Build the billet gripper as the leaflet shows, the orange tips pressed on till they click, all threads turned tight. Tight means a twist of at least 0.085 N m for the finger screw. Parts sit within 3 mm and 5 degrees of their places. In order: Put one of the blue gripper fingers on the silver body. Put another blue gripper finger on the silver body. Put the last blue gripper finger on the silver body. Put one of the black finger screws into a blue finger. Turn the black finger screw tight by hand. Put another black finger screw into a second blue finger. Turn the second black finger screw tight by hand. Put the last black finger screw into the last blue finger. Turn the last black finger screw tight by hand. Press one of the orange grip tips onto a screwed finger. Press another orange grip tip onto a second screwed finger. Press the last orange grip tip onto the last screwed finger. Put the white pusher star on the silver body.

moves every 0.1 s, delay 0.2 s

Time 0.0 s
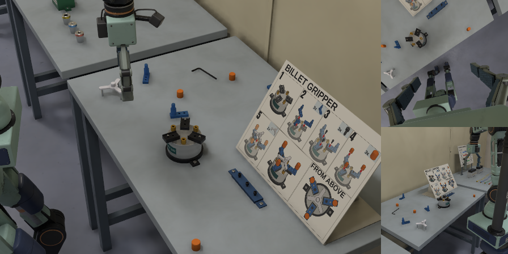C539 R464692533500600500515500401138e380614559

hold
B504500503
B515500512
B529500524
B542500536
B551500544
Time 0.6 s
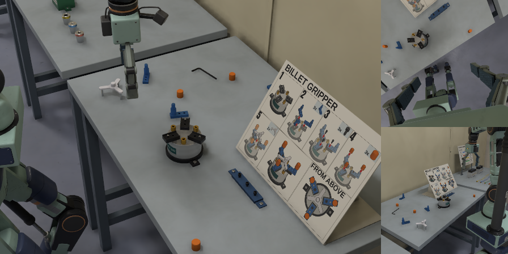C539 R468692536500600500518500402138e382614560

B557500549
B560501551
B559501550
B554501546
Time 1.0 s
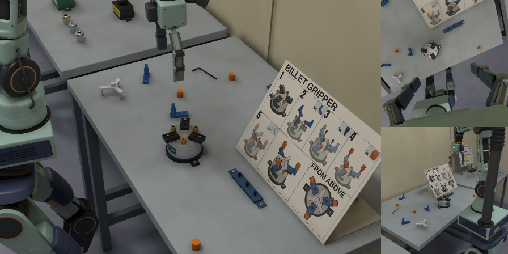C539 R493692555500600500531500405138e402614567

B544500538
B533500529
B519500517
hold
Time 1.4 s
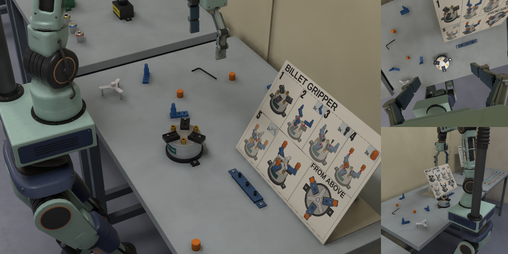C539 R512692576500600499542500409138e424614578

hold
R504505506500503500460 B500500500
R513512515500507500460
R523521527500511500460
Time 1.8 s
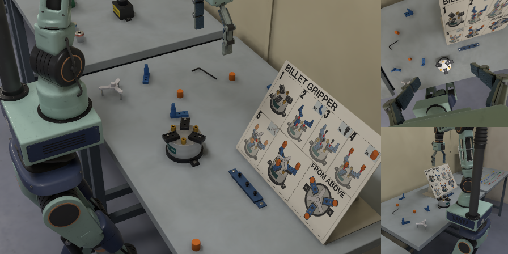C539 R516692581500600500544500410138e428614581

R527526534500516500460
R531530538500520500460
R534532540500523499460
R534532540500525499460
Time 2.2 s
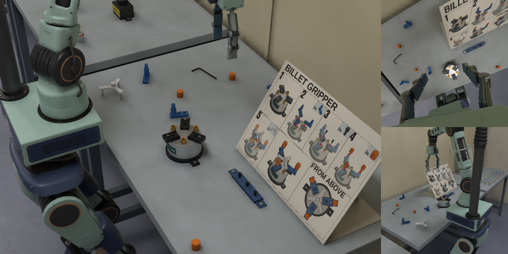C539 R526702594499600499526500403096e438618592

R533531541501525499468
R534532541501526499500e531532534
R534532540500526499500e530536532
R534532541500526498500e529538528
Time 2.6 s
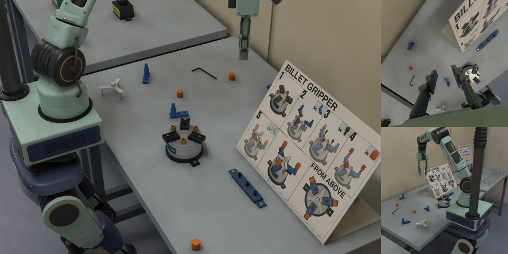C539 R539715609499600500493499400045e453629608

R533532541501527498500
R533531540501526498500
R534533540501526499500
R533535539501525499500
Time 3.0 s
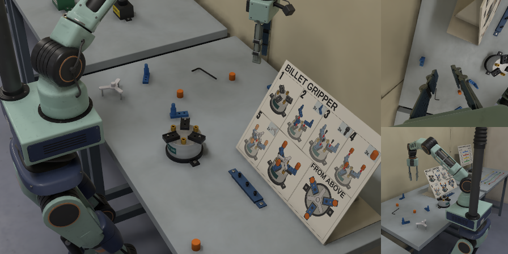C539 R555731629499600499450499414042e467647621

R531538536501523498500
R525540530501519498500
R518539522501516499500
R510529511501511499500
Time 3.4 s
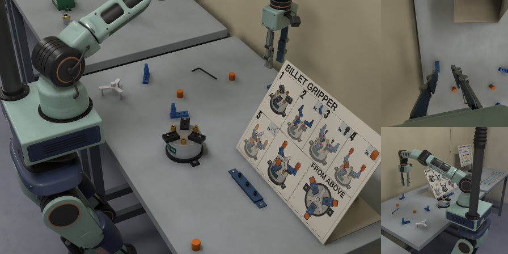C539 R569747645499600499423499437042e482669624

R505519504501506499500
R502508502501503499500
hold
hold
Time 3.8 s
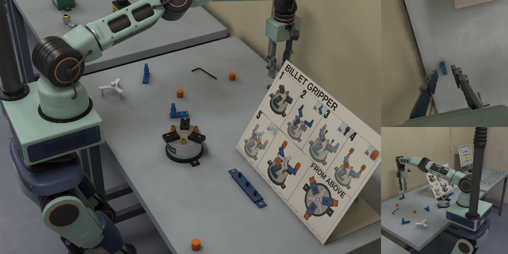C539 R572759649499600499414499448042e489684622

hold
R500500500
hold
R500505502
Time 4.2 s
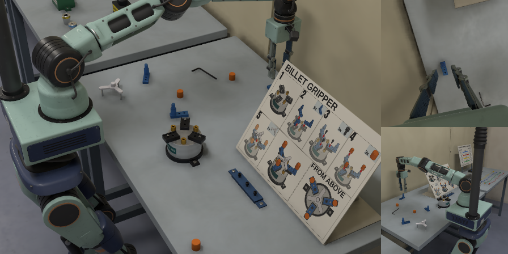C539 R572759649500600500414500449042e489684622

R500515507500501500500
R501527508500502500500
R501535504500502500500
R501532500
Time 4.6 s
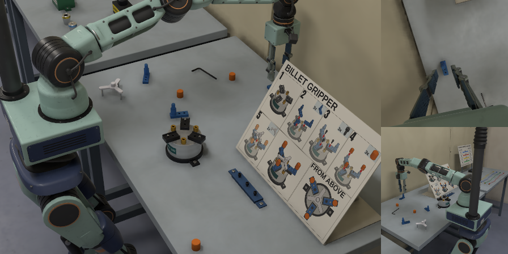C539 R572764651500600500414500450042e489686623

R500524500
R500513500
hold
hold
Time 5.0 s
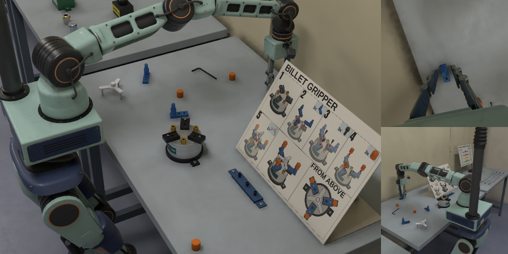C539 R572776652500600500413499451042e490693623

hold
R501500500500500499460
R500500500500500499460
R500500500500500500460
R500500500500500500465
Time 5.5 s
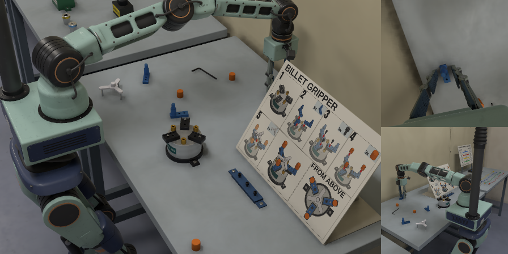C539 R572776652500600500413500451042e490693624

hold
hold
hold
hold
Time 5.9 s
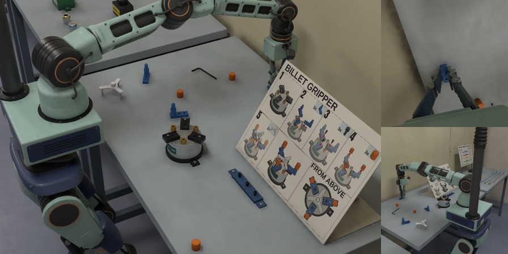C539 R573776652501600500413501451017e490692624

hold
hold
R498492499
R496482496
R489476486500498500500e485469513
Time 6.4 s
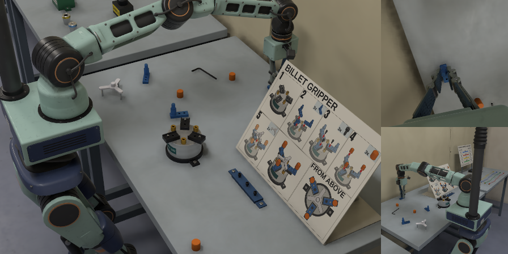C539 R573776652501600500413501451017e490692624

R481478475500496501500
R474480466500494500500
R468482458499493500500
R464485453499493501500
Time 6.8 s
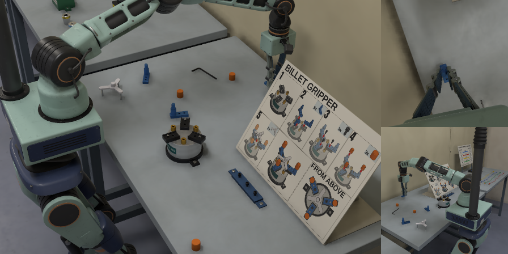C539 R568767646500600501414501449017e483679628

R463487451499492501500
R463488451499491501500e478463490
R463488452498491502500
R463488452498491502500
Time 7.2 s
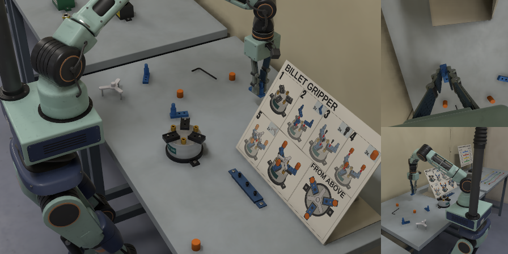C539 R553760626502600501421502439017e470656628

R464488451499491501500
R464488451500491501500
R464487451499492501500
R464488451499492501500e481475476
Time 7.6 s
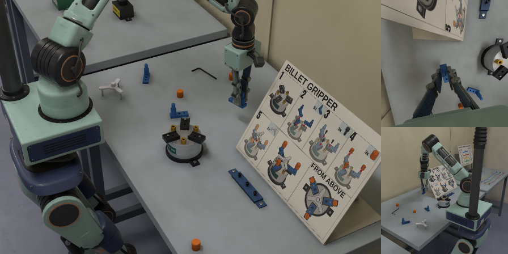C539 R537755604501600500430501428017e461640620

R463489451499492501500e482477475
R467493454499493501500e485481474
R471498458499494501500e489486477
R478504468499495501500e496493484
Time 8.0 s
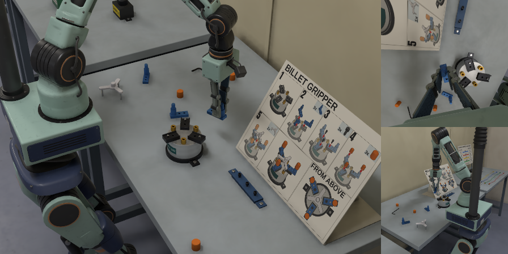C539 R520750583501600501440501420017e452628607

R488511483e504500494
R496511493499499500500e507503500
R500506498
hold
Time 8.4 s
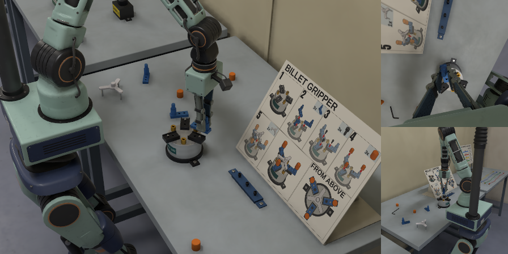C539 R510751569500600500446500416017e450624600

R500499500
hold
R500500499500499500500
R500501497500498500500
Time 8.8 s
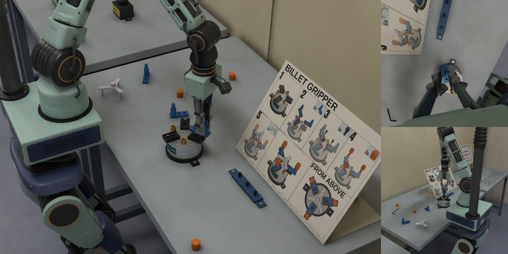C539 R510753569500600500446500416017e451625600

R500502497
R500503499
R500504500
R500505500
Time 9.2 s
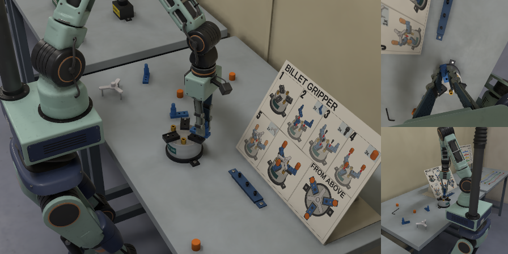C539 R510753568500600500447500415017e451625600

R500505500
R500504500
R500504500
R500505500
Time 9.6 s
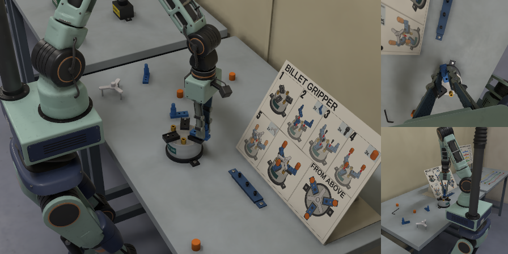C539 R510755568500600500447500415017e453626600

R500504500
hold
R500500500
hold
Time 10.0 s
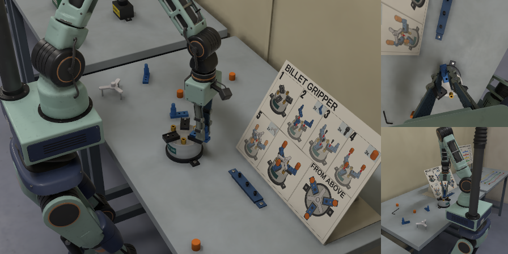C539 R510757568500600500447500415017e454626600

hold
hold
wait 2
R500500500500500500516
hold
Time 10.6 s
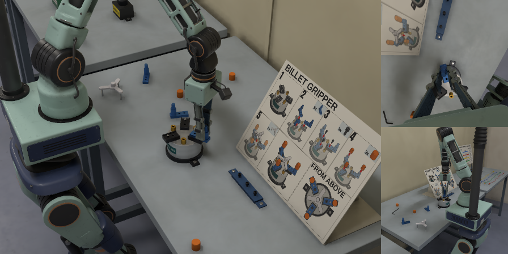C539 R510757568500600500447500415017e454626600

hold
hold
hold
hold
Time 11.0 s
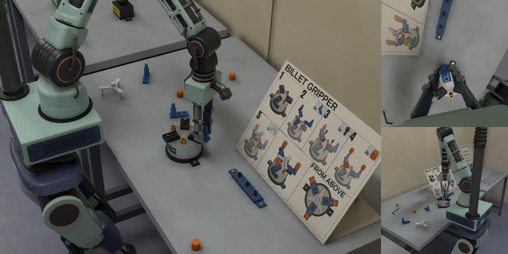C539 R510757568500600500447500415033e454626600

R500488500
R500475501500499500500
R497465505500496500500
R494463512500491501509
R487475529500484501500
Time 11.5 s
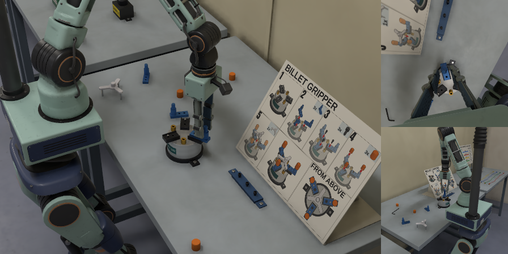C539 R510751568501600500448500415033e450624599

R480491546500478500500
R475503557500473500500
R474507561500469501500
R474509561500467501500e486498503
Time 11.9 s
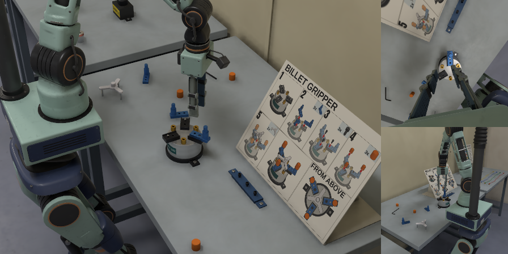C539 R505741580501600500469500405042e435617593

R474509562500465500500e489500508
R473509562501464500500
R473509561501463501500
R474510561501463501500
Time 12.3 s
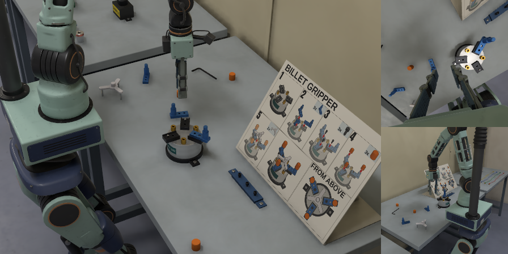C539 R493744607501600499518499402042e428616593

R474510562501463500500
R474509562501464500500
R474509561501465500500
R474510561501467501500e496512530
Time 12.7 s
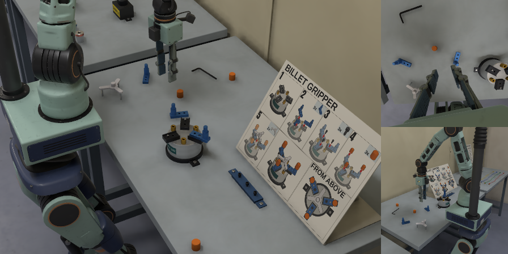C539 R481749634501600499568499427042e426618601

R475512560501469501500
R476515556501472500500
R480518547501477500500
R488518530501484500500
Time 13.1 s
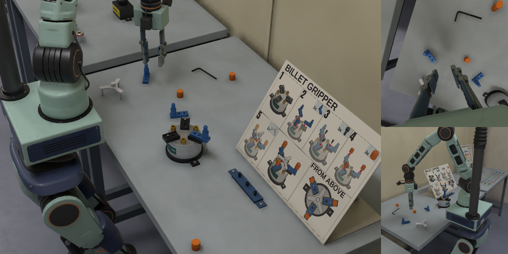C539 R470753661500600499595499470042e424623615

R496517514501491500500
R499511505502496501500
hold
R501500499501500500500
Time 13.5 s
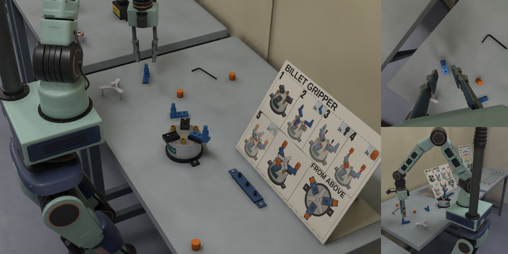C539 R463761675501600499600499496042e425630625

hold
R500501500
R499509499500501500500
R499519497500502500500
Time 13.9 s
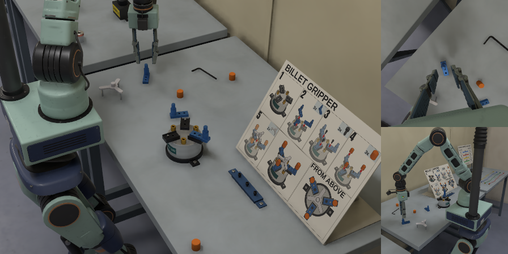C539 R463762676500600500600500497042e426630625

R499526498
R500528499500501500500
R500522500
R500514500
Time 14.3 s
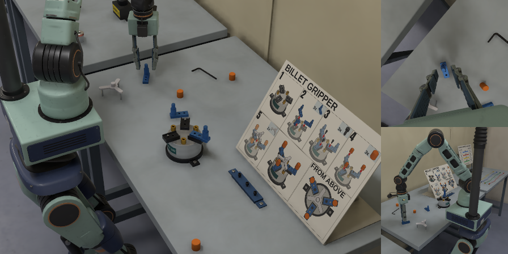C539 R463770675500600500600500495042e427633629

R500507500
R500502500
hold
R500499500500500500460
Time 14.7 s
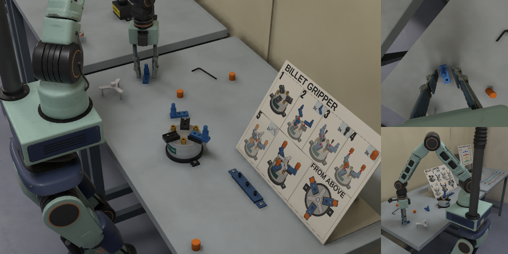C539 R463777675500600500600500495042e429636633

R500500500500500500460
R500500500500500500460
R500500500500500500465
hold
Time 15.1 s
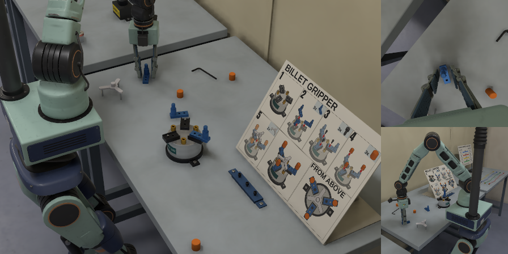C539 R463777675500600500600500495029e429636633

hold
hold
hold
R500490498
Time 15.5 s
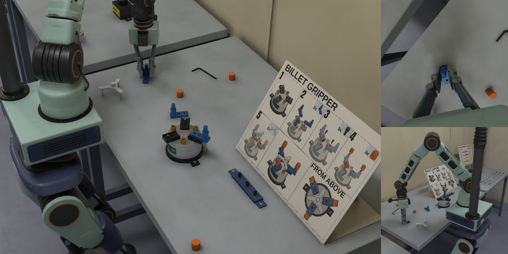C539 R463777675500600500600500495019e429636633

R502480494e493488488
R508474479
R515475464
R521479452
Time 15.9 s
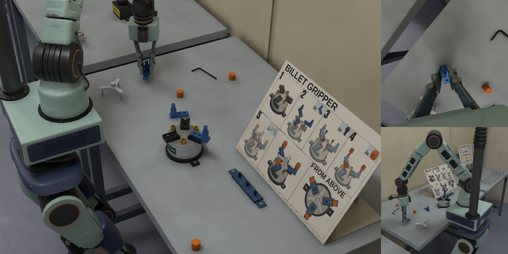C539 R464771673500600500600500495019e428634630

R523483447
R523486445
R523487444
R523488444
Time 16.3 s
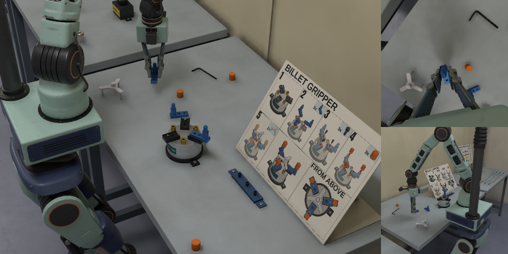C539 R473762651500600501600500495019e430624615

R524488444
R524487445e501493476
R524487444
R524488444
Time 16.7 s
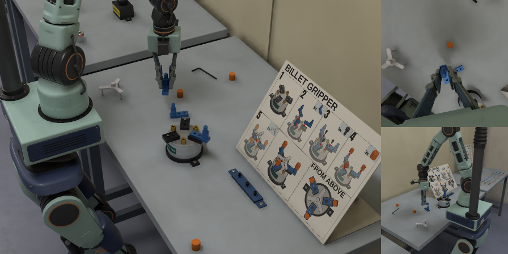C539 R483756627500600501600500495019e433619601

R523491445
R521496450
R518501458
R512508474
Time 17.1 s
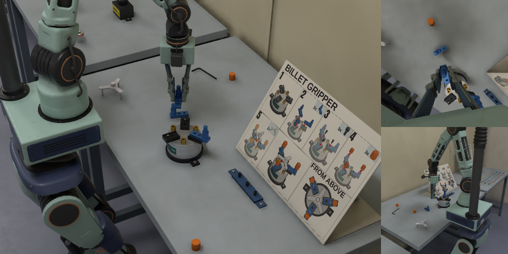C539 R493751603500600501600500495019e434617591

R506512488
R503509497
R501503499
hold
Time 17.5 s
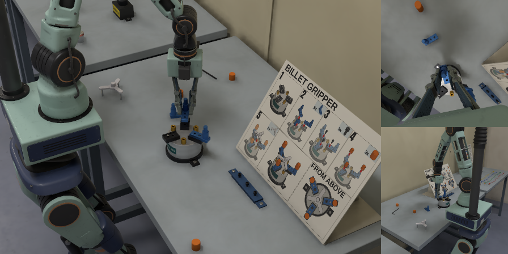C539 R497755593500600500600500495019e439618590

hold
hold
R500501500
R499503500
R499504500
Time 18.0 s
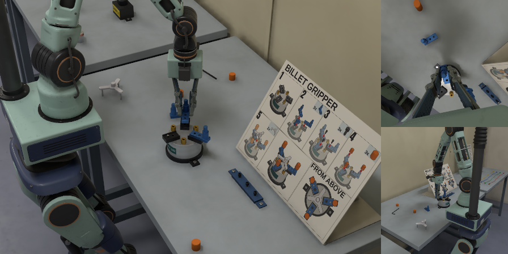C539 R498755593500600500600500495019e440618591

R500504500
R500504500
R499505500500499500500
R500505500
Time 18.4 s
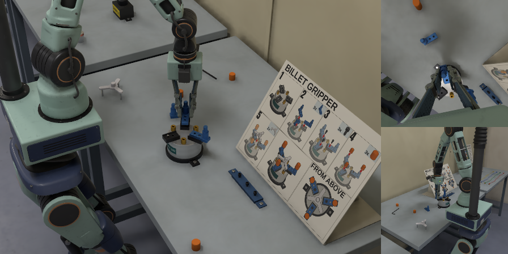C539 R497757593500600500600500495019e441619591

R500504500
hold
hold
R500500500
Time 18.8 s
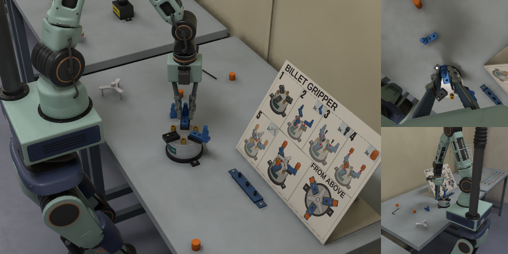C539 R497758593500600500600500495019e442619592

hold
hold
hold
R500500500500500500514
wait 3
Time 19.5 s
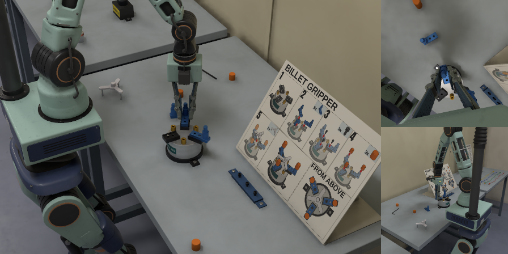C539 R497758593500600500600500495021e442619592

hold
hold
R500491500
R500479500500501500500
R499466500500506500500
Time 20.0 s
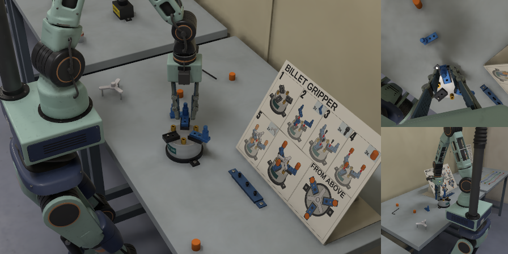C539 R497758593500600500600500495033e442619592

R499459501500512500509
R498466507500517500500
R495480515500523501500
R492497530500533501500
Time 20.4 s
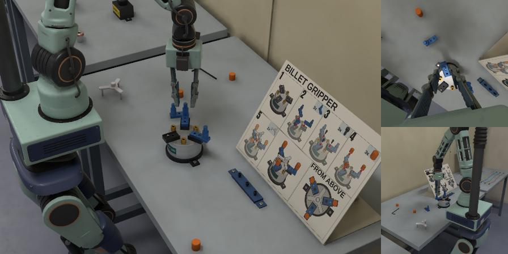C539 R497745593501600500599499486035e432615584

R489513542500541501500
R487525546500547501500
R487531544500549501500
R490534531501542500500e512511538
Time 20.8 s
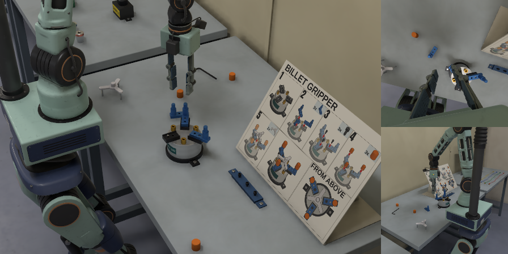C539 R494742605500600500581500442042e429615585

R495536518501534499500
R498530507501524500500
R500520501501515500500
R500510499501507500500
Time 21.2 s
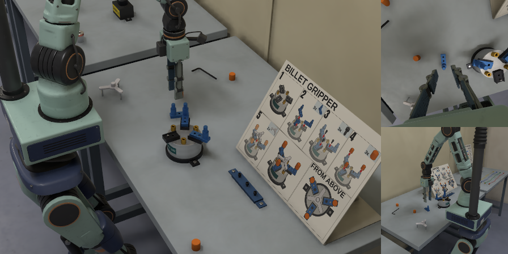C539 R489757619500600499530499405042e435620602

hold
hold
hold
R500509499
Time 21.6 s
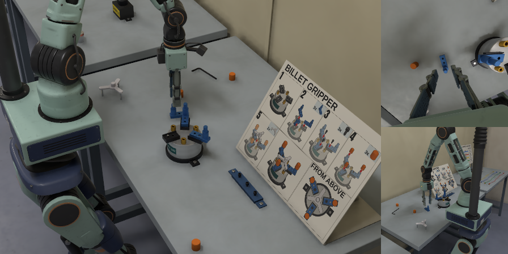C539 R489763619500600499517499401042e438622606

R500518499
R501525499
R501526499
R500521499
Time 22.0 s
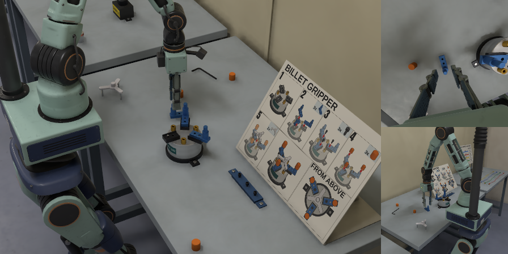C539 R489767619500600500517500401042e441624608

R500513500501500499500
R500506500
hold
hold
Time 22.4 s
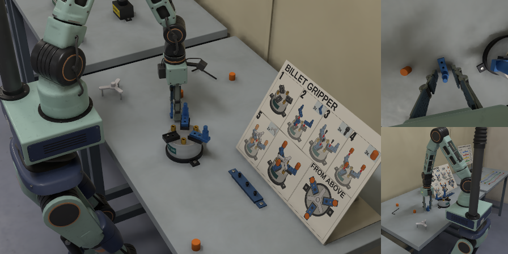C539 R489776619500600500517500401042e448628612

R500500500500500500460
R500500500500500500460
R500500500500500500460
R500499500500500500467
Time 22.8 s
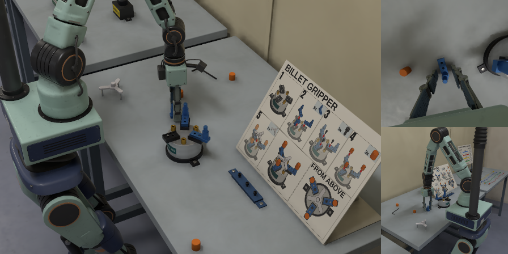C539 R489776619500600500517500401042e448628612

hold
hold
hold
hold
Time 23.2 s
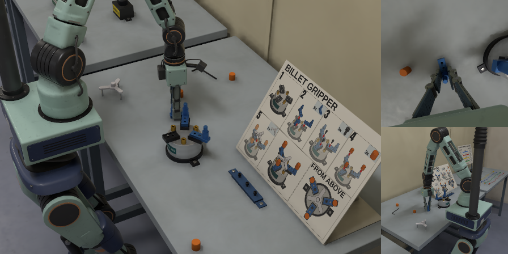C539 R489776619500600500517500401020e448628612

R499489500
R499475500500499500500
R499459500500497500500
R500449498499496500500
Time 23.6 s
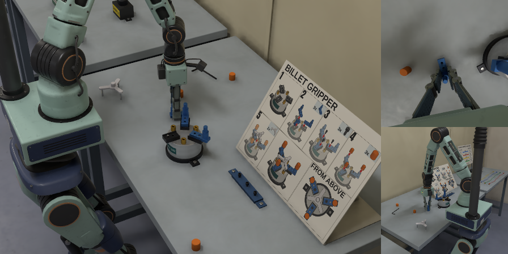C539 R489776619500600500517500401019e447627611

R499449490499495501500
R497457480499495501500
R495466463499495500500
R493472448499494500500
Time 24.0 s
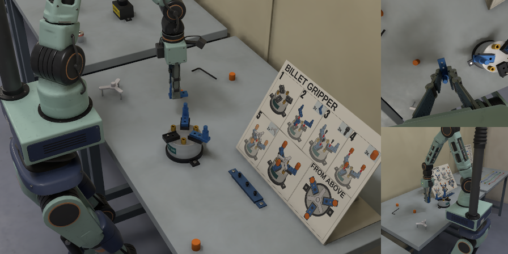C539 R489754617500600500523500403019e433618598

R491478440500493501500
R491482438499493501500
R491486438498494500500e475501454
R491490442498494500500e478503462
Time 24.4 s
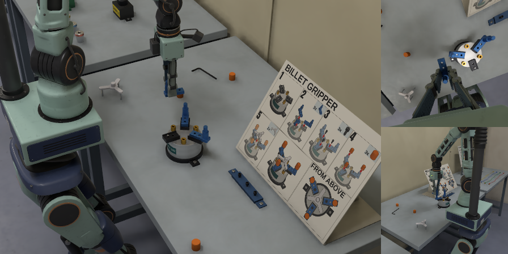C539 R486741597500600501531501405019e422613575

R493502456498495501500e489502482
R496515471498496501500e504500505
R499531487499496500500e524497532
R500541497500496500500e539498556
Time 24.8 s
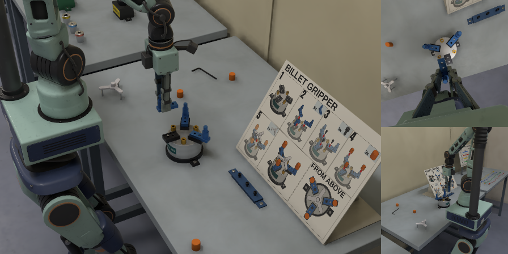C539 R482737573500600502539501408019e414614559

R501535499499497499500e538502555
R501524499e527505537
R500512498
hold
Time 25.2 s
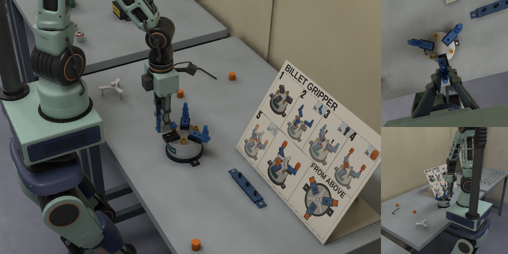C539 R482752570500600500544500410019e427614579

hold
hold
hold
R501501500500499500500
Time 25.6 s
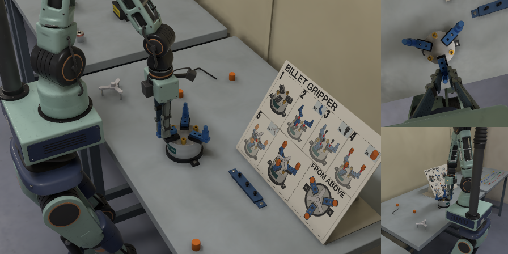C539 R482755569500600500544500410019e431615583

R502503499
R501504499500499500500
R500504500
R500504500
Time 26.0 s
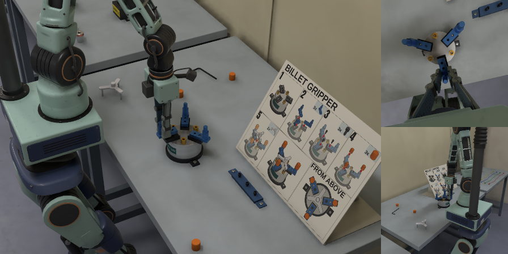C539 R482756569500600500545500411019e432615584

R500504500
R500504500
R500503500
R500502500
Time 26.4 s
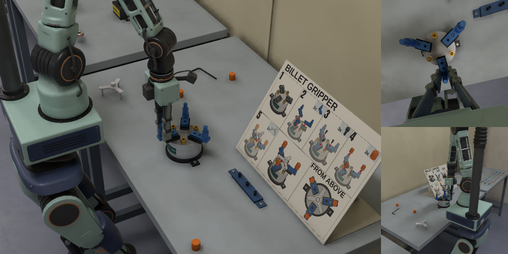C539 R483758569500600500546500411019e434616586

hold
R500500500
hold
hold
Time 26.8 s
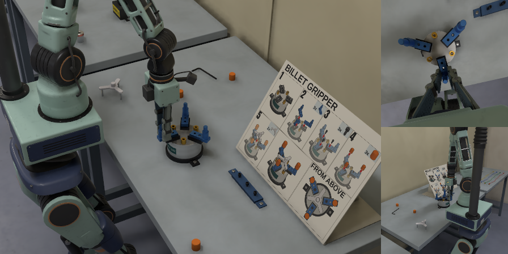C539 R483758569500600500546500411019e435616586

hold
hold
hold
R500500500500500500514
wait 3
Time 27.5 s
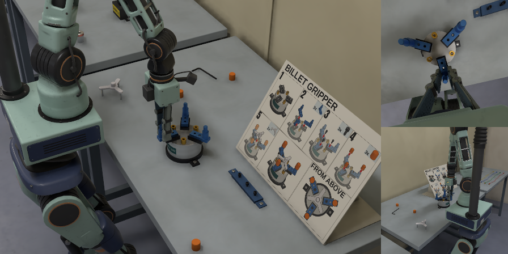C539 R483758569500600500546500411023e435616586

hold
hold
R500488500
R500475501
R498464501500498501500
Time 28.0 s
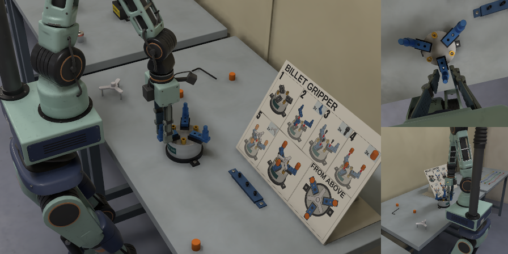C539 R482758569500600500546500411033e435616586

R499458499500497501491e456498433
R507461494499496500500
R517470490499494500500
R526486489500492501500
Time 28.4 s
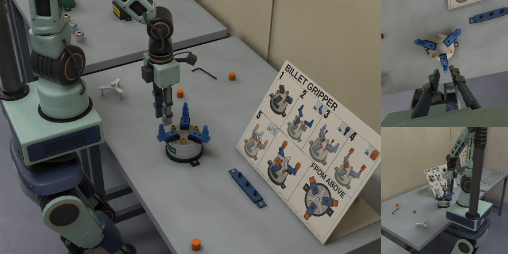C539 R483741569501600501549500413028e418613565

R533498486500491501500
R537504484499491500500e548504569
R544507482499490499500e557514560
R552513476500488499500
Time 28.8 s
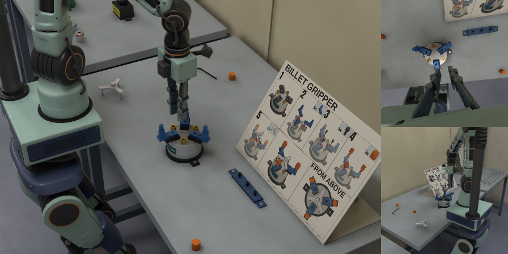C539 R495736564500600500559500419024e423613572

R558518474500485499500
R558521474500485499500
R552523477500486499500
R543527481500487498500
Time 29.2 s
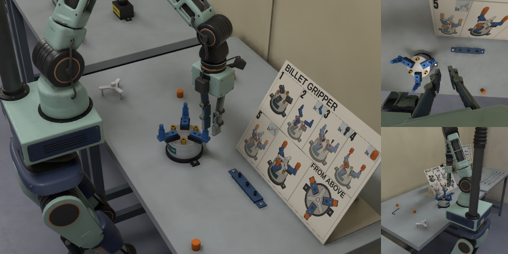C539 R518743554499600500574501432024e452623592

R528535488499489498500
R512544495499490498500
R503543500500492498500e519516496
R500531501500495498500
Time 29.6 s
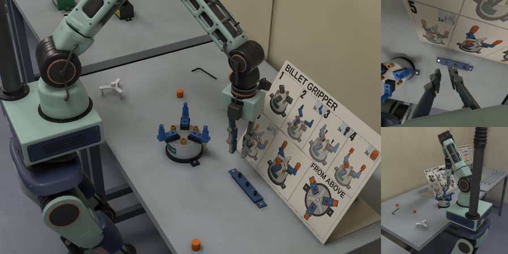C539 R534755547499600500584501445024e474636589

R499518501
R499507501500499499500
R500500500
hold
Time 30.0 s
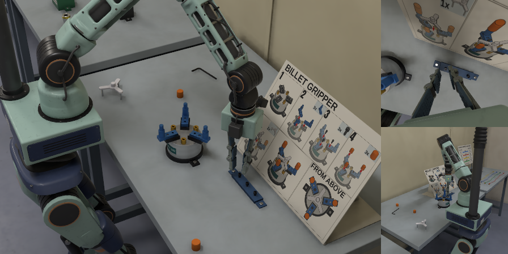C539 R534769547500600500588500453024e480642587

hold
R501506499
R502511498
R502511499
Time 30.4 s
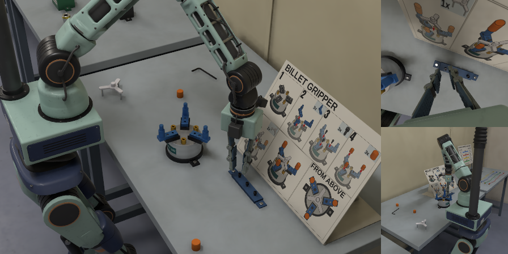C539 R534769547500600500588500453024e480642587

R501508500
R500505500
hold
hold
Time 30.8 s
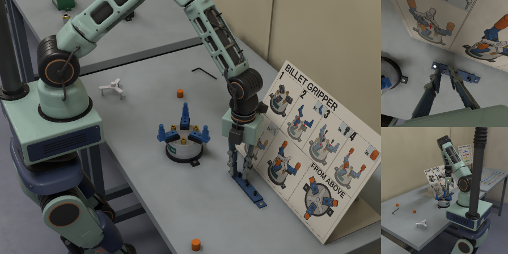C539 R535774546500600500588500453024e483644586

R500499500500500500476
hold
hold
hold
hold
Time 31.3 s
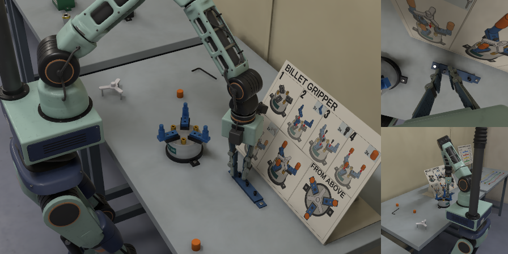C539 R535774546500600500588500453017e483644586

hold
hold
hold
R500488500500497500500
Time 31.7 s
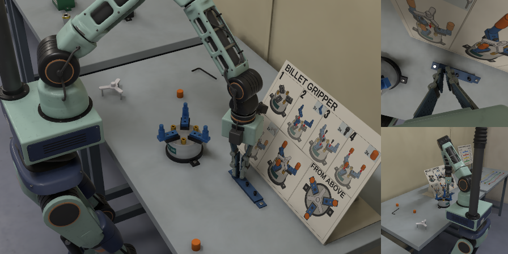C539 R535774546500600500588500453009e483644586

R499474501500493500500
R491460507500483500500
R482453514499473501500e463468504
R472452522499465501500e452464504
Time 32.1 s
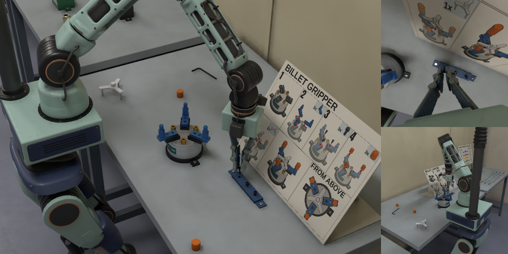C539 R535768546501600500590500457009e480641586

R463454529500460501500e443462499
R460457531500458501500
R459460532500457502500
R461466531500460502500
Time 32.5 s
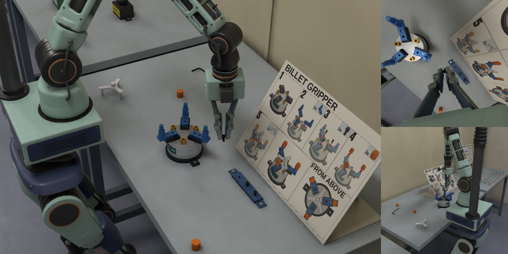C539 R521745557502600500599499515009e458625586

R466474528500465501500
R475494520500471501500
R486514512500476502500
R495534506500477502500
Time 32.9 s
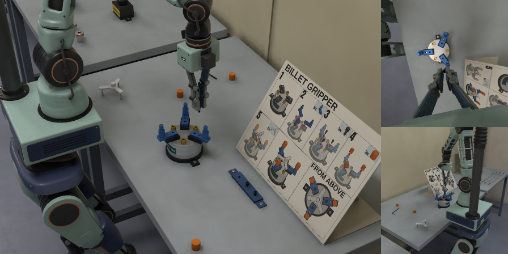C539 R507732569501600500579499562009e432615578

R499545503500476500500
R500538500500481499500
R500525500500487499500
R499512500
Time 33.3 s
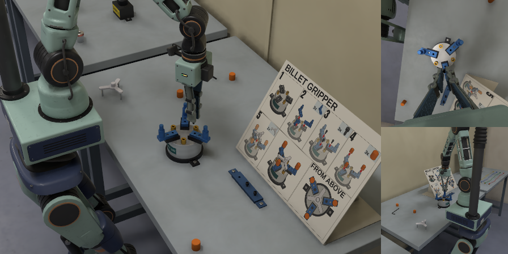C539 R503747572499600500548501588009e438616581

R499504500
hold
hold
R501500500
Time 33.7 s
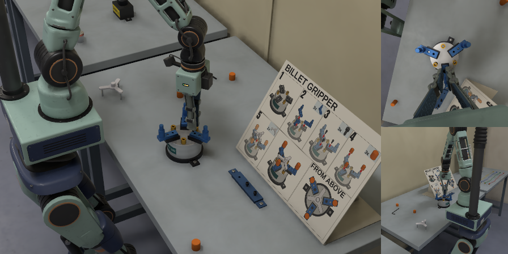C539 R503752572500600500541500591009e443618583

R503500500
R504502501
R502504501
R501504500
R500504499
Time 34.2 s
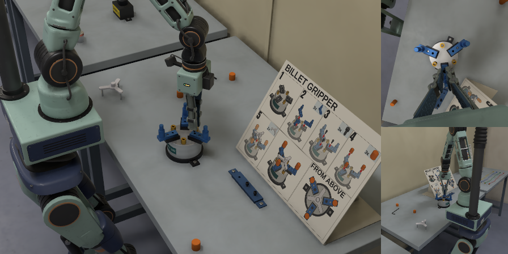C539 R504752572500600500541500591009e444618583

R500504500
R500505500
R500505500e503501496
R500504500e503501495
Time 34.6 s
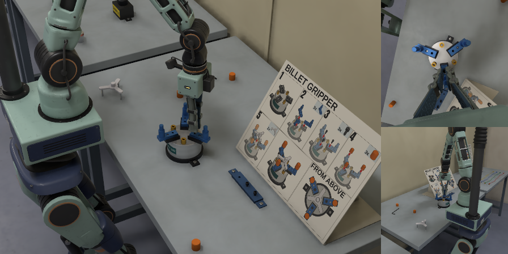C539 R504754572500600500541500591009e445619583

R500504500e503501496
R499504500
R500500500
hold
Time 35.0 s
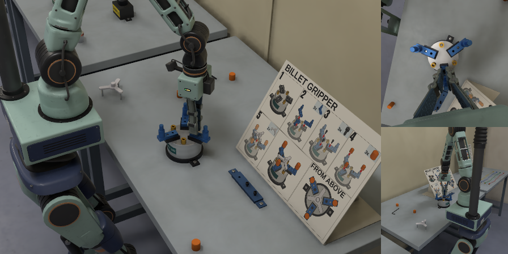C539 R504756572500600500541500591009e447619582

hold
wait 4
R499501500
R499501500500503500500
R499501500501523500500e501500499
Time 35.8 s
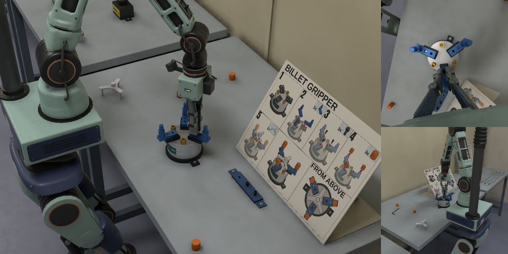C539 R504756572500600500541500591009e447619582

R499501500501544500500
R499501500501552500500
R499501500500554501500
R500501500500554501500
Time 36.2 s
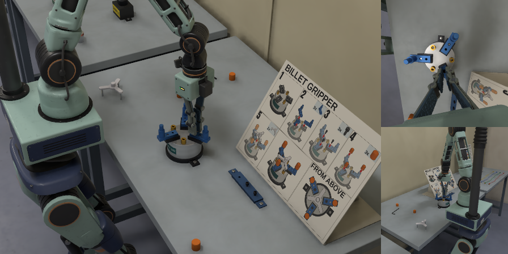C539 R504756572501600500577499564009e447619582

R499501501501555501500
R499501501501555500500
R499501501500554501500e502504515
R500501501500555501500
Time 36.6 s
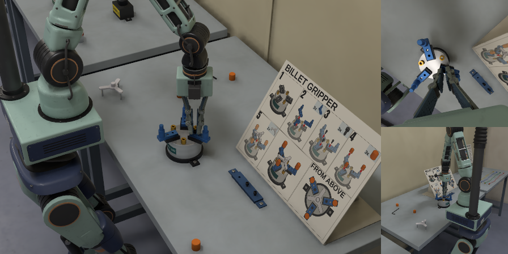C539 R504756572500600500599500486009e447620586

R500501501500554501500
R500501501501555500500e503505517
R500501501501554500500
R500501501500555501500
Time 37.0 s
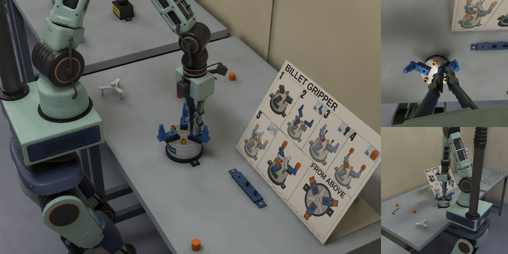C539 R504756572500600500556500417009e448621592

R500502501500554501500
R499502501501554500500e503509523
R499502501500554500500
R499502501500554501500
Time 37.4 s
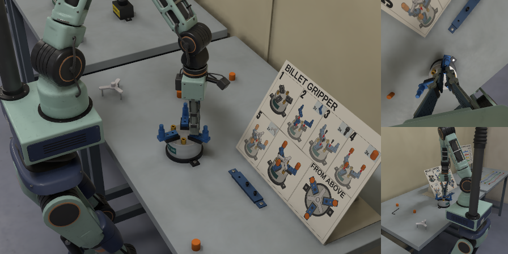C539 R504756572500600500476500403009e449623600

R499502501501555501500
R499502501501555501500
R499502501500554501500e505519530
R499502501500555501500
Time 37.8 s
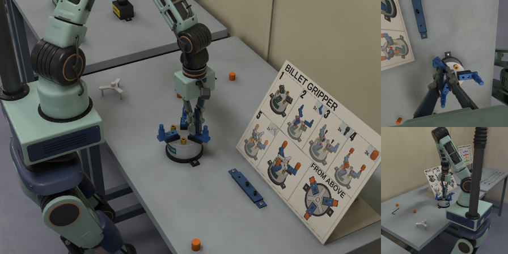C539 R504756572501600500412501453009e450628610

R499502502500554501500
R499502502500554502500
R499502502500551502500e507524526
R499502502500532501500
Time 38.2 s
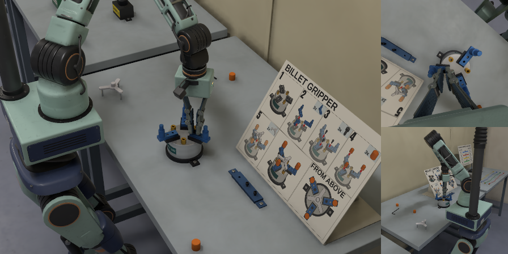C539 R504756572501600500406501534009e451636622

R499502502500506500510
R499502501500478500506
R499502501500456500500
R500500500500446500500e497480477
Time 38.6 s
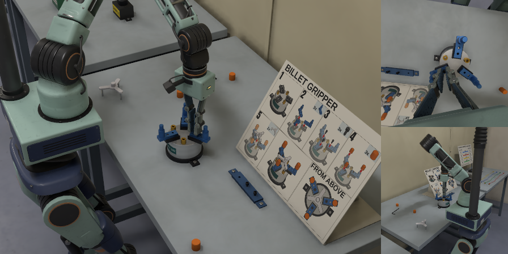C539 R504756572500600500421501562013e453642628

R500499500500444500500
R500499500500445500500
R500500499500445500500
R500500499500446500500e496486476
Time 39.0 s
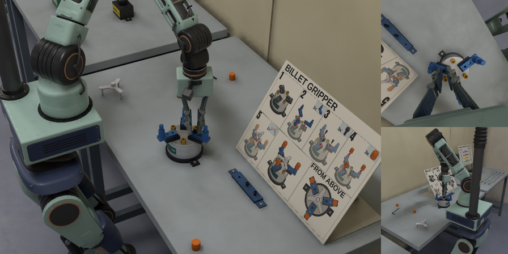C539 R504756572500600500401500485015e451633619

R500499500500446500500
R500499500500445500500
R500500500500445499500
R500500500500446499500e497492480
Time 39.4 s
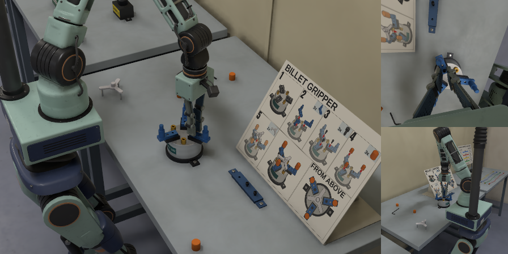C539 R504756572500600500444500417015e450627607

R500500500500446500500
R500500500500445500500
R500499499500446500500
R500499499499445500500
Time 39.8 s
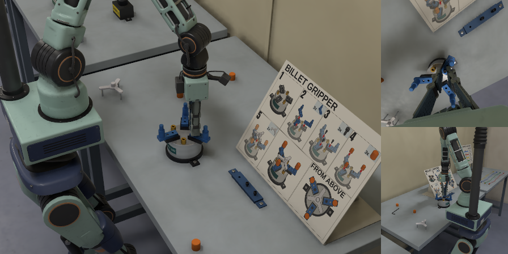C539 R504756572500600500524500403015e448623598

R501500500499446499500
R500500500500447500500e499497489
R500500500500446500500
R500500500500445500500
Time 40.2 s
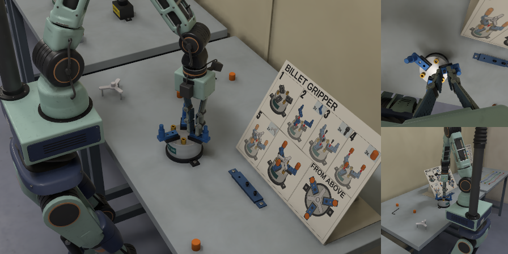C539 R504756572500600500588500453015e448620590

R500500500500446500500
R500500500500445500500
R500500500500446500500
R500500500500446500500
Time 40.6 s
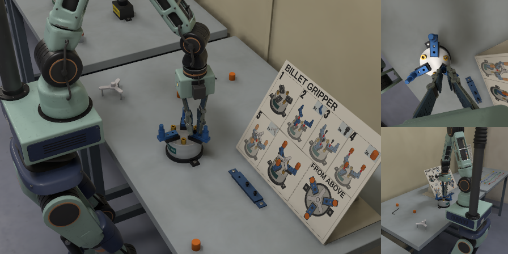C539 R504756572500600500594500534015e448619585

R500500499500449500500
R500501500500469499500
R501502500500494499485
R500501500500522500500e502501508
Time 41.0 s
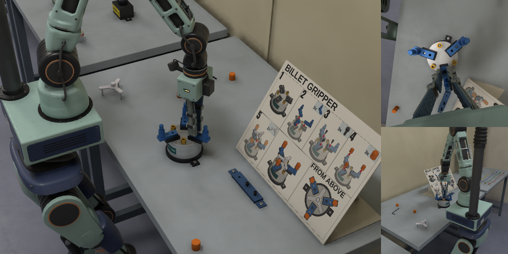C539 R504756572500600500544500590015e447619580

R500501500500544500500
R500500500500553500500
R500500500501555500500
R500500501501555500500
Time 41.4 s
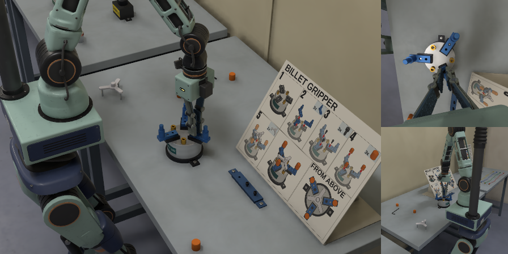C539 R504757572500600500576500565009e448619582

R500500501500554500500e501503514
R500500501500554501500
R500500501501555500500
R500500501501554500500
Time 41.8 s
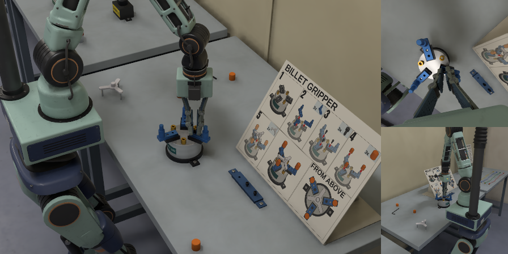C539 R504757572500600500599500486009e448620587

R500500501500554501500e502505517
R500500501500555501500
R500501501500555500500
R500501501501554500500e503506520
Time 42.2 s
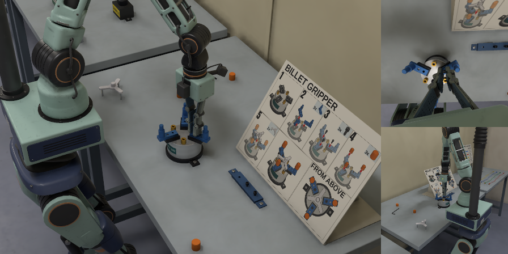C539 R504757572500600500556500417009e448621593

R500501501501553500500
R500501501500555500500
R500501501500555501500
R500501501501555501500e504513526
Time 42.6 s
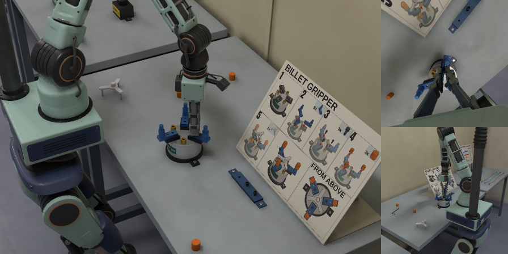C539 R504757572500600500477500403009e449624601

R500501502500554500500
R500501502500554500500
R500501502500554501500
R500501502501554501500e505519527
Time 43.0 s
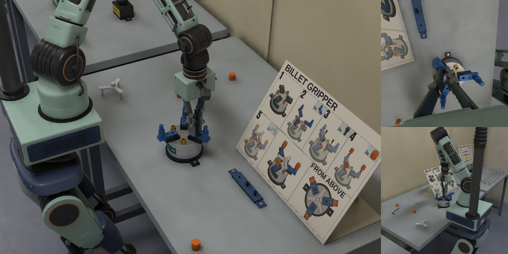C539 R504757572500600500412500453009e450629612

R500501502500555500500
R499501502500555500500
R499501502500551501500
R499501502501531501500
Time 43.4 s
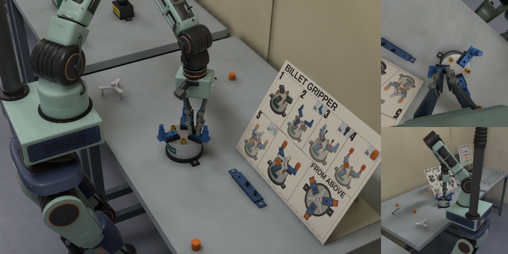C539 R504757572500600500406501534009e452637623

hold
hold
hold
R500500500500500500500
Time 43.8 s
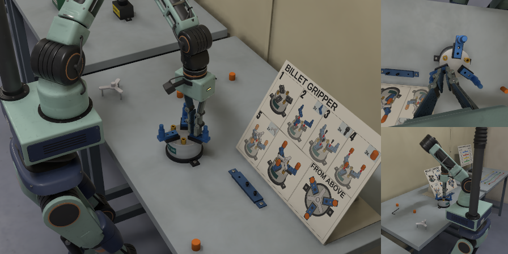C539 R504757572500600500426500567009e453642629

hold
hold
hold
R500500500500500500500
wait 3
R500500501500475500510
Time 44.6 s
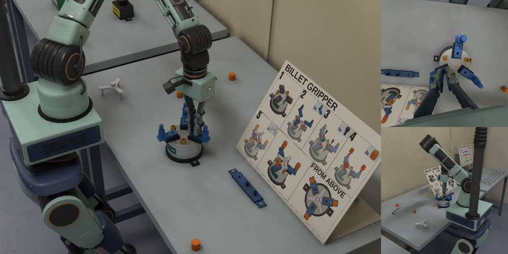C539 R504757572500600500426500568009e453642629

R499501502500452500506
R499501501500446500500e495480477
R499500500500446500500
R500500500500445500500
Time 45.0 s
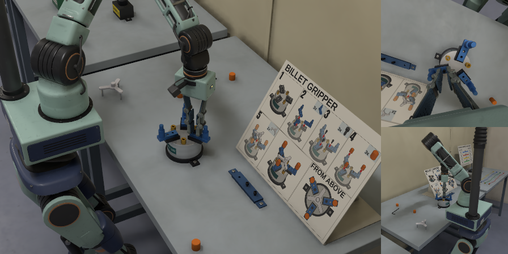C539 R504757572500600500407500537015e452638624

R500500499500445500500e497484475
R500500499500446500500
R500500500500446500500
R500500500500446499500
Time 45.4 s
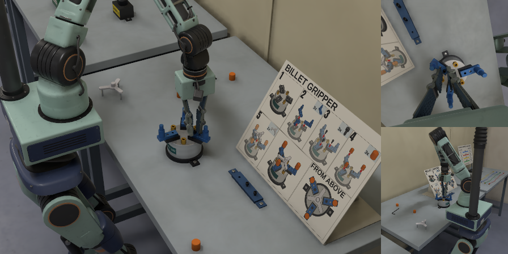C539 R504757572500600500410500455015e451630613

R501500500500446499500e497490478
R500500500500445500500
R500500500500445500500
R501500500500445500500
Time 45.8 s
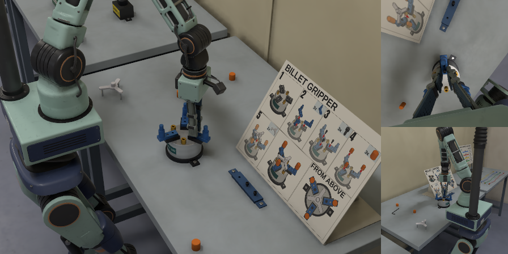C539 R504757572500600500472500404015e449624602

R500500500499446500500
R500500500499445499500e498496486
R500499500500445500500
R500500499500445500500
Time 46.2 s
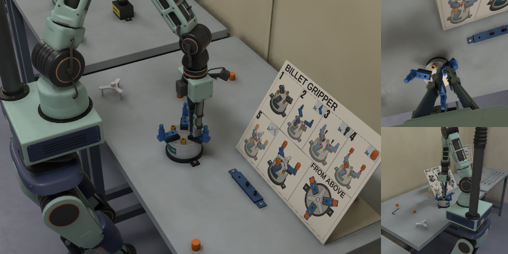C539 R504757572500600500553500415015e449622593

R500500499500446500500
R500500500500446500500
R500499500500445500500
R500499500500445500500
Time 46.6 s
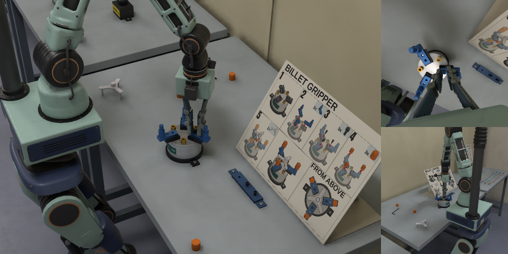C539 R504757572500600500598500482015e448620587

R500500500500446500500e499499493
R500500500500445500500
R500500500500449500500
R500500499500469499500
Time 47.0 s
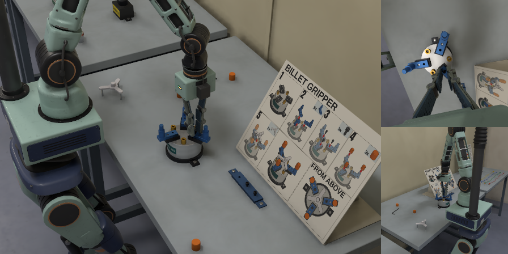C539 R504757572500600500579500561015e448620582

R500500500500494499485
R500500501500521500500
R500500501500544500500
R500500500500554500500
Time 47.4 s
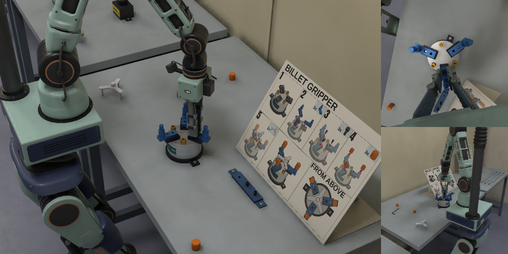C539 R504757572500600500543500591012e447619580

R500500500501554500500e502502512
R500500500501555500500
R500500501500555500500
R500500501500554501500
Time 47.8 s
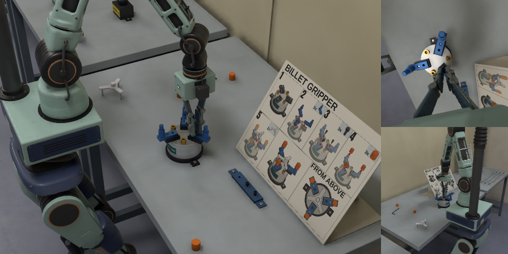C539 R504757572500600500588500547008e448620584

R500500501501554500500
R500500501501554500500e501504515
R500500501501554501500
R500500501500555501500
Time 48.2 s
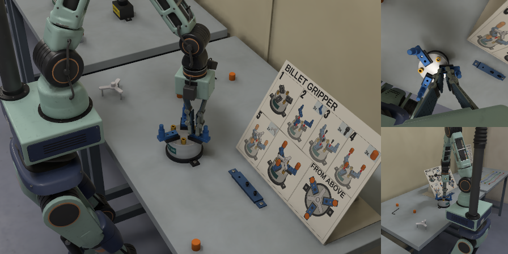C539 R504757572500600500594500466008e448620589

R500500501500555500500
R500500501500554500500
R500500501500554500500e503508522
R500501501501555501500
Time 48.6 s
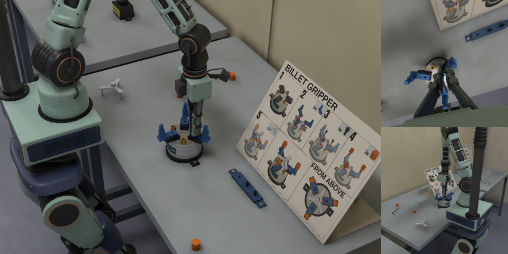C539 R504757572500600500527500404008e448622596

R500501501501554501500
R500501501500554500500e503512525
R500501501500554500500
R500501501500554501500
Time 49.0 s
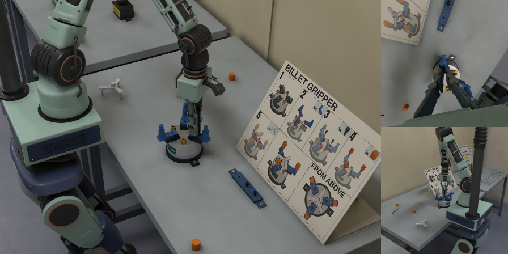C539 R504757572500600500447500415008e450626605

R500501501500555501500
R500501501500554501500e504519528
R500501501500554501500
R499501502500554501500
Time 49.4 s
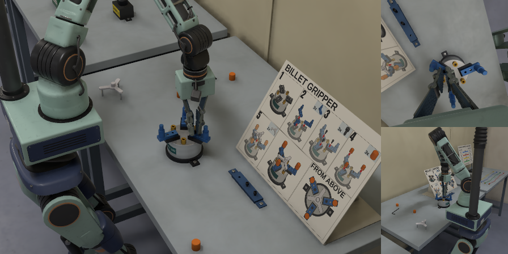C539 R504757572500600500402500483008e451632616

R499501502500550500500e504521524
R499501502500532500500
R499501502500507501510
R499501501500478501507
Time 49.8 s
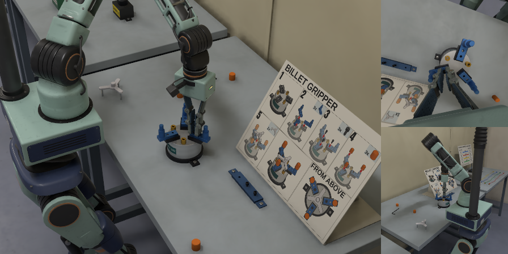C539 R504757572501600500419500559008e453641627

R500501501500456500500
R500501500501446500500
R499501500500444500500e497481474
R500500500500444500500
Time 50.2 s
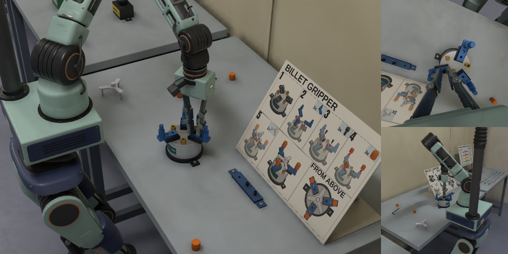C539 R504757572500600499408501538018e452638624

R500500500500445500500
R500500499500446499500
R499500500500445499500e496487476
R500500500500445500500
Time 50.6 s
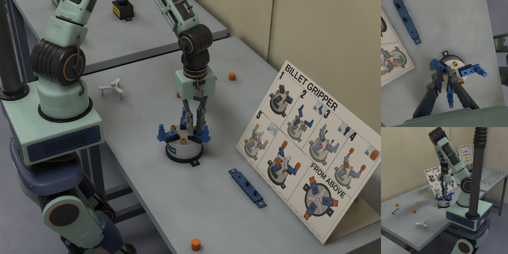C539 R504757572500600500410500456016e451630613

R500500500499445500500
R501500499500446500500
R500500499500446500500
R500500500500446500500
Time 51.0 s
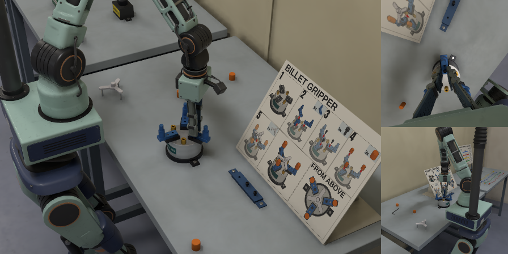C539 R504757572500600500473500404016e449624602

R500500500500445500500e498495485
R501500500500445499500
R500499500500447499500
R499499499499446500500
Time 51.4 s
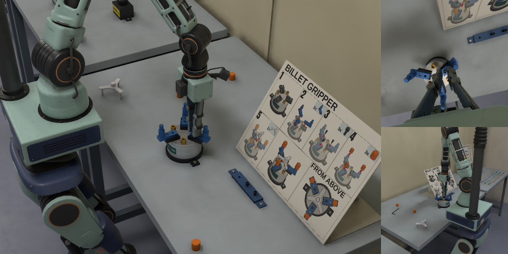C539 R504757572500600500554500416016e449622593

R500500500499446500500
R501500500500445500500
R500500500500445500500
R500500500500445500500e499499492
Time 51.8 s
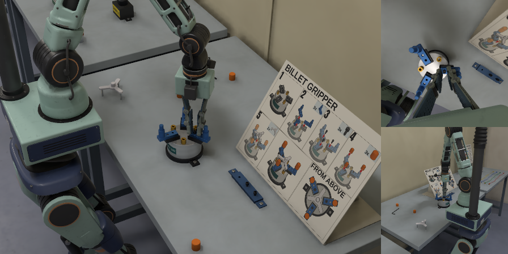C539 R504757572500600500598500482015e448620587

R500500500500446500500
R500500500500446500500
R500500499500449500500
R500500500500468500500
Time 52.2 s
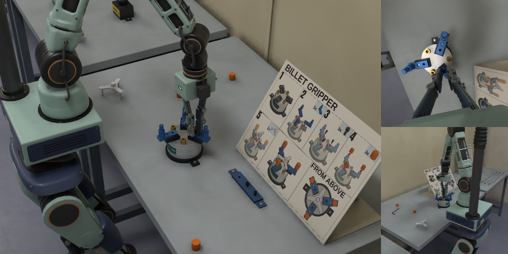C539 R504757572500600500579500562015e448620582

hold
hold
hold
R500500500500523500485
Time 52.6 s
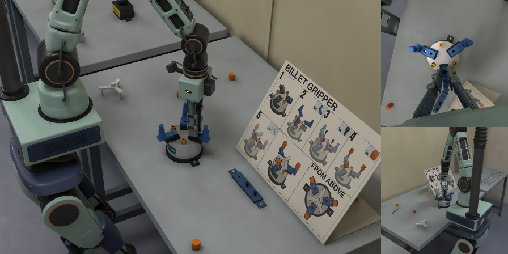C539 R504757572500600500540500592016e448619580

R500500500500546500500
R500500500500554500500e500501512
R500500500500556500500
R500500501500555500500
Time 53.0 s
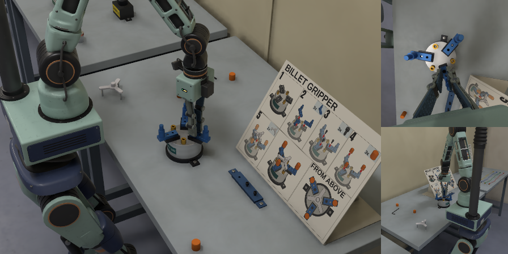C539 R504757572500600500569500573010e448620581

R500500501500554500500
R500500501500554500500
R500500501501555500500e502502515
R500500501501554500500
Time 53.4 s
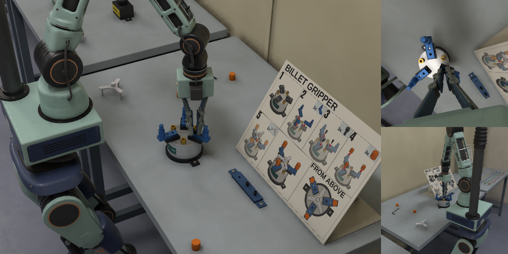C539 R504757572500600500600500497008e448620586

R500500501500555500500
R500500501500554501500
R500500501501554501500
R500500501500555500500e502507520
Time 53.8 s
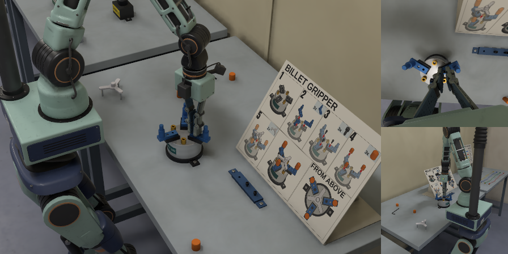C539 R504757572500600500564500423008e448621592

R500500501500555500500
R500500501500554500500
R500500501500555500500e502510523
R500500501501554501500
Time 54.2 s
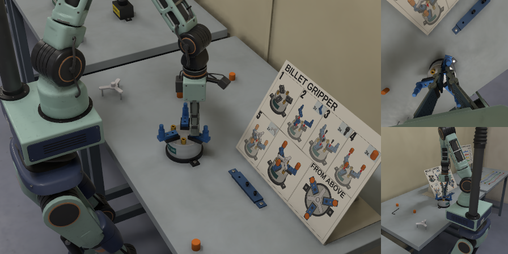C539 R504757572500600500487500401008e449624600

R500500501501554501500e504514526
R500501501500555500500
R500501501500555500500
R500501501500555501500
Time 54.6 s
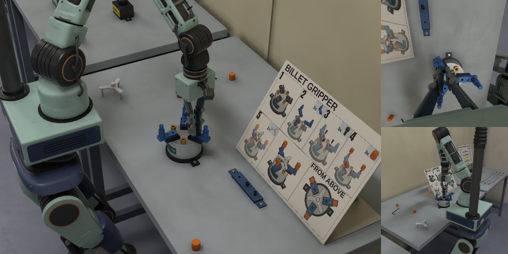C539 R504757572500600500417500444008e450629610

R500501501500555501500e505521528
R499501502500554501500
R499501501500551501500
R499501501500531500500
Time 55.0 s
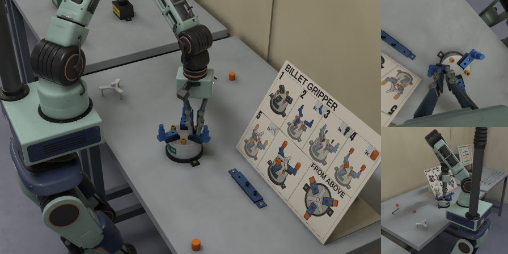C539 R504757572500600500403500524008e452636622

R499501501500507500510
R499501501500478500507e499494494
R499501501500455500500
R499502500500446500500
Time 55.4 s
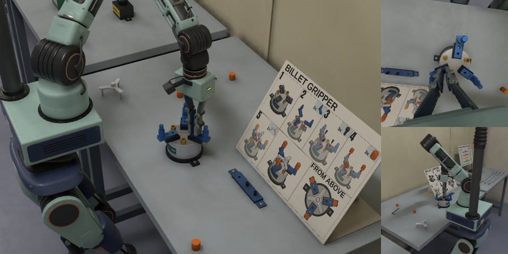C539 R504757572501600500424501565009e453641628

R500500499500444500500
R500500499500444500500
R500500500500446500500e497485476
R500500500499446500500
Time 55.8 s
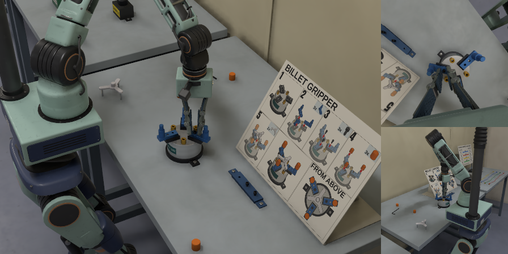C539 R504757572500600500400500496015e451633618

R500500500499446500500
R500500499500446500500
R500500499501445499500e498490477
R500500500500445499500
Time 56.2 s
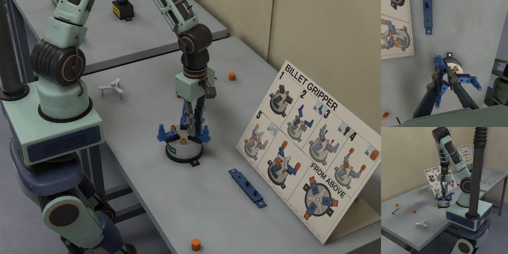C539 R504757572500600499436499423015e450627607

R500500500499445500500
R500500500500446500500
R501500500500446500500
R500500499500445500500
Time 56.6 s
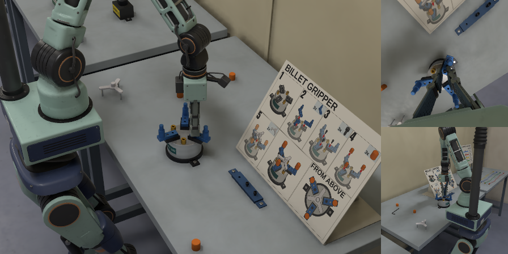C539 R504757572500600500514500401015e449623598

R500499500500446500500
R500499500500447500500
R500500500500446499500
R500500500499445499500e499498491
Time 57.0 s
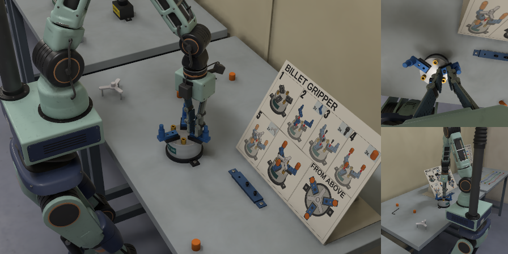C539 R504757572500600500583500445015e448621589

R500500500499445500500
R500500500500446500500
R500500499500446500500
R500500499500446500500
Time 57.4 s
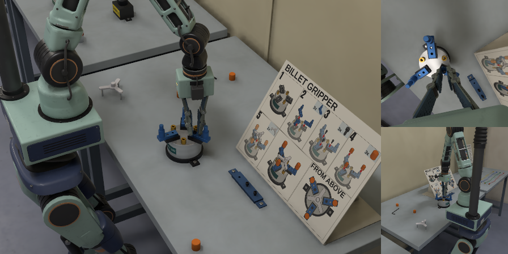C539 R504757572500600500597500525015e448620585

R500500500500449500500
R500500500500468500500
R500500500500493500485
R500500500500522500500
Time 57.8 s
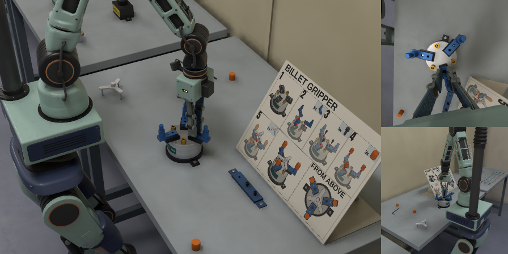C539 R504757572500600500549500587015e448619580

R500500500500544500500e499501511
R500500500500553500500
R500500500500556500500
R500500501500555500500
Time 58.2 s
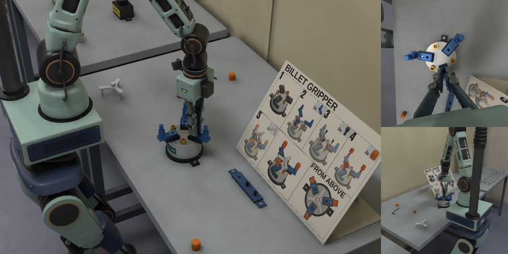C539 R504757572500600500569500573009e448619582

R500500501500554500500
R500500501501554500500e501502513
R500500501501555500500
R500500501500555500500
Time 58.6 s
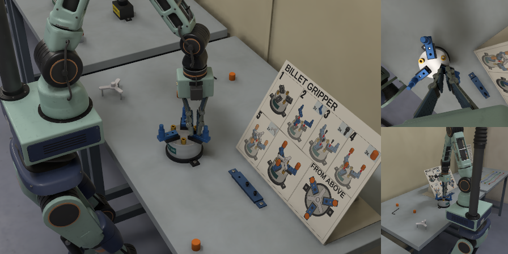C539 R504757572500600500600500497008e448620586

R500500501500555501500
R500500501501555500500e502505517
R500500501501555500500
R500500501500554500500
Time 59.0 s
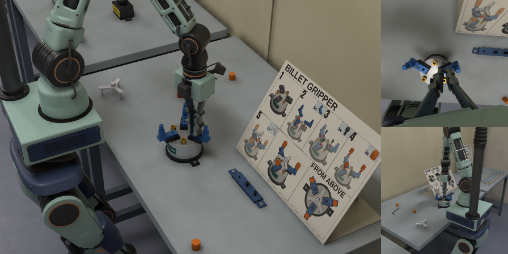C539 R504757572500600500565500424008e448621592

R500500501500554501500
R500500501500554501500e503509522
R500500501500554500500
R500500501500555500500
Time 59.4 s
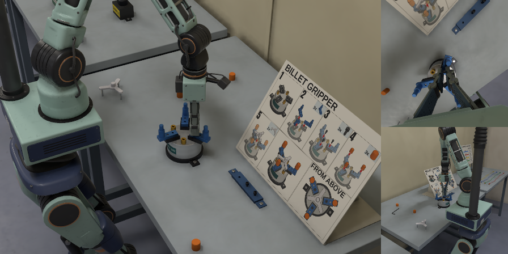C539 R504757572500600500486500401008e449624600

R500500501501555500500e504513526
R500500501501554501500
R500500501500555501500
R500501501499554501500
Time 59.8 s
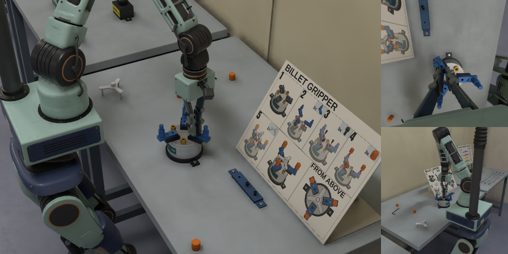C539 R504757572500600500417500444008e450628610

R500501501500554500500e504520528
R499501501500554500500
R499501502500550501500
R499501502500531501500
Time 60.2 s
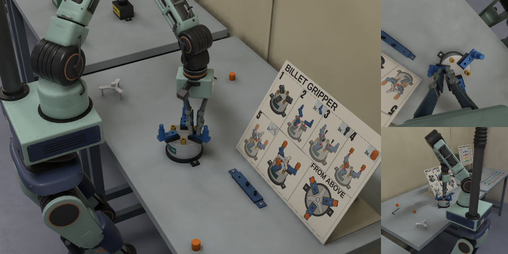C539 R504757572500600500403500524008e452636622

R499501502500510501500
hold
hold
R500500500500500500500
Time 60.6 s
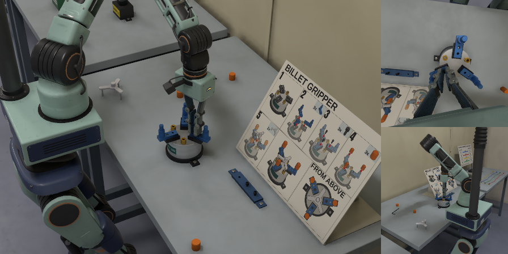C539 R504757572500600500426501567008e453642628

hold
hold
hold
R500500500500500500500
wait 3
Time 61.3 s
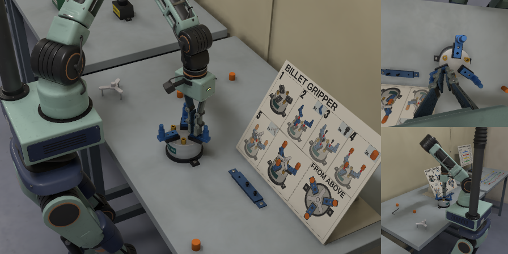C539 R504757572500600499427501568008e453642628

R500500500500495500510
R500500501501475500507
R499501501501455500500
R499501500500446500500e495481477
R499500500499445500500
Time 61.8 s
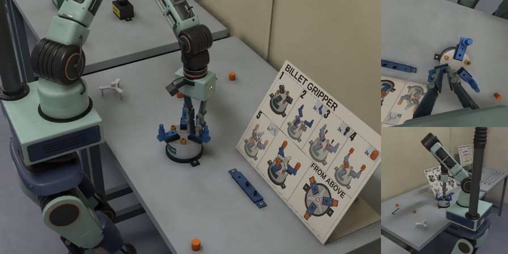C539 R504757572500600500417500555015e453640626

R500500501500446500500
R500500500500446500500e497483474
R500500499500445499500
R500500500500445499500e497487476
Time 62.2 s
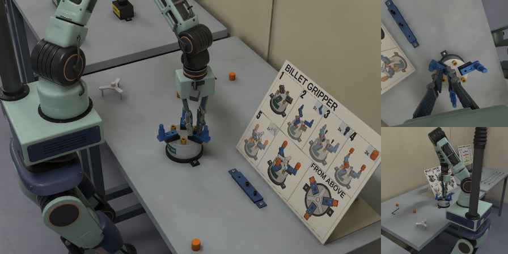C539 R504757572500600500406500466015e451631615

R500500500500445500500
R500500500500446500500
R501500499500446500500
R500500500500445500500
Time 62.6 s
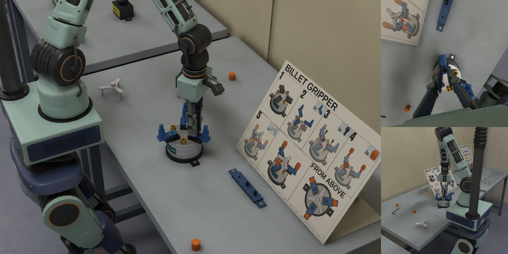C539 R504757572500600500463500407015e450625604

R500500500500445499500
R500500500500446499500e497496486
R500500500499447500500
R500500500499446500500
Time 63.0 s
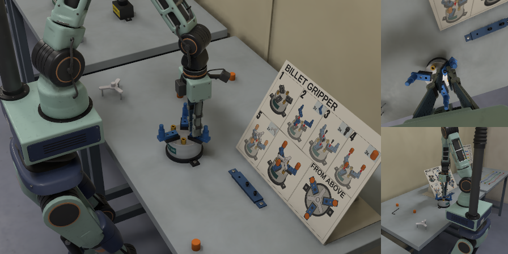C539 R504757572500600500545500410015e449622594

R500499499500445500500
R500499499500446500500
R500500500500446500500
R500500500500446500500
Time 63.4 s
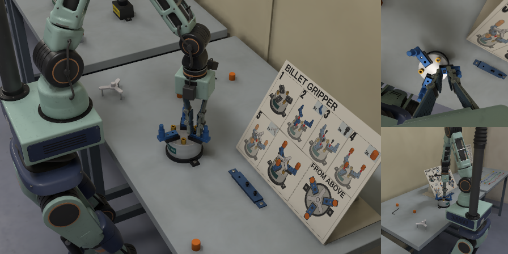C539 R504757572500600500596500473015e448621588

R500500500500445500500
R500500500500445500500
R500500500500446499500
R500500500500450499500e499499495
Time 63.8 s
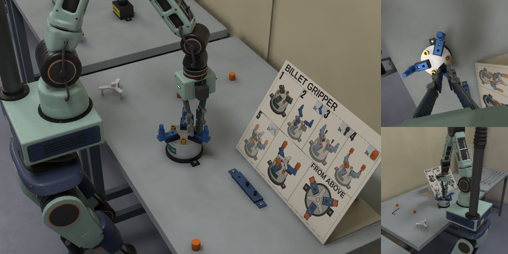C539 R504757572500600500584500554015e448620583

R500500500500469500500
R500500500500493500485
R500500499500522500500
R500500500500544500500
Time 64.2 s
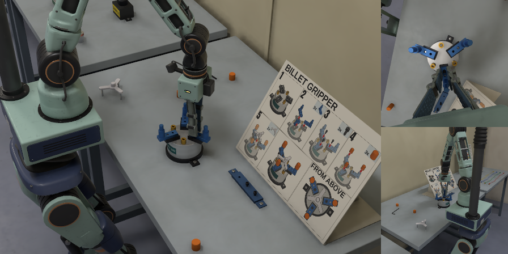C539 R504757572500600500541500591015e448619580

R500500500500553500500
R500500500500554500500
R500500501500555500500
R500500501500555500500e501502513
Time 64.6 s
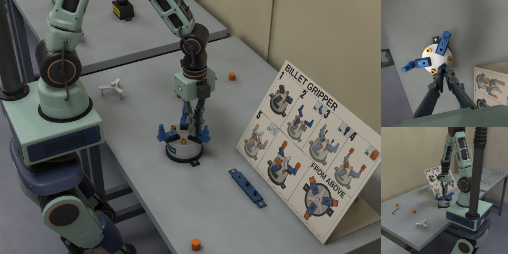C539 R504757572500600500588500547008e448620582

R500500501501555500500
R500500501501552500500
R500500500499479500500
hold
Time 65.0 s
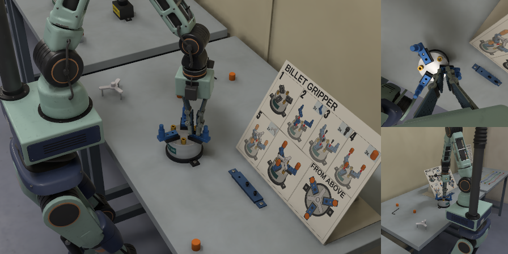C539 R504757572500600500594500467009e448620587

hold
hold
R500500500500500500500
R500500500500502500500
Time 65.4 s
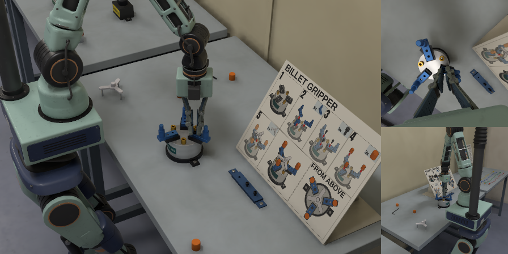C539 R504757572500600499600500495008e448620586

R500500500500506500500
R500500500500507500500
hold
hold
R500500500500501500510
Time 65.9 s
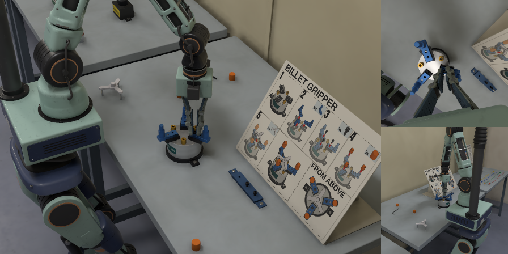C539 R504757572500600499599500490008e448620586

R500500500500501500507
hold
hold
hold
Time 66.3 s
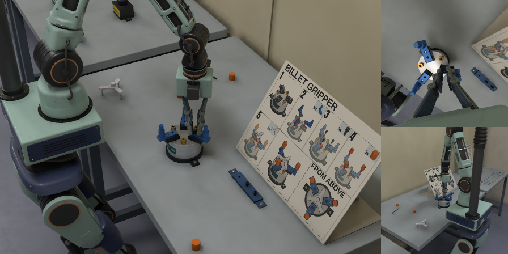C539 R504757572500600499599500489012e448620586

hold
R500490499500501500500
R500478499500503500500
R499463500500504500500
R500455500500505501509
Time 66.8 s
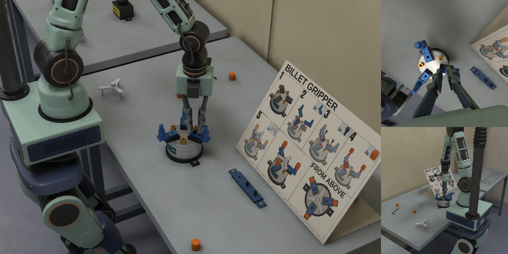C539 R504754572500600499599500487015e446619586

R501457498500506501500
R504467494500506500500
R514486487500506500500
R523505478500506501500
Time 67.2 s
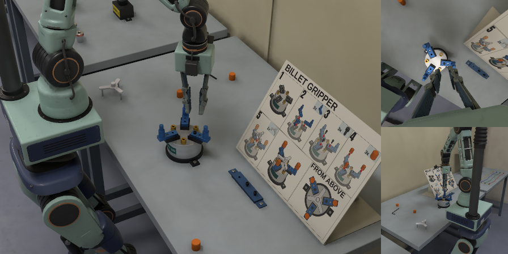C539 R504736571500600499598499479024e434615580

R531521471500507501500e547515517
R535530466500509500500
R536534464500510499500
R536535464500510499500
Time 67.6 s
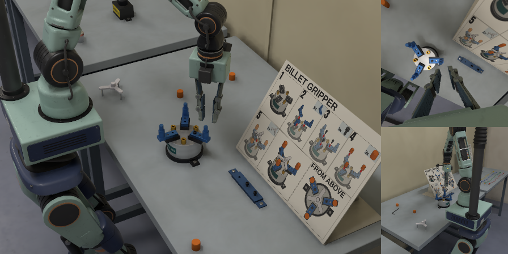C539 R515740561499600500595501469024e443618583

R535535465500509499500
R533536467500508499500
R529536471500508499500
R523534478500506498500
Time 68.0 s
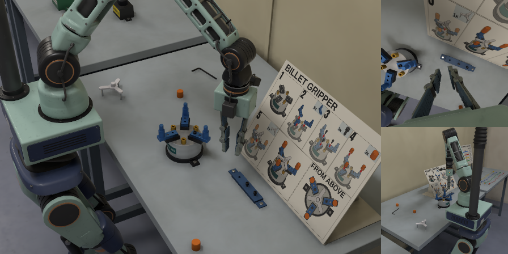C539 R531755545499600500589501455024e468631583

R514528487499504498500e521521494
R506519494499503499500e512513500
R502509500
hold
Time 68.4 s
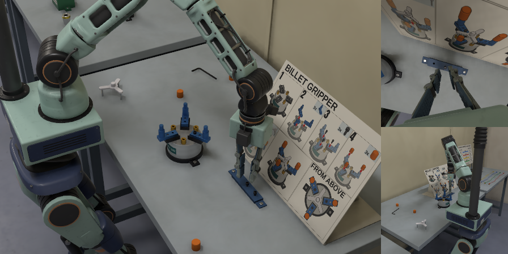C539 R539769537499600501586501448024e483643578

R500500500
hold
R500501500
R500505500
R501509501
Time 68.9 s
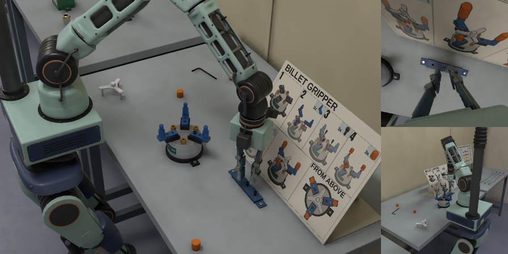C539 R539770537500600500585501447024e484645578

R501510501
R500508500500500499500
R500504500
R500501500
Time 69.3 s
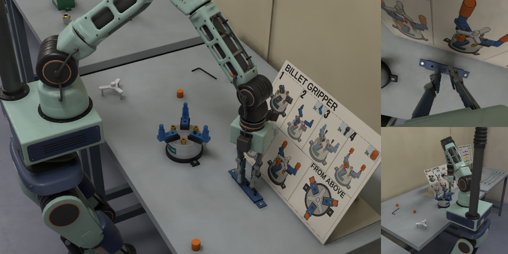C539 R540773537499600500585501447024e485646578

hold
R500500500500500500476
hold
hold
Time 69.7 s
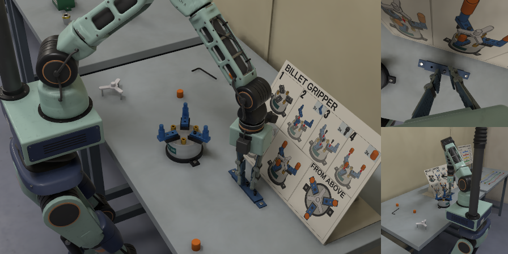C539 R540775537501600500585500448024e485647577

hold
hold
hold
hold
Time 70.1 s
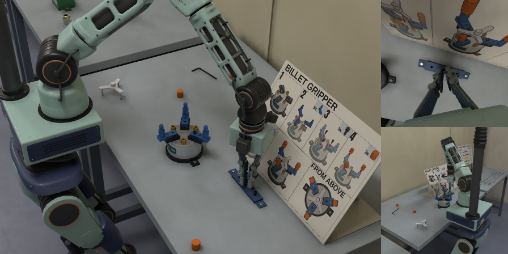C539 R540774537501600500585500448009e485647577

hold
R499488500500498500500
R495475503500494500500
R482465512500485500500
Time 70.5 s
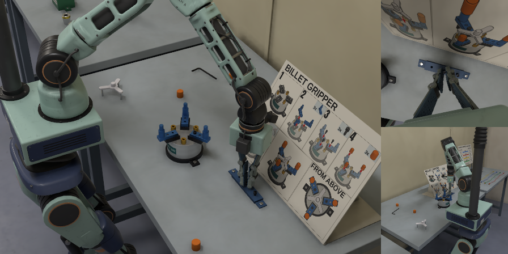C539 R539774537500600500585500448009e485647577

R469461521500476501500
R460460528500470501500
R455463531500466501500e445463507
R453466532500464501500
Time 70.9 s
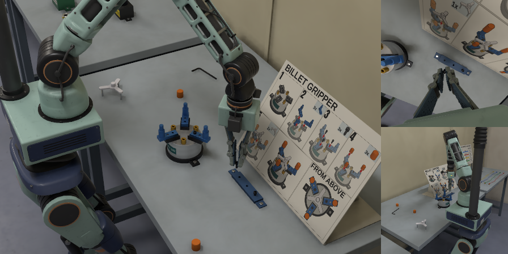C539 R532760542501600500595499468009e473634579

R451467534500462502500
R451467533499462502500
R452468533500461502500
R455472531500465502500
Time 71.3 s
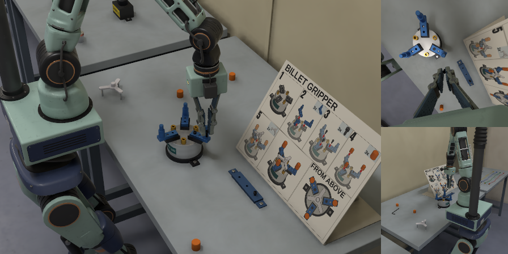C539 R509743558501600500596499528009e446619579

R459479528500469501500
R470497521500474501500
R481516513500478502500
R493534507500479502500
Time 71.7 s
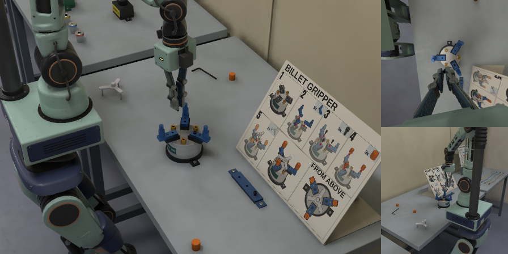C539 R491732571502600500570499571009e418613571

R499544503501479500500
R500538500500484499500
R500525499500490499500
R500512500
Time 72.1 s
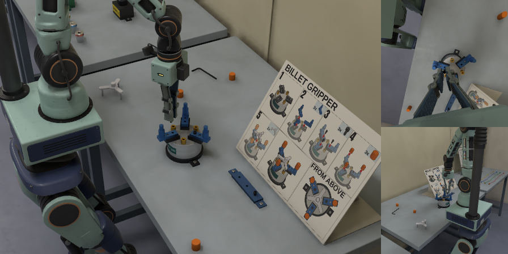C539 R487747573499600500545500589009e424614574

hold
R500500500500500500500
hold
hold
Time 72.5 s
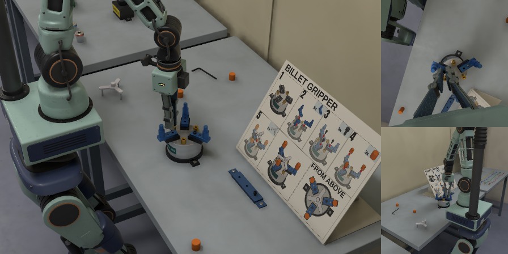C539 R487752573500600500540500592009e430614577

R502501499
R503501498
R503503498
R501505499
R500505500
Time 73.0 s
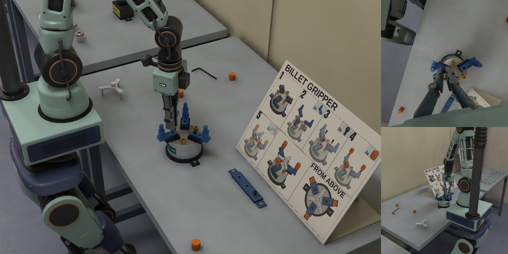C539 R488752573500600500539500592009e431615577

R500505500
R500505500
R500505500
R500506500
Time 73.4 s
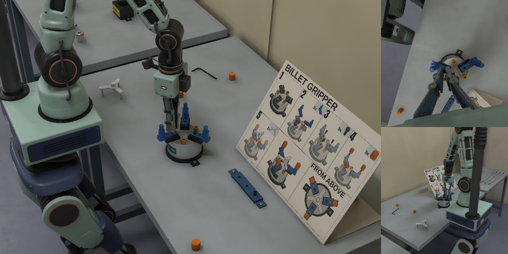C539 R488754572500600500539500592009e434615578

R500505500
R500503500
R500500500500500500500
hold
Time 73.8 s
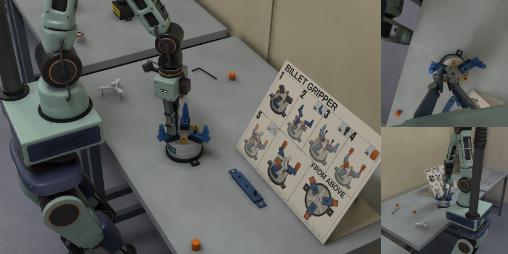C539 R488756573500600500539500592009e436616579

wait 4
R499500500
R499501500500503500500
R499501500500523501500
R499501500500544501500
R499501500500552500500
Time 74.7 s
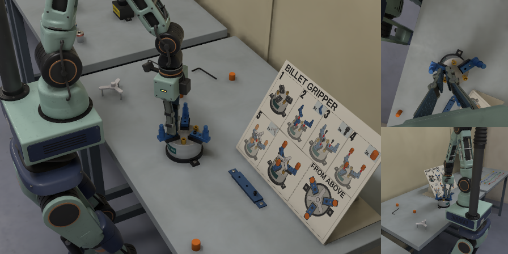C539 R488756573500600500541500591009e436616579

R499501500500555500500
R499501500500556501500
R499501500501555501500
R499501500501554500500e501501508
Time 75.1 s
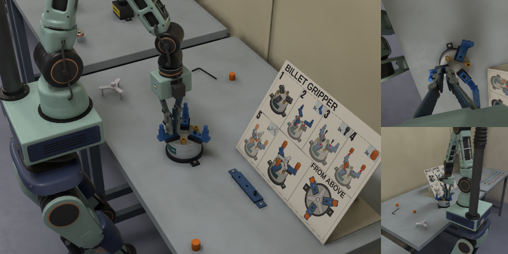C539 R489756573500600500592500540009e436616580

R499501500500555500500
R499501500500555501500
R499501500501554501500
R499501500501555501500
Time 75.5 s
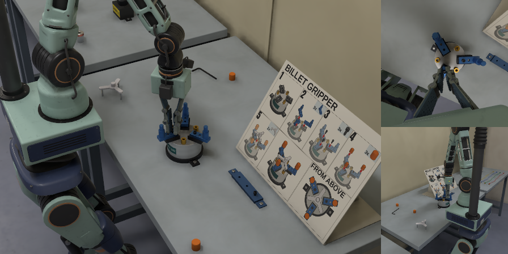C539 R489756573501600500591499458009e436616583

R498501501500556501500
R498501501500555501500e502503515
R498501501501555501500
R498501501500555501500
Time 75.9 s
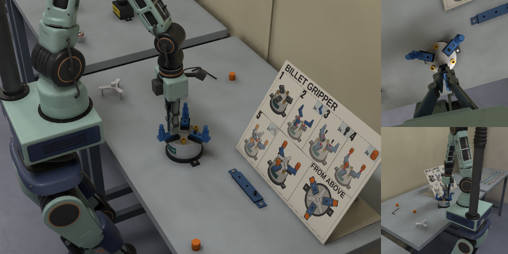C539 R489756572500600500530500405009e436616586

R498501501500555501500
R498501501501555501500e503506522
R498501501501554501500
R498501502500554501500
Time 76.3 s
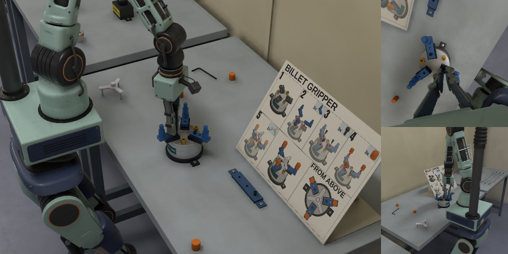C539 R489756572501600500449500414009e437618593

R498501502500555501500
R498501502500556501500
R498501502501555501500
R498501502501555501500e508520537
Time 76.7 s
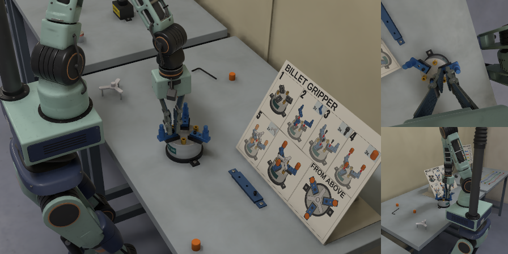C539 R489756572501600500402501481009e438621604

R498501502500551502500
R498501502500531502500
R498501502500507501510
R498501502500479500506
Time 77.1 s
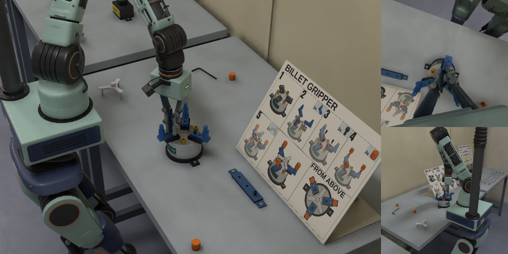C539 R489756572501600500419501558009e440629619

R499501502500456500500
R501500500500446500500
R500500500500445500500
R500500500500444500500
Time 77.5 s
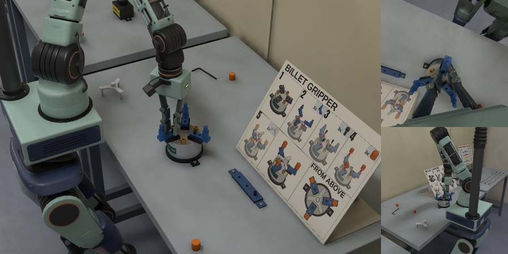C539 R488757573500600499407501536015e439626615

R500500499500446500500
R501500500500446500500
R500499500500446500500
R500499500500446500500
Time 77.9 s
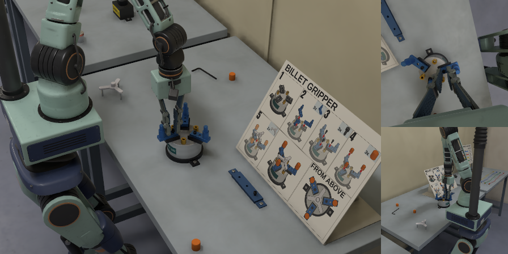C539 R488757573500600500411500454015e438620600

R500500499500445500500
R500500499500445500500
R501500500500446500500
R500500500500446500500
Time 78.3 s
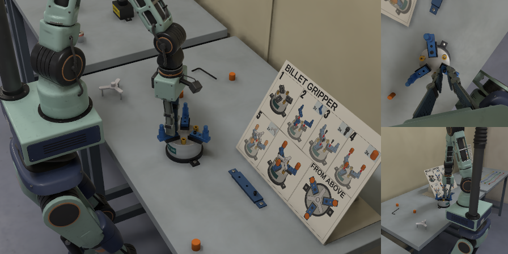C539 R488757573500600500475499403015e437617590

R500500500500447500500
R500500500500445500500
R500500500500445500500
R500500500500446500500
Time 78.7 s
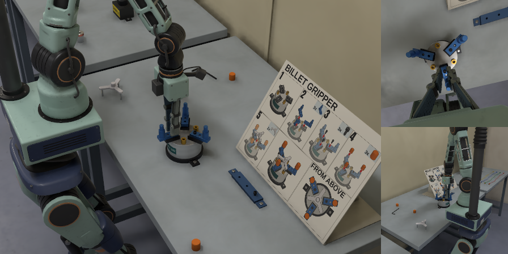C539 R488757573500600500554500416015e437616585

R500500500500445500500
R500500500500446500500
R500500500500446499500e498500498
R500500499500445499500
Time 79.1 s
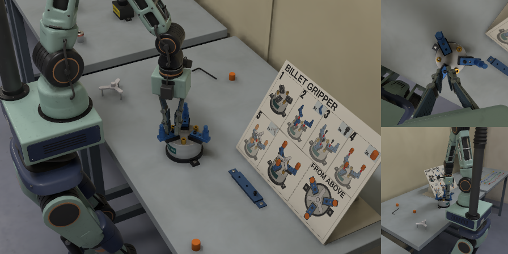C539 R488757573500600500597500474015e437616582

R500500500500445500500
R501499500500446500500
R500499500500450500500
R500500500500469500500
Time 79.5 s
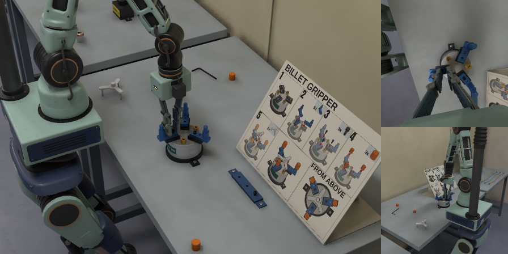C539 R488757573500600500577500563015e436616580

R501501500500493500485
R501501500500522500500
R500500500500544500500
R500500500500553500500
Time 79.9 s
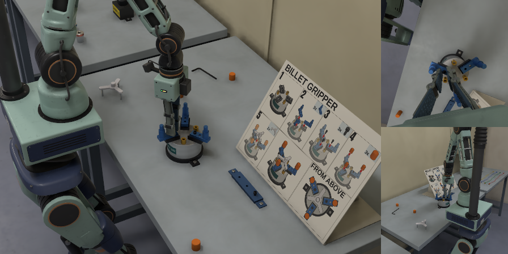C539 R489757573500600500541500591013e436616579

R500500500500555500500
R500500500500555500500
R500500500500556500500
R500500501500554500500e500501509
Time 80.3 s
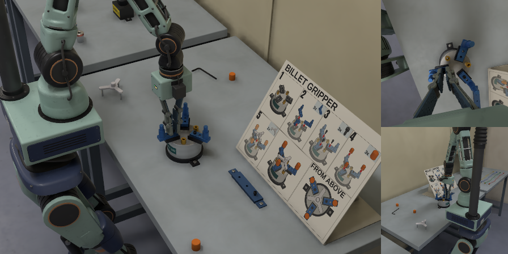C539 R489757573500600500592500540009e436616580

R500500501500555500500
R500500501500555500500
R500500501501554500500
R500500501501554500500
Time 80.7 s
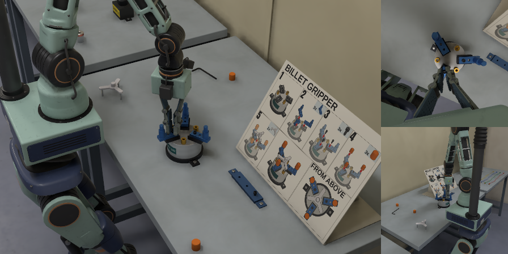C539 R489757572500600499591500458009e436616583

R500500501501554500500e501502511
R500500501501554501500
R500500501501555501500
R500500501500555500500
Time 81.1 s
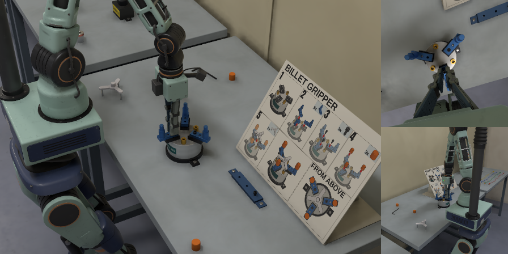C539 R489757572500600500530500404009e437617587

R499500501500554500500e501504518
R499500501501554500500
R499500501500555501500
R499500501500554501500
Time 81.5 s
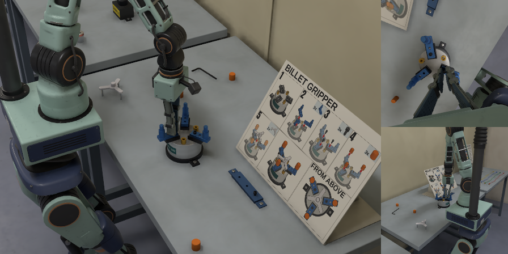C539 R489757572500600500449500414009e437618594

R499500501500555501500e503511529
R499500501500554501500
R499500502500554501500
R499500502500554501500e506518535
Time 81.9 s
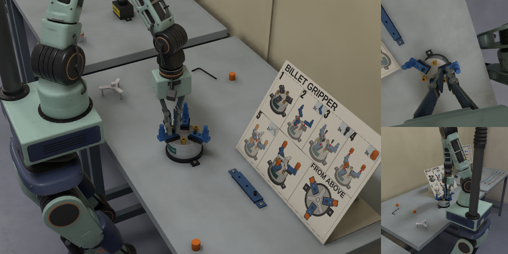C539 R489757572500600500402500481009e438622604

R499500502500550501500
R499500502500531501500
R499500502501511500500
hold
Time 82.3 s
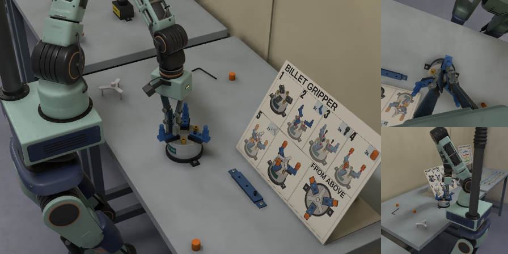C539 R489757572500600500418500558009e440629618

hold
R500500500500500500500
hold
hold
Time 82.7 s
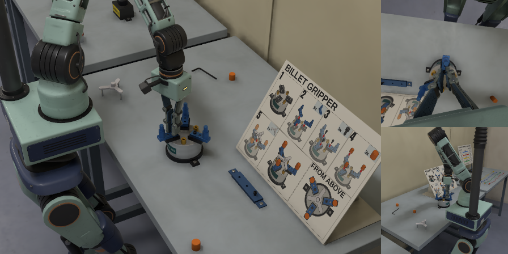C539 R489757572501600500425501566008e441630620

hold
R499500501500475501510
R499500502500452501506
R499500501500445500500
R500500500500445499500
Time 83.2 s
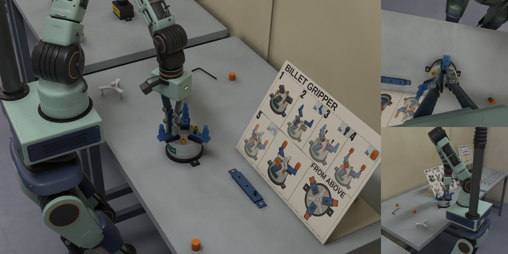C539 R489757572500600500416500555012e441628618

R500500499500445499500
R500500499500446500500
R500500500500446500500
R501500500500446500500e498494479
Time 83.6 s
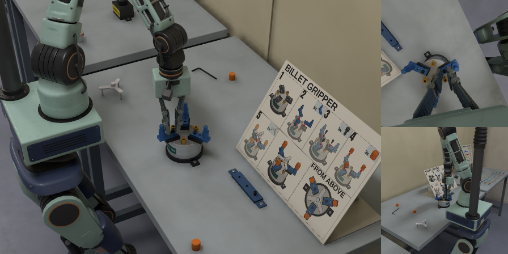C539 R488757573500600500404500473015e438621603

R500500500500446500500
R500500500500446500500
R500500500500446500500
R500499499500446499500
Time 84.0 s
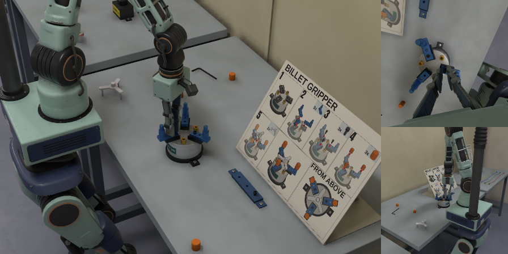C539 R489757573500600500455500411015e437618593

R500499499500445499500
R500500500500446500500
R501500500500446500500
R501500500500445500500
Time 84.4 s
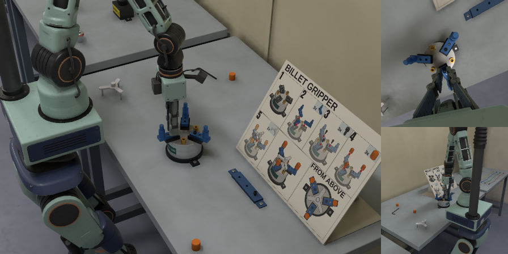C539 R488757572500600500536500407015e436616586

R500500500499445500500
R499500500499445500500
R500500500500446500500
R500500500500446500500
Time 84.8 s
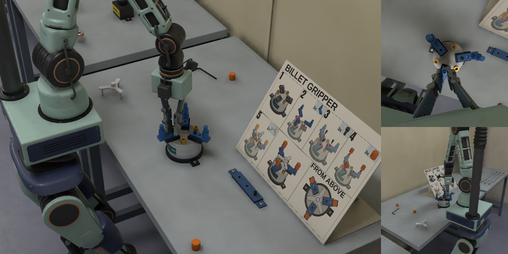C539 R489757573500600500593500464015e437616582

R500500500500445500500
R500500500500446500500
R500500499500445499500
R500500500500449499500
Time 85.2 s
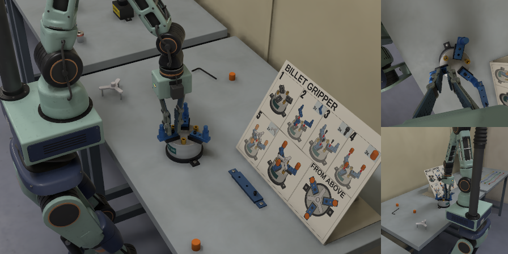C539 R488757573499600500589501545015e436616580

R500500500500469500500
R500500500500493500485
R500500500500522500500
R500500500500544500500e501500507
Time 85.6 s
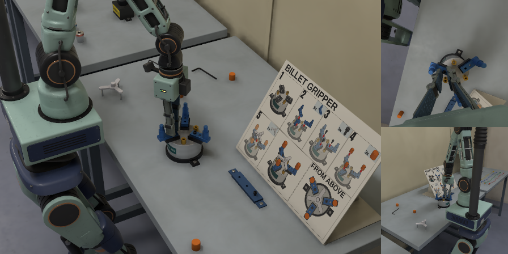C539 R488757573500600500540500592015e436616578

R500500500500553500500
R500500500500555500500
R500500500501555500500
R500500500501554500500
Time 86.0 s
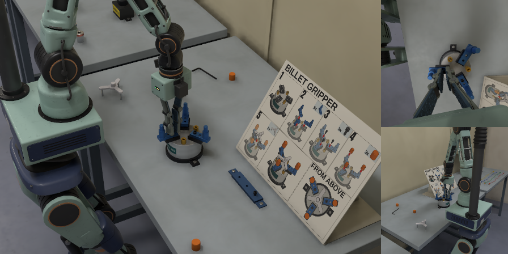C539 R489757573500600500582500558009e436616580

R500500500500555501500
R500500500500554501500e501501509
R500500500501555500500
R500500501501555500500
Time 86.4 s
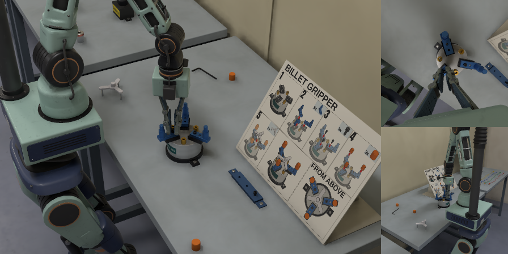C539 R489757573500600500598500478009e437616582

R500500501500554500500
R500500501500554501500e501501512
R500500501501555501500
R499500501501555500500
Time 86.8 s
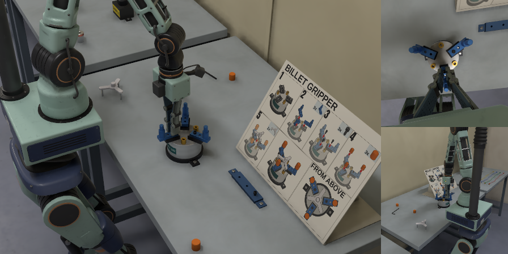C539 R489757572500600500549500413009e437616585

R499500501500554500500e501503515
R499500501500554501500
R499500501501554501500
R499500501501555501500
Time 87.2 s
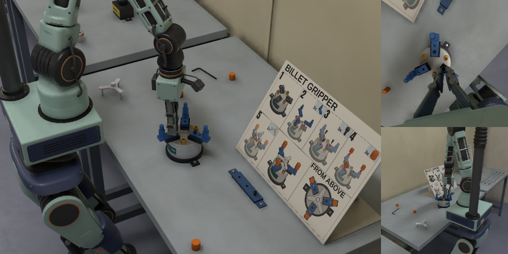C539 R489757572500600500477500403009e437617591

R499500502500554501500e503508526
R499500502500554501500
R499500502500554501500
R499500502500555501500e504516534
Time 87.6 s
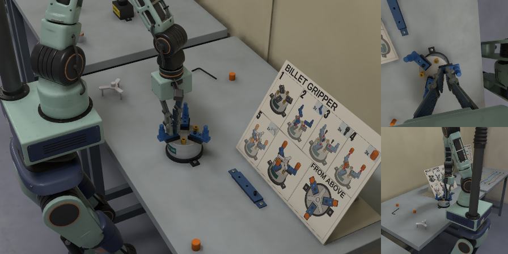C539 R489757572500600500408500461009e438620600

R499500502500555501500
R499500502500550501500
R499500502500531501500
R499500502500507501510
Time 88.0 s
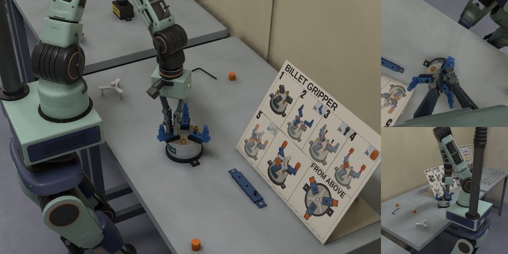C539 R489757572501600500409501542009e440626614

R499500502500478500506
R499500501500456500500
R499500499500447500500
R500500499500445500500
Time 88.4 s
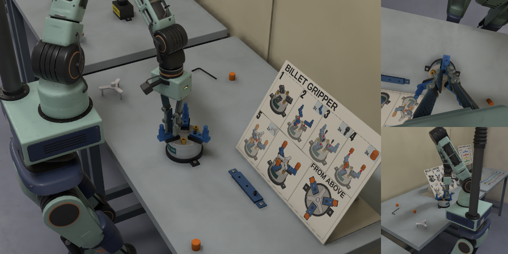C539 R489757573500600499416501554015e440627616

R500500500500445500500e498488471
R501500500500446500500
R501500500500445500500
R500500499500446500500
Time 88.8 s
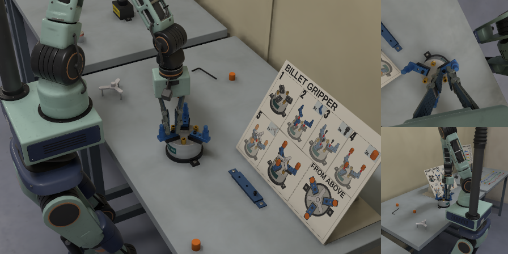C539 R488757573500600500403500474015e438621602

R500500499500446500500
R500500500500446500500
R500500500500445499500
R500500500500445499500
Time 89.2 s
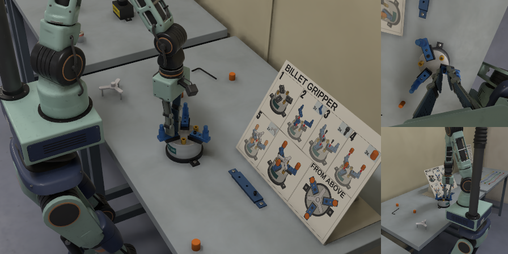C539 R489757573500600500455500411015e438618592

R500499500500446500500
R500499500500447500500
R500500500500445500500
R500500500500446500500
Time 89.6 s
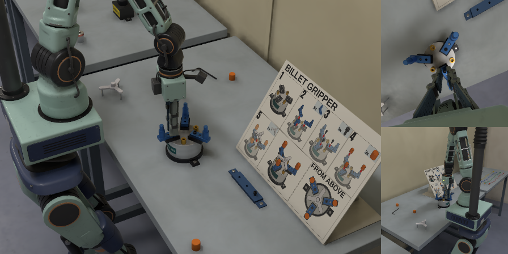C539 R489757573500600500535500406015e437616586

R501500500499445500500
R500500499499446500500
R500500500500446500500
R500500500500445500500
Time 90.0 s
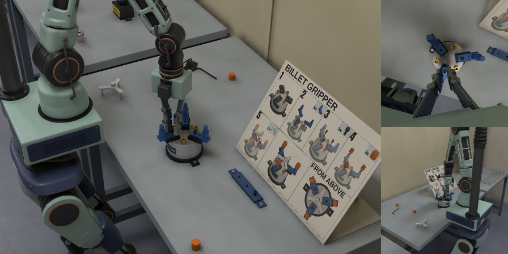C539 R489757573500600500594500465015e437616582

R500500500500445500500
R500500500500446500500
R500500499500445499500
R500500500500449499500
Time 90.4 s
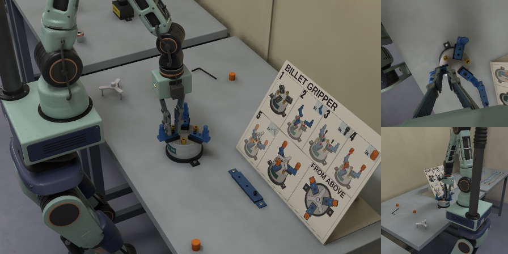C539 R489757573500600500589501545015e437616580

R500500500500468500500
hold
R500500500
hold
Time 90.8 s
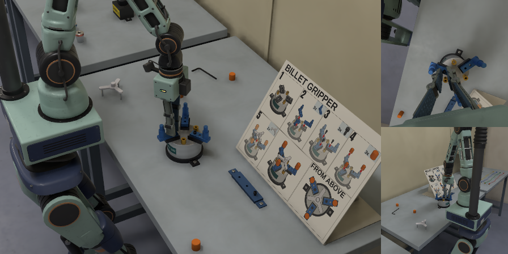C539 R489757573500600500540500592015e436615578

R500500500500504500485
R500500500500523500500e500501506
R500500500500544500500
R500500500500553500500
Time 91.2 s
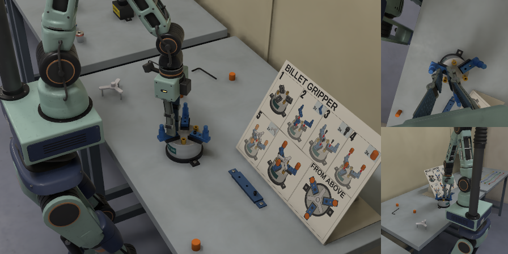C539 R489757573500600500541500591013e436615578

R500500500500555500500
R500500501501555500500
R500500501501554500500
R500500501500554500500
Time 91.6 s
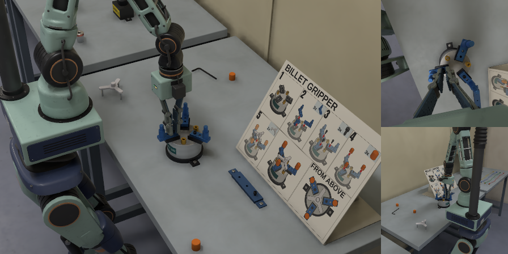C539 R489757573500600500592500539009e436616580

R500500501500555501500
R500500501501555500500e501501509
R500500501501555500500
R500500501500554500500
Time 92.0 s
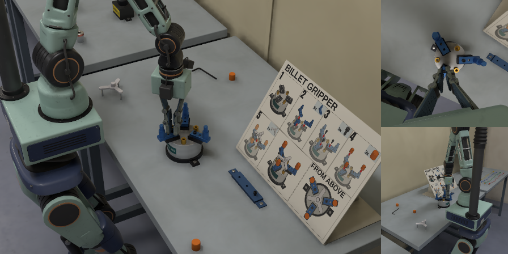C539 R489757572500600500591500458009e437616582

R500500501500555501500
R500500501501554501500
R500500501501555500500e501502513
R500500501500555500500
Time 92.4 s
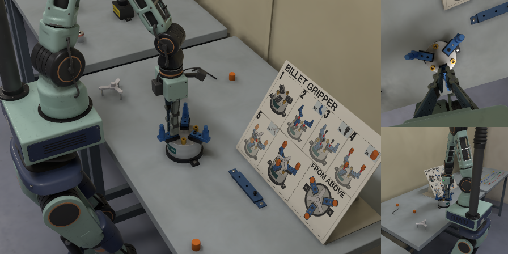C539 R489757572500600500530500404009e437616587

R500500501500554500500
R500500501500553500500
R500500501500554500500e502506521
R499500501501555501500
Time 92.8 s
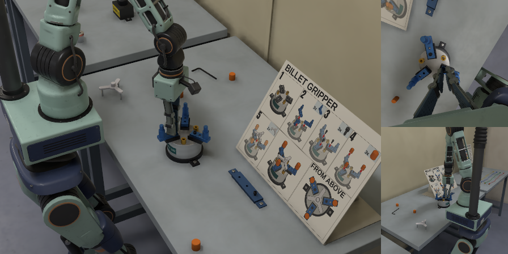C539 R489757572500600500448500414009e437618593

R499500501501555501500
R499500501500554501500e503512530
R499500501500554501500
R499500502500555501500
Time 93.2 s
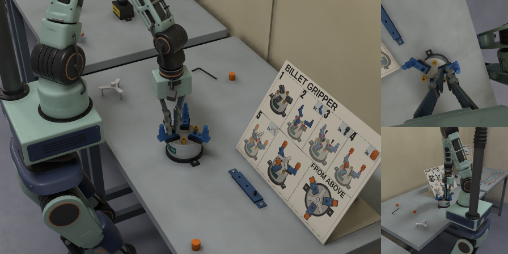C539 R489757572500600500402500481009e439620602

R499500502500550501500
R499500502500531501500
R499500502500507501510
R499500501500478501506
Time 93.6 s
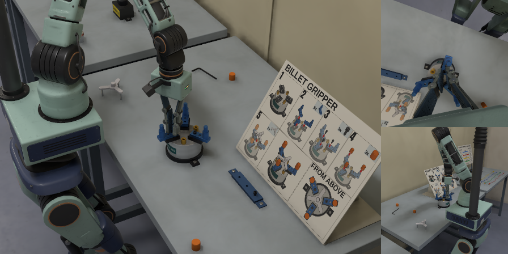C539 R489757572501600500418500558009e440627615

R499501501500455500500e497487476
R500501499500447499500
R499500499500445500500
R500500499500446500500
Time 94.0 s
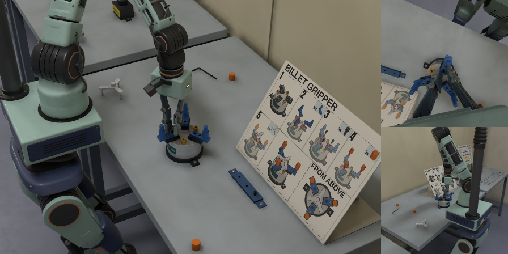C539 R489757573500600500407500536015e440625612

R501500499500446499500
R500500500500446499500
R500500500500445500500
R501500500500445500500
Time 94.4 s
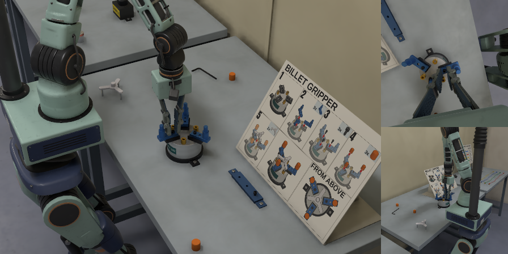C539 R489757573500600500411500455015e438619599

R501500500500446500500
R500500500500446500500
R500499500500445499500
R500499499500445499500
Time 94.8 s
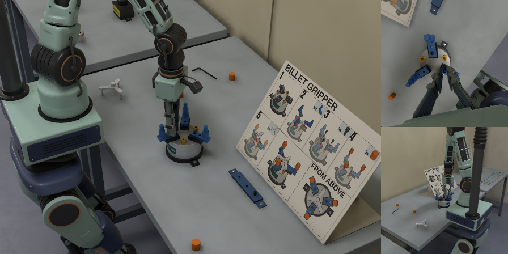C539 R489757573500600500464500407015e437617590

R499500499500446500500
R500500500499446500500
R501500500499446500500
R500500500500446500500
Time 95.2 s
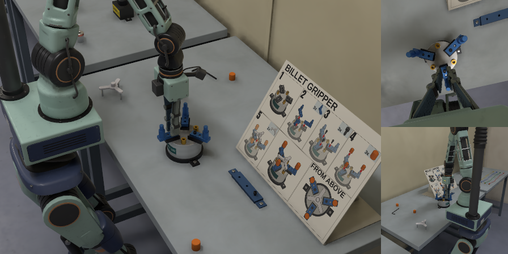C539 R488757572500600500555500416015e437616584

R500500500500445500500
R500500500500446500500
R500500500500446500500
R500500500500445500500
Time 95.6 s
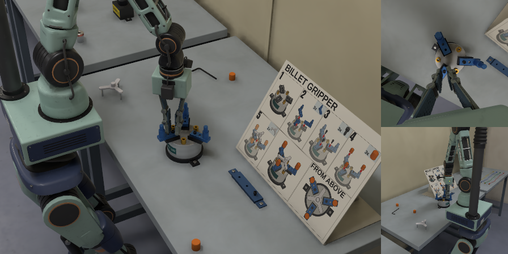C539 R489757573500600500599500485015e437616581

R500500500500446499500
R500500500500446499500
R500500500500449500500
R500500500500469500500
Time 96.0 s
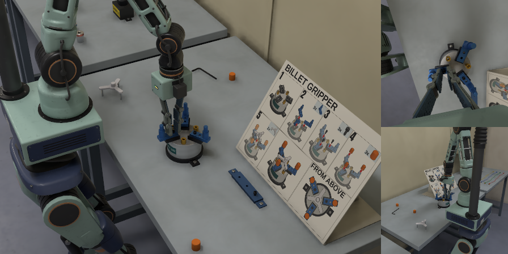C539 R489757573500600500584500554015e436616579

R500500500500494500485
R500500500500522500500e500500505
R500500500500544500500
R500500500500553500500
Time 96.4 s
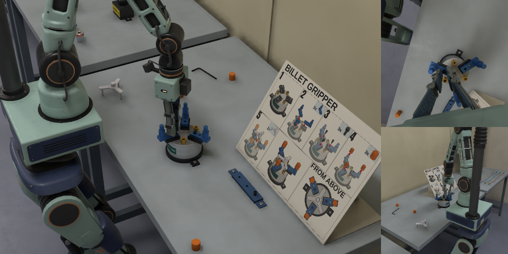C539 R489757573500600500541500591013e436616578

R500500500500554500500
R500500500500556500500
R500500500501556500500
R500500500501555500500
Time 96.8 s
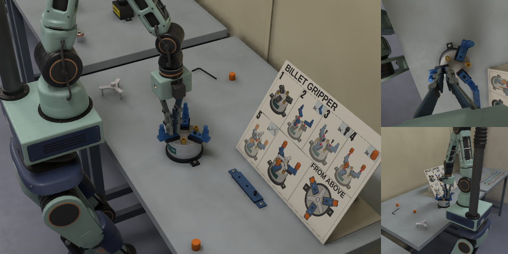C539 R489757573500600500592500540008e436616580

R500500501500554501500e501501510
R500500501500555501500
R500500501500554500500
R500500501501554500500
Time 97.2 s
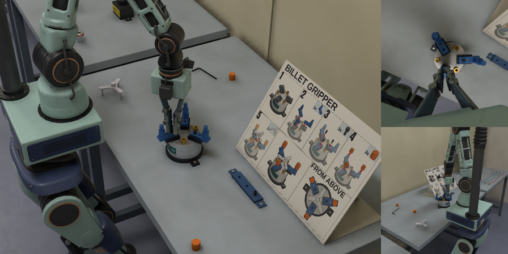C539 R489757572500600500590500457008e436616583

R500500501501554500500
R500500501501554500500e501502512
R500501501501555500500
R500501501500554501500
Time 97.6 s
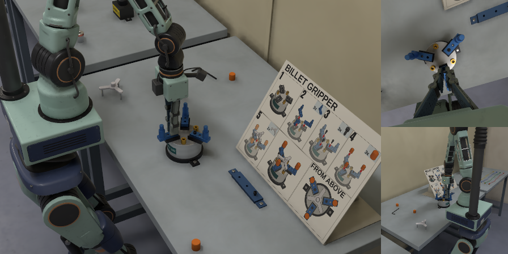C539 R489757572500600500530500405008e437616586

R500501501500554501500
R499501501500554500500
R499501501500554500500e502506521
R499501501500555501500
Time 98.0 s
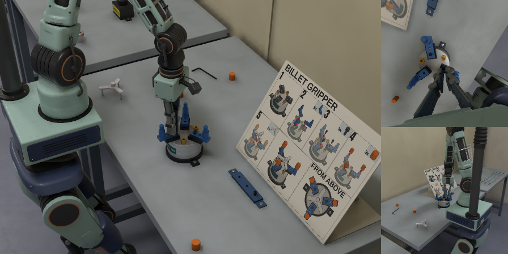C539 R489757572500600500449500414008e437618592

R499501501500555501500
R499501501500555501500
R499501502500554501500e505514532
R499501502500554501500
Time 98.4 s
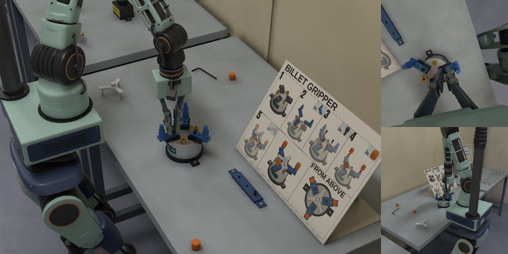C539 R489757572500600500402500481008e438620602

R499501502500549501500
R499501502500530500500
R499501502500511500500
hold
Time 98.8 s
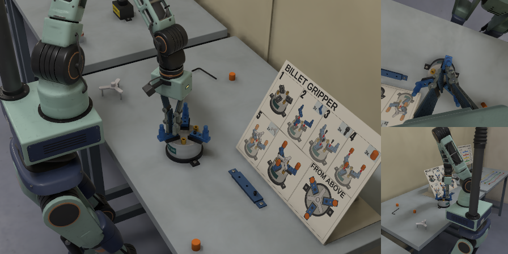C539 R489756572500600500419500558008e440627615

hold
R500500500500500500500
hold
hold
hold
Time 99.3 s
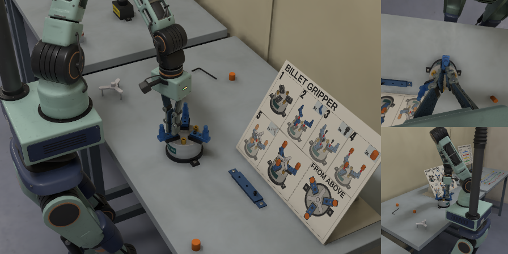C539 R489756572501600499425501567008e440628617

R500500501500475501510
R499501502500452501507
R499501501501446500500
R499501501501445500500
R499501501501445500500
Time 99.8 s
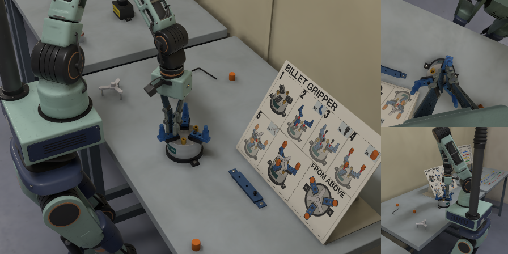C539 R489756572500600499407500536008e439625611

R500500500500445499500
R500500500500446499500
R500500500500445500500
R500500499500444500500
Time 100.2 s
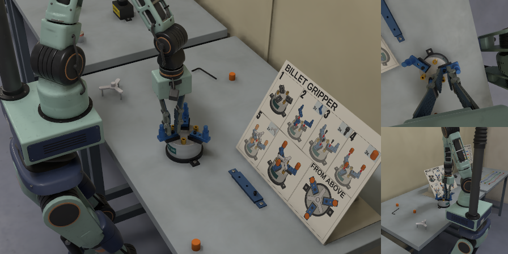C539 R489757573500600500411500455015e438619597

R500500500500446500500
R500499500500446499500
R501500500500446500500
R500500499500445500500
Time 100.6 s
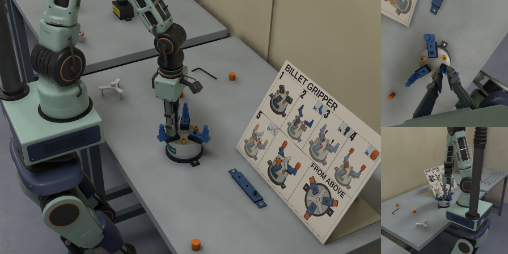C539 R488757573500600500465500406015e437617589

R500500500500445500500
R500500500500445500500
R500500500500445499500
R500500500500446499500
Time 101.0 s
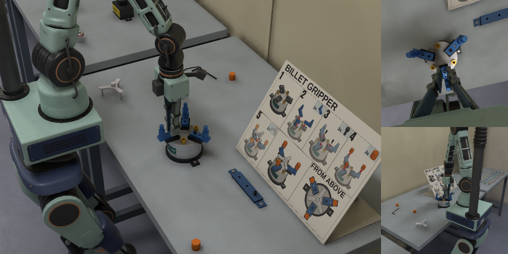C539 R488757573500600500554500416015e437616584

R500500499499446500500
R501500500499445500500
R500500500500446500500
R500499500500445500500
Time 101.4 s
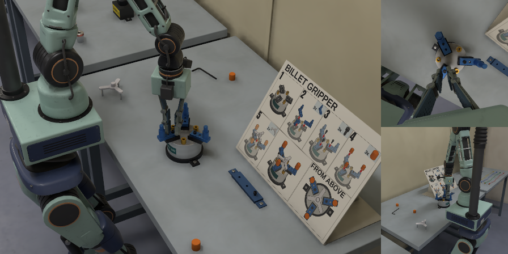C539 R488757573500600500599500485015e437616581

R500500500500446500500
R500500500500446500500
R500500499500450500500
R500500500500468499500
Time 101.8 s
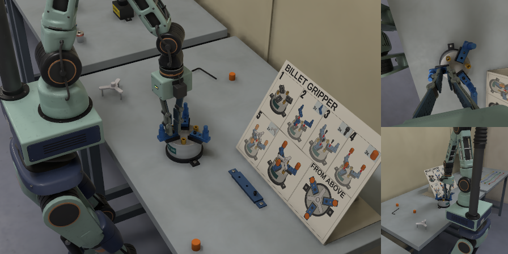C539 R489757573500600500578500563015e437616579

R500500500500493499485
R500500500500522500500e500500505
R500500500500544501500
R500500500500553500500
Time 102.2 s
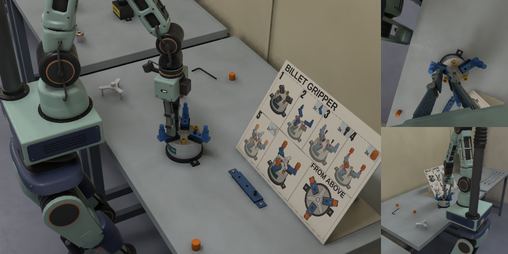C539 R489757573500600500541500591015e436615577

R500500500500555500500
R500500500501556500500
R500500501501555500500
R500500501500554500500
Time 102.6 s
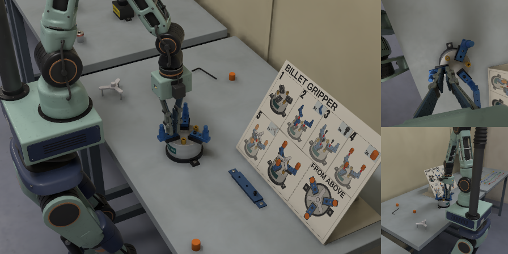C539 R489757573500600500592500539008e437616580

R500500501500555500500e501501509
R500500501501555500500
R500500501501551500500
R500500501501539501500
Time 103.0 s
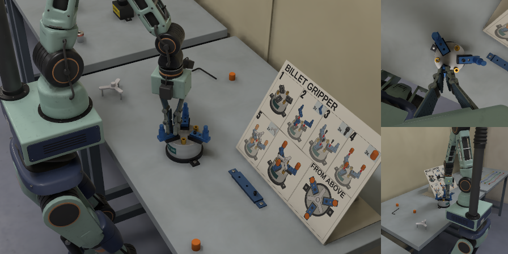C539 R489757572500600500590500457008e436616582

R500500500500483500500
hold
hold
hold
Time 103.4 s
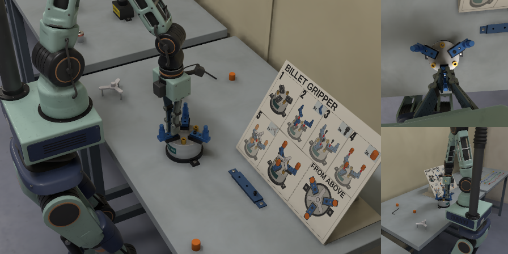C539 R489757572500600500571500430008e437616583

hold
R500500500500504500500
R500500500500507500500
R500500500500505500500
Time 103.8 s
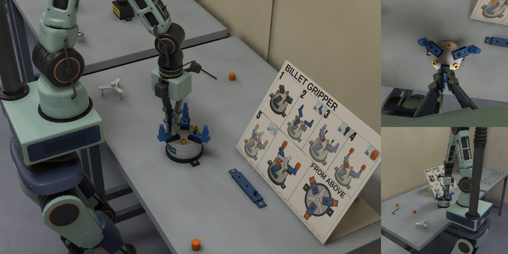C539 R489757573500600500577500436008e437616583

hold
hold
R500500500500501500510
R500500500500501500507
hold
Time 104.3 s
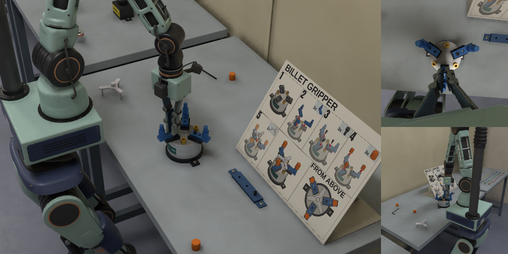C539 R489757573500600500573500432008e437616583

hold
hold
hold
R500490500
R500477500
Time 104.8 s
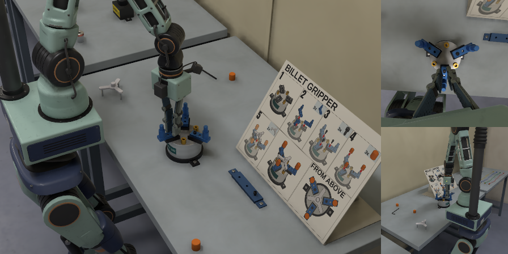C539 R489757572500600500573500431015e437616583

R499462500500501500500
R500452499500501500509
R503456496500501501500
R508468492499502501500
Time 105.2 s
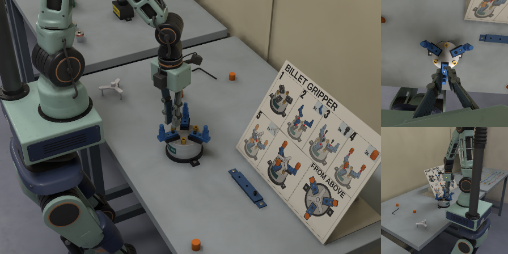C539 R489747573501600500573500431015e426614576

R521487484
R532505475500502501500
R540518469
R543524466500502500500
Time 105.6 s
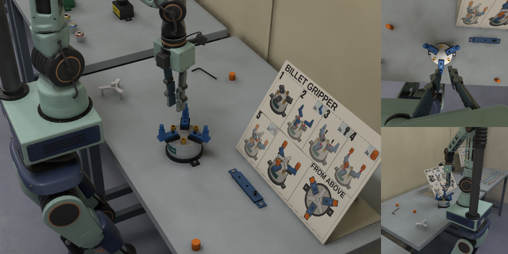C539 R493733569501600500571499430024e420613571

R544526464499502499500
R544527464499502499500
R544527465500502499500e559530501
R544528465500502498500
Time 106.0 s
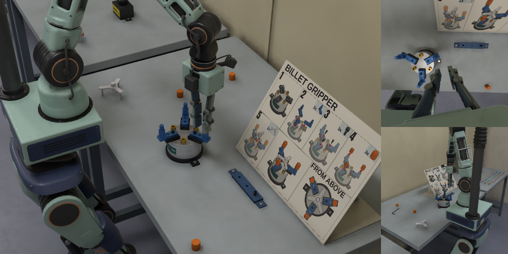C539 R511742554499600500569501428024e448620584

R544529466499502498500
R542529466499502499500
R537530471
R530530476500501498500
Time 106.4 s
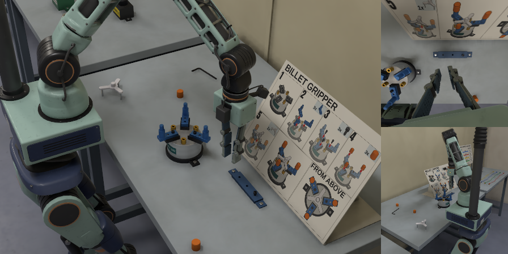C539 R531755539499600500567501425024e473634582

R519525485
R509519494499501498500
R503510499
hold
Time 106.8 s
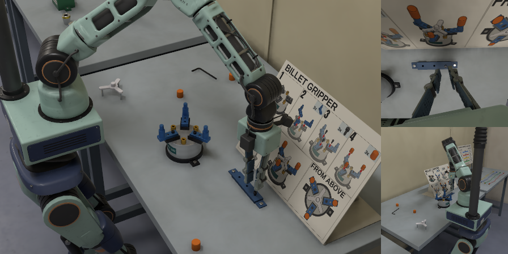C539 R543767529499600500566501424024e487648574

hold
hold
R500505502
R500509502501500500500
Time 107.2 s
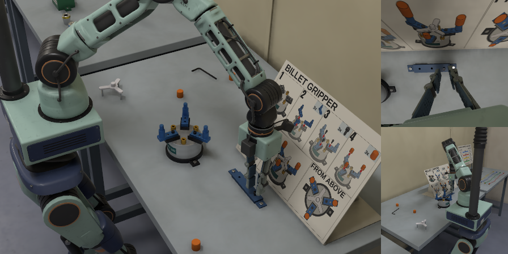C539 R544770528500600499565500424024e488649574

R500510501
R500508499
hold
hold
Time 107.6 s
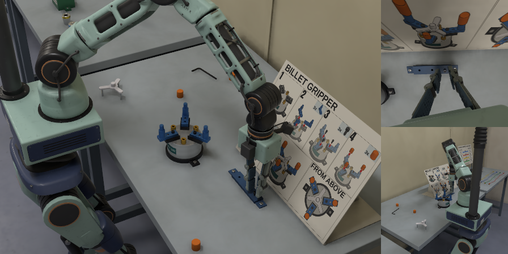C539 R544773529500600500565500424024e489651573

R500500500500500500476
hold
hold
hold
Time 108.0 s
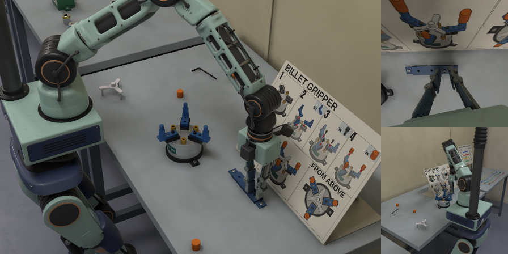C539 R544774528500600500565500424023e489651573

hold
hold
hold
hold
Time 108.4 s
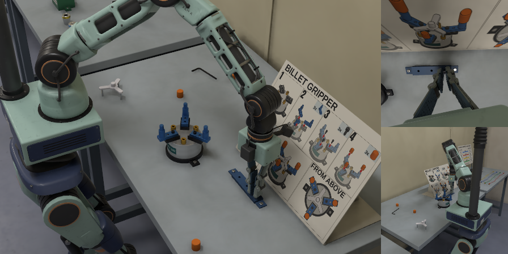C539 R544774529500600500565500424009e489651573

R499488501500498500500e496494505
R497475504500494500500
R487466516500484500500
R475461529500474500500
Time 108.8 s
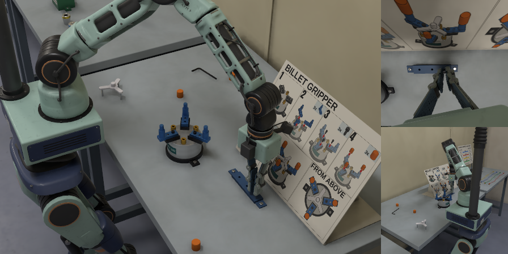C539 R544771529500600500567500426009e488650574

R467462539500468501500
R463465544500464501500
R463469544500461501500
R462469545500459502500e447469507
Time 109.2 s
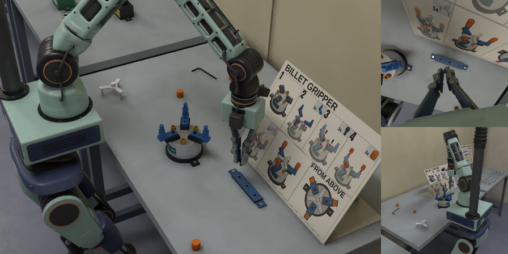C539 R533755542501600500591499458009e473634579

R462469545499458502500e447474504
R462469546500457501500
R461469546500457501500
R462471545500459502500
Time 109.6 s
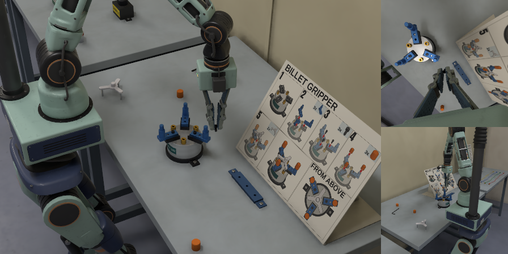C539 R516741562501600499598499520009e449620581

R465477542500464502500
R470487535500469502500
R480506524500473501500
R490526514501475501500
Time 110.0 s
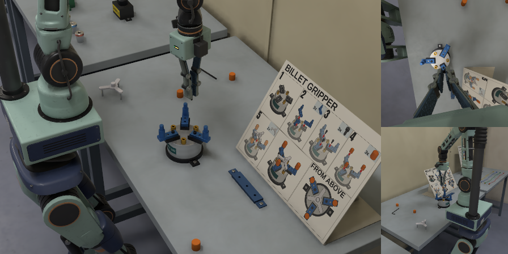C539 R500729581501600499571500571009e426613576

R497543506501475501500
R500548502500476500500
R500539500500482499500
R500526500500489499500
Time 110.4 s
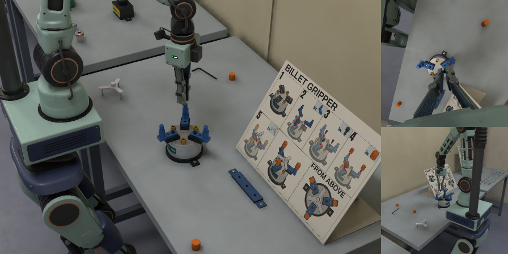C539 R496740586499600500542500591009e428614578

R500512500
R500503500500499500500
hold
hold
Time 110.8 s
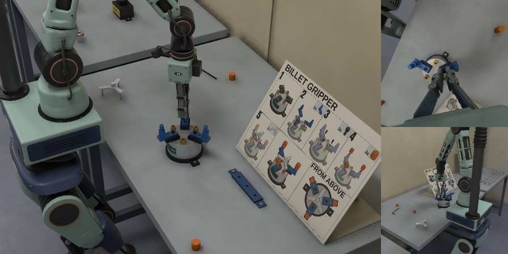C539 R496752586500600500524500597009e437616582

hold
R502500499
R504501498
R503503498501500500500
R501505499
R499505500
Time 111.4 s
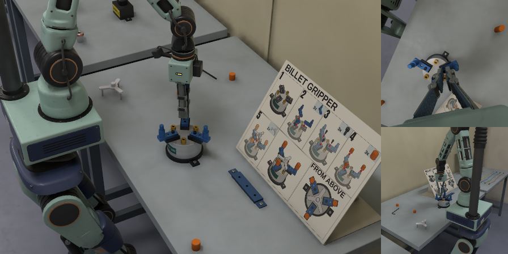C539 R497752586500600500525500597009e438616582

R499505501
R500506500
R501506500
R500505500
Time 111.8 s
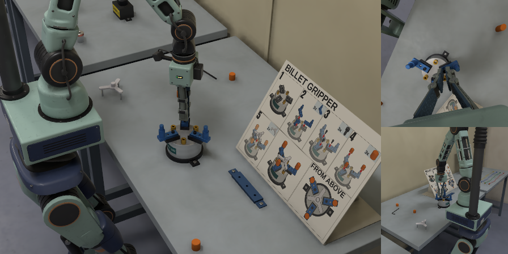C539 R497754586500600500524500597009e440617583

R500505500
hold
R500500500
hold
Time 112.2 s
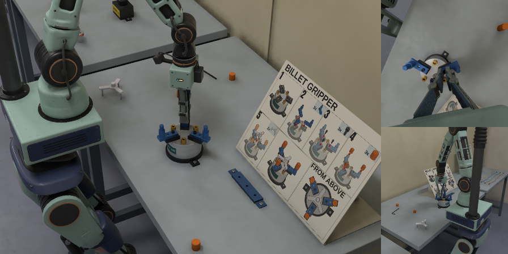C539 R497756586500600500524500597009e442617583

hold
hold
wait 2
R499500499
R499501499500503500500
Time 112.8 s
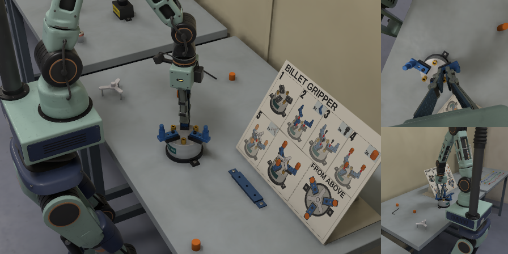C539 R497756586500600500524500597009e442617583

R499501499500523500500
R499501499500544500500
R499501499500554500500
R499501499500556501500
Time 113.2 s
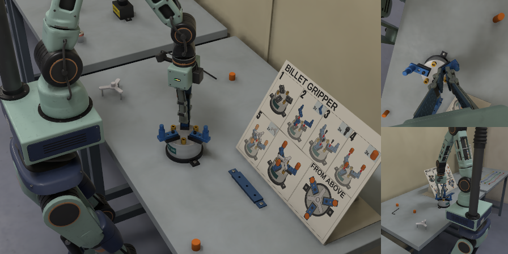C539 R497756586500600500546499589009e442617584

R499501499500555501500
R499501500500555501500e500502511
R499501500500555501500
R499501500500554500500
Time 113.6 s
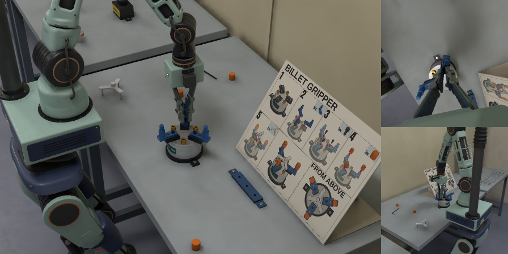C539 R497756586500600500597500524009e441617586

R499501500501555500500
R499501500501556501500e501503514
R499501500500556501500
R499501500500554501500
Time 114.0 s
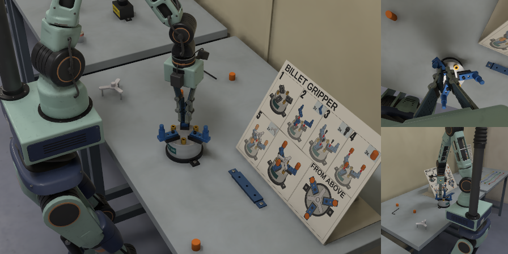C539 R497756586501600500583500444009e441618590

R499501500500555501500
R499501500500555501500e500505519
R499501500500555501500
R499501500500554501500
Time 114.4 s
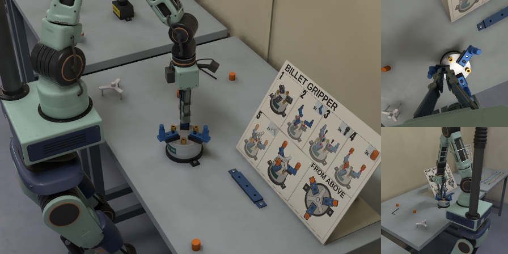C539 R497756586500600500514500401009e440619597

R499501500501554501500e499509523
R498501501500555501500
R498501501500555501500
R498501501500554501500
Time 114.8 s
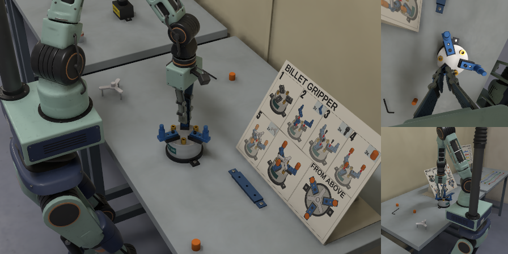C539 R497756585500600501436501423009e440622606

R498501501500554501500e501516531
R498501501500554501500
R498501501500554501500
R498501501500550501500
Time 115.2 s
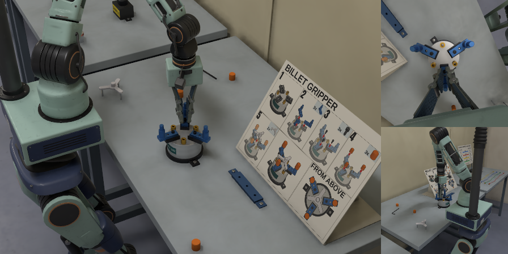C539 R497756585501600500400501497009e439628617

R498501501500531501500
R498501501500507501510
R498501501500478501506
R499501501500456501500e501486480
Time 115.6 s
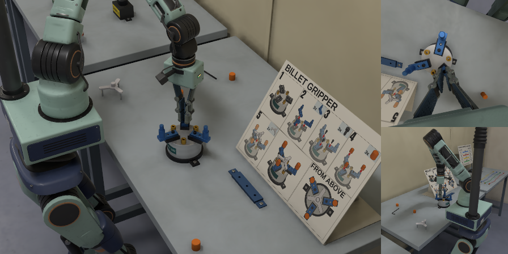C539 R497756585501600500415501552009e439634627

R501500500500447500500
R500500500500445499500
R500500500500445499500e500485472
R500500500500445500500
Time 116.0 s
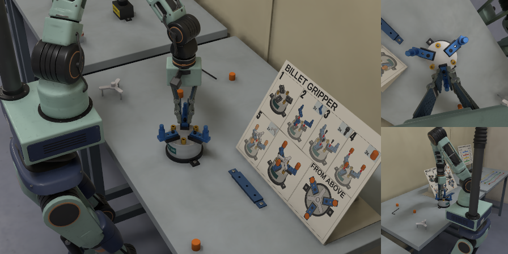C539 R497757586500600500401500490015e440629620

R501499500500446500500
R501499500500446500500
R500500499500446499500
R500500500500445499500e501493481
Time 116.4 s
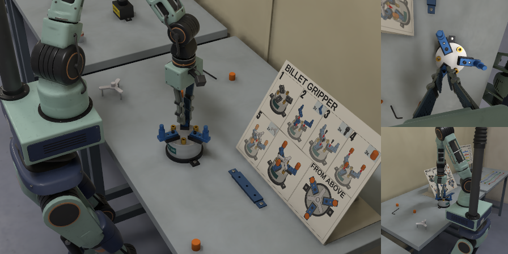C539 R497757586500600500441500419015e440623608

R500500500500445500500
R500500500500446500500
R500499500500445500500
R500499500500445499500
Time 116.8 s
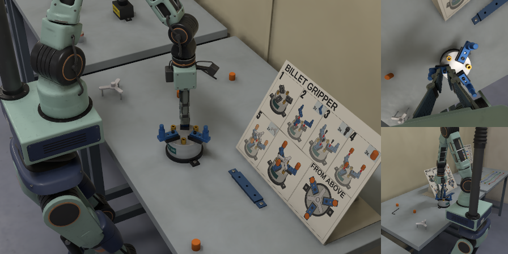C539 R497757586500600500520500402015e441620599

R501500500500445499500
R500500499499446500500
R500500499499446500500
R500500500500445500500
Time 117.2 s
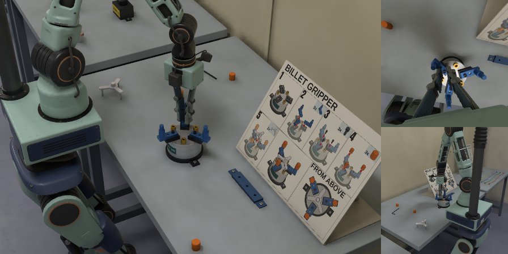C539 R497757586500600500587500450015e441618591

R500500500500445500500e500499494
R500500500500446499500
R500500500500447499500
R500500499500446500500
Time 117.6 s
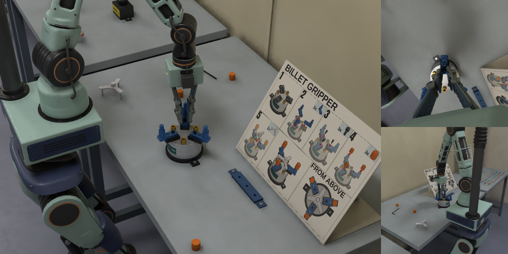C539 R497757586500600500595500532015e442618588

R500500500499445500500
R500500500499449500500
R500500500500469500500
R501500501501494500485
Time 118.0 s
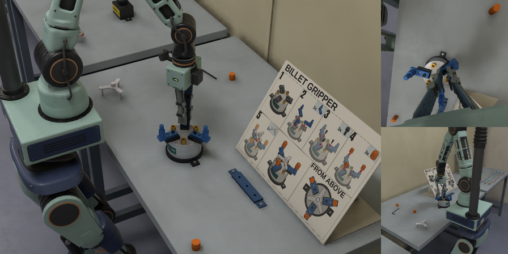C539 R497757586500600500541500591015e442617584

R501500501500522500500
R500500501500544500500
R500500500500553500500e499501510
R500500500501556500500
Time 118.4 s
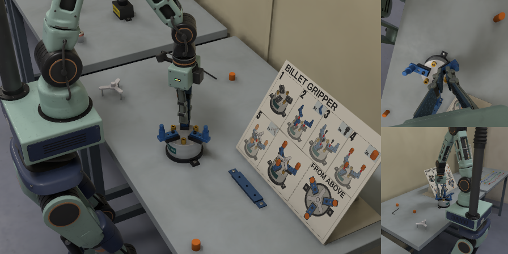C539 R497757586500600500546500589009e442617583

R500500500501555500500
R500500501500555500500
R500500501500554501500
R500500501501555500500e499502512
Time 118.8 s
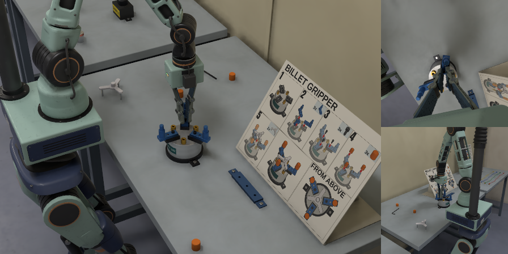C539 R497757586500600500597500525008e442618587

R500500501501554500500
R500500501500555501500
R500500501500555501500
R500500501501554500500
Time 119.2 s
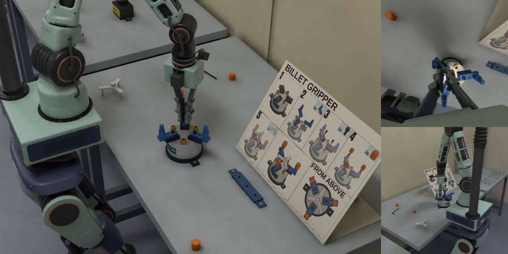C539 R497757586500600500583500444008e441618592

R499500501501555500500e499504515
R499500501501554501500
R499501501500554501500
R499501501500554501500
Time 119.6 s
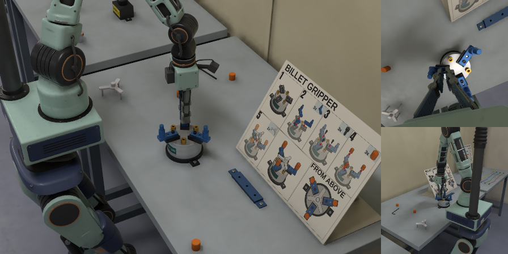C539 R497757585501600500514500401008e441620597

R499501501500554501500e499508523
R499501501501554501500
R499501501501554501500e499512526
R499501502500555501500
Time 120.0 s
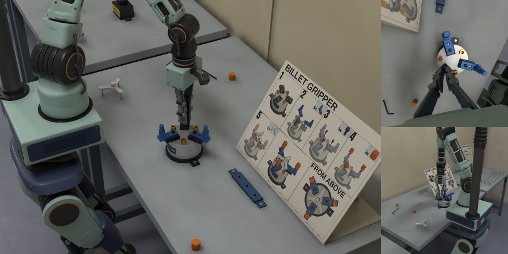C539 R497757585500600500436500423008e440622606

R499501502500554501500
R499501502500553501500
R499501502500554501500
R499501502500551501500e501520529
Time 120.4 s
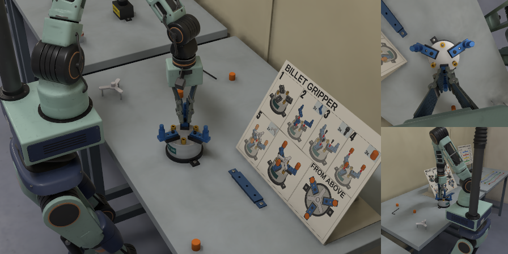C539 R497757585501600500400501497008e439628617

R499501502500532501500
hold
hold
hold
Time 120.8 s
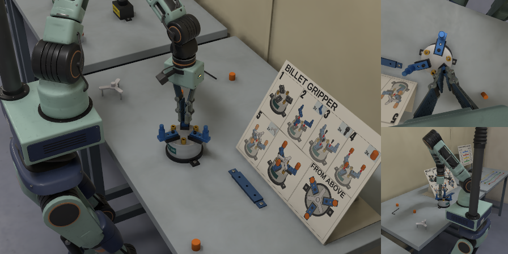C539 R497757585501600499415501553008e439635628

R500500500500500500500
hold
hold
hold
R499500501501476500510
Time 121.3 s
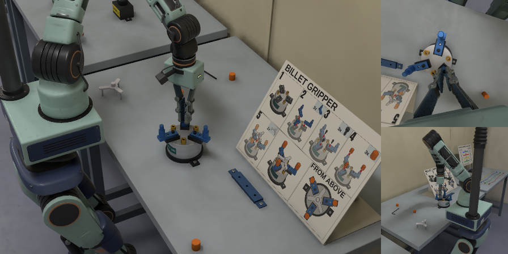C539 R497757585501600499416501554008e439635629

R499501502501453500507
R499501500500445500500
R500500500500445500500
R500500500500445500500e501486474
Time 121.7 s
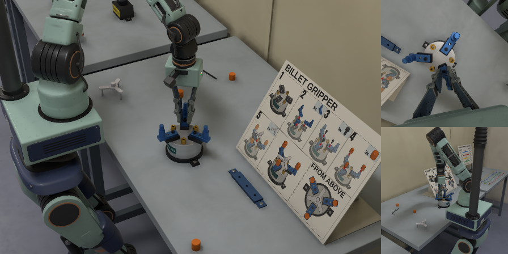C539 R497757586500600500401500511015e439631623

R500500499500445499500
R500500500500446499500
R500500500500445500500
R501500500500445500500
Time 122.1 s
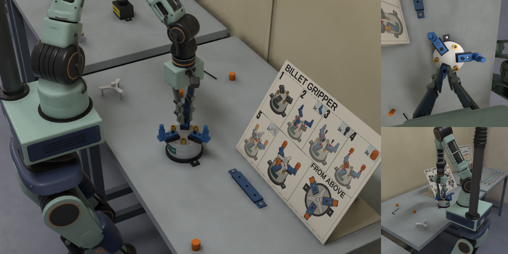C539 R497757586500600500426500433015e440624610

R501500500500446499500
R500500500500446499500e501495485
R499500500500446500500
R500500500499446500500
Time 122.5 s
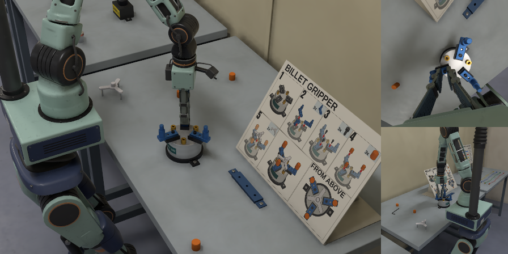C539 R497757586500600500500500400016e440620600

R501500499500446499500
R500500500500445500500
R500500499499445500500
R500499500500445500500
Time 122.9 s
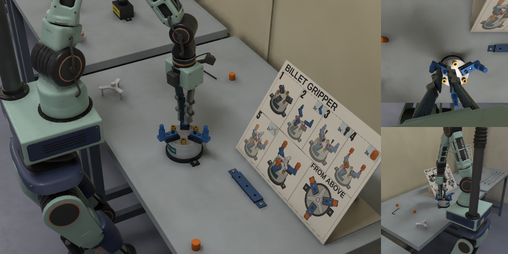C539 R497757586500600500574500433015e441619593

R500499500500445500500
R500500500500446499500
R500500500500446499500
R500500500500445500500
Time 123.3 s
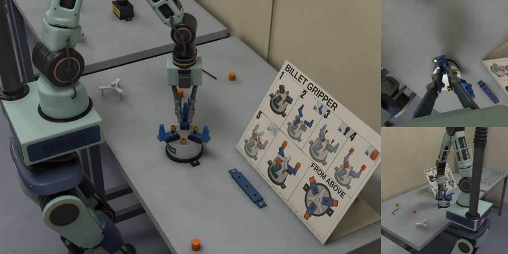C539 R497757586500600500599500511015e442618588

R500500499499446500500e501500496
R500500500499446500500
R500500500500450500500
R500500499500468500500
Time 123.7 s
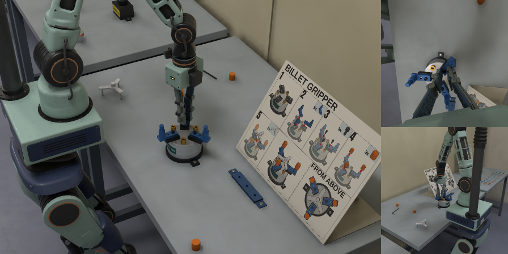C539 R497757586500600500559500581015e442617585

R500500500500493500485
R500500501500521500500
R500500500501544500500
R500500500501554500500
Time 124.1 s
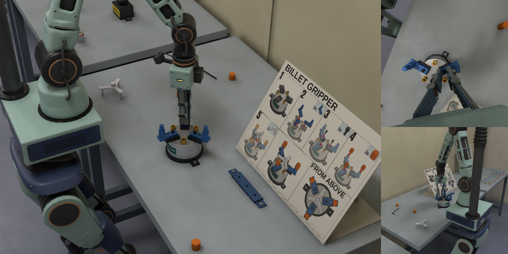C539 R497757586500600500530500595012e442617583

R500500500500554500500e498501510
R500500500500555500500
R500500500500554500500
R500500500500555501500
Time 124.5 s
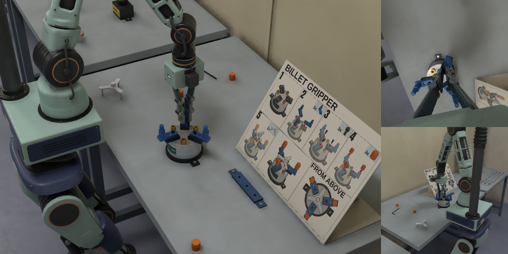C539 R497757586500600500590500544009e442618586

R500500500501554501500
R500500500501555500500e499502512
R499500501500555500500
R499500501500555501500
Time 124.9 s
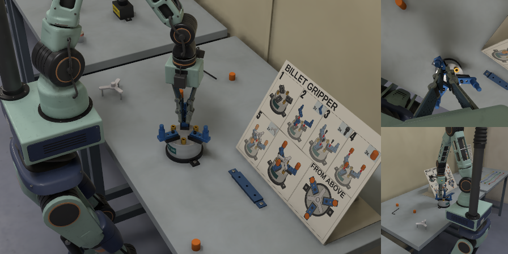C539 R497757586500600501593500463009e441618589

R499500501500555501500
R499500501500555501500
R499500501501554501500e499505517
R499500501501554501500
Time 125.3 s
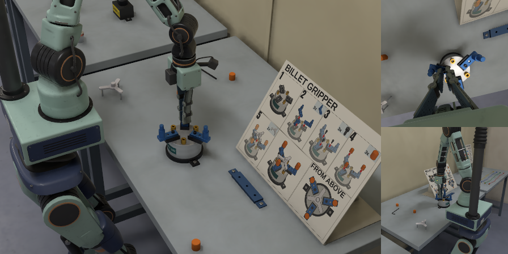C539 R497757586500600500534500406009e441619595

R499500501500554501500
R499500501500554501500
R499500502500555501500e499509525
R499500502500554501500
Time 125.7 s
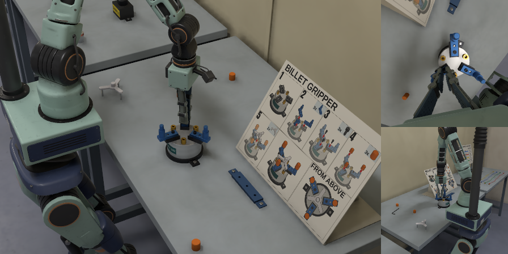C539 R497757585500600500463500407009e440621603

R499501502500554501500
R499501502500553501500e499515529
R499501502500554501500
R499501502500554501500
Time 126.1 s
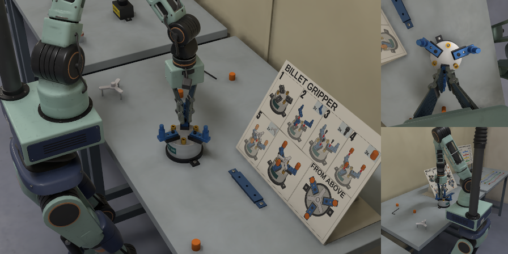C539 R497757585500600500406500466009e440626613

R499500502500551501500e500519529
R499500502500531500500
R499500502500506500510
R499500502501478500506
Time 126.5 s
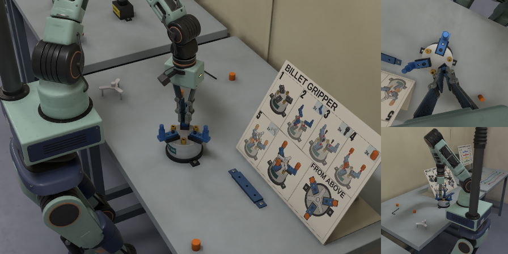C539 R497757585500600500411500545009e439634626

R499500502500455500500
R500501500500446500500e501483474
R500500499500445500500
R500500499500445500500
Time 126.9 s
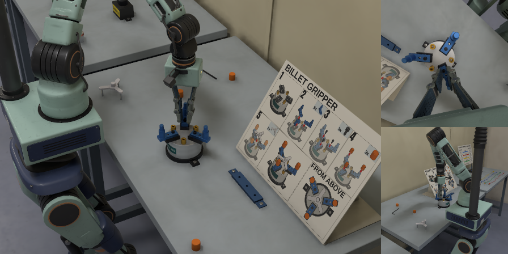C539 R497757586500600500401500511015e439631622

R500500499500445500500
R500500500500446499500
R500500500500445499500e501491478
R500500500500446500500
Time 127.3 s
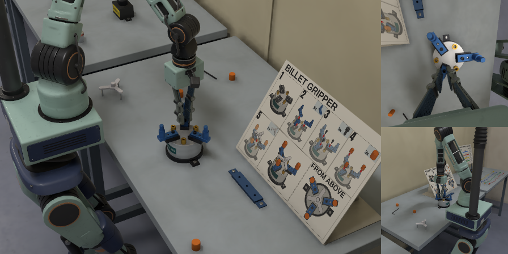C539 R497757586500600500426500433015e440624610

R501500500500446500500
R501500500500446499500
R500500500500445499500
R499500500500446500500
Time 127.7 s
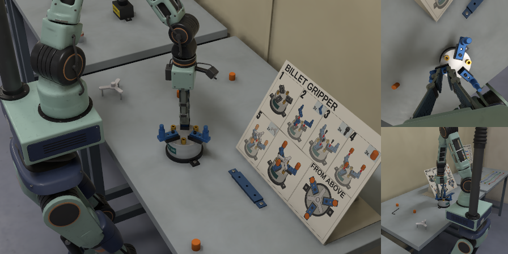C539 R497757586500600500489500401015e441620600

R500500500499446500500
R501500499499446500500
R500499500500445500500e500499491
R500499500500445500500
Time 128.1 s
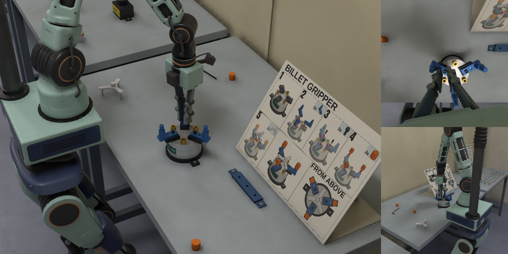C539 R497757586500600500574500433015e441619593

R500500500500446500500
R500500499500447500500
R500500500500445499500
R500500500500445499500
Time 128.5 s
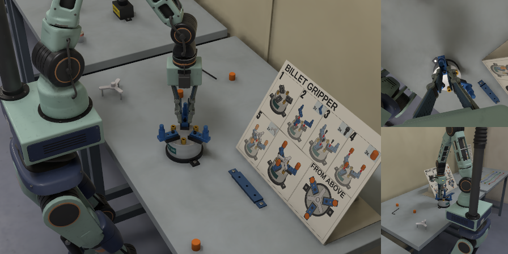C539 R497757586500600500599500510015e442618589

R500500500500446500500
R500500500500446500500
R500500500500450500500
R500500499500469500500
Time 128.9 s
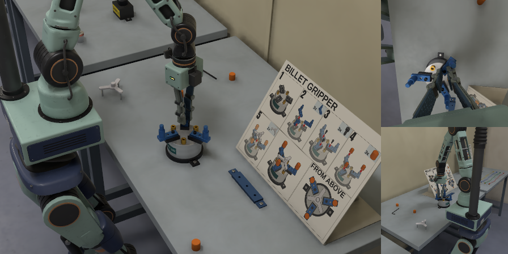C539 R497757586500600500559500581015e442618585

R501500500500490500500
hold
R500500500500500500500
hold
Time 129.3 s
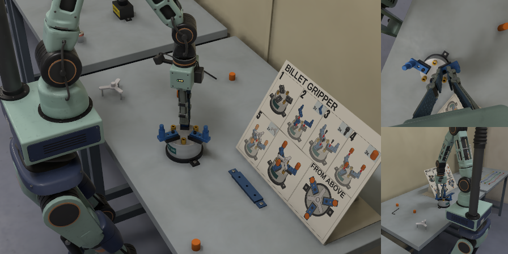C539 R497757586500600500524500597015e442618583

hold
R500500500500523500485
R500500500500547500500e498500509
R499500501500555500500
R499500501500555500500
R499500501500554500500
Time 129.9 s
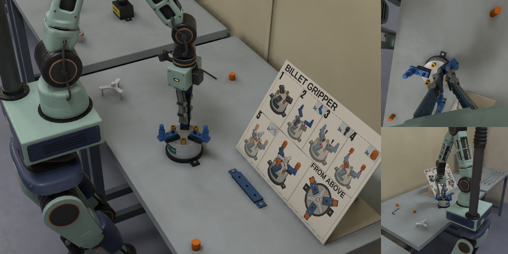C539 R497757586500600500546500589010e442618584

R500500501500554500500
R500500501501555501500
R500500501501555501500e500502512
R500500501501555500500
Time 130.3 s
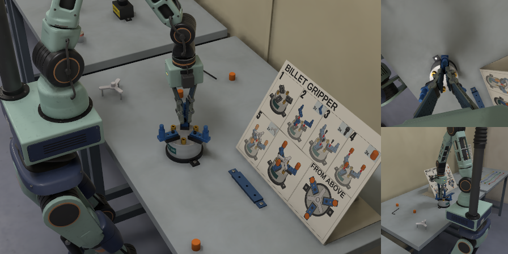C539 R497757586500600500599500515008e441618587

R500500501500555500500
R500500501500555500500
R500500501500555501500e499503515
R500500501501554501500
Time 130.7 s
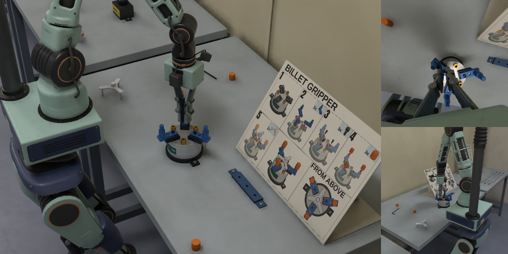C539 R497757585500600500577500436008e441619592

R500500501501554500500
R500500501500554500500e499505519
R500500501500555501500
R500500501500555501500
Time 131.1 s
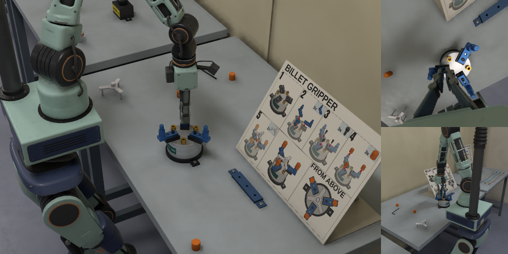C539 R497757585500600500504500400008e440620598

R500501501500555500500
R499501501500554500500e498510526
R499501501500554500500
R499501501500554501500
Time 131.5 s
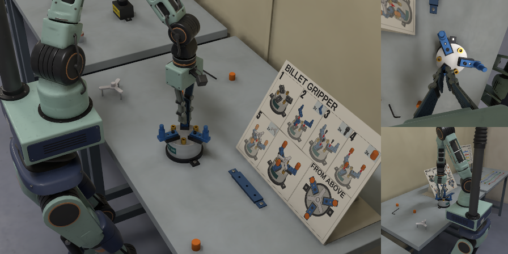C539 R497757586500600500428500431008e440623607

R499501501500554501500
R499501501500554501500e500520531
R499501501500550501500
R499501501500532501500
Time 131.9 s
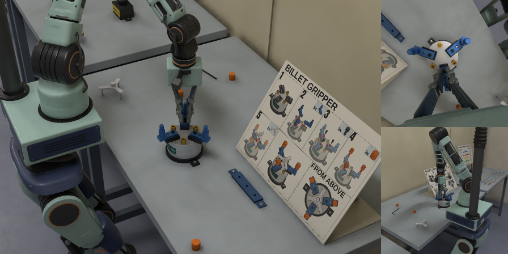C539 R497757585500600500400500497008e439629619

R499501501500507501510
R498501501500478500507
R498501501500455500500
R500501500500446500500e502483474
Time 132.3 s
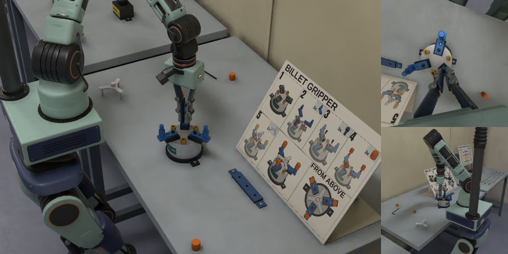C539 R497757585500600500414500551009e440634627

R500501500500444500500
R500501500500444500500
R500500499500445499500
R501500499500445499500
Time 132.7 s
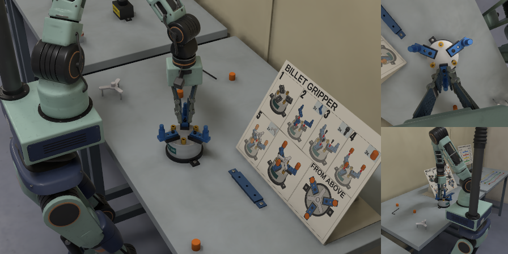C539 R497757586500600500402500479015e440627616

R500500500500445500500
R500500500500446500500e501494481
R501500500500445499500
R500500500500446500500
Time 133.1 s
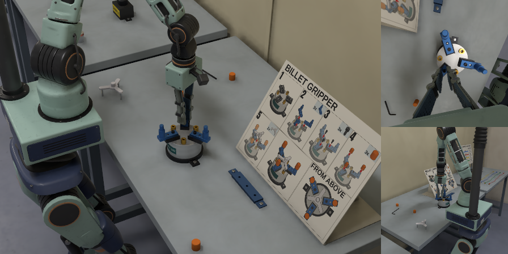C539 R497757586500600500441500419015e440622604

R500500499500445500500
R500500499500446499500
R500500500500445499500
R500500500499446500500
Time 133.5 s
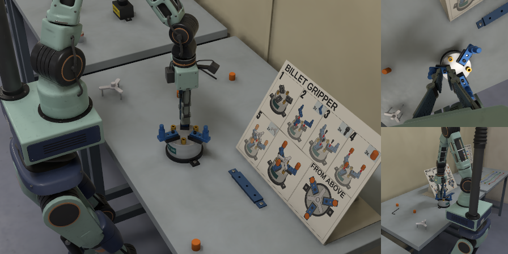C539 R497757586500600500521500402015e441619596

R500499500499446500500
R500499500500447500500
R500500500500447500500e501499494
R501500500500446500500
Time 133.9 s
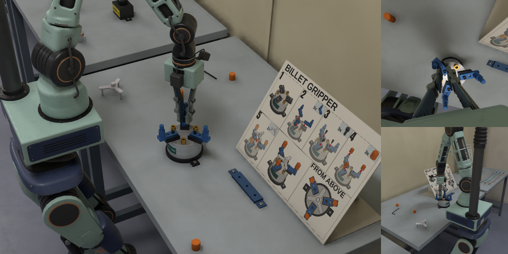C539 R497757586500600500592500460015e441618590

R500500500500445500500
R500500499500445499500
R500500500500445499500
R500500500500445500500
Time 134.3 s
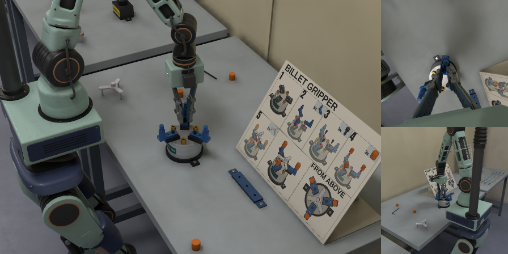C539 R497757586500600500591500540015e442618587

R500500500499449500500
R500500500499469500500
R500500500500494500485
R500500500501522500500
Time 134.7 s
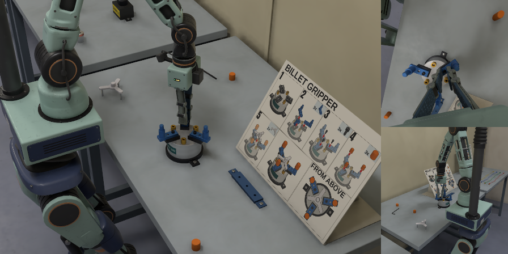C539 R497757586500600500532500595015e442617583

R500500500501544500500
R500500500500553500500e499501510
R500500500500555500500
R500500500500555500500
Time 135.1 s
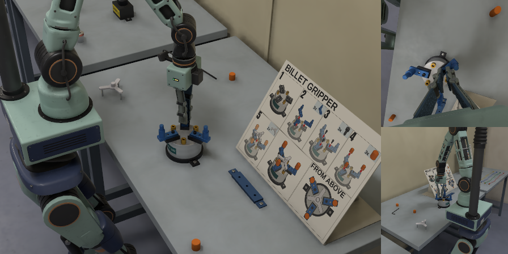C539 R497757586500600500556500583009e442617584

R500500500500554500500
R500500500501555501500
R500500500501555501500e500502511
R500500501500555500500
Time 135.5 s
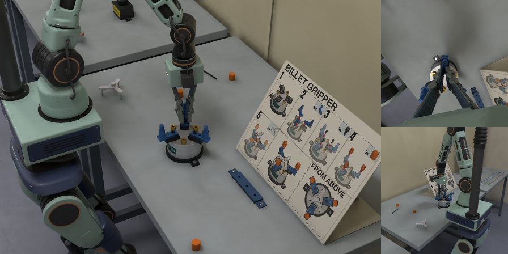C539 R497757586500600500599500515009e441618588

R500500501500555500500
R500500501500554501500
R499500501501554501500e500503515
R499500501501555500500
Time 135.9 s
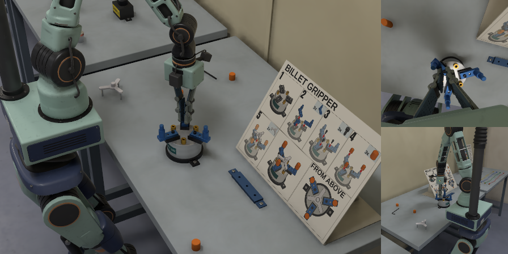C539 R497757586500600500576500436009e441619592

R499500501500554500500
R499500501500555501500
R499500501500555501500
R499500501501555501500e499508523
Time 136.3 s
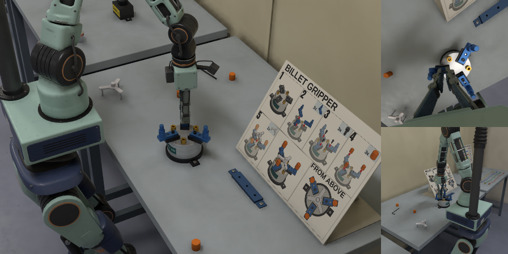C539 R497757585501600500504500400009e440620598

R499500501501555501500
R499500502500555501500
R499501502500555501500
R499501502500554501500
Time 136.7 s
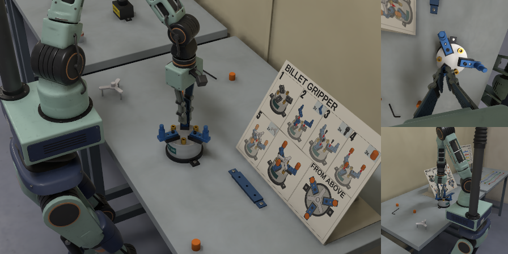C539 R497757585500600500428501430009e440623608

R499501502500554501500e500517530
R499501502500553501500
R499501502500550501500
R499500502500531501500
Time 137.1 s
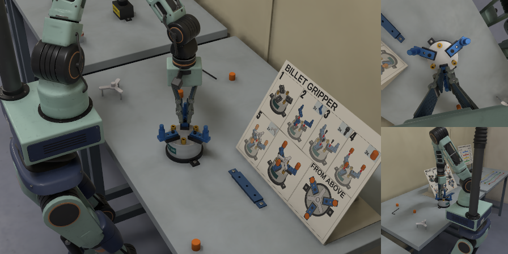C539 R497757585501600500400501507009e439629619

hold
hold
R499500502501500500500
hold
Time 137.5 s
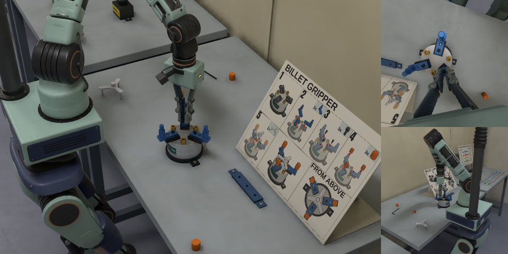C539 R497757585500600499415501553009e439634627

hold
R500500500500500500500
hold
hold
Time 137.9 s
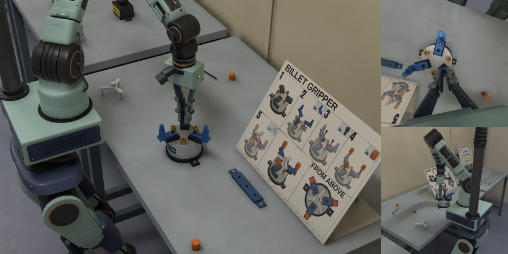C539 R497757585501600500416501554009e439634627

hold
R499500501500475500510
R499500502500452500506
R499501501500445500500
R500500500500445500500
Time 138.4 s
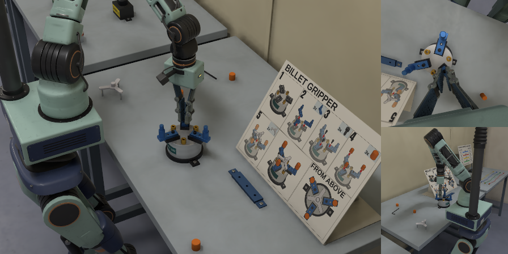C539 R497757586500600500409501541012e439632624

R500500500500446500500e502487474
R500500500500445500500
R500500499500446499500
R501500499500446499500
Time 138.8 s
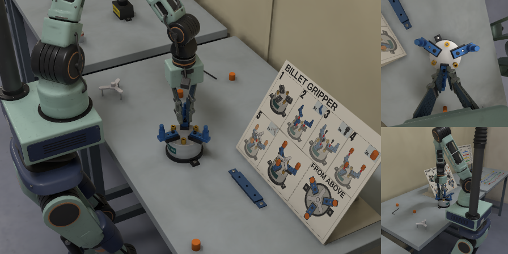C539 R497757586500600500409500459015e440625612

R501500499500445500500
R500500500500446500500e502495484
R500500500500445500500
R500500500500446500500
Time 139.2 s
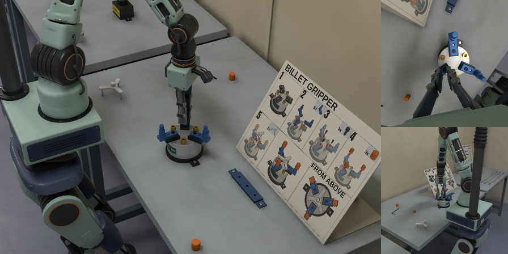C539 R497757586500600500469500405015e440621601

R500500500500445500500
R500500500500445499500
R500500500500446499500
R500499500500445500500
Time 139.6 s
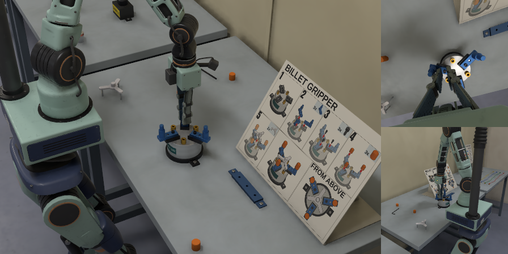C539 R497757586500600500551500414015e441619594

R500499500499446500500
R500500500499446499500
R500500500500445500500
R500500499500445500500
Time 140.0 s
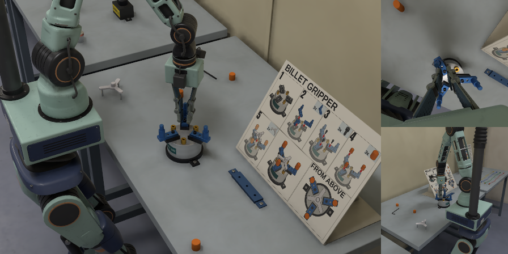C539 R497757586500600500598500479015e442618589

R501500499500445500500e500500495
R500500500500445500500
R500500501500446500500
R500500500500450499500
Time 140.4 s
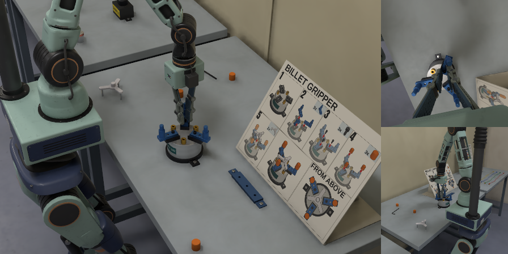C539 R497757586500600500586500551015e442618585

R500500499500469499500
R500500500500493500485
R500500500500522500500
R500500500500544500500
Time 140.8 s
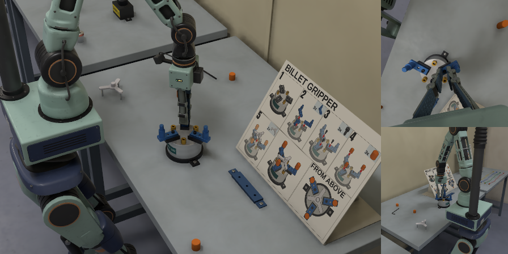C539 R497757586500600500525500597015e442617583

R500500500500553500500
R500500500501555501500
R500500500501554500500e500501511
R500500501500555500500
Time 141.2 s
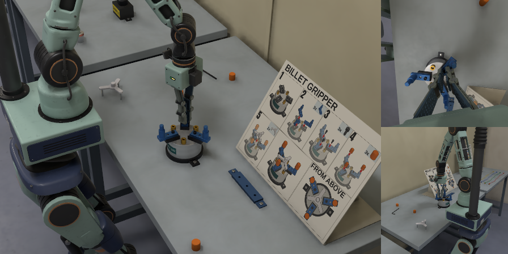C539 R497757586500600500572500570008e442618584

R500500501500555501500
R500500501500556501500
R500500501500554500500
R500500501500552500500
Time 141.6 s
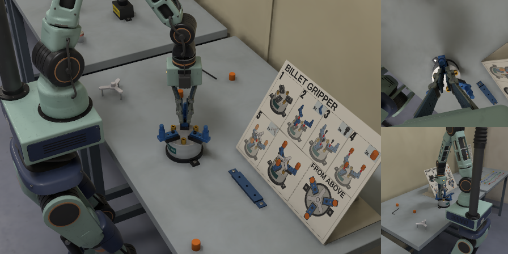C539 R497757586500600500600500493008e442618589

R500500500500484500500
hold
hold
hold
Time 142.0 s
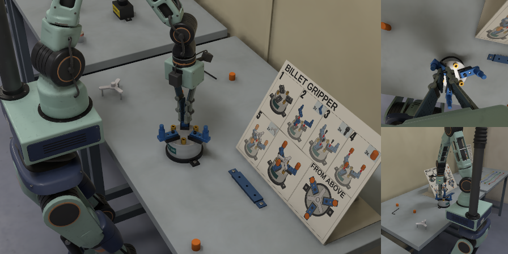C539 R497757586500600499588500453008e441618590

hold
R500500500500503500500
R500500500500507500500
hold
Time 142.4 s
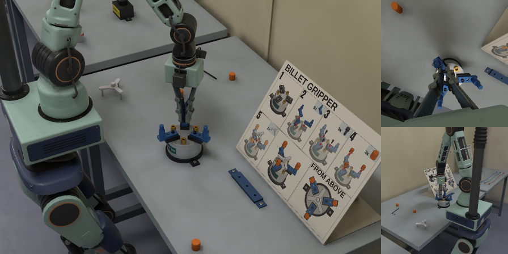C539 R497757586500600500594500466008e441618589

R500500500500502500500
hold
hold
R500500500500501500510
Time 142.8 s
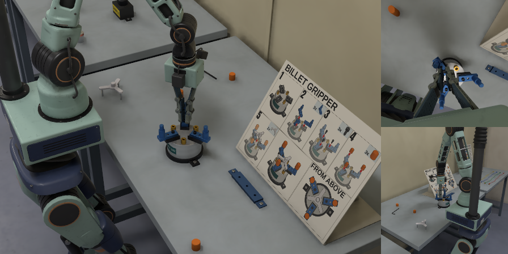C539 R497757586500600500592500461008e441618590

R500500500500501500507
hold
hold
hold
hold
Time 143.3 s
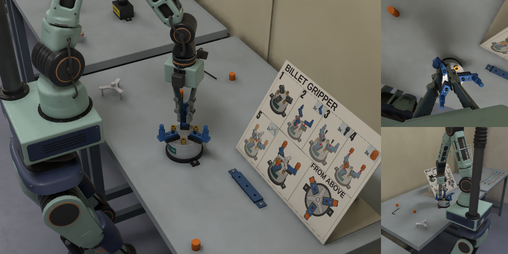C539 R497757586500600500592500460015e441618590

R500490499
R499478499500499500500
R499464500
R500458501500500500529
R499465508500500501500
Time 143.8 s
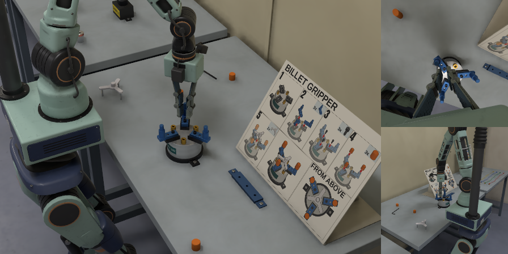C539 R497750586500600500592500461015e437616587

R499479518500499501500
R498498533
R497512546
R496521553500499500500
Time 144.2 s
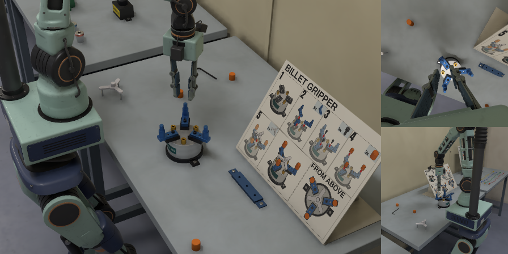C539 R497737591500600500592500461039e427614579

R496525556500498500500e516509536
R496526556e515511540
R496527555501499500500
R496528554
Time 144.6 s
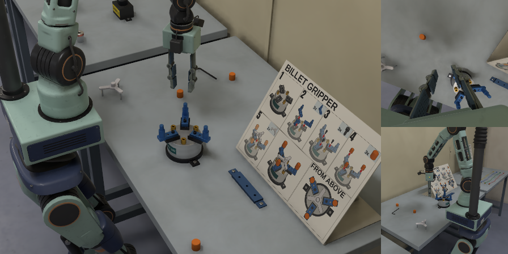C539 R495747615500600499593500463044e433616591

R496529553501499500500
R497530547
R497530538
R498524522502499499500
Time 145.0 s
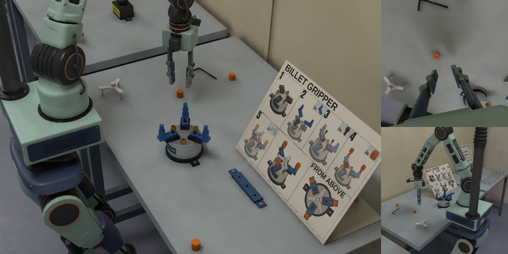C539 R493760638499600498593500464044e439623609

R500518510
R501509502
R501503501
hold
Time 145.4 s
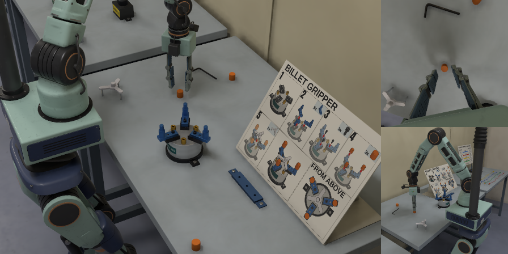C539 R492769646500600499594500465044e444630619

hold
R500508499
R500515499
R500516499
R500511500
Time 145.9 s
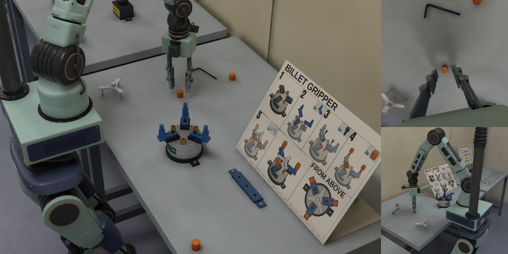C539 R492771646500600500594500465044e445631620

R500506500
hold
hold
R500499500500500500460
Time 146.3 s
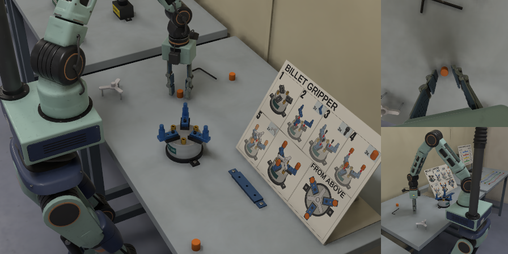C539 R492776646500600500594500465044e447634622

R500500500500500500460
R500500500500500500460
hold
hold
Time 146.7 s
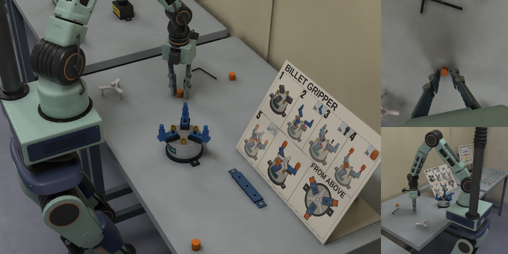C539 R492776646500600500594500465024e447633622

hold
hold
hold
R500490499
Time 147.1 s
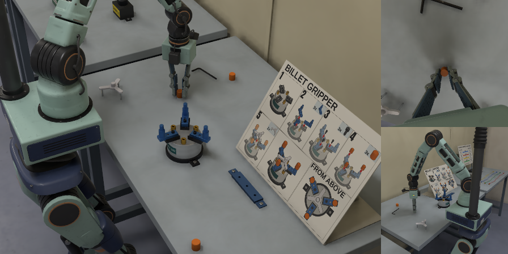C539 R492776646500600500594500465021e447633622

R501478495e488488490
R502468480e485481479
R502464466
R504463455
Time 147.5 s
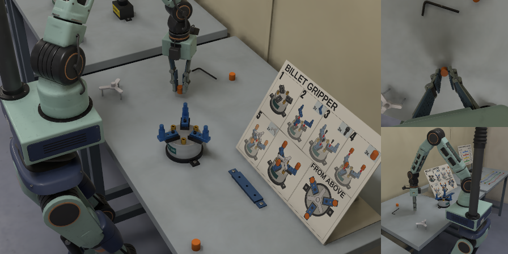C539 R493770644500600500594500465021e445631620

R505465449
R505468447
R505469447
R505471447
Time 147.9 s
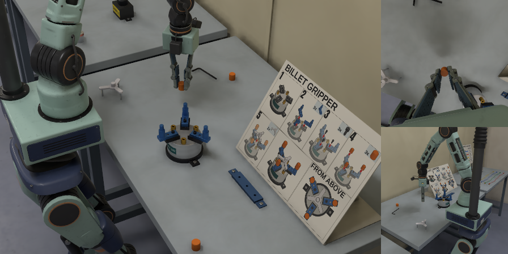C539 R495753624501600501594500465021e438620603

R505474448
R504484456
R504494466
R503506481
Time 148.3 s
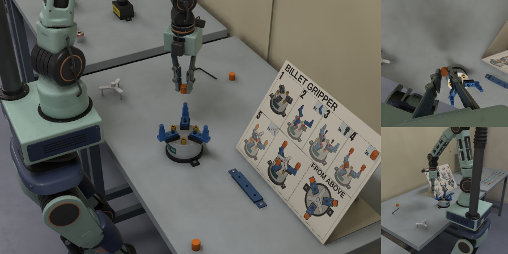C539 R497741601500600501594500465021e431615586

R501514493
R500511499
hold
hold
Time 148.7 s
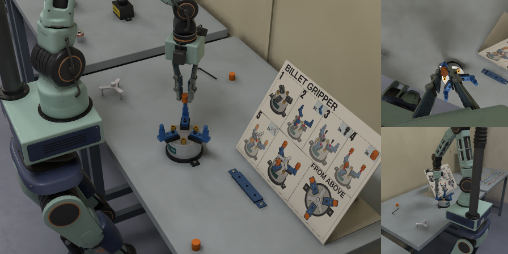C539 R497744594500600500594500465021e432615585

hold
hold
R500502500
R500503500
R500504500
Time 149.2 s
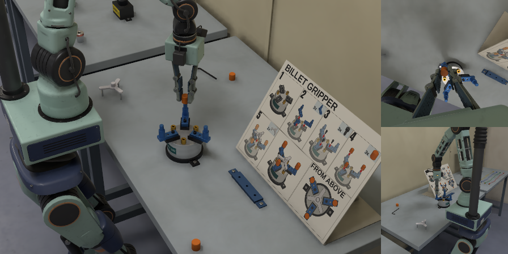C539 R497744594500600500594500465021e432615585

R500505500
R500505500
R500504500
R500505500
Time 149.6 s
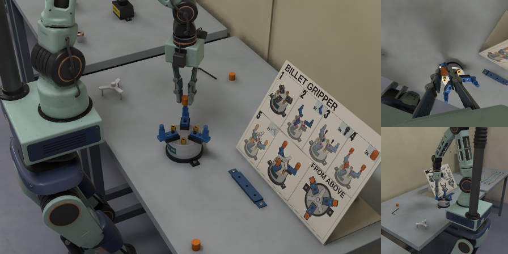C539 R497746594500600500594500465021e434615586

R500505500
R500505500
R500505500
R500505500
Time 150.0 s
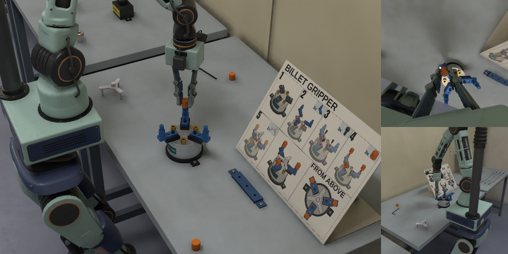C539 R497748594500600500594500465021e435616587

R500504500
R500500500
hold
hold
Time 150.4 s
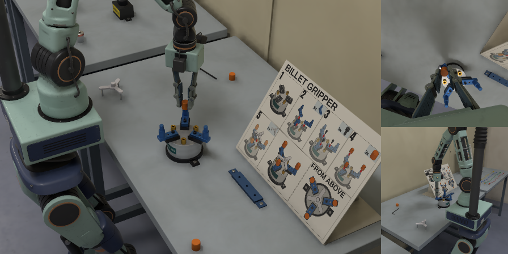C539 R497750594500600500594500465021e436616588

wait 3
R500503500
R500506500
R500508500
R500509500
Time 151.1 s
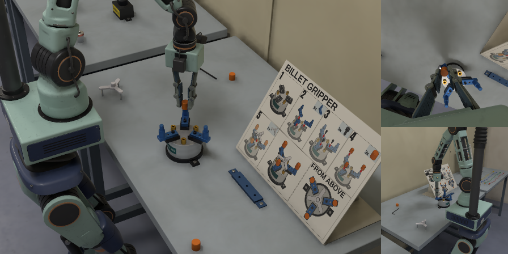C539 R497750594500600500594500465021e436616588

R500509500
hold
R500508500
R500505500
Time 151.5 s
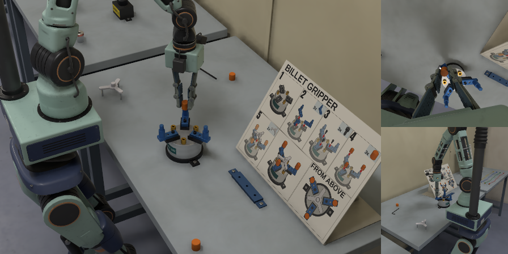C539 R497750594500600500594500465021e437616588

R500502500
R500499500
hold
hold
R501499500500500500515
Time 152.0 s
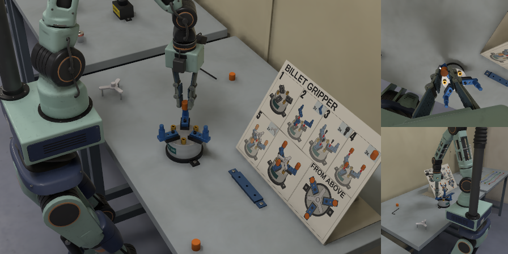C539 R497750594500600500594500465021e436616588

hold
R500499500
hold
hold
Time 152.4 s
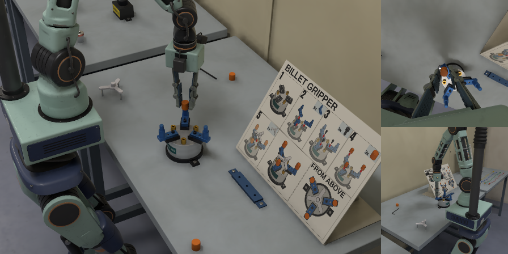C539 R497750594500600500594500465032e436616588

hold
R500489500
R500478498500501500508
R500474491500504500500
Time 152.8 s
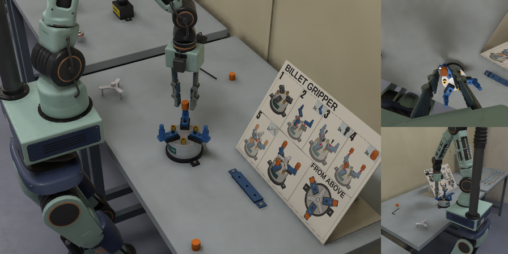C539 R497749594500600500594500465036e436616588

R501477481500507501500
R502488464500511501500
R503501449499515500500
R503510441499518500500
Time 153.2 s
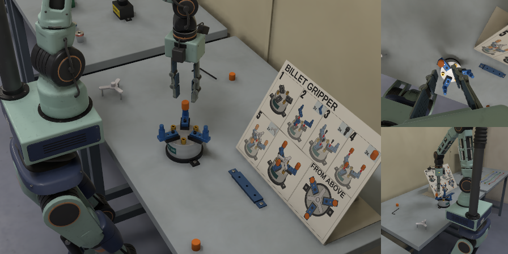C539 R498739588500600501591500458044e429614581

R503514440500520500500
R503515439500521500500
R503515438499522500500
R504515439499522500500
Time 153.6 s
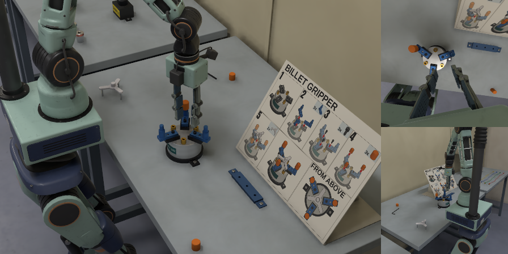C539 R499743562500600501575501434044e433615579

R504516439499523500500
R504516439499522500500e542517492
R503515439499522500500
R503515440499522500500
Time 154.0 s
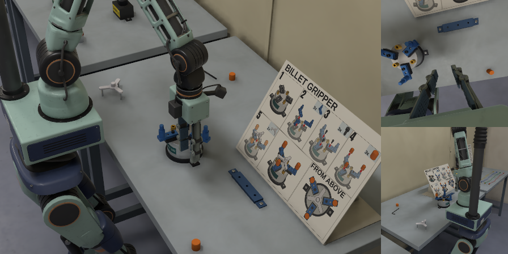C539 R500750535499600501548501412044e449619578

R504515439499522499500
R504516439498520499500
R503517440498519500500
R503519448499517500500e527529470
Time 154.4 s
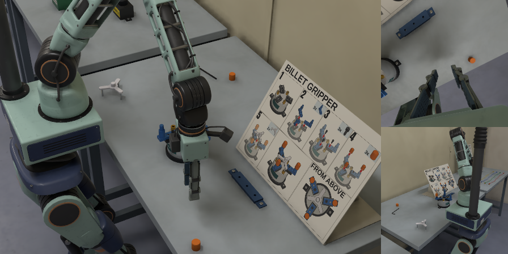C539 R502757508500600501517501401044e467629569

R503521458499513499500e522528473
R503521474499509499500
R502518489499506499500
R502509498
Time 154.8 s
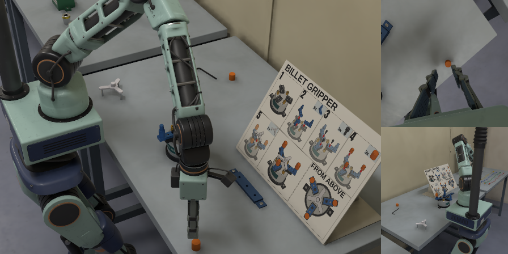C539 R503766487499600501493501400044e479642555

R500502500
hold
hold
R503508499
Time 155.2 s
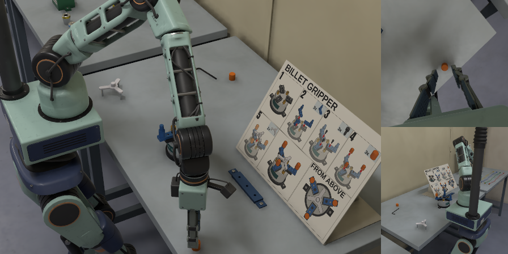C539 R503769485500600500490500401044e481646552

R504516498
R503517498
R501512500
R500506500
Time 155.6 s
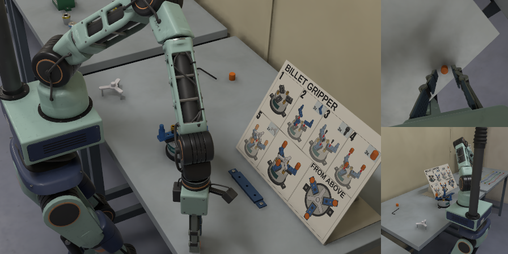C539 R504774485500600500490500401044e483648551

hold
hold
R500500501500500500460
R500500500500500500460
R500500500500500500460
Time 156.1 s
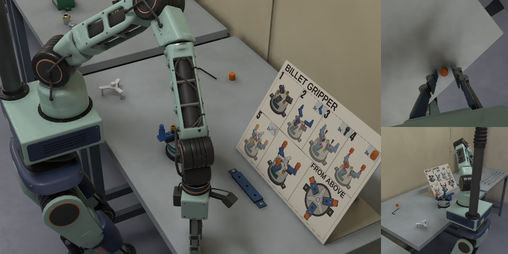C539 R504776485500600500490500401044e484649550

R500500500500500500462
hold
hold
hold
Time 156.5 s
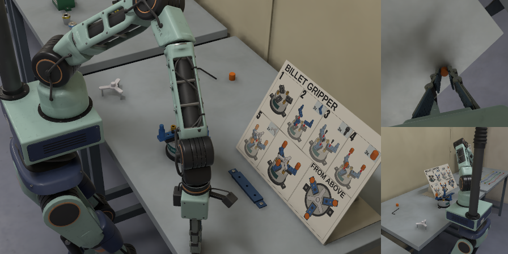C539 R504776485500600500490500400021e484649550

hold
R500491501
R500480505
R501473520
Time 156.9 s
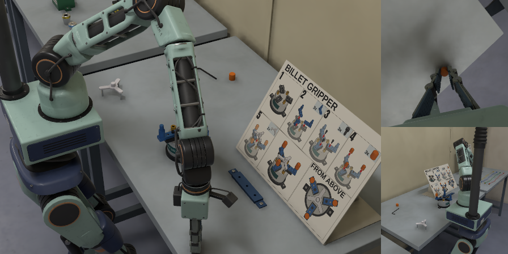C539 R504776485500600500490500400021e484649550

R503471536
R505472547e485475540
R505475553e483477542
R505479556e480478540
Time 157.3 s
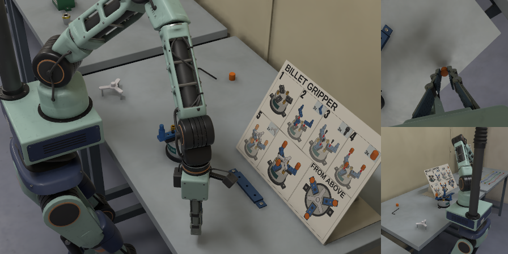C539 R505765493501600500490500400021e479641558

R504481556e477481536
R505480556e474482534
R505480556e472484530
R505480556e471485527
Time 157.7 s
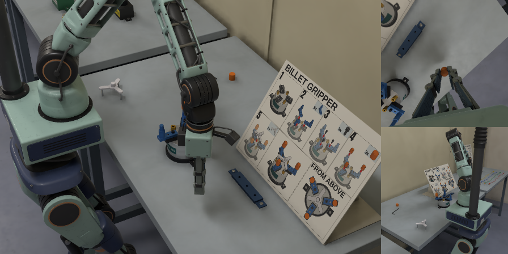C539 R507755517501600499490499401021e469630576

R505481556e471487523
R505482556e471489519
R505484555501500501500e473492516
R504489550e480495513
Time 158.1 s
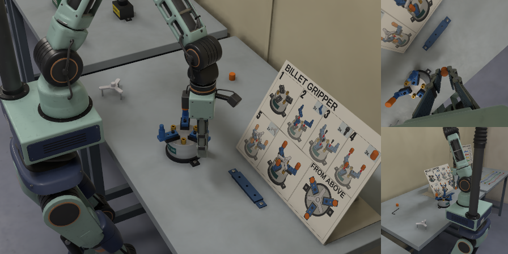C539 R509747539500600499490499401021e455623589

R503496540e488498511
R502505526
R501511512
R501508503
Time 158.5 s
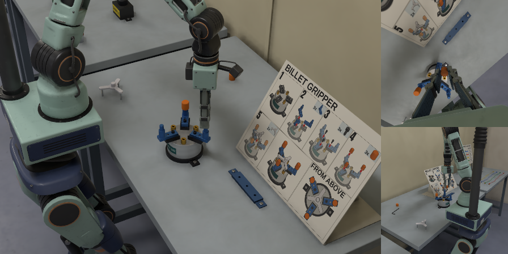C539 R511741562500600499490499400021e446621595

hold
R500500500
hold
hold
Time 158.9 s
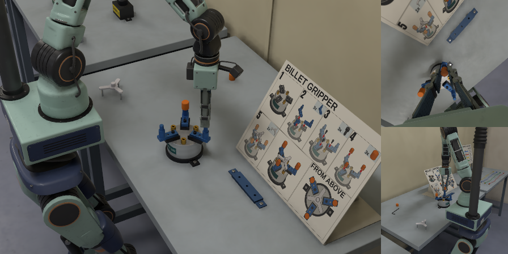C539 R511744567500600500490500401021e447622597

R501502500
R502503500
R501504500
R500504500
R500505500
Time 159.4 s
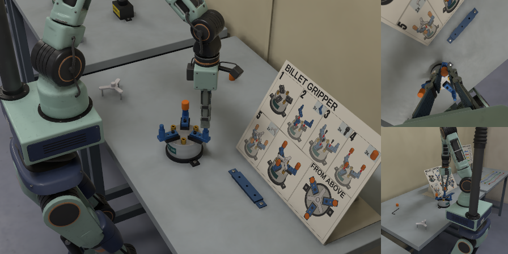C539 R512745567500600500490500401021e448622597

R500505500
R500505500
R500505499
R500505499
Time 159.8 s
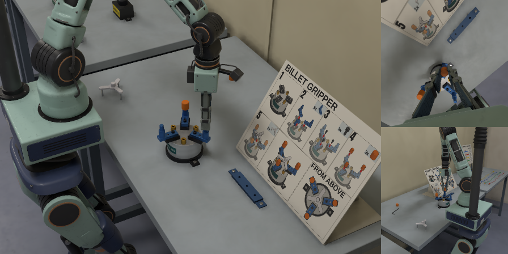C539 R512747567500600500490500400021e449623598

R500505500
R500506500
R500505500
R500500500
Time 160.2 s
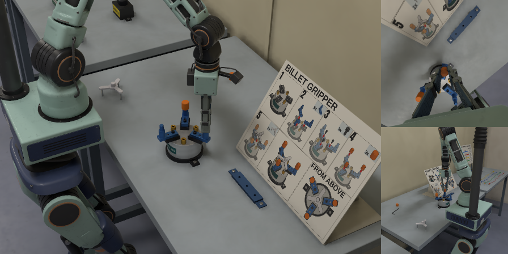C539 R512749567500600499490499401021e451624598

hold
hold
hold
hold
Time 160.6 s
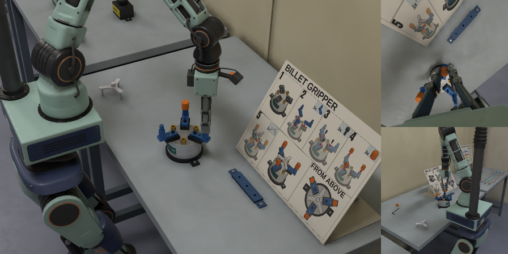C539 R512749567500600500490500401021e451624598

hold
R500503500
R500506500
R500508500
R500510500500500500500
hold
R501510499
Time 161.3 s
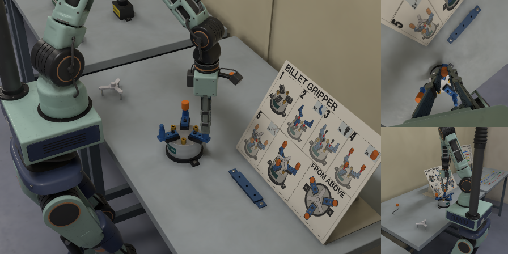C539 R512750567500600500490500401021e451624598

R501508499
R501505499
R500502499
R500500499
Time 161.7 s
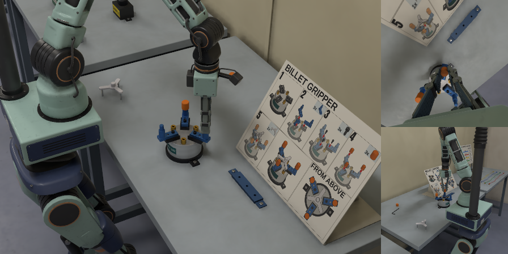C539 R512750567500600500490500400021e451624598

R500499499
hold
hold
R501499499500500500515
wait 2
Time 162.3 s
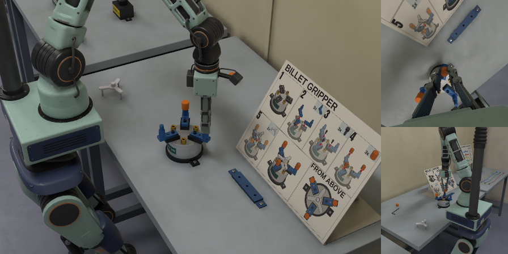C539 R512750567500600500490500401021e451623598

hold
hold
hold
R499490500
R500479502
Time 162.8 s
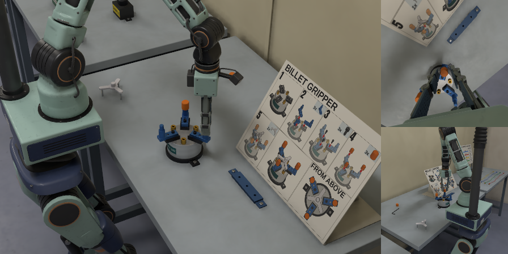C539 R512749567500600500490500401036e451623598

R502476511500501500500
R505480522500503501508
R510491538500505501500
R513503551500506500500e501509526
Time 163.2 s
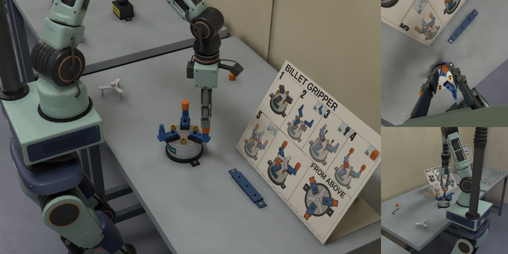C539 R512742569500600500489500401036e445621596

R514511558500507500500
R514513559500508500500
R514514557501508500500
R514515558501509500500
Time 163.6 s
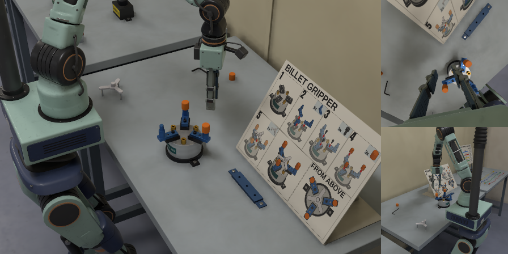C539 R517742589500600499480499402044e445624606

R514515559501509500500
R514514559501509499500
R515514557501509499500e505526531
R514514557501509499500
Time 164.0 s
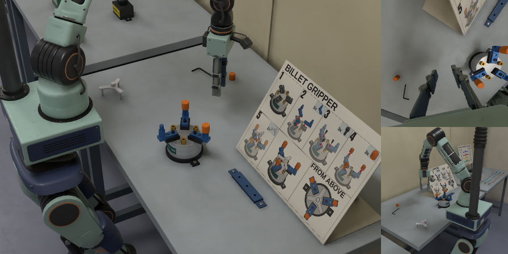C539 R523748615499600499467499405044e448633620

R514514557500508500500
R515514557501508500500
R515516558501508499500
R515517556501508499500
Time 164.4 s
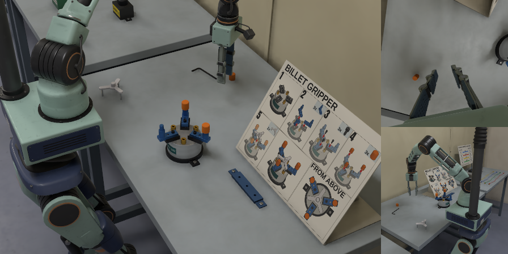C539 R529755640499600499455499411044e451645633

R513519549501507499500
R511521539501505499500
R507520524501503499500
R504517511501502499500
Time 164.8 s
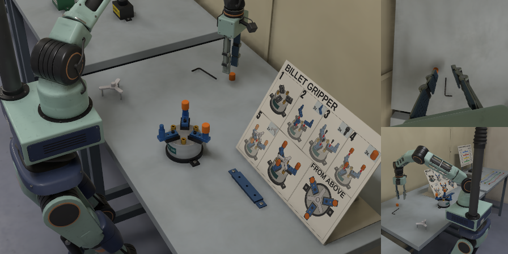C539 R535762665499600499445499417044e457661642

R502509502
R501502500
hold
hold
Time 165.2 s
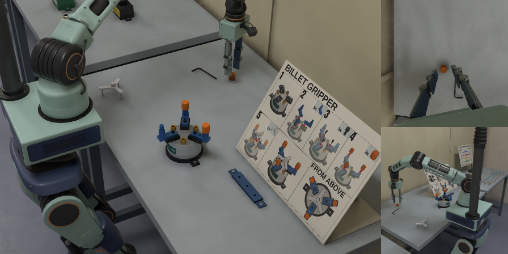C539 R537770672500600499442499419044e459668645

hold
hold
R500507502e500506504
R500515503e501511505
R500516503
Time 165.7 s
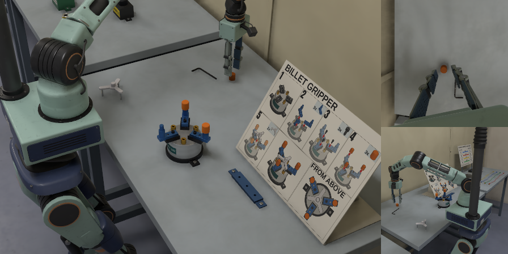C539 R537770672500600500442500419044e459668645

R500512501
R500506500
hold
hold
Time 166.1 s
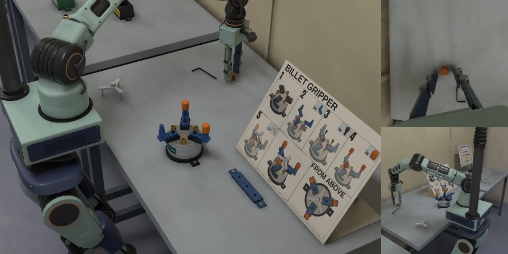C539 R537775673500600500442500419044e460672646

R500500500500501500460
R500500500500501500460
R500500500500500500460
R500500500500499500463
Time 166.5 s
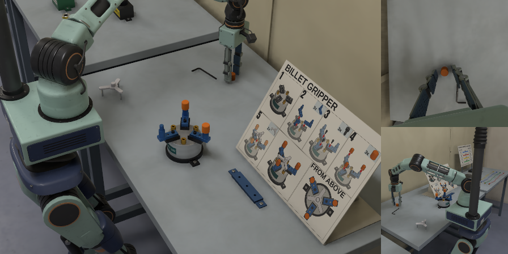C539 R537776673500600500441500419044e460672646

hold
hold
hold
hold
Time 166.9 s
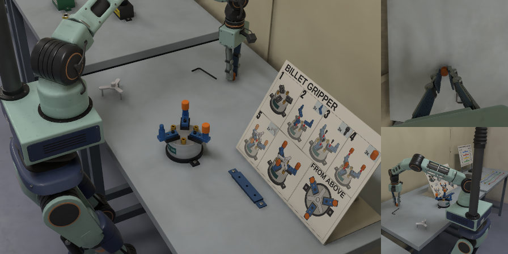C539 R537776673500600500442500419021e460672646

R499489498
R496477494
R488470479
R480470463
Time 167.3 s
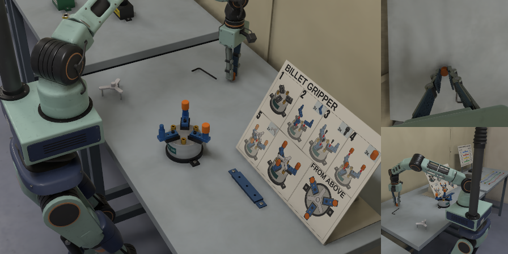C539 R537775672500600500442500419021e459671646

R474472453e475457486
R471475448e475459483
R471479447e477462479
R471480446e479464476
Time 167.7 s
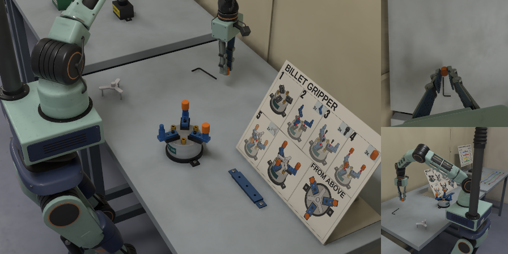C539 R529761658501600501442501419021e450653641

R471480445e479466473
R471480446e480468471
R471480445499500501500e480469467
R471480446e480472464
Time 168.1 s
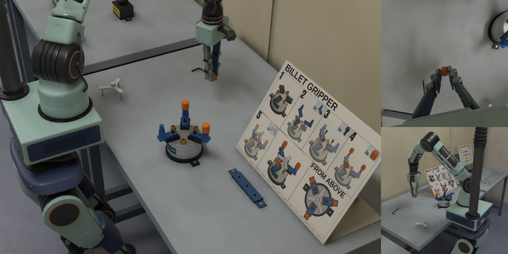C539 R516752634501600501442501419021e440636629

R471480446e478474460
R472479446499501501500e477475456
R476483455
R481487464
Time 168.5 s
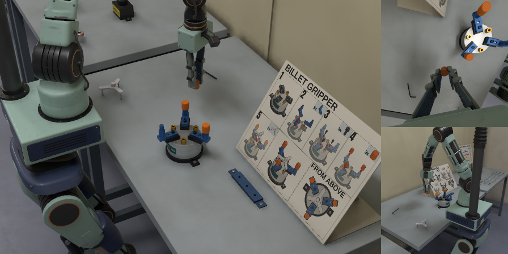C539 R504743611501600501442501419021e430622612

R484488467e484490468
R483489467499500501500e482496486
R482489468e480502511
R482488469e481505522
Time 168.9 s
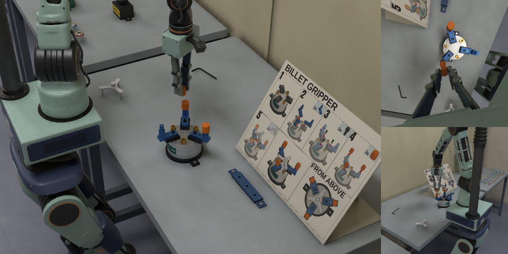C539 R494736593501600501441501419021e422615593

R482489466
R480493461
R482503466
R490522479
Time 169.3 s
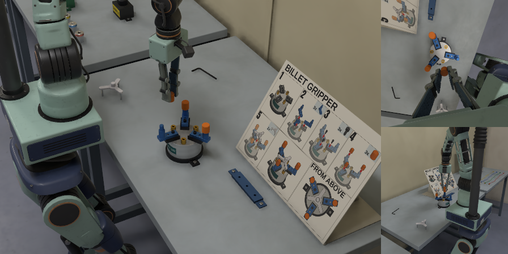C539 R486731579501600501441501419021e414616599

R497533491
R500529498e516494469
R500519501
hold
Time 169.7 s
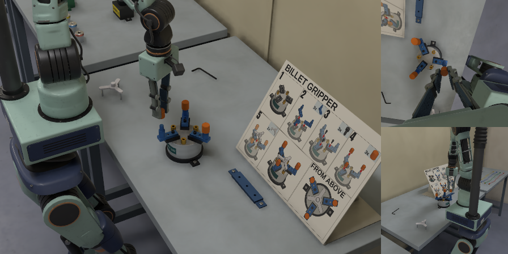C539 R481739569500600500441500419021e417615593

R501501500
hold
R500500500
R500501500
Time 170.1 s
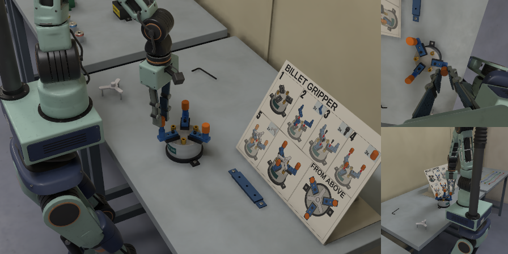C539 R481744569500600500441500419021e420614587

R501502499
R501503498
R501504498
R501504499
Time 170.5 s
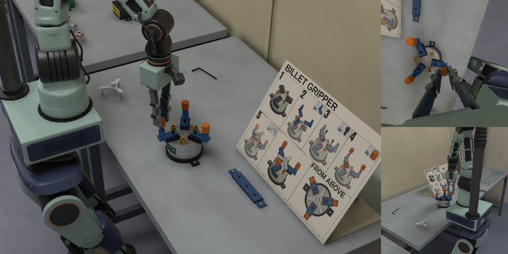C539 R481745568500600500441500419021e420614585

R501505499
R501505499
R501505499
R501505499
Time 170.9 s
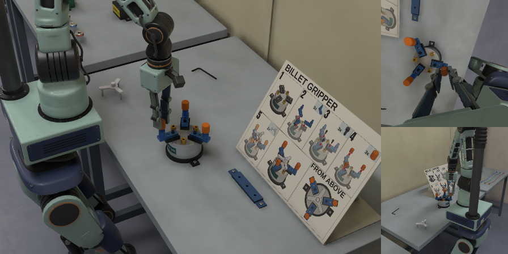C539 R481747568500600500441500419021e422613581

R501504498
R501503498
R501504498
R500500499
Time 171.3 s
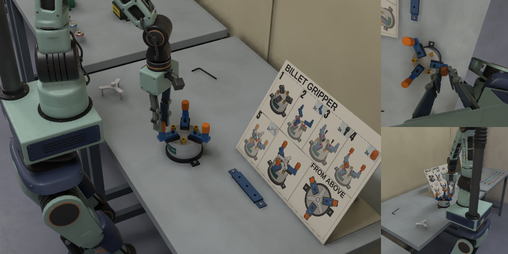C539 R481749568500600500441500419021e423613576

R501500499
hold
hold
hold
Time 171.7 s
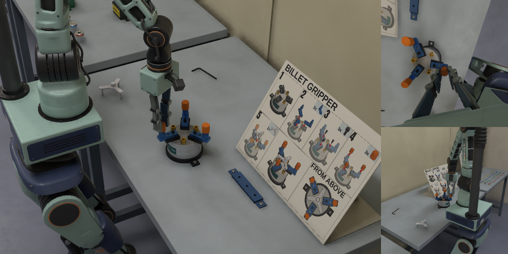C539 R481749568500600500441500419021e423613575

hold
R501498498
hold
hold
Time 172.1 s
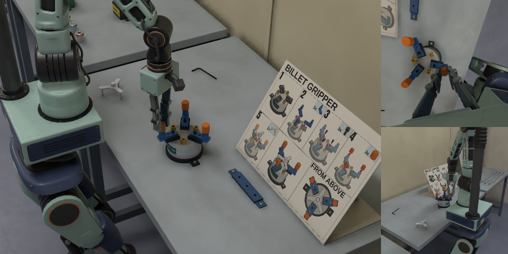C539 R481749568500600500441500419021e423613574

R500500500
hold
hold
hold
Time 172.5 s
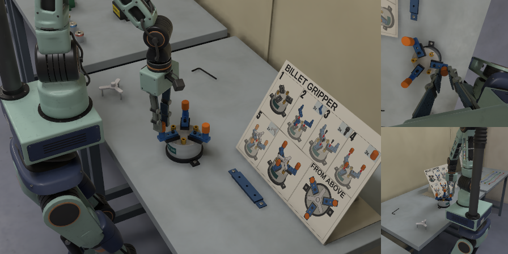C539 R481749568500600500441500419021e423613575

R500500499500500500515
hold
hold
hold
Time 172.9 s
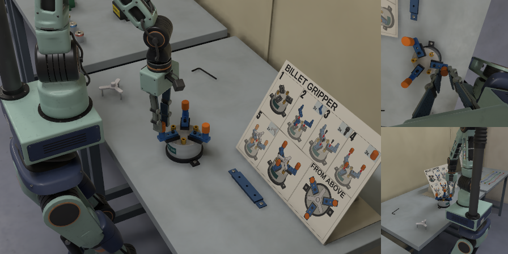C539 R481749568500600500441500419025e423613575

hold
hold
R499488499e494502542
R500476501500498500500e486505562
R502473514500487500500
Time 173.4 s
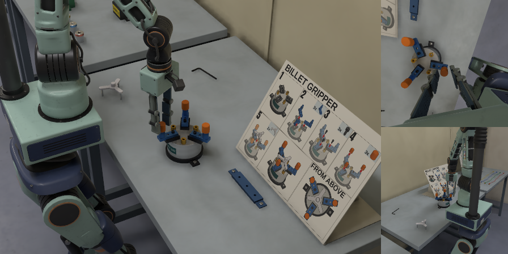C539 R481749568500600500441500419036e423613575

R502478524500475500500
R502489538500461500500
R502500550500451500500e491500500
R501507551501448501500e500497487
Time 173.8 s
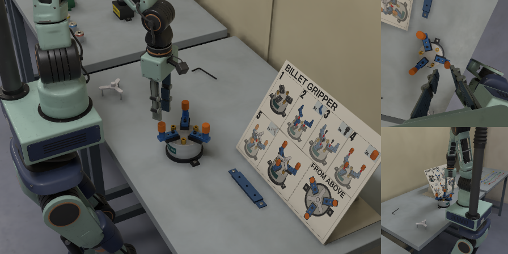C539 R482739573500600500458500409036e415615596

R500509549501446501500e508495475
R496510547501445500500e513494470
R491510545502446500500e518495467
R488509538502452500500e519497470
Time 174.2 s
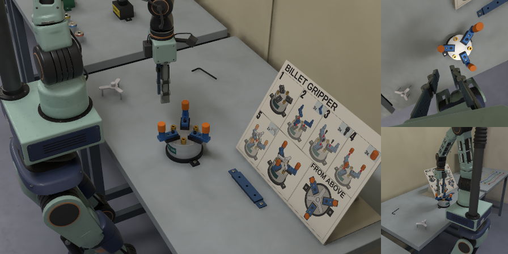C539 R482740595500600499533499406036e414615592

R487507531502458500500e509499490
R484507530502458500500
R479509532501453500500
R474509532501448500500
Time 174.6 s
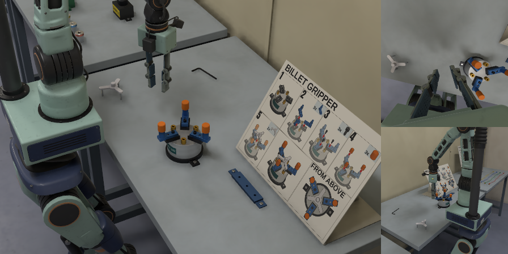C539 R477744612500600499589500454036e420613583

R470509531501446500500
R468509530501446500500
R466509530501446500500
R465509530501446500500
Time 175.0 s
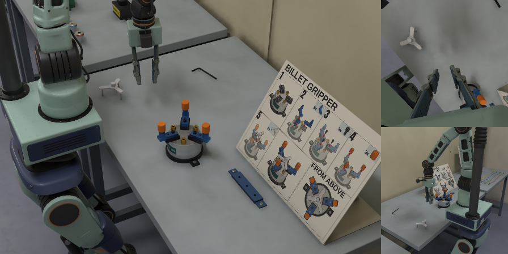C539 R466748625500600499596500528036e418614589

R463511531501446501500
R463513532501447501500
R465517531501452501500
R471519525501460501500e490508527
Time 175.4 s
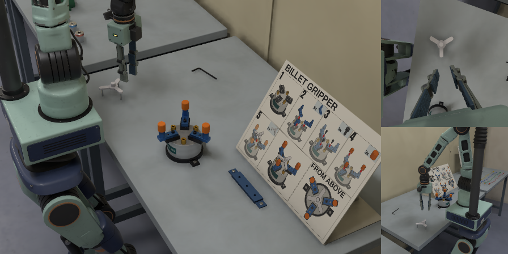C539 R450753639500600499544501590036e415615595

R483519515501472501500
R493514506501483501500
R499507501
R500502500501499500500
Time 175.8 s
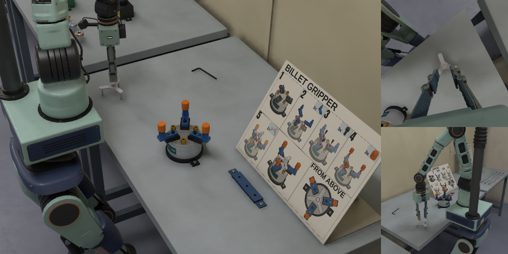C539 R438761649500600499485501599036e411619607

hold
hold
R500505499501501500500
R500511497501502500500
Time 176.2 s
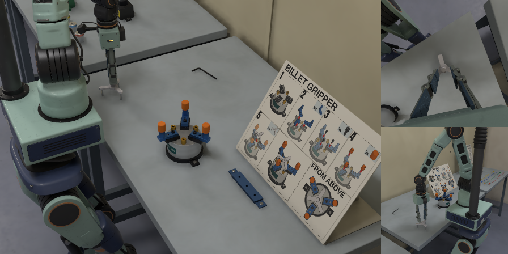C539 R438763649500600500478500598036e412619608

R500511498
R500509499
hold
hold
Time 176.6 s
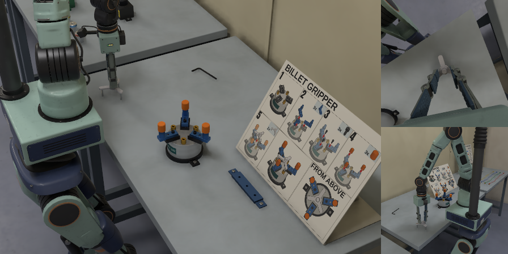C539 R438766649500600500480500598036e412621611

hold
R500500500500500500464
hold
hold
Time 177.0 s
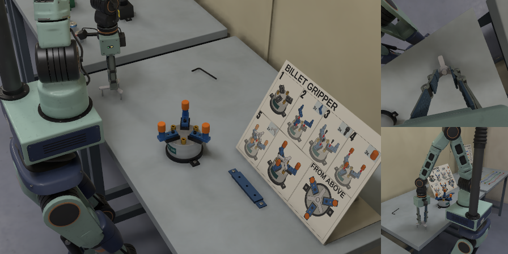C539 R438768649500600500480500598036e412621612

hold
hold
hold
hold
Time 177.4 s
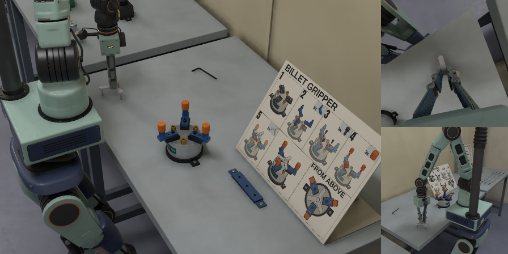C539 R438768649500600500480500598015e412621612

hold
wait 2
R502489499
R506478496500502500500
R519471486500505500500
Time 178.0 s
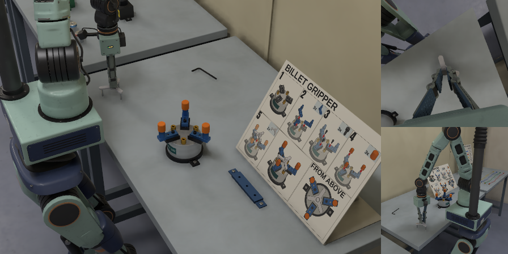C539 R438768649500600500480500598015e412621612

R533471477499508500500
R543473470499510500500
R548476466499511500500
R548478464499512500500
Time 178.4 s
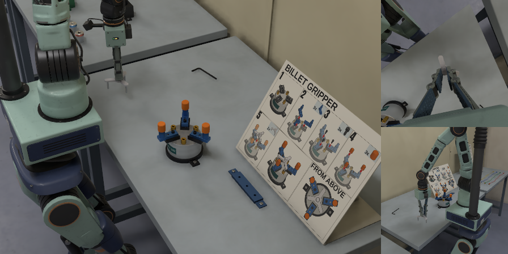C539 R446756643500600501487499599015e416616598

R548479461499513499500
R545479457499513499500
R540480455498513499500
R536480452498513499500
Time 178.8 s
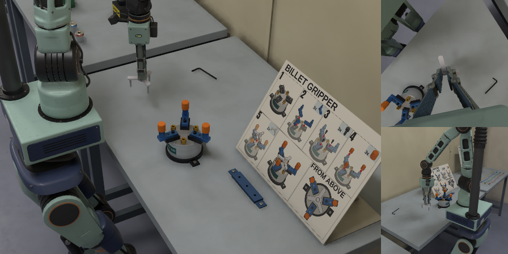C539 R466746627499600501505499600015e421613584

R533479449499514500500e501500468
R530479446499514500500
R527480446499513500500
R526482446498512499500
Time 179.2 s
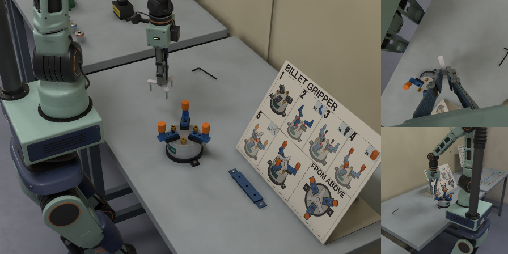C539 R482736607499600501525499597015e422613570

R524488449498511499500
R519501461499509500500
R514513474499508500500
R509528489498507499500e522503574
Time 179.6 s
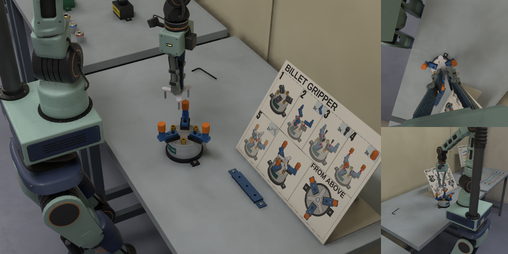C539 R493729584500600501542499591015e421614563

R505539496499507499500e529509565
R502537498499505499500e527510534
R501524498500503499500e517506511
R499511500e508502501
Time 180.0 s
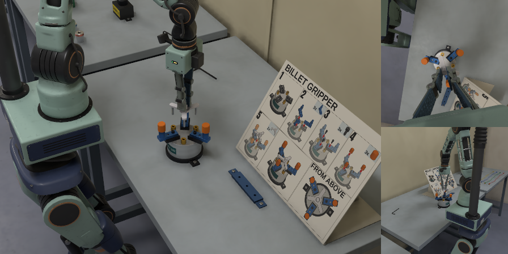C539 R497740577499600500552500585015e430615589

hold
hold
hold
hold
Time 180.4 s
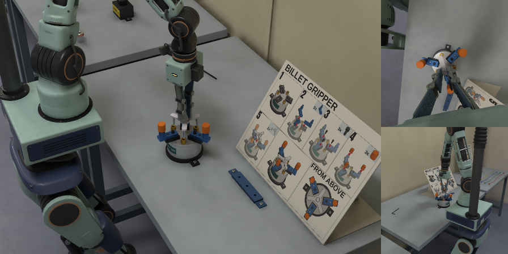C539 R497747576500600500554500584015e435617592

R499502501
R499503501500501500500e501500498
R499504501e502500496
R499505500e504500498
R500505500e504501499
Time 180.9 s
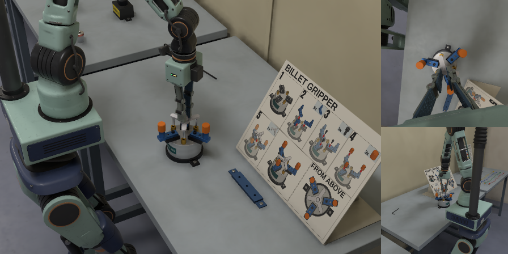C539 R497748576500600500555500584015e435617592

R500505500e504501499
R500505500e504501499
R500506500e505501499
R500506500e505501499
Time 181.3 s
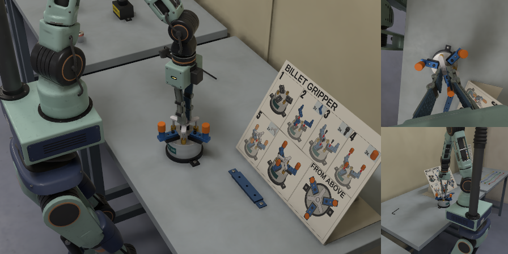C539 R497750577500600500555500583015e437617591

R500505500e504501498
hold
R500500500
hold
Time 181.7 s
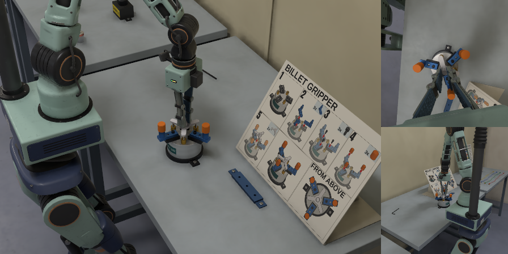C539 R497752577500600500555500583015e439617590

hold
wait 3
R501500500500500500515
hold
hold
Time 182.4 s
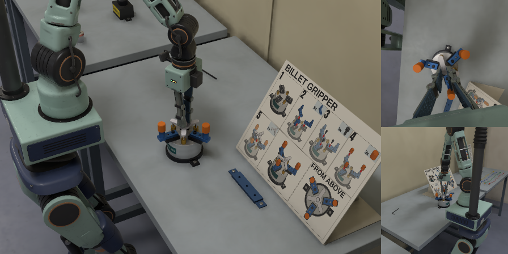C539 R497752577500600500555500583015e438617590

hold
hold
hold
R499488500
R499473500
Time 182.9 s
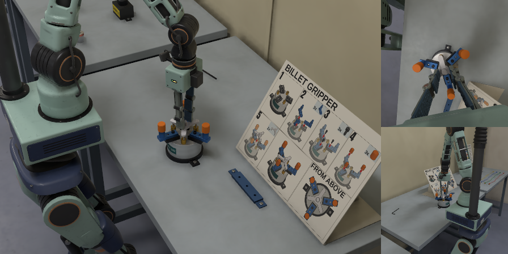C539 R497752577500600500555500583030e439617590

R500456500
R500444499500500500540
R499442498500500501540
R499445498499500501540
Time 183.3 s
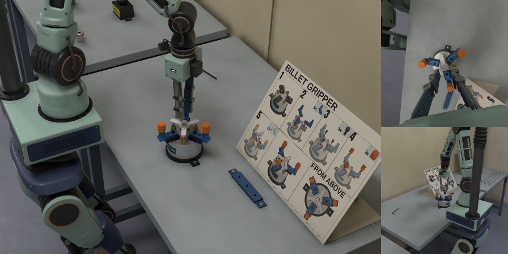C539 R497741577500600500555499583030e429614582

R500459499499500501540
R500473500500500501540
R500488500500500501540
R500496500500500501540
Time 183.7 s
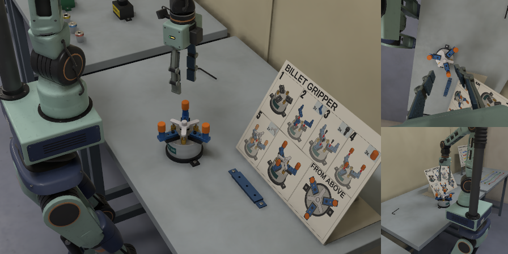C539 R497718576501600500555500584068e416613564

R500500500500500500540
R500500500500500500528
R500500500
hold
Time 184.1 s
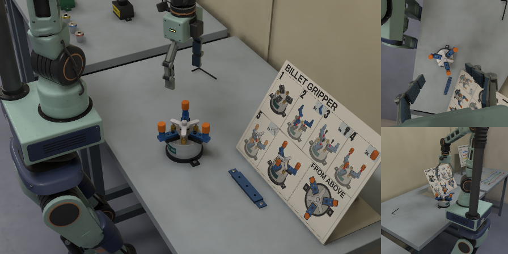C539 R497715576500600500555500584124e415613562

hold
hold
hold
hold
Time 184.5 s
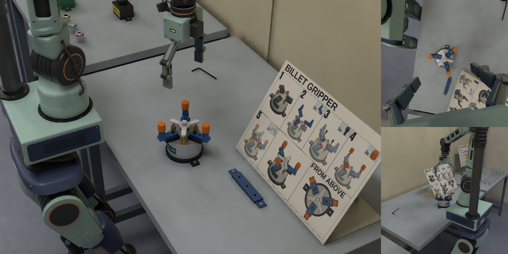C539 R497715576500600500555500584138e415613563

hold
hold
hold
hold
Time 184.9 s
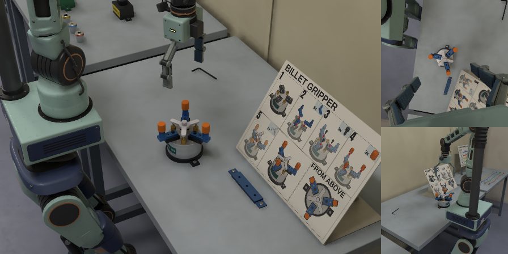C539 R497715576500600500555500584138e415613563

hold
hold
hold
hold
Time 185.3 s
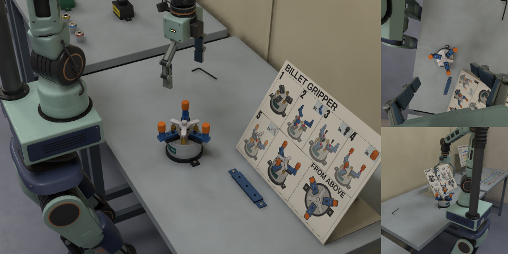C539 R497715576500600500555500584138e415613563

done
